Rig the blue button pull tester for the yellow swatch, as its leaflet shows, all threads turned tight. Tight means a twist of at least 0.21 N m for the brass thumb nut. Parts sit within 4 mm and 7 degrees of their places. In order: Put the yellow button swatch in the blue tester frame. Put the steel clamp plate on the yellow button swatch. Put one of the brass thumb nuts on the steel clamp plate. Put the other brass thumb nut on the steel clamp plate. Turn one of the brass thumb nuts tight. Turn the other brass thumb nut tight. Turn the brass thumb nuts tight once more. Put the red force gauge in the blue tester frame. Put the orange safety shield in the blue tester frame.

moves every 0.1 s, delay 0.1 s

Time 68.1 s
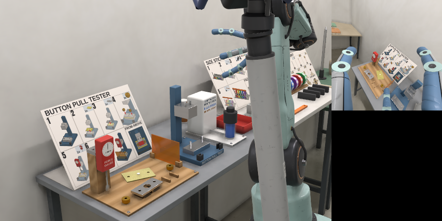C519 R540564573403523502505514599142t500418647i571541647m429541647e558522502

hold
B499498500
B496493500
B491486500
B487480500
B484474500
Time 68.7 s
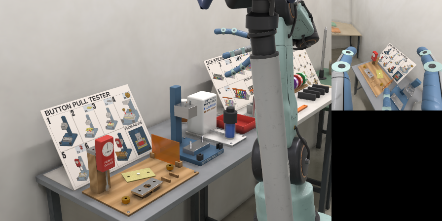C519 R544564575403523502505514599142t500418647i571541647m429541647e561522503

B482470499
B480468499
B479467500
B479467500
B480468500
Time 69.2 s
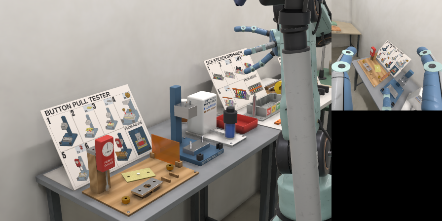C519 R562564585403523502505514599142t500418647i571541647m429541647e578522513

B482471500
B486476500
B489482499
B493488499
B496494500
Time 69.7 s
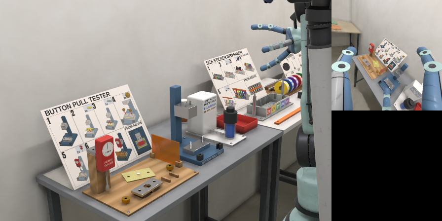C519 R576564593403523502505514599142t500418647i571541647m429541647e593522521

hold
hold
hold
hold
hold
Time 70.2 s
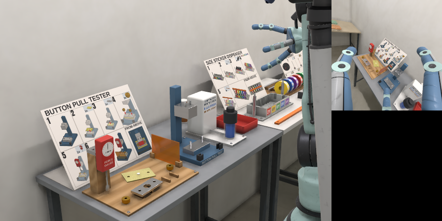C519 R576564593403523502505514599142t500418647i571541647m429541647e594522522

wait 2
R500501500
R500504500e500504500
R500509500e499510500
R501514500e499516500
R501517500e499520500
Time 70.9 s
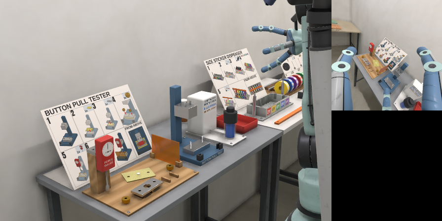C519 R576566593403523502505514599142t500418647i571541647m429541647e594524522

R500521500e499522500
R499526500e499522501
R500525500e499521501
R500521500e499520500
R500519500e499520500
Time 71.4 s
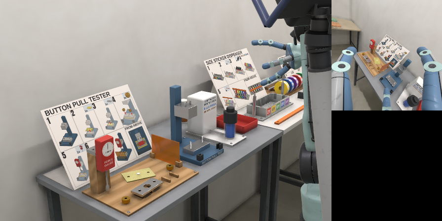C519 R576579593403523502505514599142t500418647i571541647m429541647e594536523

R500520500e498520500
R500520500e498520501
R499521500e498520501
R499522501e498520502
R500520501e498520502
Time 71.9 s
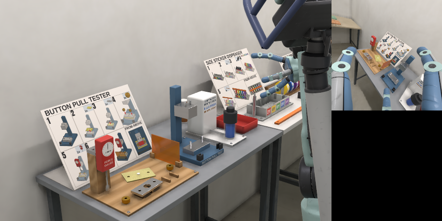C519 R576590593403523502505514599142t500418647i571541647m429541647e593547523

R500519500e497520501
R499520500e496521501
R499522500e496522502
R499522501e495522502
R498523501500500499500e495523503
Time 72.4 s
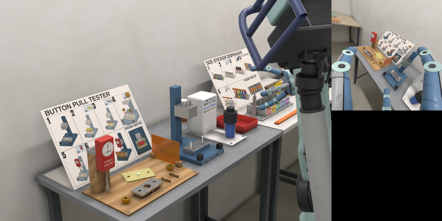C519 R576601593403523502505514599142t500418647i571541647m429541647e592558524

R496523502e494523502
R495524503499500499500e494523503
R494524503e493523503
R494524503499500499500e493523503
R495523502e493523503
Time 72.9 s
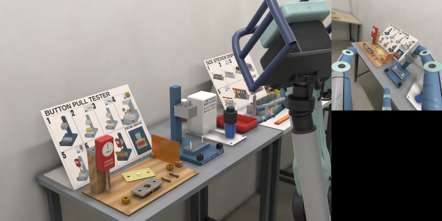C519 R574614594403524502505514599142t500418647i571541647m429541647e588571526

R495521502500500499500e493522503
R496518502e493521502
R497511502e495516501
R499506501e497509501
hold
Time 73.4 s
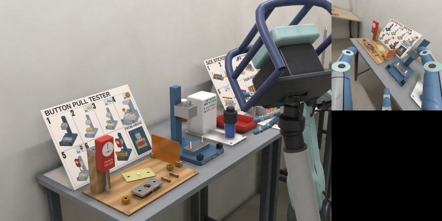C519 R571624596403526501505515599142t500418647i571541647m429541647e585582527

hold
hold
hold
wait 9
R491503498501499497500t500505500i495497500m505497500
R480507496503498493500t500512500i490494500m510494500
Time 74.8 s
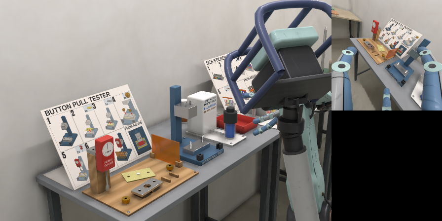C519 R571625596403526501505515599142t500418647i571541647m429541647e585583527

R469511493505497489500t500511500i490494500m510494500
R460515490507496486500t500509499i491495499m509495499
R455517489508495484500t500506500i491495500m509495500
R454516489508495483500t500505500i490495500m510495500
R453516490508495483500t500506500i490494500m510494500
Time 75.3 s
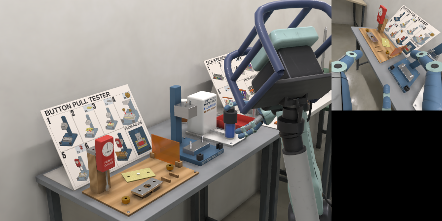C519 R554632592411546498501505600116t500433647i557533647m443533647e578582516

R452516490508495483500t500507500i490494500m510494500
R452516492508495484500t500508500i490494500m510494500
R452516493508495484500t500508500i490494499m510494499
R451516495508496484500t500508500i490494495m510494495
R450516496508496485500t500509500i490494491m510494491
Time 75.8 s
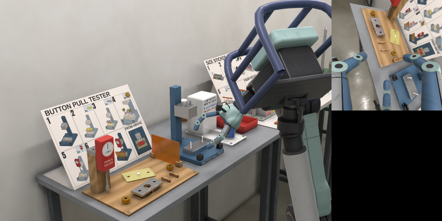C519 R528642588430571498490493599085t500444647i541524647m458524647e579581505

R450515497507496486500t500509500i489494487m511494487
R449514498507496486500t500511495i490494490m510494490
R449514500507496487500t500512491i491495495m510495495
R448515500507495488500t500512489i491495499m509495499
R448515500507495487500t500513491i495497500m505497500
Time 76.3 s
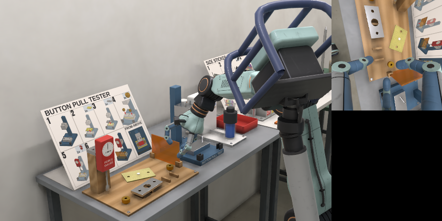C519 R501651588453588503478485596049t500460642i525514633m475514633e579582515

R449515500507496487500t500509494i495497499m505497499
R455514500506497489500t500507497i496498499m504498499
R462512500505497491500t500505499m503498500
R470509500504497493500t500505500i498499500
R480506500503498496500t500506500
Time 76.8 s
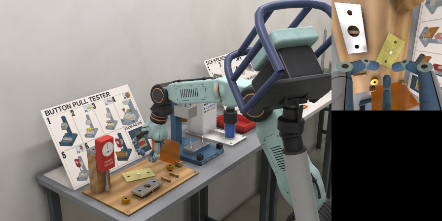C519 R476658589474596510467481593028t500474633i518510632m483510632e561591530

R487504499502499497500t500503499i498499499m502499498
R492503500t500507496i492495495m509495494
R496501500t500501499i498498499m503498499
R499500500500500500500t500504498i494497497m506497497
Rt500499502i504503503m495503503
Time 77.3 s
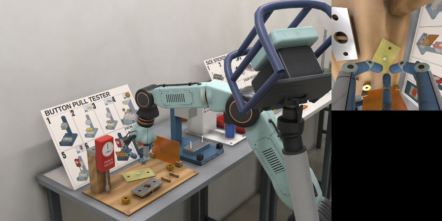C519 R469661589479597513464480591014t500482630i512507630m488507629e554595533

Rt500499502
hold
hold
R499508501498500496500
R498516503496499492500
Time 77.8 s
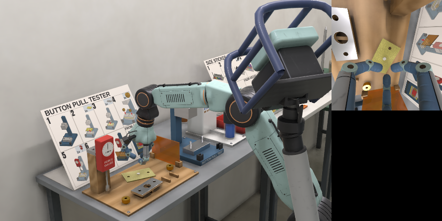C519 R469660589480597513464481591021t500481632i516510632m484509632e554595533

R496522504494499489500
R497523504493500488500
R497521503495500491500
R498516502497500494500
R500513500498500497500
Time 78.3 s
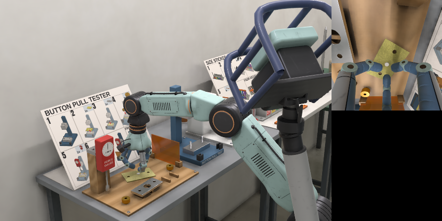C519 R468671590497600502462497592022t500481633i516510632m484510632e543606541

R500512500t500506500i496497500m504498500
R500509500500500499500
R500506500i496497500m504498500
R499503500t500504500i496498500m504497500
Rt500504500i496498500m504497500
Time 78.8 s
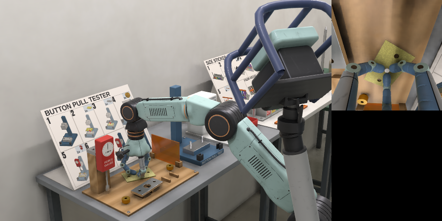C519 R468676590500600500461500592013t500487632i513507632m487508632e540609543

Ri496498500
Rt500499500i496498500m500500501
R500503501t500501499i498499498m502499498
Rt500503498i496498497m505498497
hold
Ri497498498m504498498
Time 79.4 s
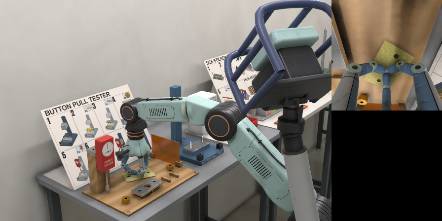C519 R468677590500600501461500592006t500489632i510505632m490506632e540609543

R500502500t500502499
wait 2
R500498500
R500494500
R500489500
R501484500
R504477500501499502500
R510471500503499504500
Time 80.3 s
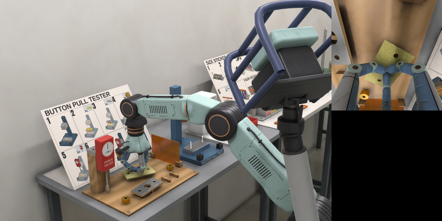C519 R468672590500600501461500592006t500489632i510505632m490505632e541609542

R521464499506498506500
R530462499509497509500
R535462499510496511500
R536462500510496511500
R537465504510496510500
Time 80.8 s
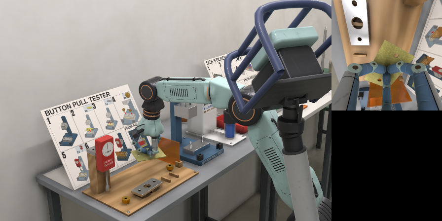C519 R480653590486598513458482589006t500489632i510505632m490505632e559592531

R539470510509495508500
R542478518508493506500
R540489526506493503500
R537500532504493500500
R534508537502492497500
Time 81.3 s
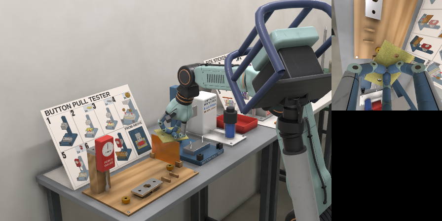C519 R502640597470592526453462580006t500489632i510505632m490505632e578582517

R531514539501492495500
R529517539501493495500
R529517538501493495500
R529517539501493495500
R526516535501494495500
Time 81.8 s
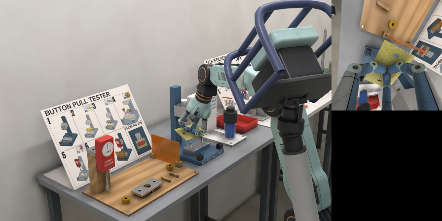C519 R520647617473593524439464571006t500489632i510505632m490505632e574584525

R521514529501495496500
R516510522500496497500
R511507515500497498500
R507504510501498499500i496499498m502497498
R505503506501499499500
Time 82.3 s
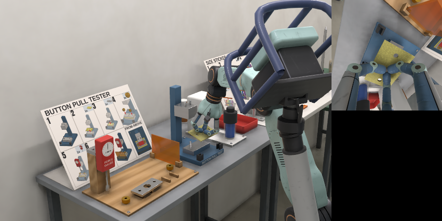C519 R531653631476595521430468564006t500489632i510505632m490505632e573588536

hold
R501500501
hold
R500500500
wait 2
R493505502500498500500
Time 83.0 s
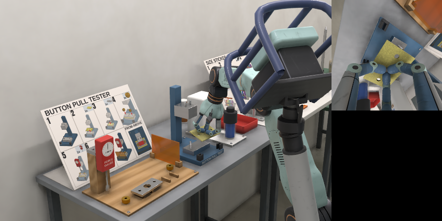C519 R532654633477595522430468564006t500489632i509505632m490505632e573589537

R487510504500497499500
R484512505500497499500
R486510504500497499500
R490508504
R492506504501499500500
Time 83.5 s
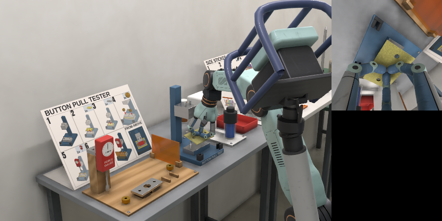C519 R526659635478595520426470560006t500489632i509505632m490505632e570591541

R495506503
R498506502
R499505501
R499505500
R499506500
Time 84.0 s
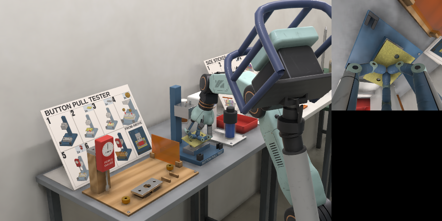C519 R524662637478595521426469559006t500489632i509505632m490505632e569592543

R500508500
R500509500
R500510500
R500509500
R500507500
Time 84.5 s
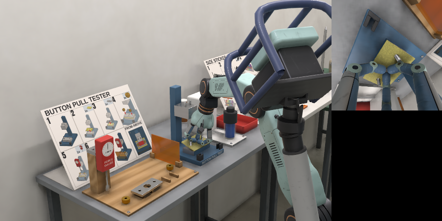C519 R524666637477595521426469559006t500489632i509505632m490505632e569593544

R500505500
Ri498497497
hold
hold
Ri499498499m502499499
Rt500500501i499500500m500499500
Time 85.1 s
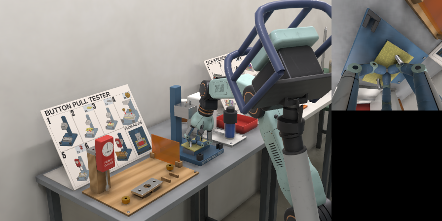C519 R524668637478595521426469560006t500490631i509506632m490505632e569593544

Rt500498500i502501500m498501500
Rt500495500i504502500m496502500
Rt500490500i509504500m492504500
Rt500488503i509504501m493505501
Rt500488504m495503501
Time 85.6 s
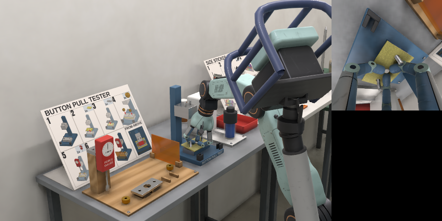C519 R524668637478595521426469559017t500485629i514509632m485508632e569593544

Rt500490504i502501500m499501500
Rt500491504
Rt500492505i499500500
Rt500492505
Rt500493505
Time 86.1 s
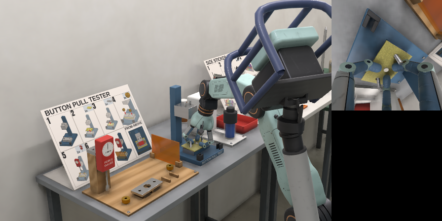C519 R524667637478595521426469559026t500479630i518511632m482510632e569593544

Rt500493505
Rt500493506
hold
hold
Rt500494506
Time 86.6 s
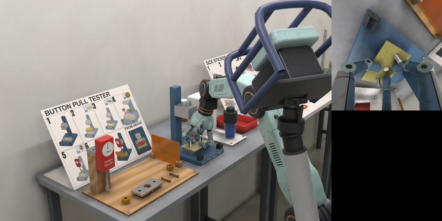C519 R524667637478595521426470559026t500479632i518511632m482510632e569593544

hold
hold
hold
R502497499
R505489497
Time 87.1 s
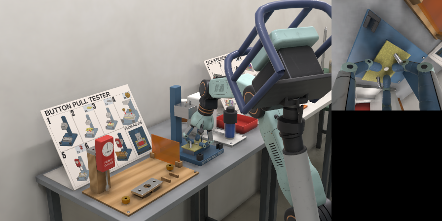C519 R524667636478595521426470559025t500479633i518511632m482510632e569593544

R509484493
R513481488t500497497i505502500m495503500
R518480481t500492498i516508507m485509507
R520478474501500501500t500486507i521512513m479512513
R511478465503500503500t500470511i531518512m469518512
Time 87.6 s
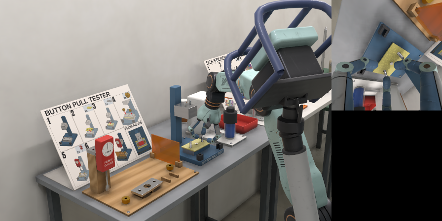C519 R531657629477595522426469559046t500468636i526515637m474515637e572588536

R501478458504500504500t500466509i530517507m470517507
R493479456504499503500t500469503i527515502m473515502
R488482455504499503500t500481500
R483489455t500490500
R478495456m498502500
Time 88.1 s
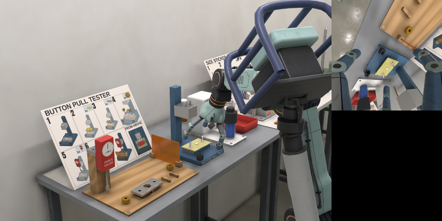C519 R528647606471591529428459556133t500426647i565537647m435537647e580581512

R473501459497500499500
R470506461495500498500
R468509461493499497500
R468510461493499496500
R468510463494499496500
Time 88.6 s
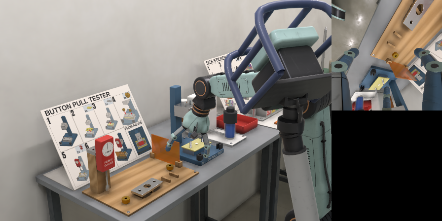C519 R512649584475594523426466558136t500424647i566537647m434538647e587580507

R468511462494499497500
R468511462494500497500
R469510463494500497500
R471509466494499497500
R475508471494499497500
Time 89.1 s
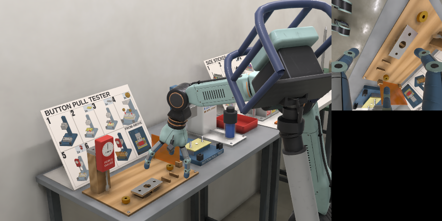C519 R495654564481597513424477561136t500424647i566537647m434538647e582581514

R482507479
R488505485497500499500
R492502490
R494502493
R497501496499500500500
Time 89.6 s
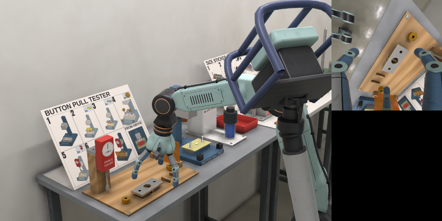C519 R486657555484598508424483562136t500424647i566537647m434538647e576583518

R499500499
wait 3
Ri500501500
Rt500499500i502501500m498501500
Rt500496500i503502500m497502500
Rt500495500i504503500m496502500
Rt500496500i503502500m497502500
Rm498501500
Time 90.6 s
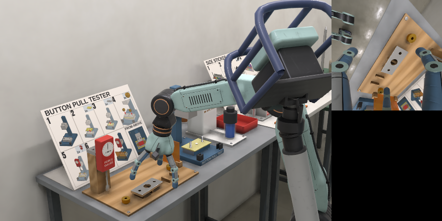C519 R486657554484598507424483562142t500419647i570540647m430540647e575583518

hold
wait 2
R498510502498499496500t500505500i496497500m504497500
R496520504497499492500
R495525506496499490500t500505500i496498500m504498500
R496524505496500490500t500503500i496498500m504498500
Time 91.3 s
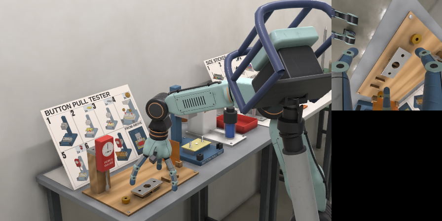C519 R485663555492600504422491562138t500423647i567538647m433538647e571585520

R498519503498500494500t500503500
R499515502499500497500t500503500
R500510501t500502501i496498501m504498501
R500508500t500501500i500500499m500500499
Rt500503500i494497501m506497501
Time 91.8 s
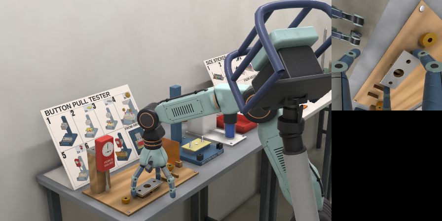C519 R484671557500600500421500562129t500427647i563536647m438536647e562589524

Rt500508501i488493502m512493502
R500500500t500499500i501501500m499501500
Rt500508499i501501499
Rt500508498m498502499
Rt500509499i500501500m499501499
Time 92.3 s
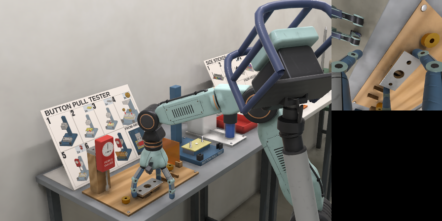C519 R484672557500600500421500562124t500434647i563535647m437536647e562589524

Rt500501500i498499501m501500500
Rt500498501i492496502m507496502
Rt500502501i485492502m513493502
Rt500508501i480489502m518490502
Rm518491502
Rt500505500
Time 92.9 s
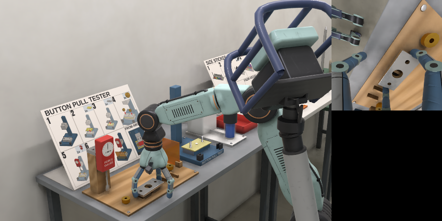C519 R484672557500600500421500562112t500443648i560530647m439531647e562589524

Rt500502500
Ri482495501
hold
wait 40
R500496500
R500491500
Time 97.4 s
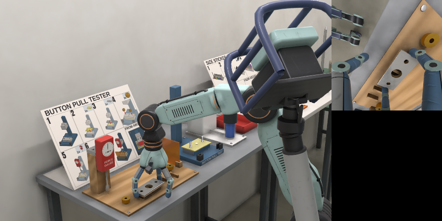C519 R484672557500600500421500562109t500446648i559528647m439530647e562589524

R500488500
R500489500
R500491500
R500492500
hold
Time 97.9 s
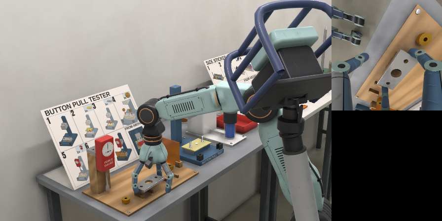C519 R484667557500600500421500562109t500446648i560528647m439529647e563588523

R500498500
hold
hold
R500499500
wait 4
R501491500
R503484502501500501500
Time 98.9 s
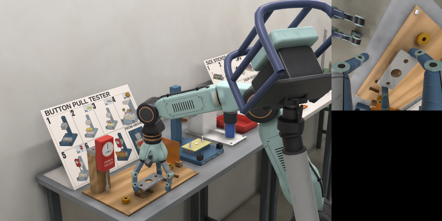C519 R484666557500600500421500562109t500446648i560528647m439529647e563588523

R512485510502500503500
R522490519504500505500
R532493526506501507500
R538494530508501508500
R540495533508501508500
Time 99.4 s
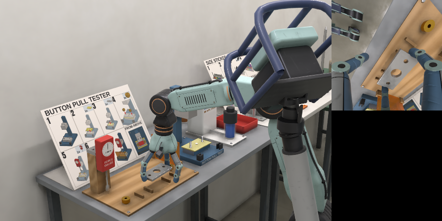C519 R493661564493600505422491562109t500446648i560528647m439529648e573584520

R540495534507501507500
R539495536506501506500
R537495537505501505500
R534495540
R532495542501501500500
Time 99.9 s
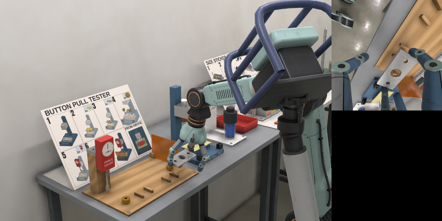C519 R515658583480597517425474561109t500446648i560527647m439529648e585580510

R530496545500502498500
R528495545498502497500
R525495545496501496500
R523496545496501495500
R520497541497501495500
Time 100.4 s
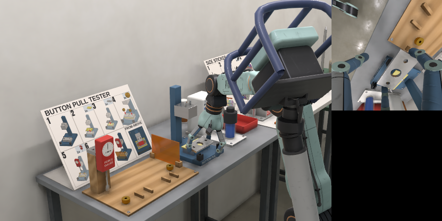C519 R532656606483598514426478563108t500446648i560527647m439528648e577583519

R517497534497501496500
R512497525498501497500
R508498518499501498500
R505498511499500498500
R504498507
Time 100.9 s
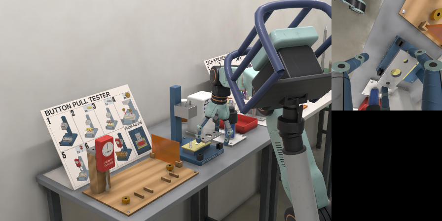C519 R540655622490599508426487566108t500446648i560527647m439528648e573588535

R502499504
R501499501
hold
hold
hold
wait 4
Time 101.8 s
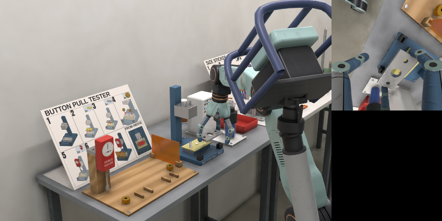C519 R542655624491599507425488565108t500446648i560527647m439528648e573588537

hold
R493501503
R486503507500501500500
R482505510
R480505511
R481504511
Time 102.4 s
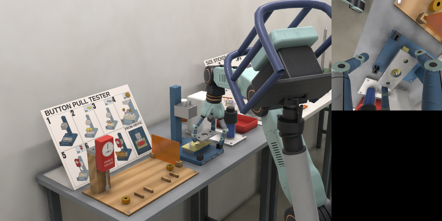C519 R536656628492599507426489566108t500446648i560527647m439528648e571591541

R484504509
R489504507
R493504505
R497504502
R499504501
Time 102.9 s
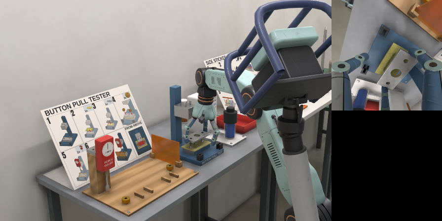C519 R529659632491599507426489566108t500446648i560527647m439528648e568595547

R500504500
R500505500
R500505500
R500506500
R500507500
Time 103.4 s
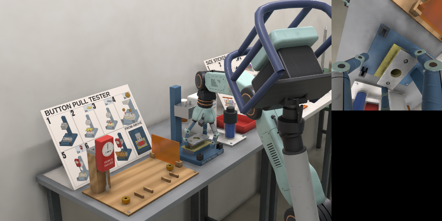C519 R529662632491599507426489566108t500446648i560527647m439528648e567595548

R500508500
R500508499
R500506500
R500502500
hold
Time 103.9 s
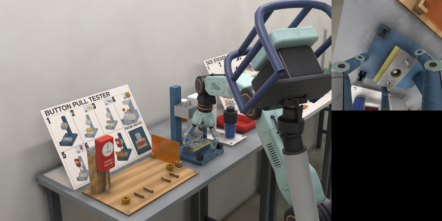C519 R529666632491599507426489566108t500446648i560527647m439528648e567595548

hold
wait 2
Ri484494501m516494502
Rt500496501i488497502m512497502
Rt500487500i496505501m503502501
Rt500480499i504511500m497510500
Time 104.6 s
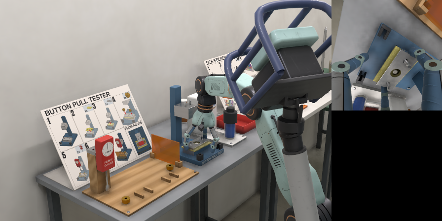C519 R529666632491599507426489566109t500445648i560526647m439527648e567595548

Rt500483498i506511499m496510499
R500500500i507509498m495508498
Ri504504498m497504498
Ri501501500m499501500
hold
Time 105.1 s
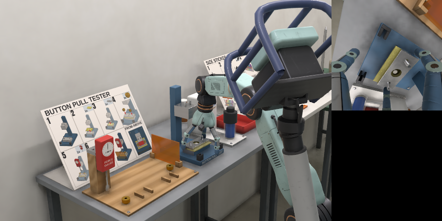C519 R529666632491599508426488566136t500425647i566539646m434538646e567595548

hold
Ri499499500
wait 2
R501491499
R503482498
R508477494
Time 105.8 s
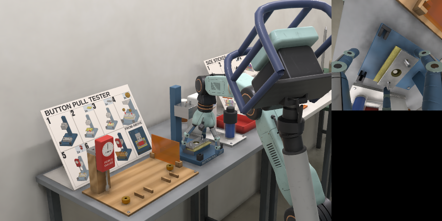C519 R529665632491599507426488566136t500424646i565538647m434538647e567595548

R513477489t500506500i495497500m504498500
R519477482501500500500t500512500i490494500m509495500
R522476475t500511500i490494500m509495500
R518473469503499499500t500508500i490494500m509495499
R511469464506498498500t500505500i490494500m509495499
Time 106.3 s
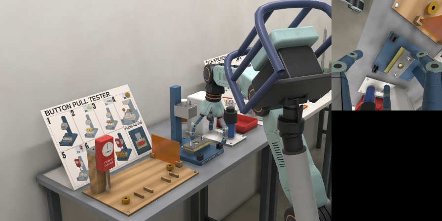C519 R537652624491599509426487566116t500434647i557533647m442534647e572589537

R503468460509498497500t500504500i490494500m509495500
R495472459510498496500t500505500i490494500m510494500
R483482459512498495500t500507500i490494500m511494500
R471494460515497495500t500508500i490494500m510494500
R463503464515497496500t500509500i490494500m510494500
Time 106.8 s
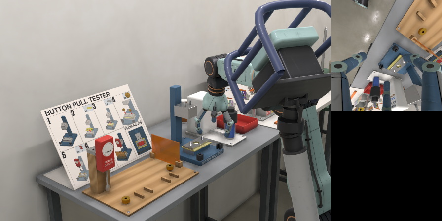C519 R536638603497596526423481560089t500443647i542524647m456526647e581581512

R459509467515497496500t500508500i489494500m510494500
R458515474514497496500t500510500i489494500m510494500
R457521480512497497500t500512500i495497500m510494500
R459528492509497498500t500512500i496498500m504497500
R464533503506498499500t500512500m504498500
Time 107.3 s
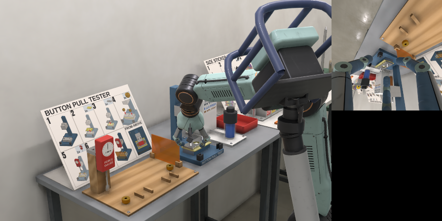C519 R514644589503586552418473550057t500458647i528516647m470517647e586580512

R471533510503499500500t500504499i493496498m506497498
R478528512t500513496i481489492m520489492
R485521510t500505499i494497498m506497498
R490514507t500513496i489494495m512493495
R494509504501500500500t500496502i511506504m489506504
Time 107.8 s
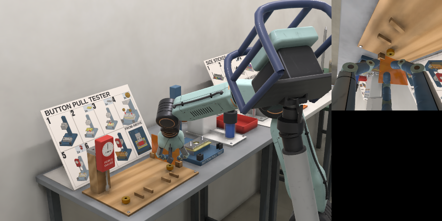C519 R499659593504582557416471547025t500474644i515509642m485509642e572584520

R496506503i511506504
R497503501
hold
R500500500
hold
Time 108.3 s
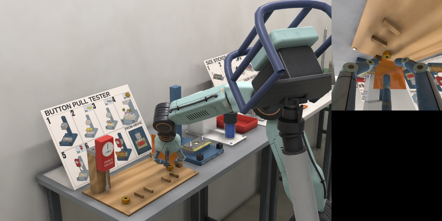C519 R497662595504582557416471547044t500470646i526515647m474515646e569585522

hold
R501506507500499500500
R501512514
R500515515500499500500
R500513512
R500512507
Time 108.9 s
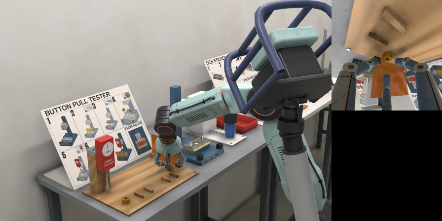C519 R497667600503582557416471546044t500470646i526515647m474515646e567586523

R500512504t500504500i496498500m503498500
R500509502
R501507501t500504500i495497500m504498500
Rt500504500i496497500m504498500
R500501500t500504500
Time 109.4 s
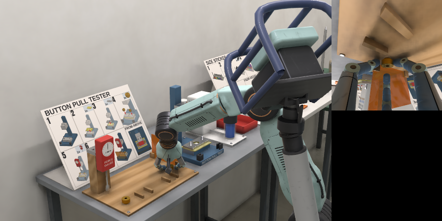C519 R498672602503582557416471545035t500474646i522513647m477513646e565588525

Rt500501500i498499499m501499500
Rt500503498i494497497m504497498
Rt500502499i495497498m503498499
Rt500504499m504498499
Ri497496499
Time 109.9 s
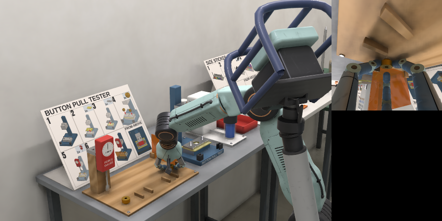C519 R498672602503582557416471545028t500476646i518512646m482510645e565588525

hold
Rt500504498i496495498m502499499
Rt500505498i495495498
hold
Ri495494498
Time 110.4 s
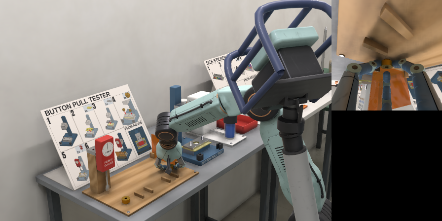C519 R498672602503582557416471545026t500477646i518512646m484509644e565588525

Rm501499500
hold
R500495500
R500488500t500505498i495493497m501500499
R500479500
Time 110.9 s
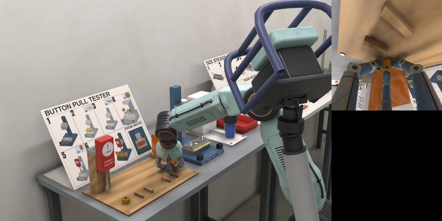C519 R498670602503582557416471545024t500477646i518512647m485508644e565588525

R500470501500499500500m501500500
R501460502500498500500t500507498i493492496m502499500
R502451502500497500500i492492496m503498499
R503447504500495500500t500508497i491491495m504498498
R504449506500493499500i492491495m502499499
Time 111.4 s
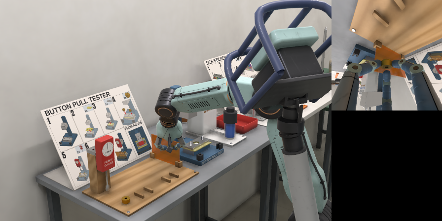C519 R498650602500582557414471542022t500478646i518511646m488507643e570585522

R507457509500488500500t500506498i495492497m499500501
R510469512500484500500t500505498i496493497m497501501
R512479514501482500500i497493498m497502502
R511488514501481500500t500504498i498494498m496502501
R511493514500481500500t500504499
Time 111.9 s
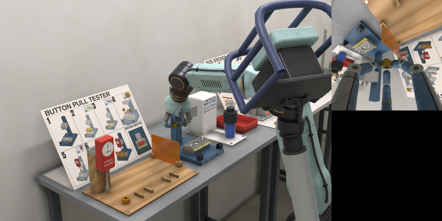C519 R503632608485582555406471517023t500477646i518511647m487508644e577583517

R511495513500481500500
R512496514500481500500t500507498i493492496m503499499
R512496514500481500500t500508496i491492495m504498498
R511496514500481500500t500508497i491492496m504498499
R511496514501481500500t500507498i493492497m501499500
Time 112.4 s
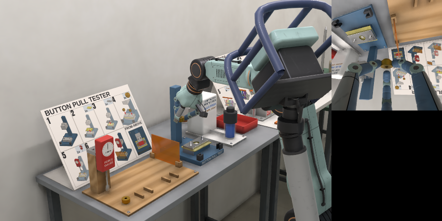C519 R508629615466582546406471483023t500478646i519511646m487507643e579582515

R511498514501481500500t500507498i493491496m501500500
R511502514500481500500t500506498i495492497m499501501
R511508514500481500500t500504498i496494497m497502501
R511515514500481500500t500503499i497495499m496502502
R511524514500482500500t500503499i498496499m496502502
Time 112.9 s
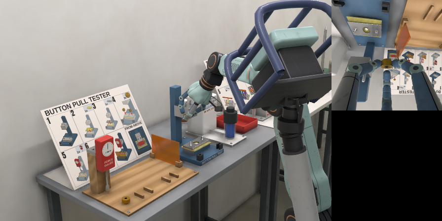C519 R514631622451582531419470450024t500477647i519511647m487508644e577583521

R510533514500482500500t500502499i498497499m496502501
R509538512500483500500
R508538511500485500500i498498499m498501501
R506531508500488500500t500503499i497497498m500500501
R504521506500492500500t500506498i493495497m504498499
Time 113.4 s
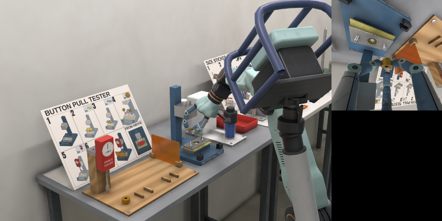C519 R519649628444581515438470427028t500477647i519511647m482510646e574587534

R503514503500495499500
R502509502500497499500i494495497
R501505501t500504499i497495498m499500500
Rt500503499i498495498
Rt500502499i499496499m497502501
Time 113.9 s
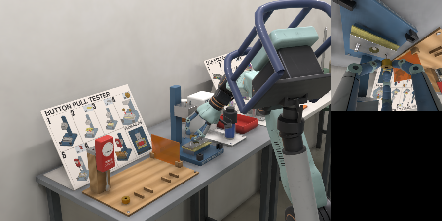C519 R520655629443582511443471423025t500478647i518511647m485508645e574589539

Ri498497499
Rm498501501
Rt500504499i497497498m499500500
Rt500505499i495495498m502499500
Rm502499499
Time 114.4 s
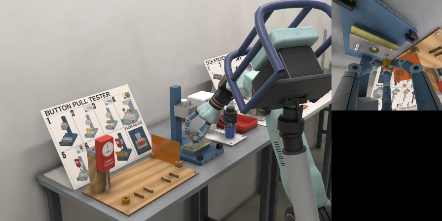C519 R520655629443582511443471423027t500477647i519511647m483510646e574589539

R500500500500499501500t500504499
R497500500501499502500t500503499i497496498m499500500
R493502500501500502500t500502499i498497499m498501501
R493503500
R496504501500500501500m498501501
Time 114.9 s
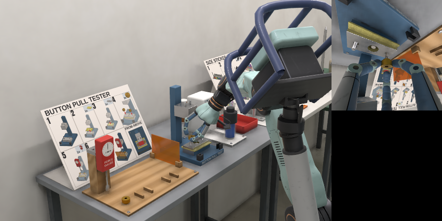C519 R518655629442580511444470423027t500477647i519511647m483509645e574589539

R498504500t500502499i498498499
R499505500
R500505500m499501500
R500506500
R500507500
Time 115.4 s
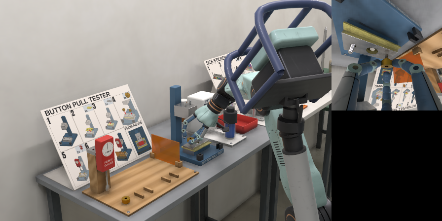C519 R517658630441580511445470423028t500477647i519511647m482510646e573590540

R500507500
Ri497497499m501499500
Rt500503499i496497498
Ri496496498m502499499
hold
Ri497497499m500500499
Rm499500500
Rt500502499i498497499
Rt500501500i499499500m500500501
Rt500499500i501500500m500501500
Rt500497500i503502500m498502500
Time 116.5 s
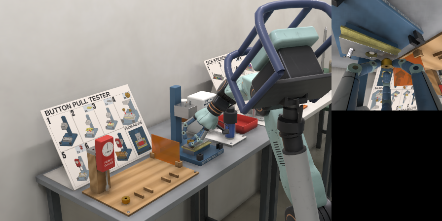C519 R517660630441580511445470422028t500477647i519511647m482510646e573590541

R500501500t500495500i504502500m496502500
Rt500492500i508504500m492504501
Rt500495500i506503499m493504501
hold
hold
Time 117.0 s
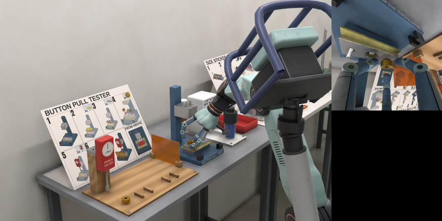C519 R517660630441580511445470422044t500469647i526515647m475514646e573590541

Rm498501500
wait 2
R506495499
R514490497
R521484495
R522481491t500501500i499500500
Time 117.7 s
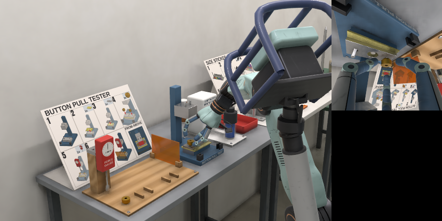C519 R521657629441580511444470423046t500469647i527516646m473516646e574589539

R506481477500503500500t500505499i495497499m505497499
R486482463500506500500t500501500i499500500m500500501
R475483457500506499500m500500501
R471484456500506499500
R470486456499507499500i501500501
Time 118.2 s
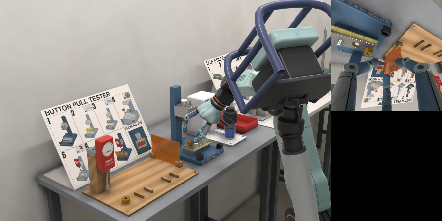C519 R517647612442580516438470427043t500471647i526515646m474515647e577583522

R470487455499507500500
R470490456500506500500
R470493455500506500500
R469498455499507500500
R469503455499507500500
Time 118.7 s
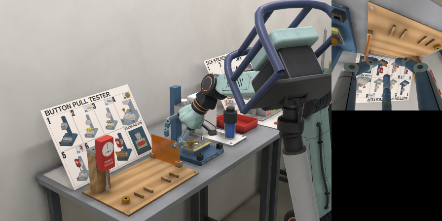C519 R500642588446580524429471436044t500471647i526515647m474515647e585580506

R470508455499507500500
R470512455499507500500
R470516456499506500500
R471520457499506500500
R471522457500506500500
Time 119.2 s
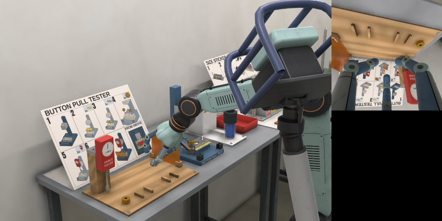C519 R483648565450581530421471447044t500471647i526515647m474515647e592580510

R472522458500506500500
R475521462499506500500
R478518467499505500500
R483514475499504501500
R488510483499503501500
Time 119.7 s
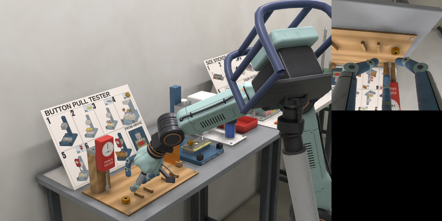C519 R469659545454582535415472456044t500471647i526515647m474515647e581582516

R493507489
R495504493
R498502496500500500500
hold
R500500500
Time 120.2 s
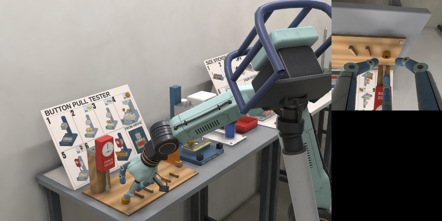C519 R466662541455581536414471458044t500471647i526515647m474515647e576583517

hold
hold
R495506505500502500500
R490512509499503500500
R488514509499503499500
R491514507500503499500
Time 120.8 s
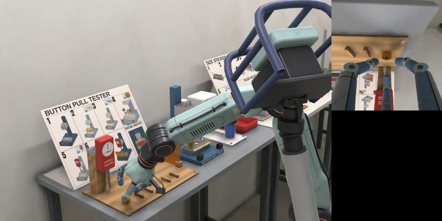C519 R463665543456582537413471460044t500471647i526515647m474515647e573584517

R495512504
R498511503t500505500i495497500m505497500
R499509502
R499507501t500505500i494497500m506497500
R500504500i496498499m503498499
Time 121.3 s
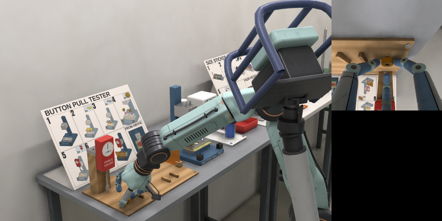C519 R461671546457582538412471462035t500475647i523513647m478513647e567585518

Rt500506498i492496497m507496497
R500500500t500509497i489493495m511494495
Ri491494496
hold
Rt500506498i494493497m501499500
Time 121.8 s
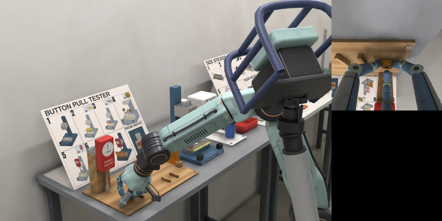C519 R461672546457582538412471462021t500479646i517513646m489507643e567586518

Rt500504499i497493498m498501502
Rt500503499i498494499m496502502
R500499500t500502499i500495499m496503502
R500495500t500502499i500496499m496502501
R500488500t500501499i499497499m497502501
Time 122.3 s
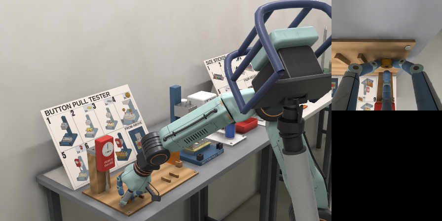C519 R461671546457582538412471462024t500478647i519511647m486508645e567586518

R502480501i499498499m497501501
R505474504500501500500t500503499i497498499m499500500
R515470513500503500500t500506498i493496497m503498498
R525469521500504500500t500508497i490494496m507496497
R530470525500505500500
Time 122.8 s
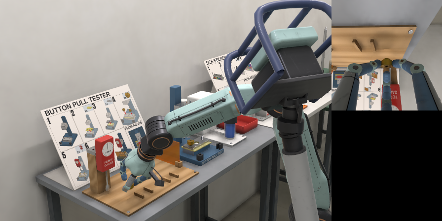C519 R466659549458582539411471465024t500478646i519512646m485508644e573584517

R532471527500505500500i493493496
R532473529500506500500t500505498i496493497m500500501
R533476532500506500500t500503499i498494498m497502502
R531480535500506499500t500502499i500495499m495503502
R531484537501507499500t500502500
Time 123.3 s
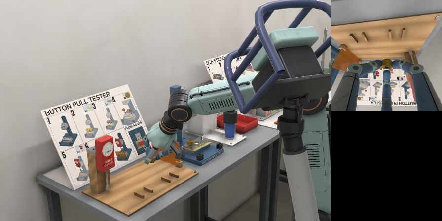C519 R484644565461582542408470473022t500478646i518512646m488507644e589580514

R531488540501507500500t500502500i500497500m496502502
R531492542500507500500t500503499i498497499m498501501
R529495542500507499500
R529496543501507499500t500502499i498498499
R529496543501507500500m499501500
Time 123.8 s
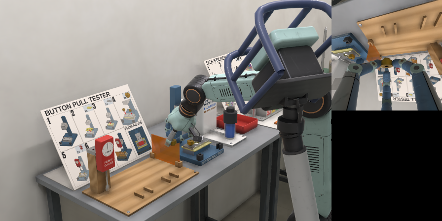C519 R501639586467582546406471485026t500478646i520511647m484509646e592580507

R529496543500507500500
R529496543500507499500i499499499m499501500
R529497543501507499500i498498499
R529496543501507500500t500503499i496497498m501499499
R529497543500507500500t500504499i494496498m503498499
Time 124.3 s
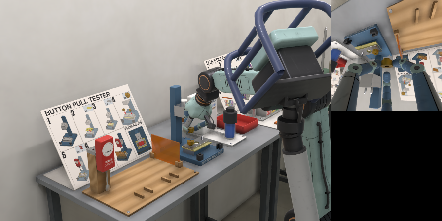C519 R518637609473582550404471496027t500478647i520511647m483510646e585580507

R529498544501507500500t500505498i493496497m504498498
R527502543501507499500
R520513541500506499500i496496499m501499500
R511525538500505500500t500503499i498495499m499500501
R502531529501504500500
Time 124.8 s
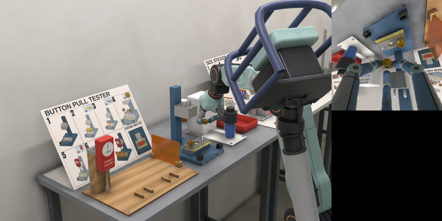C519 R532640632479583552405471507023t500479646i518512646m486508644e578582518

R497531520t500502500i498496499m498501501
R495525512501501500500i498497499
R496518508t500502499i499497499m498502501
R498511505t500502499i499498499
R499506503m498501500
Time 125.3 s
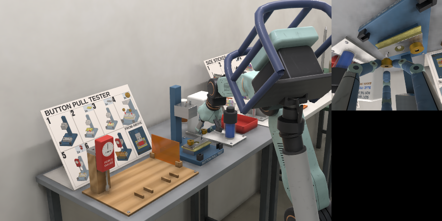C519 R532653641480582553405471510026t500478647i519511647m484509646e574585528

R499503501t500501499m498501500
hold
Rt500502499
R500500500t500505499i494496498m504498499
Rt500508497i490494496m508495497
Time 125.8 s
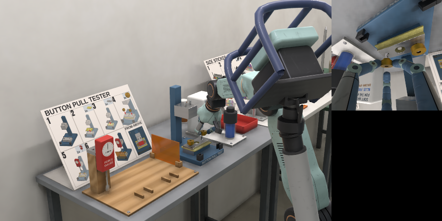C519 R531655642480582554405471510028t500477646i520511647m482510646e574586529

Rt500509497i489493495m509495496
Rt500507497i493493496m504497498
Rt500505499i497493498m499500501
R500500501t500503499i500494499m496503502
R499501503503501500500t500502499i500495499m495503502
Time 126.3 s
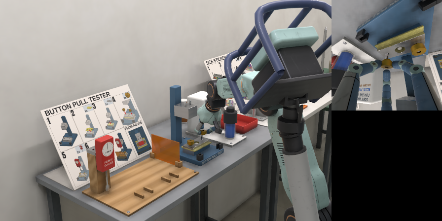C519 R531655642480582554405471510021t500478647i517512646m489506643e574586529

R498502505505501500500t500502499i500496499m496503502
R497502504506501501500i499497499
R497502503505501501500i498498499m498501501
R498502502t500502499
R499504501501500500500
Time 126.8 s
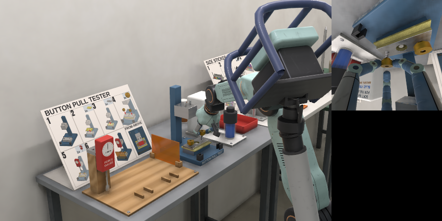C519 R530655644481577560405469509026t500478647i520511647m484509646e573586529

R500505500i498498499m499501500
R500505500t500501500
R500506500
R500506500t500502499i497497499m500499500
R501506500t500503499
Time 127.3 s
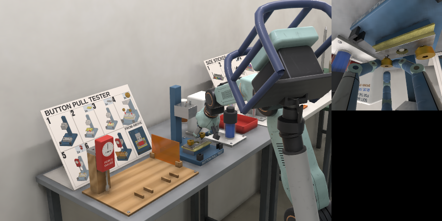C519 R530658645481577561405469509027t500477647i519511647m483510646e573586529

R501506500i498498499
hold
Rm500501500
Rt500501500
hold
Ri499498500
Rm499500501
Ri500498500
Rt500501500i500499500m500499500
Rt500499500i501500500m500500499
Rt500496500i503502500m498502499
Rt500494500i505503500m495503500
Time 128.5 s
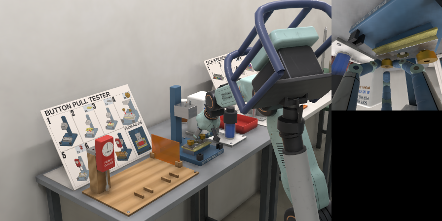C519 R530660645481577561405469509027t500478647i519512647m483510646e573586530

Rt500492500i508504500m492505501
Ri506502500m493504501
hold
hold
Rm498501500
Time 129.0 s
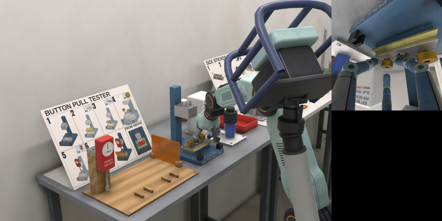C519 R530660645481577561405469509046t500469647i527516647m474515647e573586530

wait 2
R502496495t500501500
R504491488
R507487481
R510486477499499499500t500494500i504503500m495503500
R518489472496496497500t500482500i515508500m485508500
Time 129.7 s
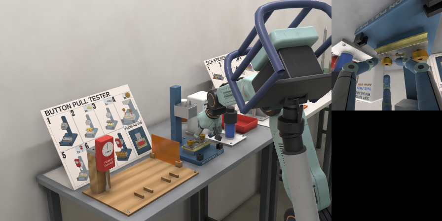C519 R532657640481577561405469509046t500469647i527516647m473516647e575584525

R525494469492492495500t500472500i524514500m476514500
R524500473488489492500t500470500i527516500m473516500
R520504479485487490500i519511499
R512507487484485490500t500490499
R506507492484485490500i504502499
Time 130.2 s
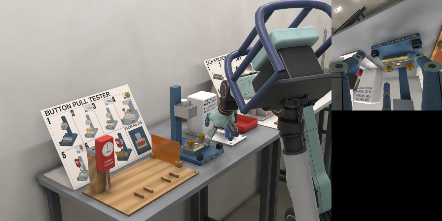C519 R542655624481587545402480498112t500435647i555532648m445532647e578582516

R503507494484485489500
R502507495485485490500
R501507496486487491500
R500507497488490492500
R497508500493493495500
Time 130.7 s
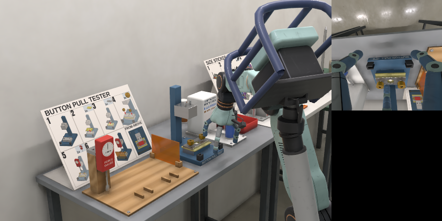C519 R545659620489599514404493474119t500432647i559534647m441534647e575585529

R495510503497496498500
R495509504
R496506503
R498503501
hold
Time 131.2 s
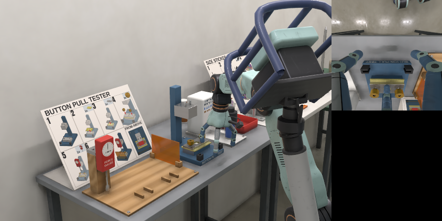C519 R543663621493600506405496468119t500432647i559534647m441534647e573588535

hold
hold
R499501509
R498502517499500500500
R495502521
R493501520
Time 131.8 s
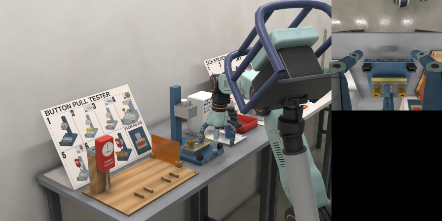C519 R542664624493600505405495468119t500432647i559534647m441534647e572590539

R493501516
R494501512
R498500512
R503500513m495497499
R507500513m495497499
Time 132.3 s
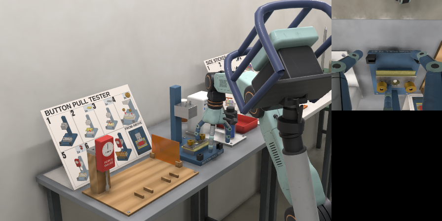C519 R539664632493600505406495467119t500432647i559534647m445538647e570594548

R511500511
R514500507m499493501
R514500502m501491501
R512500497m503492502
R509500494
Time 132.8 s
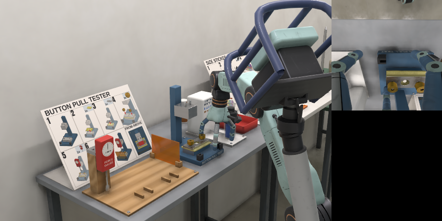C519 R545664637493600505406495468122t500432647i559534647m438534646e571595550

R504499491m502500501
R500499489m502503500
R496500488m501503500
R492500488
R489500489
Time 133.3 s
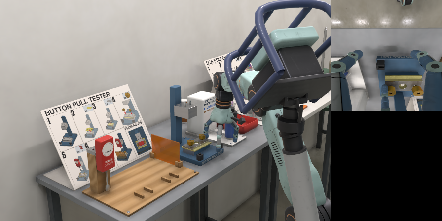C519 R547664633493600505405495469119t500432647i559534647m439527647e572592546

R487500492m502511500
R486501496m499515499
R486502501m495519498
R487503507m489520497
R491503512m485517496
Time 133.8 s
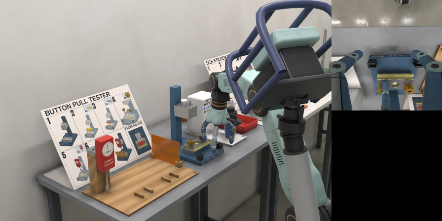C519 R542663629493600506405495469111t500432647i559534647m453528648e571592544

R498501513m487511496
R503500512m495501499
R506500511m501493501
R510501510m503491502
R512500506m503493502
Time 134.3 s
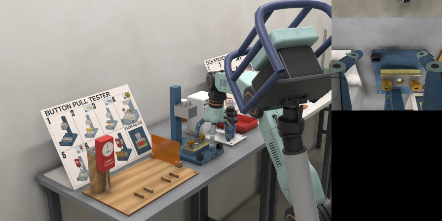C519 R541664635493600505405495468124t500432647i559534647m438541645e570595550

R513500502m504493502
R511500497m505495501
R508500493m506496501
R504499490m502500500
R500499489
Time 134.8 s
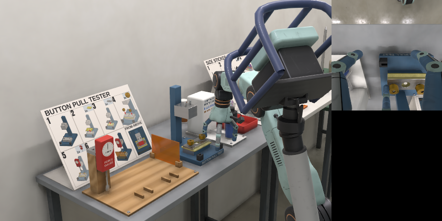C519 R547664636493600505405495468119t500432647i559534647m441532646e572594549

R495500488
R490500487
R488500489m503509500
R486501492m502514500
R485502497m498518500
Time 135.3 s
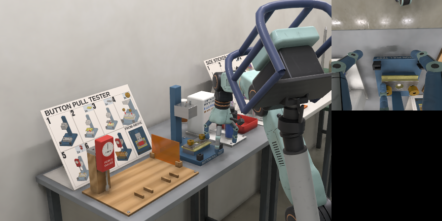C519 R545663630493600506405495470115t500432647i559534647m443521647e572591544

R486502502m493519498
R490502509m488514497
R494501511m489509497
R498501511m493502498
R502500512m499494500
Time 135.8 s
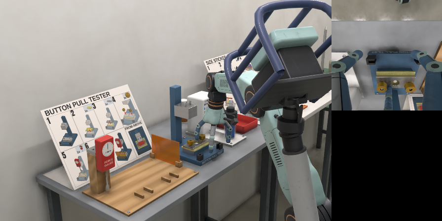C519 R540664632493600505405495468123t500432647i559534647m441542646e570593547

R507500512m502492501
R511500509m503494501
R513500505m504494502
R513500501m505494502
R511500497m506494502
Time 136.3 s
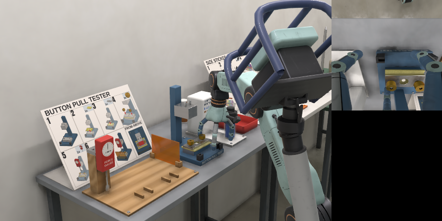C519 R544664637493600505405495468123t500432646i559534647m437538645e571595551

R508500493m506496501
R503500490m503500500
R499500488
R494500488m501503500
R491500488m501505500
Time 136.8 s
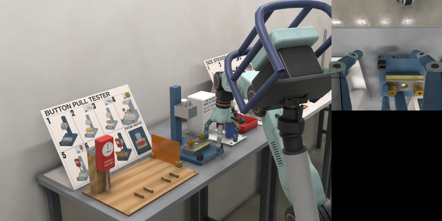C519 R547664633493600505405495469118t500432647i559534647m441528647e572593546

R488500490m501509500
R486500493m499514500
R485501498m496517499
R486502503m490518497
R491502508m486513496
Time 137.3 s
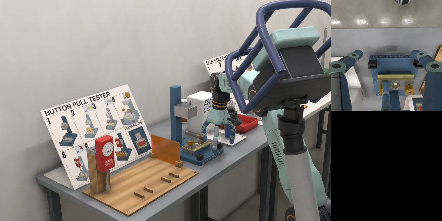C519 R542663629493600506405495469112t500432647i559534647m451529649e571592543

R495501511m488509496
R499501512m494504498
R503500513m500495501
R507500511m503492502
R511500509m503492502
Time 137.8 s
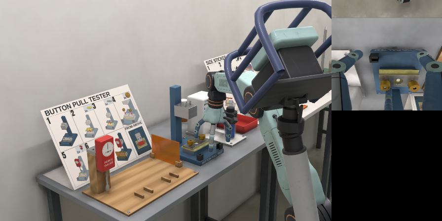C519 R540664635493600505405495468124t500432647i559534647m438542645e570595549

R513500505m504493502
R513500500m505495501
R510500496m506496501
R507500493
R502500490m504499501
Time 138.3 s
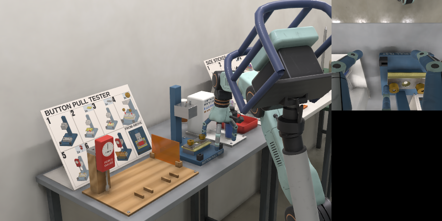C519 R546664636493600505405495468120t500432646i559534647m440533646e572594550

R498499488
R494500488m502502501
R491500488m502504500
R488500490m500507500
R486501494m498511499
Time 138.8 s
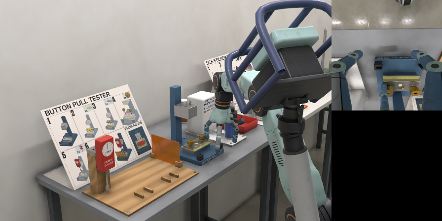C519 R546664631493600506405495469115t500432647i559534647m443523648e572592544

R486502499m494514499
R487502504m490516498
R490502509m487516497
R494501512m485511496
R499501513m489508496
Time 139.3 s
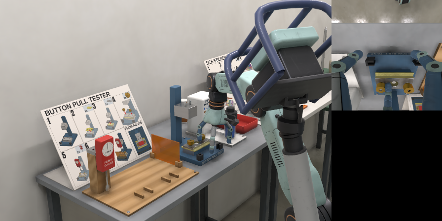C519 R540664631493600505405495468117t500432647i559534647m447536648e570593545

R503500512m495499499
R503500507m502493501
Rm504492502
Rm504494502
Rm504495501
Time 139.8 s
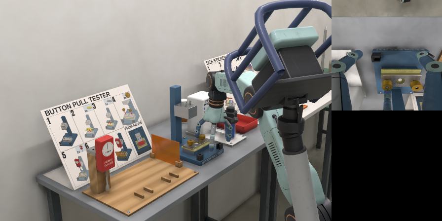C519 R540664635493600505405495468123t500432646i559534647m438538645e570595550

R501500501m504495501
R506499504m505495501
R511499507m505494502
R514500505
R513500500m507494502
R510500496m505497501
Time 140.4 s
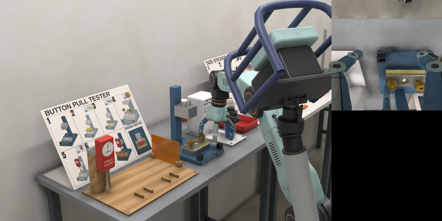C519 R544664637493600505405495468120t500432647i559534647m440533647e571595551

R506500493
R502500490m499502500
R498500488m498503499
R494500487m498505499
R490499488m499506499
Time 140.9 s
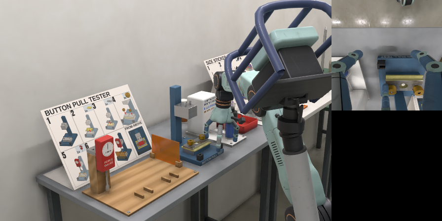C519 R547664633493600505405495468118t500432647i559534647m441528647e572593546

R487500491m498508499
R486500495m496512499
R486501499m492516498
R487502505m487519497
R490503510m484518496
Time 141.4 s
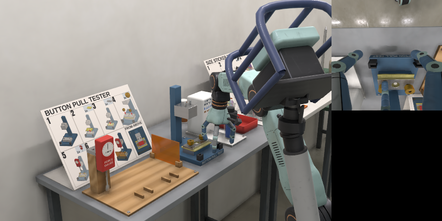C519 R542663629493600506405495469111t500432647i559534647m452526648e571592543

R495502513m484512496
R501500513
R505500512m500496501
R508500510m505491502
R511500509m506491502
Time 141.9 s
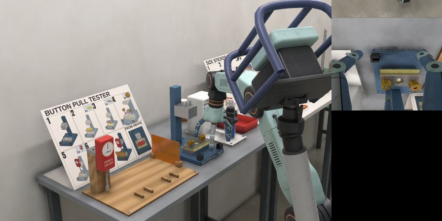C519 R541664635493600505405495468126t500432647i559534647m435544644e570595549

R513500504m504494501
R513500499m505495501
R509500495m504496501
R505500492
R501500489m501500501
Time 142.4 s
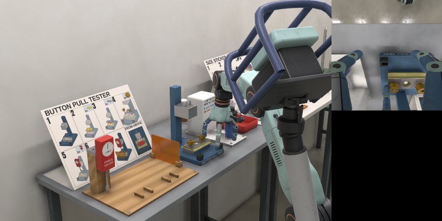C519 R547664636493600505405495468120t500432647i559534647m441533646e572594549

R497500487
R493499488
R490500488m502504500
R487500491m504511500
R485500495m503515500
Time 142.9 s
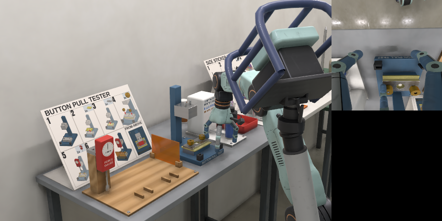C519 R546663631493600506405495470117t500432647i559534647m440522647e572592544

R486501500m498519499
R488503506m489517497
R492502511m486512497
R496501512m488509497
R501500512m493505498
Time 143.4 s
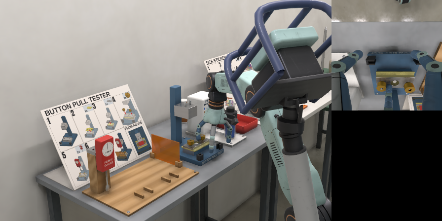C519 R540664631493600505405495468120t500432647i559534647m444540646e570593546

R506500512m499495500
R510501510m502491501
R512500507m503491502
R512500502m504493502
R512500498m505495501
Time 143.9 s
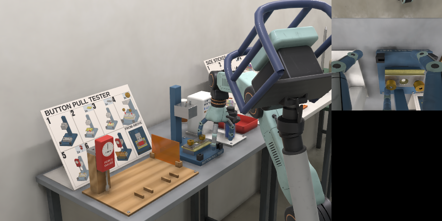C519 R543664637493600505405495468123t500432646i559534647m438537645e571595551

R509500494m505497501
R504499491m502500500
R499500489
R495500488
R492500488500499500500m501504500
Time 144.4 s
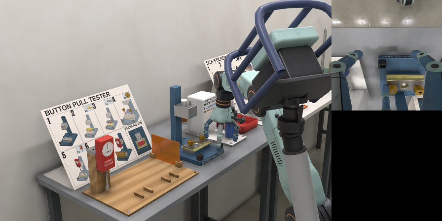C519 R547664634493600505405495468119t500432647i559534647m440530647e572593547

R489500489m501506500
R487500492m501511500
R485501496m499515500
R485502501m495519499
R487503506m489521498
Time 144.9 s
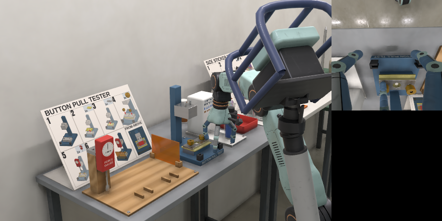C519 R543663629493600506405495469111t500432647i559534647m449519648e572591543

R491503512m484522496
R496502515m479517495
R502501514m485508495
R506500511m498495500
R510500509m504490502
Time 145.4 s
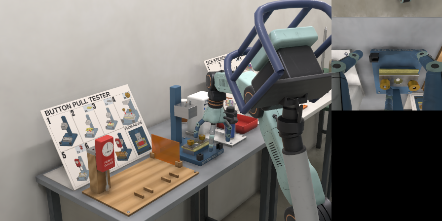C519 R540664635493600505406495468126t500432647i559534647m437545644e570595549

R512500506m506490503
R512500501m505493502
R512500497
R508500493m505496501
R503500491m503498501
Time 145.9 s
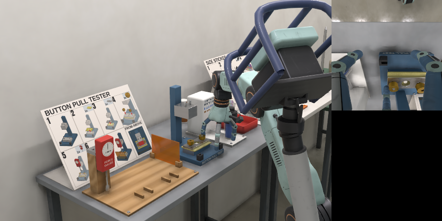C519 R546664637493600505405495468121t500432646i559534647m439534646e572595550

R498500489m502500500
R495500487m503502500
R491499487m502504500
R488500489
R487500493m503512500
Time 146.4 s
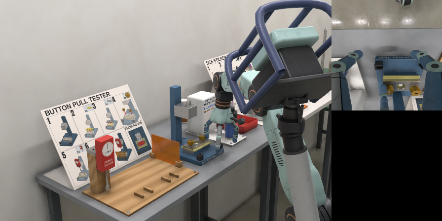C519 R546664631493600506405495469118t500432647i559534647m439522646e572592544

R486500496m504517500
R485501499m503522500
R485501503m501528500
R488502507m498533499
R491503510m494538498
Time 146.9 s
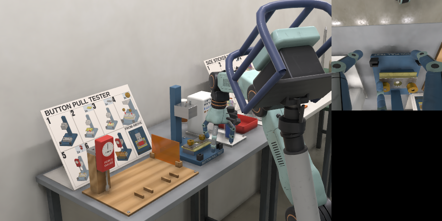C519 R542663631493600506404495471111t500432647i559534647m445509646e571592545

R495504512m488542496
R498504512m481543494
R501504510m475543492
R503504507m470542489
R504504502m465541486
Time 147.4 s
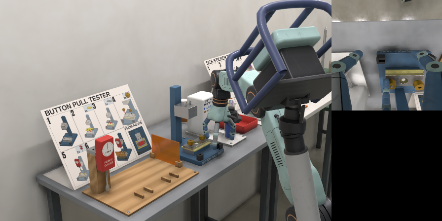C519 R545663636492600506405495470105t500432647i559534647m460523648e571595549

R503503498m467536484
R503500492m484524486
R503500489m504493503
R498500489m515477511
R495500489m517475512
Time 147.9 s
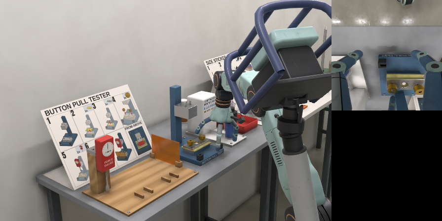C519 R547664634493600505405495468139t500432647i559534647m425563635e572593547

R497501492m517478509
Rm520481508
Rm522480507
Rm524478507
Rm526476506
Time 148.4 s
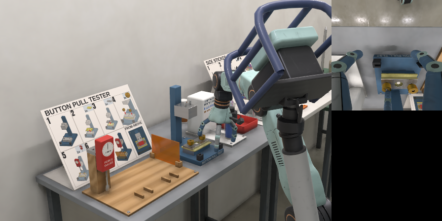C519 R545663631492599507406494467130t500432647i559534647m429545642e572591544

R503504494m528475506
R502504485m530474505
R501503477m534474505
R499501473m540474505
R499501478m542474504
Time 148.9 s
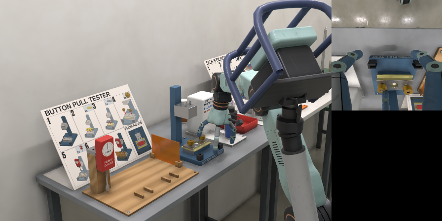C519 R543663627491599507406494467130t500432647i559534647m426539642e572590540

R497500491m499504501
Rm483515500
Rm480516500
Rm488510498
Rm494505499
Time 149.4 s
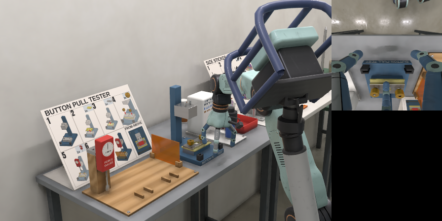C519 R543663621493600505406495468115t500432647i559534647m447529648e573588536

hold
hold
R499501506
R498501514
R496501519
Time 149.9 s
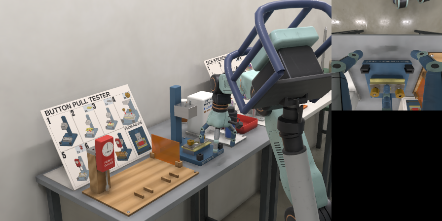C519 R542663622493600505406495468119t500432647i559534647m441534647e572589537

R494501520
R493501517
R494501513
R497500512m496498499
R501501513m495498499
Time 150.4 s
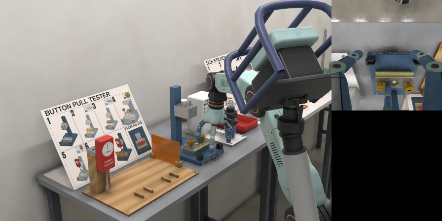C519 R540664631493600505406495467118t500432647i559534647m445536647e570593546

R506500513
R510500511m496496500
R513500508m498494500
R514500504m500492501
R513500499m502492501
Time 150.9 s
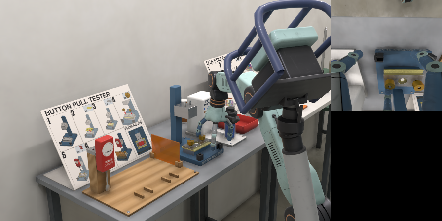C519 R543664637493600505406495467123t500432647i559534647m437538645e571595551

R510500495m503494501
R506500492m503500501
R502500490m502503500
R497499489
R493499488
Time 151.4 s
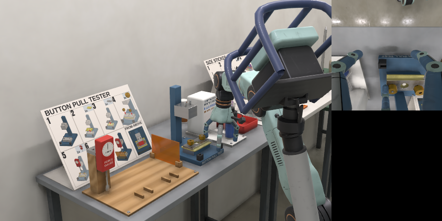C519 R547664634493600505405495468120t500432647i559534647m439530646e572593547

R490500488m501505500
R488500490m502509500
R486501493m502514500
R485502497m499518500
R486502502m496522499
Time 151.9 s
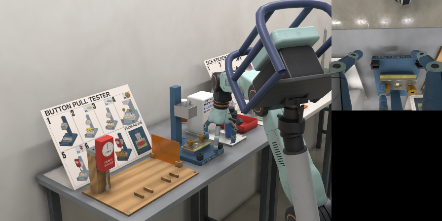C519 R544663630493600506405495470114t500432647i559534647m444517647e572591543

R487503507m492526498
R489504511m487531497
R492505513m480535496
R496505514m473538494
R499506514m465539491
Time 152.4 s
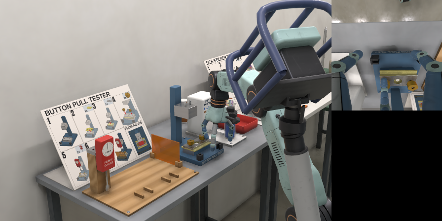C519 R542662633492599507405495470102t500432647i559534647m462516648e571593546

R502506512m459540488
R504506509m452538485
R504506506m447534482
R503505502m445529479
R500504498m445524478
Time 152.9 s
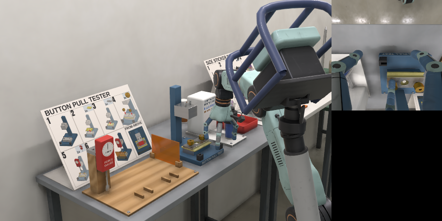C519 R547663636492600506406494467109t500432647i559534647m465538648e572594549

R496503496m448520479
R492501494m452517480
R488501492m456517480
R488500488m459518480
R488500482m462521480
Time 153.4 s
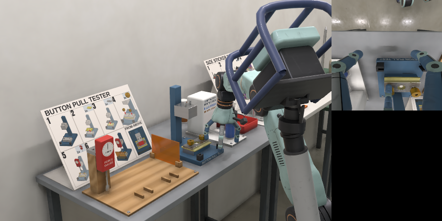C519 R548664631493600505406495468118t500432647i559534647m444536647e573592544

R487499479
R485497478m473523482
R488498486m480519485
Rm515492508
Rm523486511
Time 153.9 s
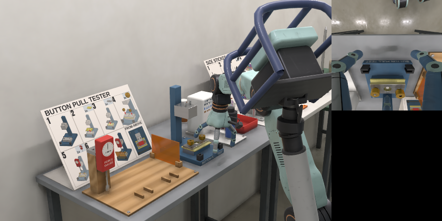C519 R542663621493600506405495468141t500432647i559534647m415551635e572588536

Rm524484511
Rm516489506
hold
hold
R492500494
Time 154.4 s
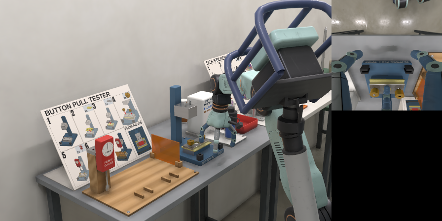C519 R543663621493600505405495468121t500432647i559534647m440535646e573588536

R483501489
R479501489
R479500491
R483500492
R485501492m498506500
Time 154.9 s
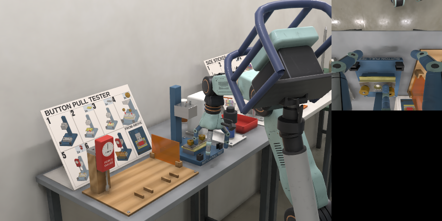C519 R535663617493600506405495468117t500432647i559534647m443528647e571588534

R486502495m494509499
R487503500m490512498
R488502505m488514497
R492501510m485511497
R496501513m487507497
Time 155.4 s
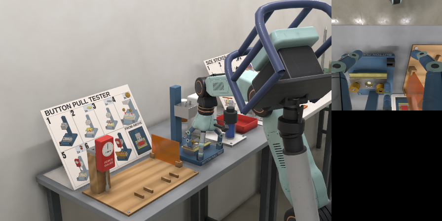C519 R528663615493600506406495468116t500432647i559534647m447534648e570589535

R500500513
R505500512m501496500
R509500511m505494501
R511501508
R513500504m506495502
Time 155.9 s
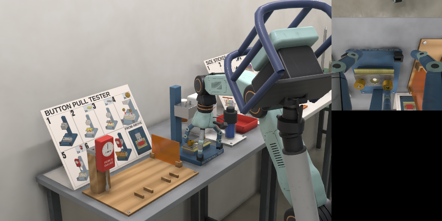C519 R529663622493600505406495468124t500432647i559534647m436539645e569591540

R512499500m506496502
R510500496m507496502
R506500492
R502500489
R497500487
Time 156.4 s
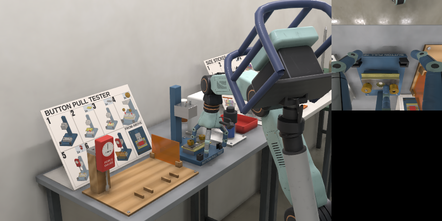C519 R535664621493600505405495468119t500432647i559534647m441532647e571589538

R493500487
R490500489m502504500
R488500491m502510500
R486501495m498514499
R486502499m494516499
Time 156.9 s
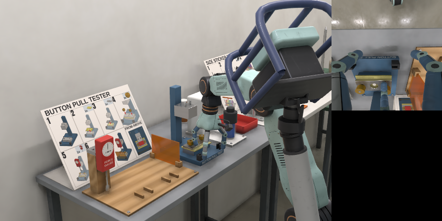C519 R532663615493600506405495469112t500432647i559534647m448522648e571588534

R488502505m489515498
R492501509m488510497
R496501512m491506497
R500500512m497498499
R505500512m501494501
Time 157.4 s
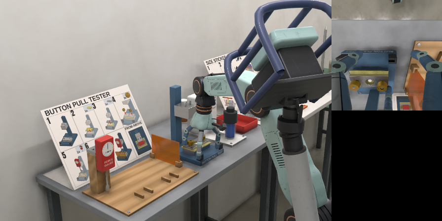C519 R527664618493600505405495468123t500432647i559534647m440541646e569590538

R509500510m502493501
R511500508m503494501
R513500505m504493502
R513500499m505492502
R511500495m507492502
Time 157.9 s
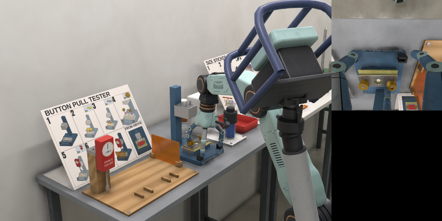C519 R532664623493600505406495468123t500432646i559534647m437538645e569591540

R506500491
R501500489
R497499488m500502500
R494500488m499504500
R490500489m500508499
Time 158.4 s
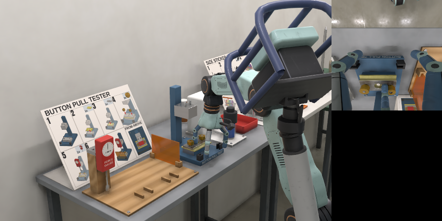C519 R534663618493600505405495468117t500432647i559534647m442526647e571589536

R487500491m500511499
R486501495m497515499
R486502500m492517498
R488502506m488514497
R492501510m487509497
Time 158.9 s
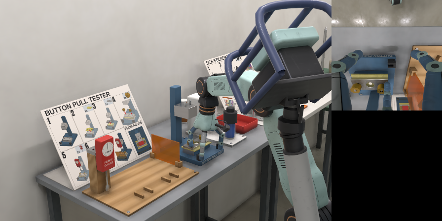C519 R529663615493600506405495468115t500432647i559534647m449533648e570588534

R497500512m493504498
R501500512m500496501
R506500512m503493501
R509500511
R512500507m504493501
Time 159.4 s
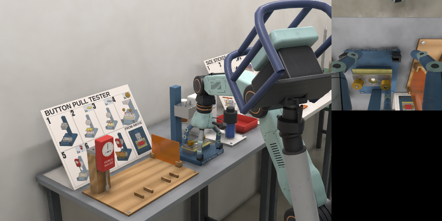C519 R528663621493600505406495468124t500432647i559534647m438540645e569591540

R513500503m505494502
R512500498m506495502
R509500495m506496501
R505500492
R501499489
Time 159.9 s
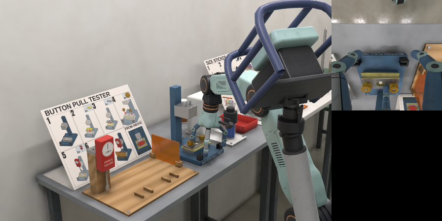C519 R534664622493600505405495468119t500432646i559534647m441532647e570590539

R497500487m502501501
R493500488m502503501
R489500489m501505501
R487501492m499508500
R487502496m496512499
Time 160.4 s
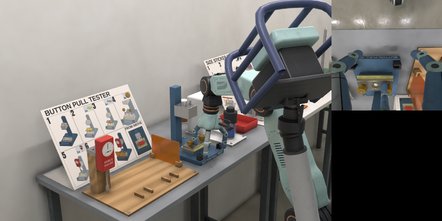C519 R533663616493600506405495469114t500432647i559534647m445523648e571588534

R487502501m492515498
R488502506m489516497
R492501510m486513496
R497501513m488509496
R501500513m494501498
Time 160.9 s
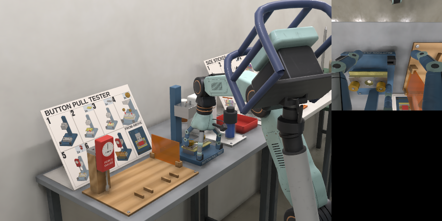C519 R527663617493600505406495468120t500432647i559534647m443539647e569589536

R506500512m501494501
R509500510m503492502
R511500507m504494502
R513500503m505493502
R512500498m505495502
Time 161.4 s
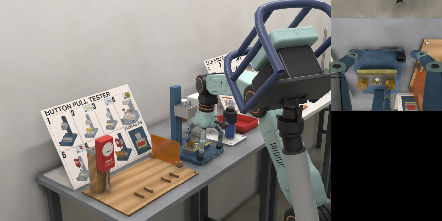C519 R531663623493600505406495468123t500432646i559534647m437537646e569591540

R509500494m506495502
R505500491
R500499489m504499500
R496500488m503501500
R492500488m502503500
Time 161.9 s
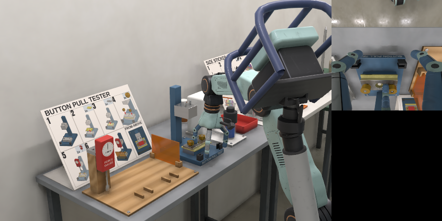C519 R535663619493600505405495468118t500432647i559534647m442529647e571589536

R489500489m500505500
R487501492m498508499
R487502497m495512499
R488502500m491515498
R491502502m488516497
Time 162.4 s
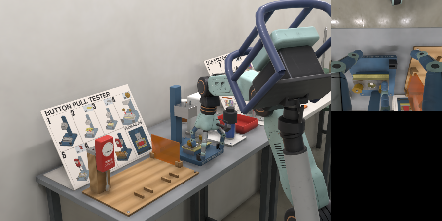C519 R530663615493600506405495469111t500432647i559534647m451524648e571588534

Rm487513497
Rm489508497
Rm496500499
R499500501m501494501
R496500506m503493502
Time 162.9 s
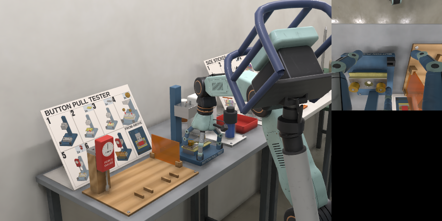C519 R528663615493600505405495468124t500432647i559534647m437541645e570589535

R494501511500500499500m504494502
R497502513m502495501
R502501513m501495500
R507500512m501495500
R511500510
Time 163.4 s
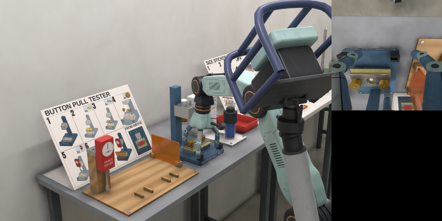C519 R527664620494600505406496467121t500432647i559534647m441536646e568591540

R513500506m502494501
R513500502m503495501
R511500498
R508499494m501500500
R504499491m500503500
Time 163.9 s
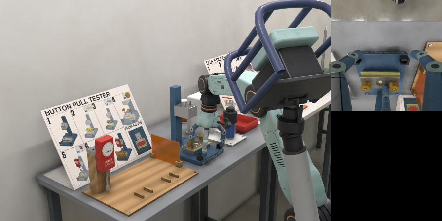C519 R533664623494600505405496468118t500432647i559534647m442531647e570591540

R500500489
R495500487m501504500
R491500487m502504500
R488500489m504509500
R486500491m504514500
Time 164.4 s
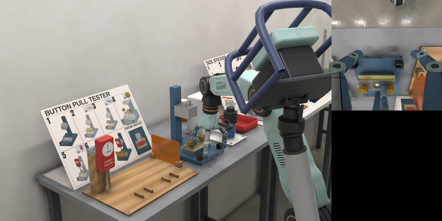C519 R533664618494600506405496469119t500432647i559534647m438523646e571589536

R485501495m504520500
R485502499m500525499
R487503506m492529498
R490504512m482523496
R497502514m486509496
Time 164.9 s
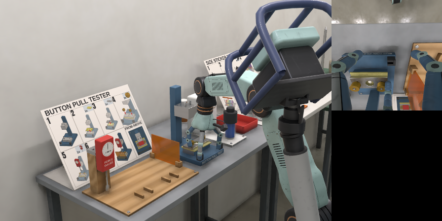C519 R527663616493600506405496469115t500432647i559534647m450536647e569589536

R503500512m497495500
R508500511m501490502
R511500510m503491502
R512500505
R512500501m502497501
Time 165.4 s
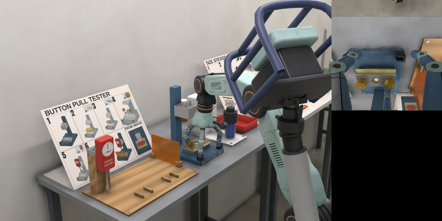C519 R530664623494600505405496468122t500432646i559534647m439537646e568591541

R510499497m503497501
R507499493m502498500
R503500490
R499500488
R494500487m502502500
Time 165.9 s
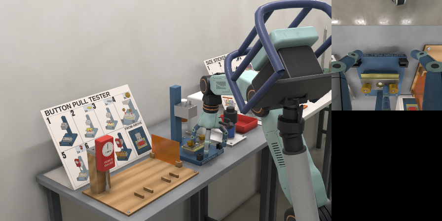C519 R534664621494600505405496468119t500432647i559534647m440531646e570590538

R491500487m503503501
R488500489m505507501
R486500492m506513501
R485501496m506519501
R485502501m501525500
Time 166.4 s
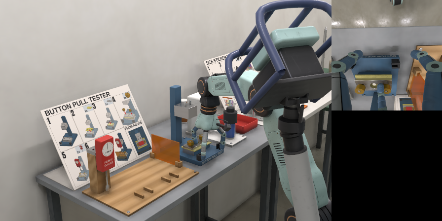C519 R531663616494600506405496471115t500432647i559534647m441514646e570588535

R487503506m495530499
R489504511m487534498
R493505514m477534496
R500505516m472526493
R508501512m488504496
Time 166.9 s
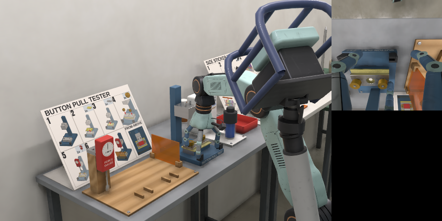C519 R527663619493600506405496468119t500432647i559534647m448542647e568590538

R512500509m501491501
R512500505m506487503
R512500501m504488503
R509500496m503494502
R507500492m504494502
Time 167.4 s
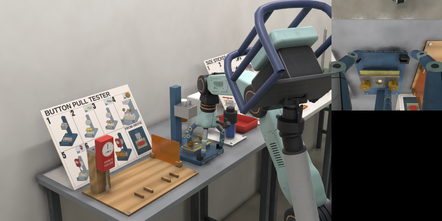C519 R533664623494600505405496468123t500432646i559534647m438539645e569591541

R502500489
R498499487m504498501
R494499487m506500501
R490500488m508503501
R487501490m508508501
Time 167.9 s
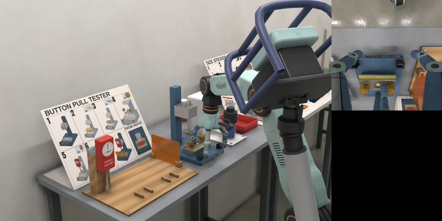C519 R534664618494600506405496469120t500432647i559534647m436525646e571589536

R486501492m509514501
R486501496m507520501
R486502501m502526500
R488504507m494530499
R490505511m487533498
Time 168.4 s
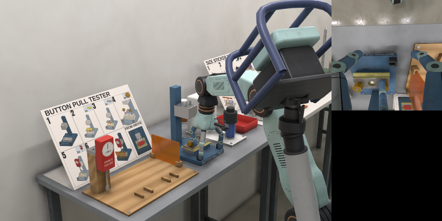C519 R529663616494600506405496470106t500432647i559534647m453513647e570589535

R493505514m480537496
R497506514m471539494
R500506514m463540491
R503506512m455538489
R505506508m449538485
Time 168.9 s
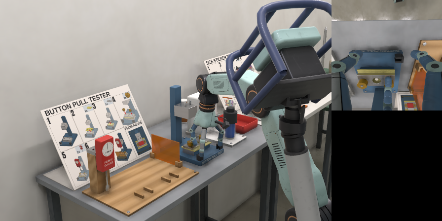C519 R531662621493600506405495469100t500432647i559534647m471524647e569590539

R505506504m443534482
R502505501m442529480
R498503498m444523479
R494503495m447519479
R490502493m451518480
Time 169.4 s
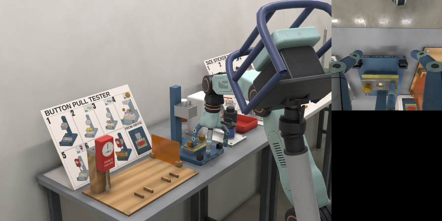C519 R536663620493600505406495467114t500432647i559534647m457542647e571589537

R486501493m455518480
R483501494m459520480
R481501497m460521480
R480501500
R479502505m463528480
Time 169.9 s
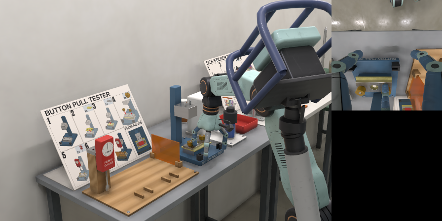C519 R533663615494600505405496469117t500432647i559534647m442526647e571588534

R480502509m464534479
R482503513m462538479
R485504517m460541479
R489505519m456543479
R493505519m452543479
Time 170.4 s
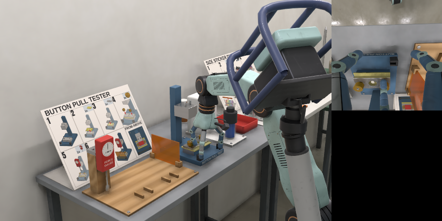C519 R530662617493600506405496470105t500432647i559534647m456517648e570589537

R497506517m448542479
R500506516
R502506512m444535479
R502506507m442529480
R498505504m447528479
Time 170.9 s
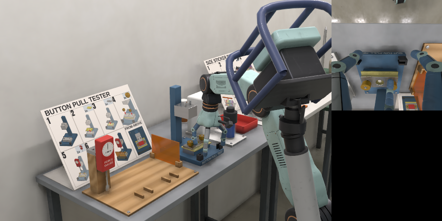C519 R534663622493600506406495467108t500432647i559534647m461531648e570590539

Rm493502496
Rm519483511
Rm523481512
R501501499m519485509
R509500497m511492504
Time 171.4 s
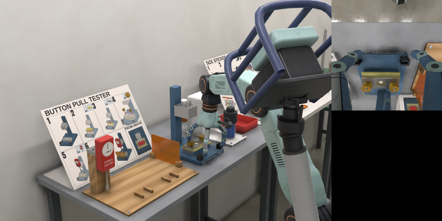C519 R534664623494600505405496468129t500432647i559534647m430542643e570591540

R517499495
R519499497
R518499500
R511499501
hold
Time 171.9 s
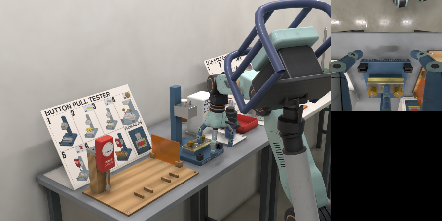C519 R541664621494600505405496468120t500432647i559534647m441534647e572589537

hold
hold
R494500494
R487499488
R482499487
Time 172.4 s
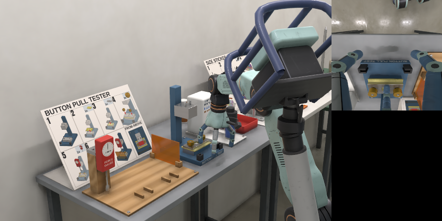C519 R540663620494600505405496468120t500432647i559534647m441534647e572588536

R480500490500500501500
R482501492
R486500493
R487501496m496507499
R488501499m493510498
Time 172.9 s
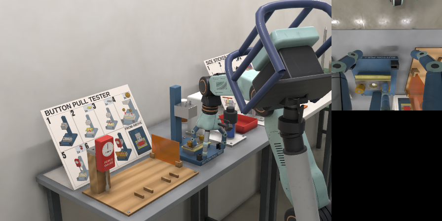C519 R532663615493600506405495468114t500432647i559534647m447526648e571588533

R489502504m490512498
R491502509m487512497
R494501512m483511496
R498501515m480510496
R504501514m487505496
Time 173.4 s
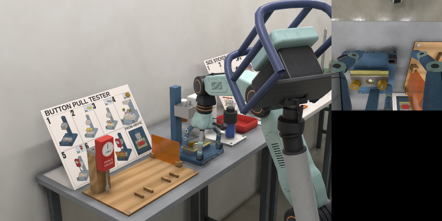C519 R528663618493600506406495467121t500432647i559534647m442541646e569589536

R508500512m494500498
R510500508m502494501
R512500506m506492503
R512500501m507493503
R511500497
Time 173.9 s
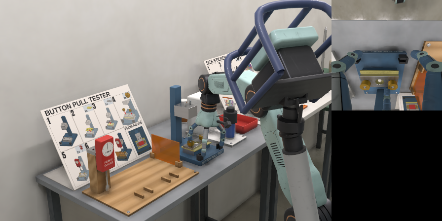C519 R533663623493600505406495468123t500432646i559534647m437537645e569591540

R508500493m504498501
R503500491
R499500489
R495500488
R492500488
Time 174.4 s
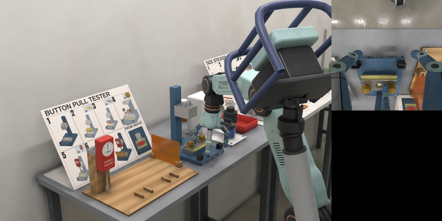C519 R535663619493600506405495468120t500432647i559534647m439530647e571589536

R489500489m503504500
R487500491m506509501
R486500494m508514501
R486500498m509519501
R487500502m508524501
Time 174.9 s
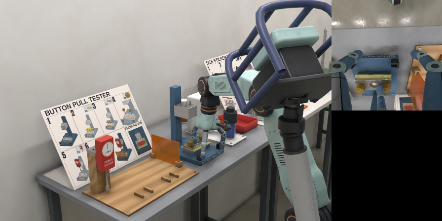C519 R531663616493600506404495471118t500432647i559534647m436513646e571588534

R489501506m506529500
R492502508m502534499
R495503510m497537498
R498504510m491539497
R502504509m485539495
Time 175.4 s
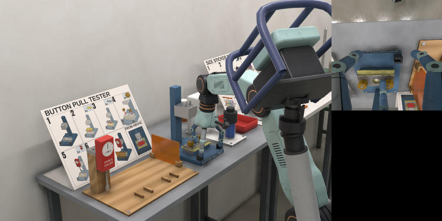C519 R531662620493600507405495471107t500432647i559534647m454517647e570590538

R504504507m480538493
R505504503m478538490
R508502498m484530489
R514500494m496518492
R518499494m502504498
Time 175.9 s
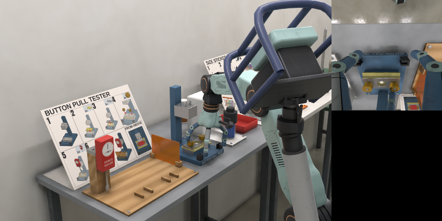C519 R535663622493600506405495469135t500432647i559534647m432560638e570590539

R520499497m505496503
R518499500m508480508
R511499501m509477509
Rm507481506
Rm502488503
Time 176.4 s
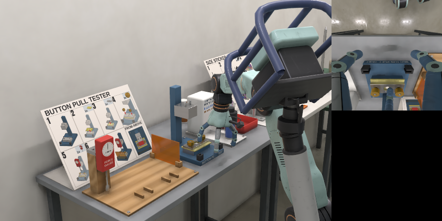C519 R543663621493600505406495468124t500432646i559534647m440543645e573588536

Rm500493501
hold
hold
R490501495
R481502489
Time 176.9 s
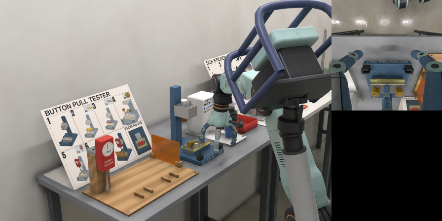C519 R543663621493600505405495468120t500432647i559534647m441534647e573588536

R477502489
R478501491
R483500493
R486500493m498505499
R486501495m494508499
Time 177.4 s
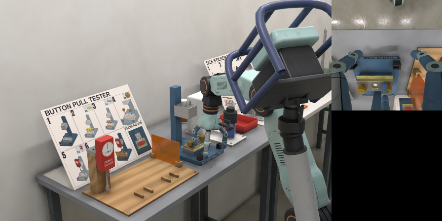C519 R533663616493600506405495469114t500432647i559534647m446524648e571588534

R487502499m491512498
R488502504m488514498
R490502509m485517497
R494502513m481515496
R499502514m481511495
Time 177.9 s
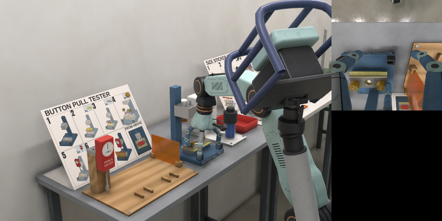C519 R527663617493600506406495468119t500432647i559534647m445537647e570589536

R505500512m492502498
R508499511m503494501
R510500509m507492503
R512500506m507493502
R512500501m505495502
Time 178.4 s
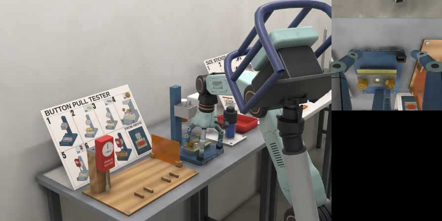C519 R531664623493600505405495468123t500432646i559534647m437537646e569591540

R510500497m505497501
R507500493m505498501
R504500490
R499500488
R495500487m504501500
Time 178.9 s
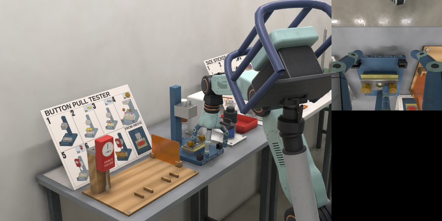C519 R535664620493600506405495468119t500432647i559534647m439530647e571589537

R492500488m504503500
R489499489m505508500
R487499491m506513501
R486501495m503517500
R485502500m501522500
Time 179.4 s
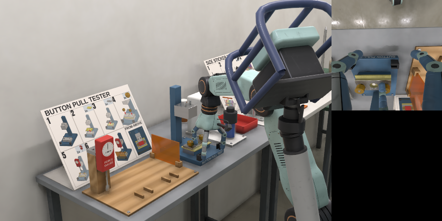C519 R532663616493600506405495470114t500432647i559534647m443516647e571588534

R486502504m498527499
R488503507m494532498
R490504510m489537497
R494505512m483540495
R498505512m475542493
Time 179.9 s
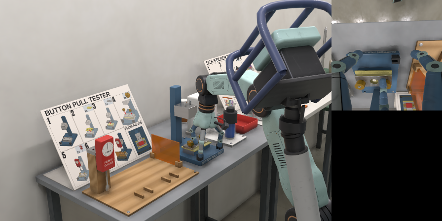C519 R530662619493599507405495470103t500432647i559534647m459514647e570589537

R500505511m468542491
R502505510m462541488
R504505505m456538485
R505505502m451535482
R508503499m450531480
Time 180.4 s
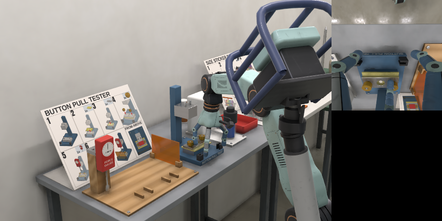C519 R535663621492600506405494468109t500432647i559534647m461535648e570590539

R512502498m451526479
R513500500500500499500m458521479
R513498503m467516481
R510499502m504493504
Rm519481511
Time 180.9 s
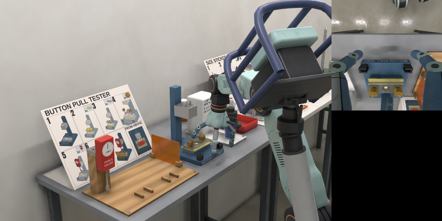C519 R542663621493600505405495468141t500432647i559534647m418558634e572588536

Rm522478512
Rm517483508
hold
hold
R503492497501500501500i495497500m506496501
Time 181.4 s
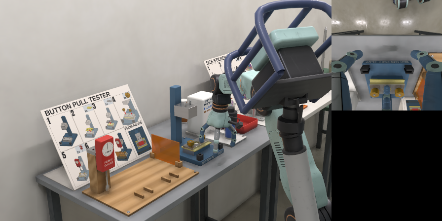C519 R543663621494600505405496468121t500432647i559534647m440535646e573588536

R504485494502499503500t500508500i490494500m511493500
R501486491505497508500t500510500i490494500m511494500
R496492490509496514500t500510500i490494500m510494500
R490494492512495517500t500506500i490494500m511494500
R484494496513494517500t500505500i490494500m511494500
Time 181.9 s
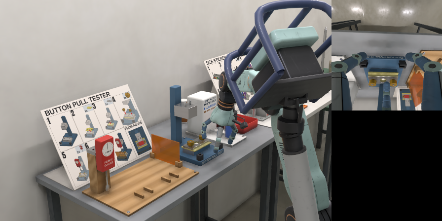C519 R542658617478596515409485462095t500443647i547527647m453527646e576585527

R475496507511495515500t500506500i490494500m511494500
R467497517508496512500t500508500i490494500m510494500
R465498521506497509500t500509500i489494500m510494500
R468499520504498506500t500511500i489494500m510494500
R475503516503499504500t500512500i491495500m509495500
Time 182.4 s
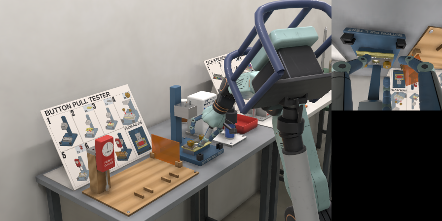C519 R526655625456585529417473452063t500454647i532518647m468518647e576584524

R483507511502500503500t500512500i495498500m504498500
R489509507t500512500i497498500m503498500
R493510504t500502499i496498499m504498499
R496509503t500504498i491495497m509495497
R497507502t500502500i499499500m501499500
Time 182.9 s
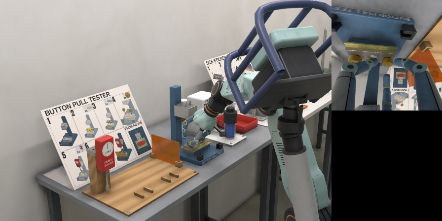C519 R519659630453583530418472451042t500468646i523514646m476514646e574586531

Rt500506499i497498499m503498499
Rt500508499i494497498m505497498
Rt500509498i491495497m508495497
R500500500t500499502i504502502m495503502
Rt500496502i506503502
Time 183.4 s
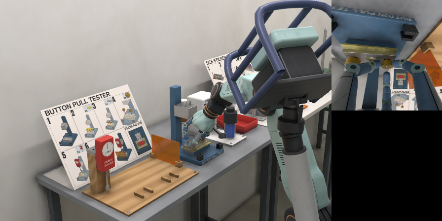C519 R518661630453583530418472451025t500478644i519511645m484509643e573586532

Ri507504502
Ri503502500m497502501
hold
Rt500505500i495497499m504498500
R499500500
R499500500500499500500t500505500m504497500
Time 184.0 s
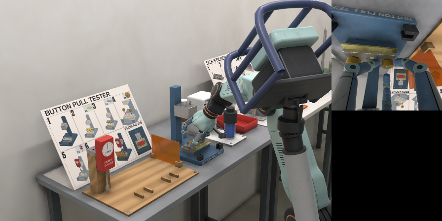C519 R518661630453583530418472451038t500474647i524514647m477513647e573586532

Rt500505500i496498500m504497500
Rt500505500i496498500m504497500
R500501500t500501500i501500500m505498500
Rt500499500m505498500
Rm505498500
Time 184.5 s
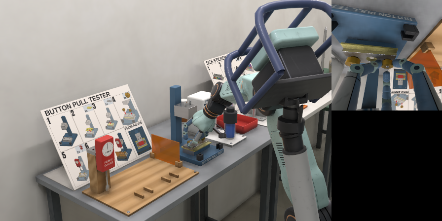C519 R518661630453583530418472450026t500480647i520512647m483509647e573587532

R499502500m505497500
Rm505497500
R500502500m505497500
Rt500504499i496498499m504497498
R500503500t500507497i493496497m507496495
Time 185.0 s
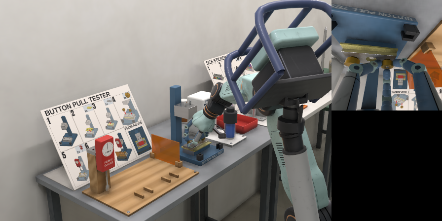C519 R518661630453583530418472450023t500479647i521512646m489507648e573587532

hold
R500503500500501500500m507496496
R500503499500506500500t500505498
R499502499499512500500
R499502499499516500500m507495496
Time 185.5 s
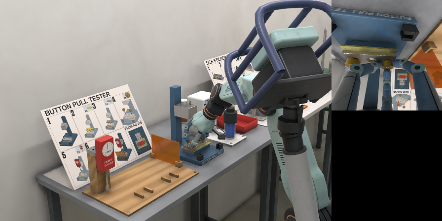C519 R518661630455583533415472455021t500481646i520511646m490507646e573586531

R499503499500520499500
R499503499500523499500i493499498m505494497
R498503499500525500500
R498503499499526500500
R498503498499526499500t500507497i494496498m502493498
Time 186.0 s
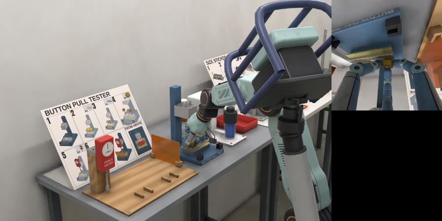C519 R518661630471583548405472492019t500479647i519512645m493507645e573585526

R498503498500524499500t500509497i494495498m502492498
R498503499500522500500t500508497i496497499m499493499
R499503501499519500500
R499503501499515500500
R499503501500509500500
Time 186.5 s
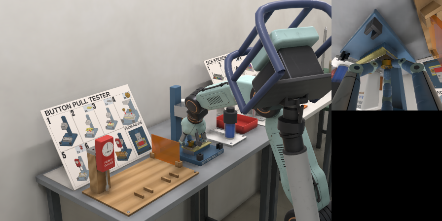C519 R518661630492583555409472530019t500479647i519509645m492506645e571586527

hold
hold
R499500501t500506497i497500499m500496499
R499498501t500502499i499500500m500499500
R500498501t500499500i501501500m500502500
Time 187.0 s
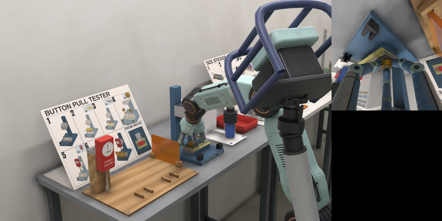C519 R518661630495583555410472534019t500479647i520509645m492504645e570586528

Rt500497500i502502500m498503500
Rt500495500i504503500m495504500
Rt500490499i510507500m484509501
R500500500t500493500i507506501m484508502
Ri502503501
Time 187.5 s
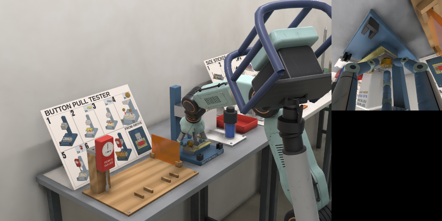C519 R518660630495583555410472534037t500470647i527514646m483511645e570586528

Rm493503501
Rt500501500
Rm496502500
Rm496503500
hold
R499498500m496503501
R500493495t500500499
R501487489t500501499
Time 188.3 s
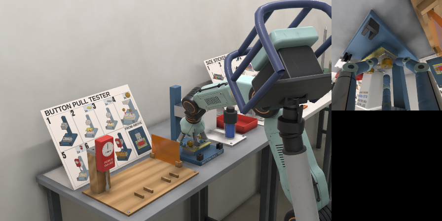C519 R518661630495583555410472535045t500469647i527515647m474515646e570586528

R503481482500497500500
R506479480500493500500m498504500
R512488488499486499500m500501500
R516497501499480499500m502499500
R518501508500477500500
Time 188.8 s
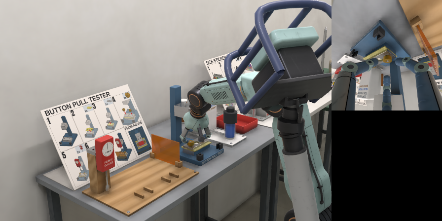C519 R521653622489583554407472524047t500470646i527515647m471517647e576583519

R518502508500476500500
R517501509500476500500
R514501510500476500500
R512501513500476500500
R510502514500476500500
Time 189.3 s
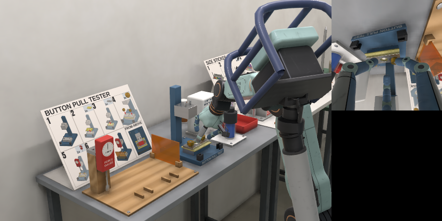C519 R529654626466583544406472482046t500470646i527515647m473516647e577583519

R508502516500476500500
R506502517500476500500
R504502519500475500500
R502502520500476500500
R501502521500477501500
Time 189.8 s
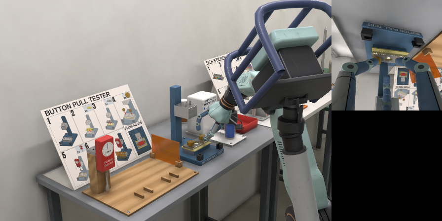C519 R533655635450583524424472442046t500470646i527515647m473516647e576587535

R501502520500478501500t500503501i497498500m503498500
R500504516500482500500t500502500i496498499m505497499
R497507511500487500500t500502500i497499500m503498500
R495509507500493501500t500503499i496498499m504497499
R493512503500498501500t500501500i500500501m499500500
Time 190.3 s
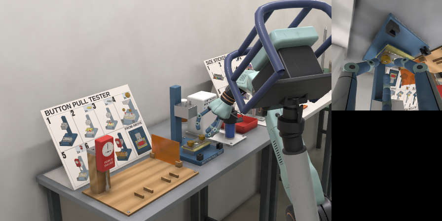C519 R533656643445583505450472418039t500472646i524514646m477514646e577596555

R492511501m497500500
R495508500500500499500
Rm499501500
hold
Ri501500500
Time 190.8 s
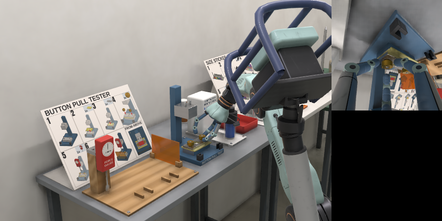C519 R531661644444583503452471417039t500473646i523514647m476514646e576598557

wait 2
R498500500t500504500i496497500m504497500
hold
R498500500t500504500i495497500
Rt500504500i495497500m504498500
R500500500t500504500i499500499m504498500
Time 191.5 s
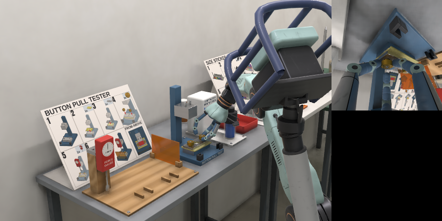C519 R530661644444583503452471417030t500477646i520511647m480511646e575598557

R500501500t500499500m504498500
Ri500500499m504498500
R500502500m504498500
Rm504498500
R500501500m504497500
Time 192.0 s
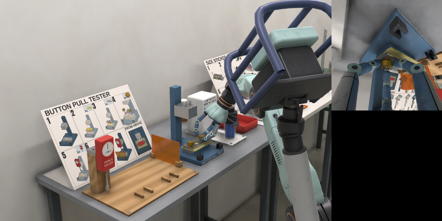C519 R530661644444583503452471417026t500476647i519512646m485508647e575598557

R500502500m504497500
Rm505497500
Rt500507498i492494497m509495495
R500503500t500515494i483489491m518490488
R500503500500505500500t500521490i476485485m525486481
R500502500500512500500m524486482
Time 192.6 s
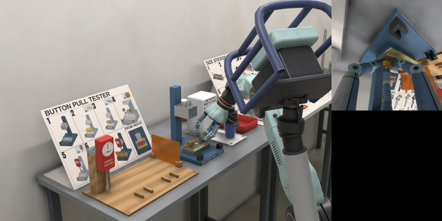C519 R530661644444583504451471417020t500478646i517511646m489506646e575598557

R500502499500517500500m521487485
R500503499500520499500t500518491m517488488
R500503499500523499500
R500503499500525499500
R499503500500526499500t500518491i476488486m516486488
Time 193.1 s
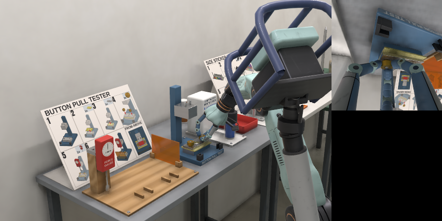C519 R530661644449583524426471439018t500480646i518509645m493507644e575592547

R499503500500526499500
R499503500500525500500i475489486m516485488
R499503500500522500500
R499503500500519499500i475491486m515483488
R499503501500515499500
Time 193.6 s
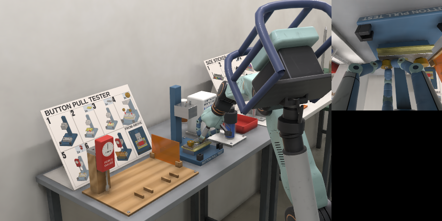C519 R530661644463583543407472476018t500480646i519508645m494508645e573588537

R499503501500509500500i474493486m514481487
hold
hold
R500500502t500514493i479495490m512489491
R500498502t500505498i493498497m503495497
R500497501t500499500i501500500m499500500
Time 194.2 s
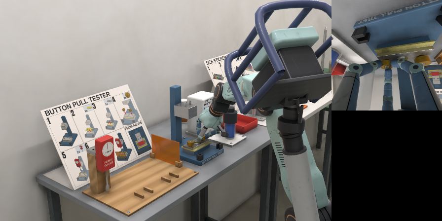C519 R530661644468583546405472485018t500480646i519507645m494508645e573588535

Rt500497500i502501500m497502500
R499498501500501500500t500495500i502503500m495503500
Rt500488500i507508500m482508501
Rt500492501i508509501m483507502
Rt500496501i505506501m486505502
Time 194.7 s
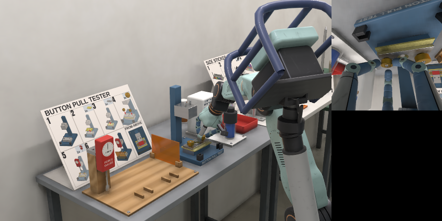C519 R530660644469583546405472486030t500473646i524511645m488511645e573588535

Ri500501501m493502501
Rt500501500
Ri498499500
hold
hold
R504495495
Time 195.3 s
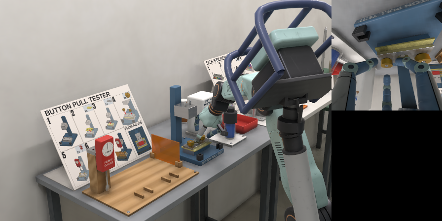C519 R530660644469583546405472486046t500469647i527515647m474516647e573588535

R508488489m500499500
R511483482500498500500
R511484478499494500500
R505490477500487500500
R498499478500480499500
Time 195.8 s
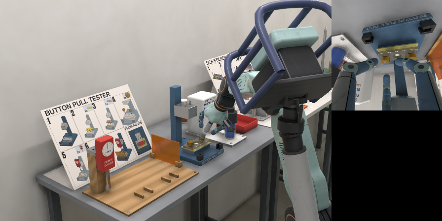C519 R534654636465583544406471480045t500469647i527515646m474515647e576585527

R494502480499476499500
R491503482499476500500
R483503491499477501500
R475504500499480500500t500501500
R475506505500486500500t500504499i495498499m505497499
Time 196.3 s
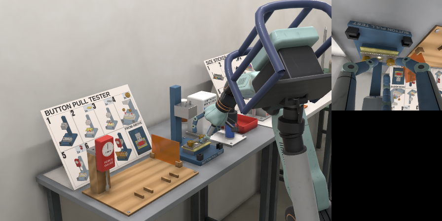C519 R527655627451583526423472443045t500469647i527515646m474515647e576585527

R479507506500492501500t500503500i497498500m503499500
R486509504500496501500t500503499i496498499m504498499
R492512503t500499500i501500500m500501500
R495510502t500500501i500500501m499500500
R496507502500500500500t500500501
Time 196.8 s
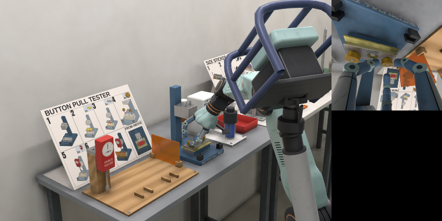C519 R518660630448583520430472435038t500472646i524514646m477514646e573588536

hold
hold
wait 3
Rt500506500i495497500m504498501
R500500499
R500500499500499500500t500501499i495497499m504498500
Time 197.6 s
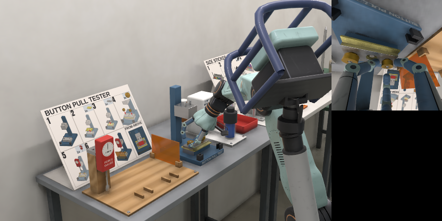C519 R518661630448583520430472435037t500473647i523513647m477513646e573588537

Ri499499500m505497500
Rt500501499m505497500
R500501500m505497500
Rt500501500m505497500
R500501500i500500499m505497499
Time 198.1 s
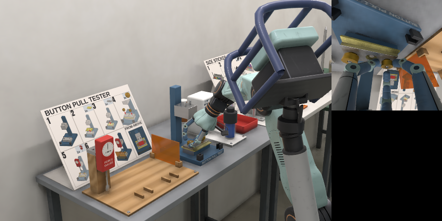C519 R518661630448583519430472434030t500473647i520512647m484509647e573588537

R500502500m505497499
Rm505497500
Rt500505498i496497498m504498498
R500502500t500508497i492495497m507496496
Ri493495497
R499503499500501500500t500507498
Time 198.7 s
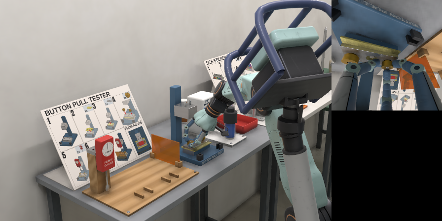C519 R518661630448583520430472434025t500474647i519512646m489507646e573588537

R499503499500506500500i494495498
R499502499499511500500m505496497
R499502499499516500500
R499503499500519500500
R499503499500520499500m503495498
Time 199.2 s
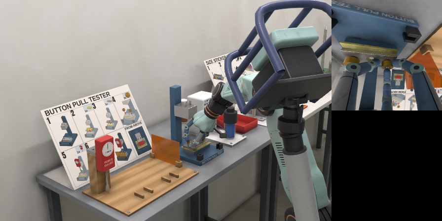C519 R518661630452583529420472448024t500474647i520510646m490507645e573587533

R498503499499519499500i493498497
R498503500499517500500t500508497i493498498m502495498
R498503500500514500500i492498498m505496498
R498503500500509500500t500509497i489497497m505496498
Rt500510496m506496497
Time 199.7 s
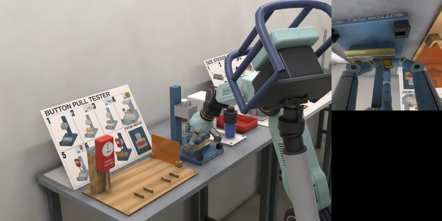C519 R518661630463583542408472473024t500473647i522508646m492505645e574585527

Rt500511496i486497496m506496496
Rt500512495i485496495m507495495
R498504500499503500500
R497503500498515500500t500514494i483495494m509494494
R496502500498527500500t500515494i482495493m510493493
R496503499499532500500t500516494i479495493m510492493
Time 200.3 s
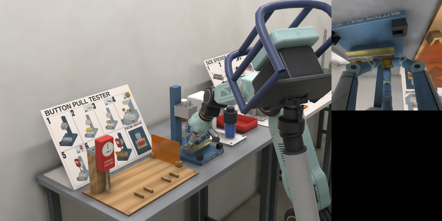C519 R518661630467583545406472482024t500472647i524507645m494505644e573585527

R497502502501532500500i480497493m513492491
R498501503501520501500t500510495i480498493m515490489
R498501503500508501500t500511495i479499493m516489488
Rt500512495i477500493m516488488
Ri476500492m517487487
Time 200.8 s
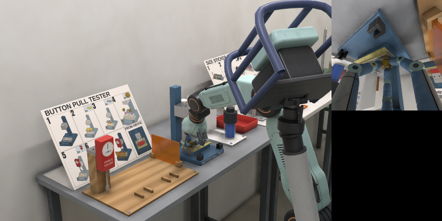C519 R518661630487584553406472521019t500480645i522502644m492507645e572586527

R499502503501502500500t500513494i475500491m518486486
R499501504501506500500t500514493i474500490m519485484
R499501504501511500500i472500489m520484483
R499502503501514500500t500515492m520484482
R499502503500514500500
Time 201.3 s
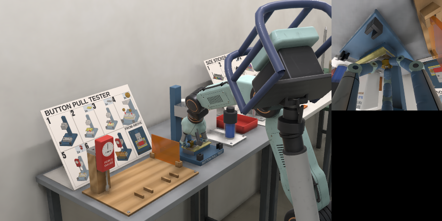C519 R518661630492583555408472529019t500480645i522501644m493507645e571586527

R499501504500509500500
Rt500515493i471501489m520482482
hold
Ri470503489
Rt500511495i477499492m516487487
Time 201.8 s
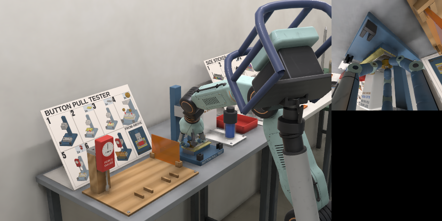C519 R518661630498583555413472540019t500480645i522501644m493507645e569587529

R500500502t500504498i492500498m505495496
R500498501t500499500i501500500m499501500
Rt500497500i502502500m497502500
Rt500495500i503503500m495503500
Rt500489501i506511502m483509501
Rt500492501i507513502m484507501
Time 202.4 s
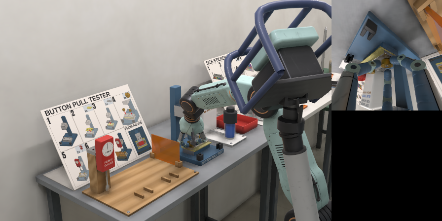C519 R518660630499583555413472540027t500475645i526502644m489509645e569587529

Rt500496501i504513502m487505501
Ri498506502
R500498499i497502501m496501501
R500493493
R500487487t500493501i504503500m491505501
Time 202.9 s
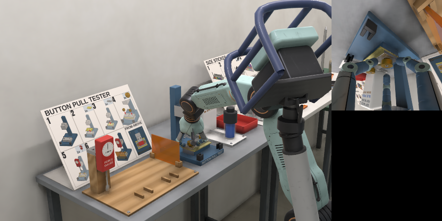C519 R518660630499583555413472540046t500469646i528516647m474514646e569587528

R501479480t500481501i515509500m479513500
R503471475500500499500t500480500i517510500m474517498
R509465475500499499500m485510499
R513457478m496503499
R514454478499498500500m503499501
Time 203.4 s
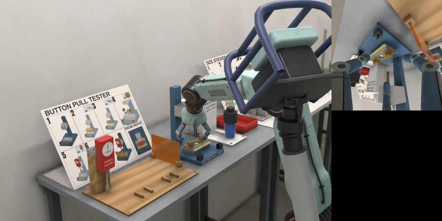C519 R521645618498583556412472539089t500449647i544525647m452528646e576583519

R511453477499497500500
R503455473500495500500
R494459469501493499500m501499500
R483465466501491500500
R474472465500489500500
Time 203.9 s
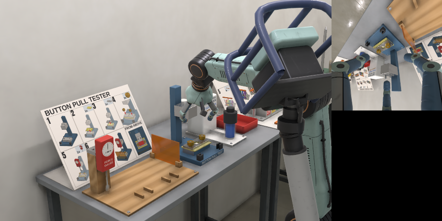C519 R521621603493582556409471531088t500448647i545526647m455526647e586580508

R468478465500487500500
R464482465501487501500
R463484464501487501500
R462484464500486501500
R462484465500486501500
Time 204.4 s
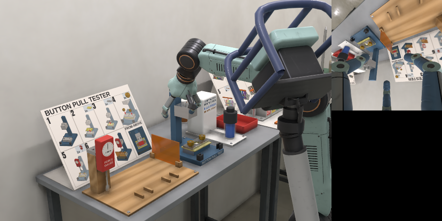C519 R503609584480581555405471508088t500448647i545526647m455526647e590580510

R462485465501486501500
R459489466501486501500
R457495468500486501500
R455504473500487501500
R453513478501487501500
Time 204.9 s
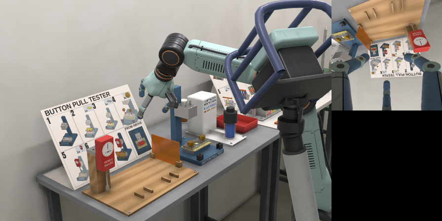C519 R480604566466580549406470484088t500448647i545526647m455526647e582581516

R454522484501488501500
R456528488500490501500
R460528492500491501500
R465525494501493501500
R474520496501495501500
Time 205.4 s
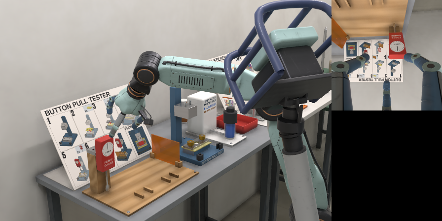C519 R457616560457580543411470466088t500448647i545526647m455526647e568585518

R483514498500496501500
R490508499
R493505499500498501500
R496503499
hold
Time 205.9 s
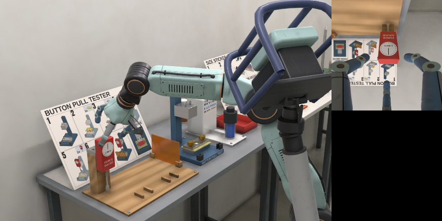C519 R449621559454579541413469461088t500448647i545526647m455526647e562588519

hold
R496506502t500501500i499500500m501500500
R492513504t500506500i493496500m507496500
R490516505t500501500i499500500m501499500
R490515505t500507499i491495499m509495499
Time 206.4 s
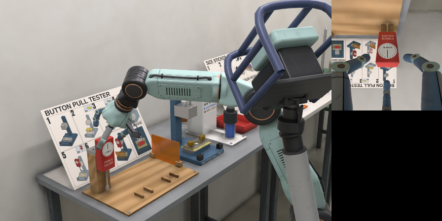C519 R447625560454579541413469461081t500451647i542524647m458524647e560588519

R491513504t500501500i500500499m499500500
R494510504t500505500i496497500m505497500
R496507503t500512500i490494500m510494500
R497505502t500512500
Rt500508500i490494500m511494500
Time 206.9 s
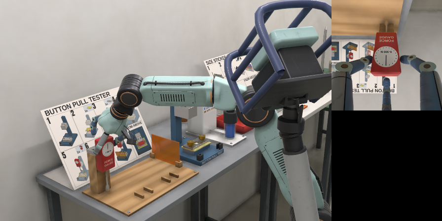C519 R443631562454579541413469461063t500460647i535520646m466519647e556590520

Rt500503499i496496499m504498499
Rt500512497i486489495m512493496
Rt500520493i476484489m520489490
Rt500523493i474482488m520488490
Rt500525492i472480487m515491492
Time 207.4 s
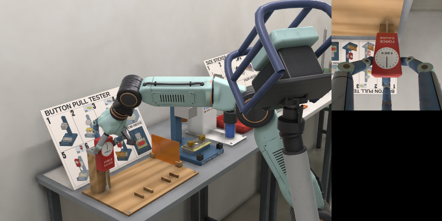C519 R443631562454579541413469461045t500462646i531521646m485509641e556590520

Ri473479487m508495496
Ri473478487
Ri474477487
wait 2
R499494501
R499489501i475476487m508496496
R499486500
R499485500
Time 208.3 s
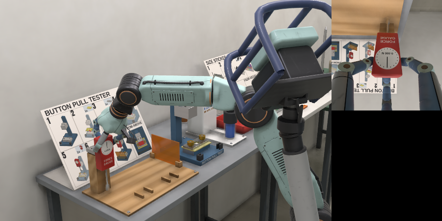C519 R443629562454579540413470461044t500463646i530521646m486508641e556591520

R499483500i476475487
R501480502
R507480508
R516480516
R526480525i476474487m508496496
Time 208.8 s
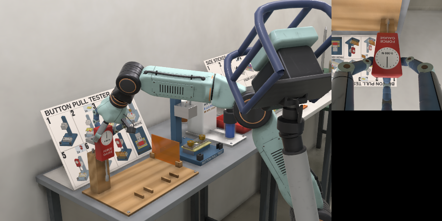C519 R444621564454579540413469461044t500463646i531521646m487508641e555591521

R533482530
R536484533
R536485533i477473487m506498497
R536484534
R535484533
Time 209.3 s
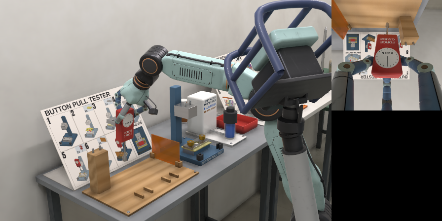C519 R462612579453579540414469461043t500463646i531521646m488508640e568586521

R536485534500501499500
R537485534i477472486m505498498
R536485534
R536485534
R536489535
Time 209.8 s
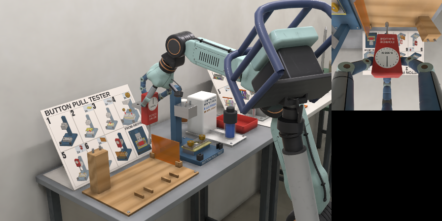C519 R482604597453579540413469461043t500463646i532520646m488508641e574584520

R538495535
R537502534i477472486m504499498
R536508533
R531512529
R525512524
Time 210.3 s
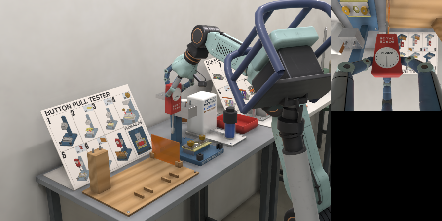C519 R502603615453579540413469461043t500463646i532520646m488508641e575584522

R519510517
R513507511i477471486m503499499
R509504507
R506502504
hold
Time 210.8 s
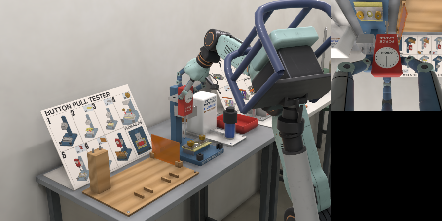C519 R512608624454579540413469461044t500463646i532519646m488508641e576584523

R501500500
hold
R500499500
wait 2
R505501506499500499500
R511502513m502499499
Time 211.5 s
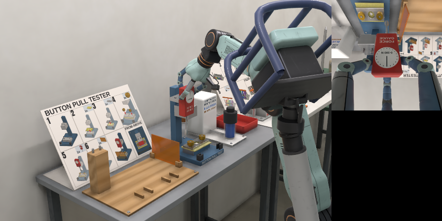C519 R513608624454579541413469461044t500463646i532519646m488508641e576584523

R514503519499500499500
R515503520499500499500
R515503519498500499500
R513503517
R508504513
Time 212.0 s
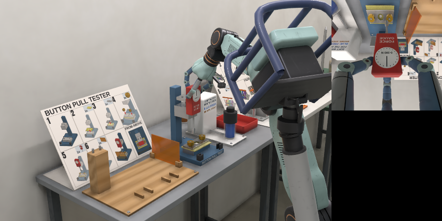C519 R520610633455581538413470462044t500463646i532519646m488508641e575586531

R504504509
R502504506
R501504504
R501505501
R500505500
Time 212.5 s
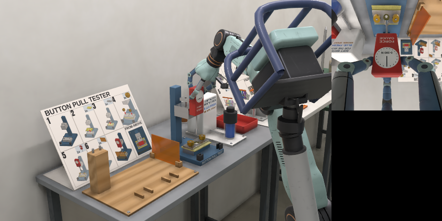C519 R522613638455581538413470462044t500463646i532519646m488508641e575587535

R500505499i476472486m501499499
R500505499
R500506499
R501508499
R501508500
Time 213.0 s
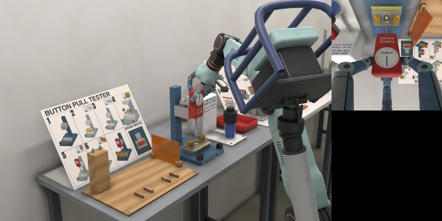C519 R522616638455581538413470462044t500463646i532519646m487508641e575587534

R501507500
hold
hold
hold
R500501499t500513497i486488495m500499500
Rt500499500i500500501m501500500
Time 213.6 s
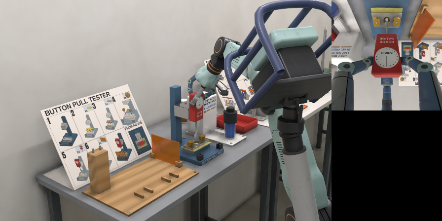C519 R522619638455581538413470462044t500463646i532519646m487508641e575586533

Rt500498500i502501500m498501500
Rt500496500i504500500m497502500
Rt500490500i510503500m483509503
Rt500481500i518508500m471516505
Rt500487500i512506500
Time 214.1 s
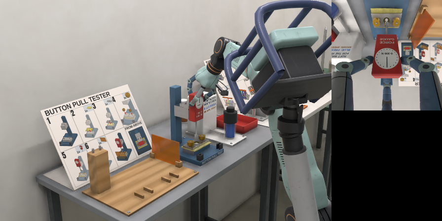C519 R522619638455581538413470462054t500457646i536522647m482511642e575586533

Rt500496500i505502500m483510502
Rm492504500
Ri498499500m496502500
hold
hold
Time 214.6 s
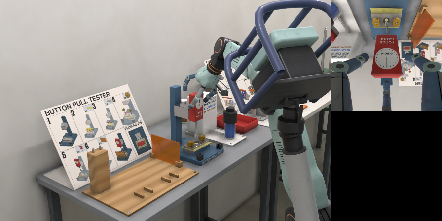C519 R522619638455581538413470462090t500447647i546527647m455526647e575586533

R504493497
R509485493
R514481489
R517481486
R522487480500499499500
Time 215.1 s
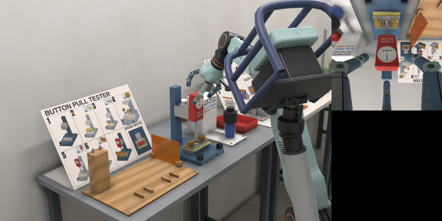C519 R527613634455581538413470462090t500447647i546527647m455526647e576585530

R525495472500498498500t500506500i495497500m505497500
R515504465502494496500t500512500i490494500m510494500
R500512460504490494500t500512500i490494500m510494500
R484522468504488492500t500512500i490494500m510494500
R473530480503489492500t500512500i489494500m510494500
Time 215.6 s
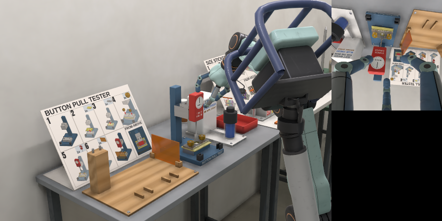C519 R532614617457582537416478451068t500458647i537521647m464521647e579582513

R468535487503490493500t500502500i498499500m502499500
R467535489503490494500t500510497i487492496m513493496
R467534489503490494500t500504500i495497500m504498500
R467535490504490494500t500512497i485491495m514492495
R470531490503491495500t500500501i501501501m499501501
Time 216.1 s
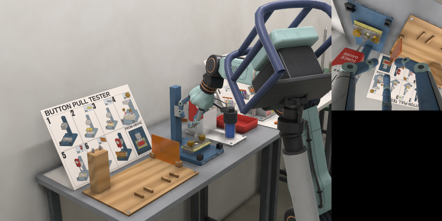C519 R515633610461586534425492435042t500470646i525514646m475514645e580581512

R475525491502492496500t500508498i490494496m510494497
R483518494502494497500t500496502i506503503m494503503
R488512496i505503502
R492509498501498499500
R495506498501498499500m497502501
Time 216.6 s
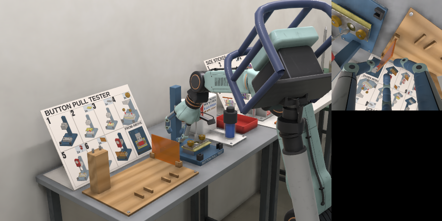C519 R504644607463587533432499427040t500471646i524514646m476514646e578582517

R498503499
hold
R500500500
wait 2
R496506503500499500500t500503499i496498499m504498499
R492513507t500510497i487493495m513492495
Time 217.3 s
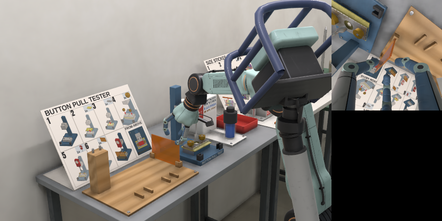C519 R503646607463587533433500426043t500470647i526515647m474515647e578582517

R490516509500499501500t500505500i496498500m504497500
R491516508500499501500t500503501i498499501m502499501
R493514505i503501502m497502502
R494511504t500507497i491494496m510495496
R497508503t500504500i497498500m503498500
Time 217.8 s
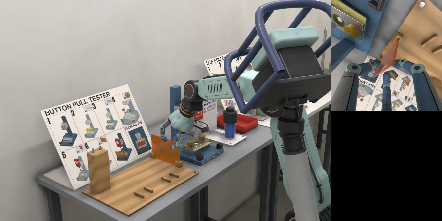C519 R499653611462587533434500425030t500477646i520512646m480511646e574584522

R498506502t500503501i498499501m502499501
R499503501t500501502i500500503m500500503
Rt500503501i498499501m502499501
Rt500505500i496498500m504498500
Rt500505500i495498500m505497500
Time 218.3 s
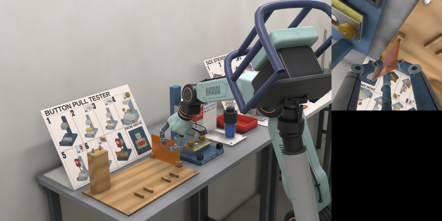C519 R498656612462587533434499425020t500482647i516509647m485509647e573585524

Rt500505500i496498500m505497500
Rt500505500i496498500m505497500
Rt500505500i496497500m505497500
Rt500500499i498498500m501499500
Rt500511494i487492492m514491491
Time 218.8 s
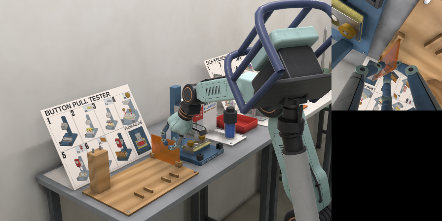C519 R498656612462587533434499425008t500488648i511507647m490506648e573585524

Rt500521487i476486481m525484480
Rt500528481i471482473m530481472
Ri474483476m527482475
hold
Ri475482477m526481475
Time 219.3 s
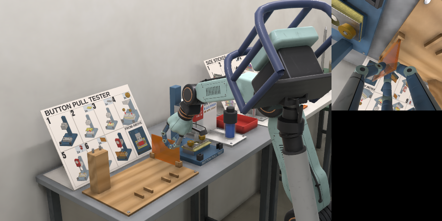C519 R498656612462587533434500425000t500490646i506505644m495505645e573585524

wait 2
R500494500
R500488500
R500486500m525480476
R500485500i476481478
R502482499
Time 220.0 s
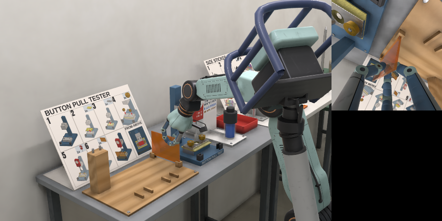C519 R498652612462587533434500425000t500490646i506505644m495505645e573584523

R505478498500502500500
R516478495500509500500
R527480491500516500500
R532482488500519500500
R533483488500519500500i477480478m524479476
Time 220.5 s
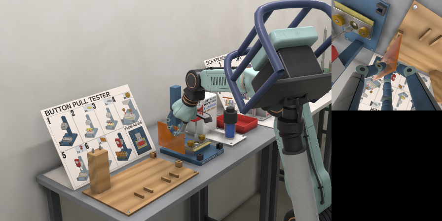C519 R504641609466586537425499434000t500490646i506505644m495505645e578582517

R532483488500519499500
R532483489500519499500
R531484490500520500500
R529487492499520500500
R525491495499519499500
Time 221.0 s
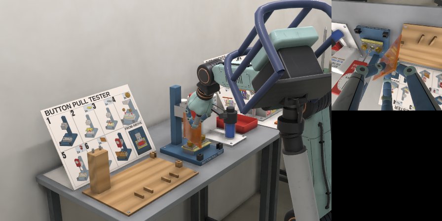C519 R522632603481586547406499465000t500490646i506505644m495505645e587580505

R520494499500519499500
R517497502500520499500
R514500504500519499500t500527482i478480479m523479477
R510504507500519500500
R506507509500519500500
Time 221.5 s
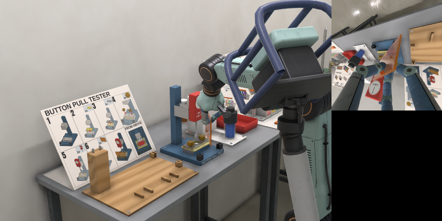C519 R534630602500587550400499501000t500490646i506505644m495505645e588580504

R503510512500519499500
R500512515500519499500
R498515517500519500500
R497516518500519500500i479480479m522478477
R497516517500519500500
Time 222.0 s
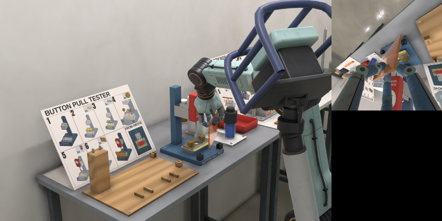C519 R536635609518587546407500536000t500490646i506505644m495505645e580581514

R497515517500518500500
R498512514500514500500
R498509510501510500500
R499506506501507500500
R499504504500504500500t500527481i480480480m521478478
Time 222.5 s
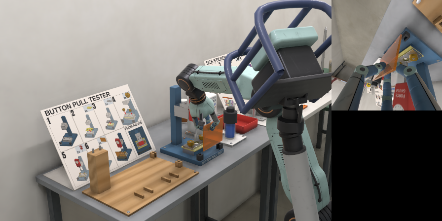C519 R535643617530587539422500562000t500490646i506505644m495504645e571586526

R500502502500502500500
hold
hold
hold
hold
R496502503502501498500
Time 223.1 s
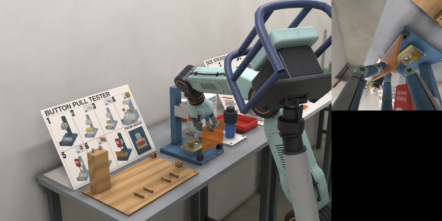C519 R535644618532587538424499565000t500490646i506504644m495504645e570586528

R492505506505501496500t500528481i481480481m520477479
R491505506505501496500
R494504504504501497500
R497504503
R499505502501500499500
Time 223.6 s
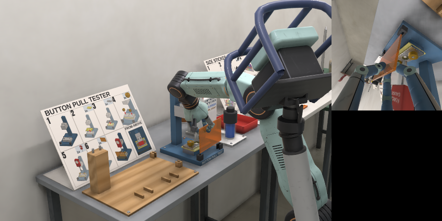C519 R532646621538582542426500567000t500490646i506504644m495504645e567588530

R500505500
R500505499t500528480i482479482m519477479
R499504499
R498504499
R498503498
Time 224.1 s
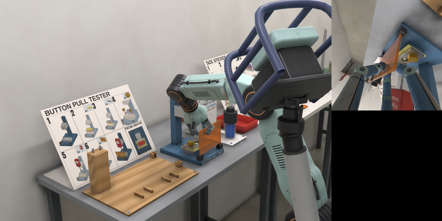C519 R532648621538582543426500567000t500490646i506504644m495504645e566589531

R499502498499500501500
R500501500
R501501501498500502500
R501502501498500502500i483479483m518476480
R502502502498500501500
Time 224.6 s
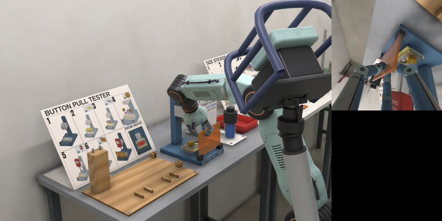C519 R531650621536584541426499567000t500490646i506504644m495504645e566589531

R501502502498500501500
R501504501
R501505500
R501506500
R500506501
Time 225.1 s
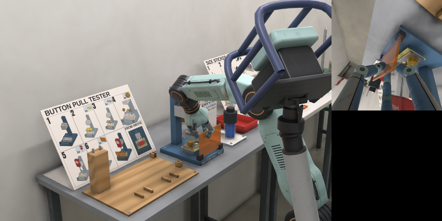C519 R532652621535585539426500567000t500490646i506504645m495504645e566589531

R500506501
hold
Ri485479484m517476481
hold
R500502500499500500500
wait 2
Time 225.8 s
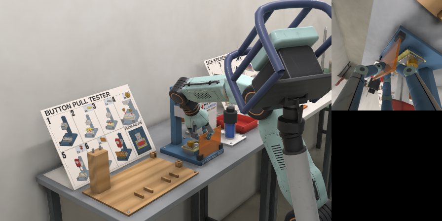C519 R532653621535585539425500567000t500489646i506504644m494504645e566589532

Rt500516491i491491493m511489491
Rt500501500i499500500m501500500
Rt500498500i502501500m498501500
Rt500496500i504501500m497501500
Rt500490499i510504500m489505499
Rt500488499i512506501m486507500
Rt500492500m489506501
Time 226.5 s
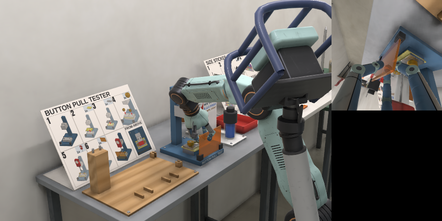C519 R532654621535585539426500567015t500482646i512507645m488507645e566589532

Rt500498501m495503502
hold
Ri501500501
hold
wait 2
R498493497
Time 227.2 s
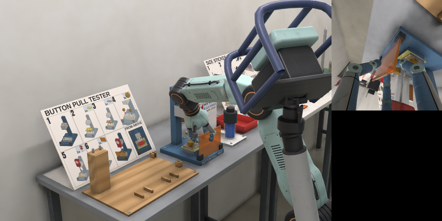C519 R532654621535585539426500567030t500477647i520511647m480512647e566589532

R495485493
R494481491
R495480490500498501500t500495500i505503500m495502500
R499480488501493502500t500483500i515509500m485508500
R504482485501489502500t500472500i525514500m475514500
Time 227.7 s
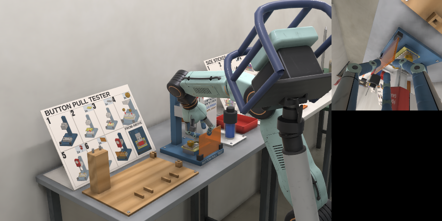C519 R530645617533586540424499565035t500474647i522513647m478513647e567588530

R508485483501485502500t500466500i530517500m470517500
R511486483501483503500
R512487483500483503500t500487499
R512487483500482503500m495503499
R512487483501482504500
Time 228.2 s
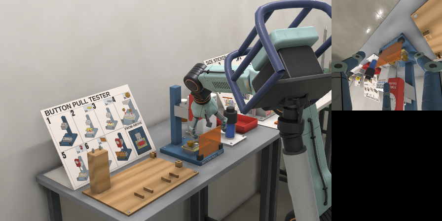C519 R534637608515586549408494539108t500438647i553531647m447531647e580582514

R511488485501484503500
R507493492500491502500
R502499498
hold
hold
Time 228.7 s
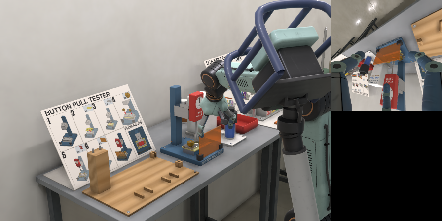C519 R537634603502586552403490521110t500437646i554531647m445531647e589580502

hold
hold
hold
hold
hold
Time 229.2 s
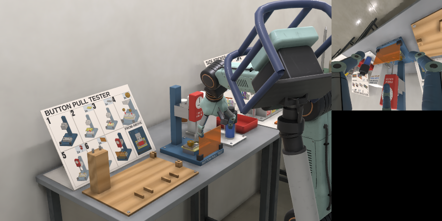C519 R537634603502586552403490521110t500437646i554531647m445531647e589580503

hold
hold
hold
hold
hold
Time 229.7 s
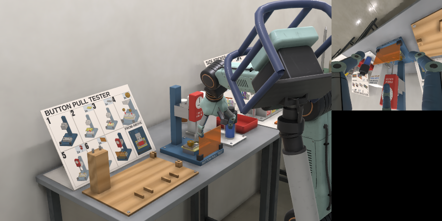C519 R537634603502586552403490521110t500437646i554531647m445531647e589580503

done
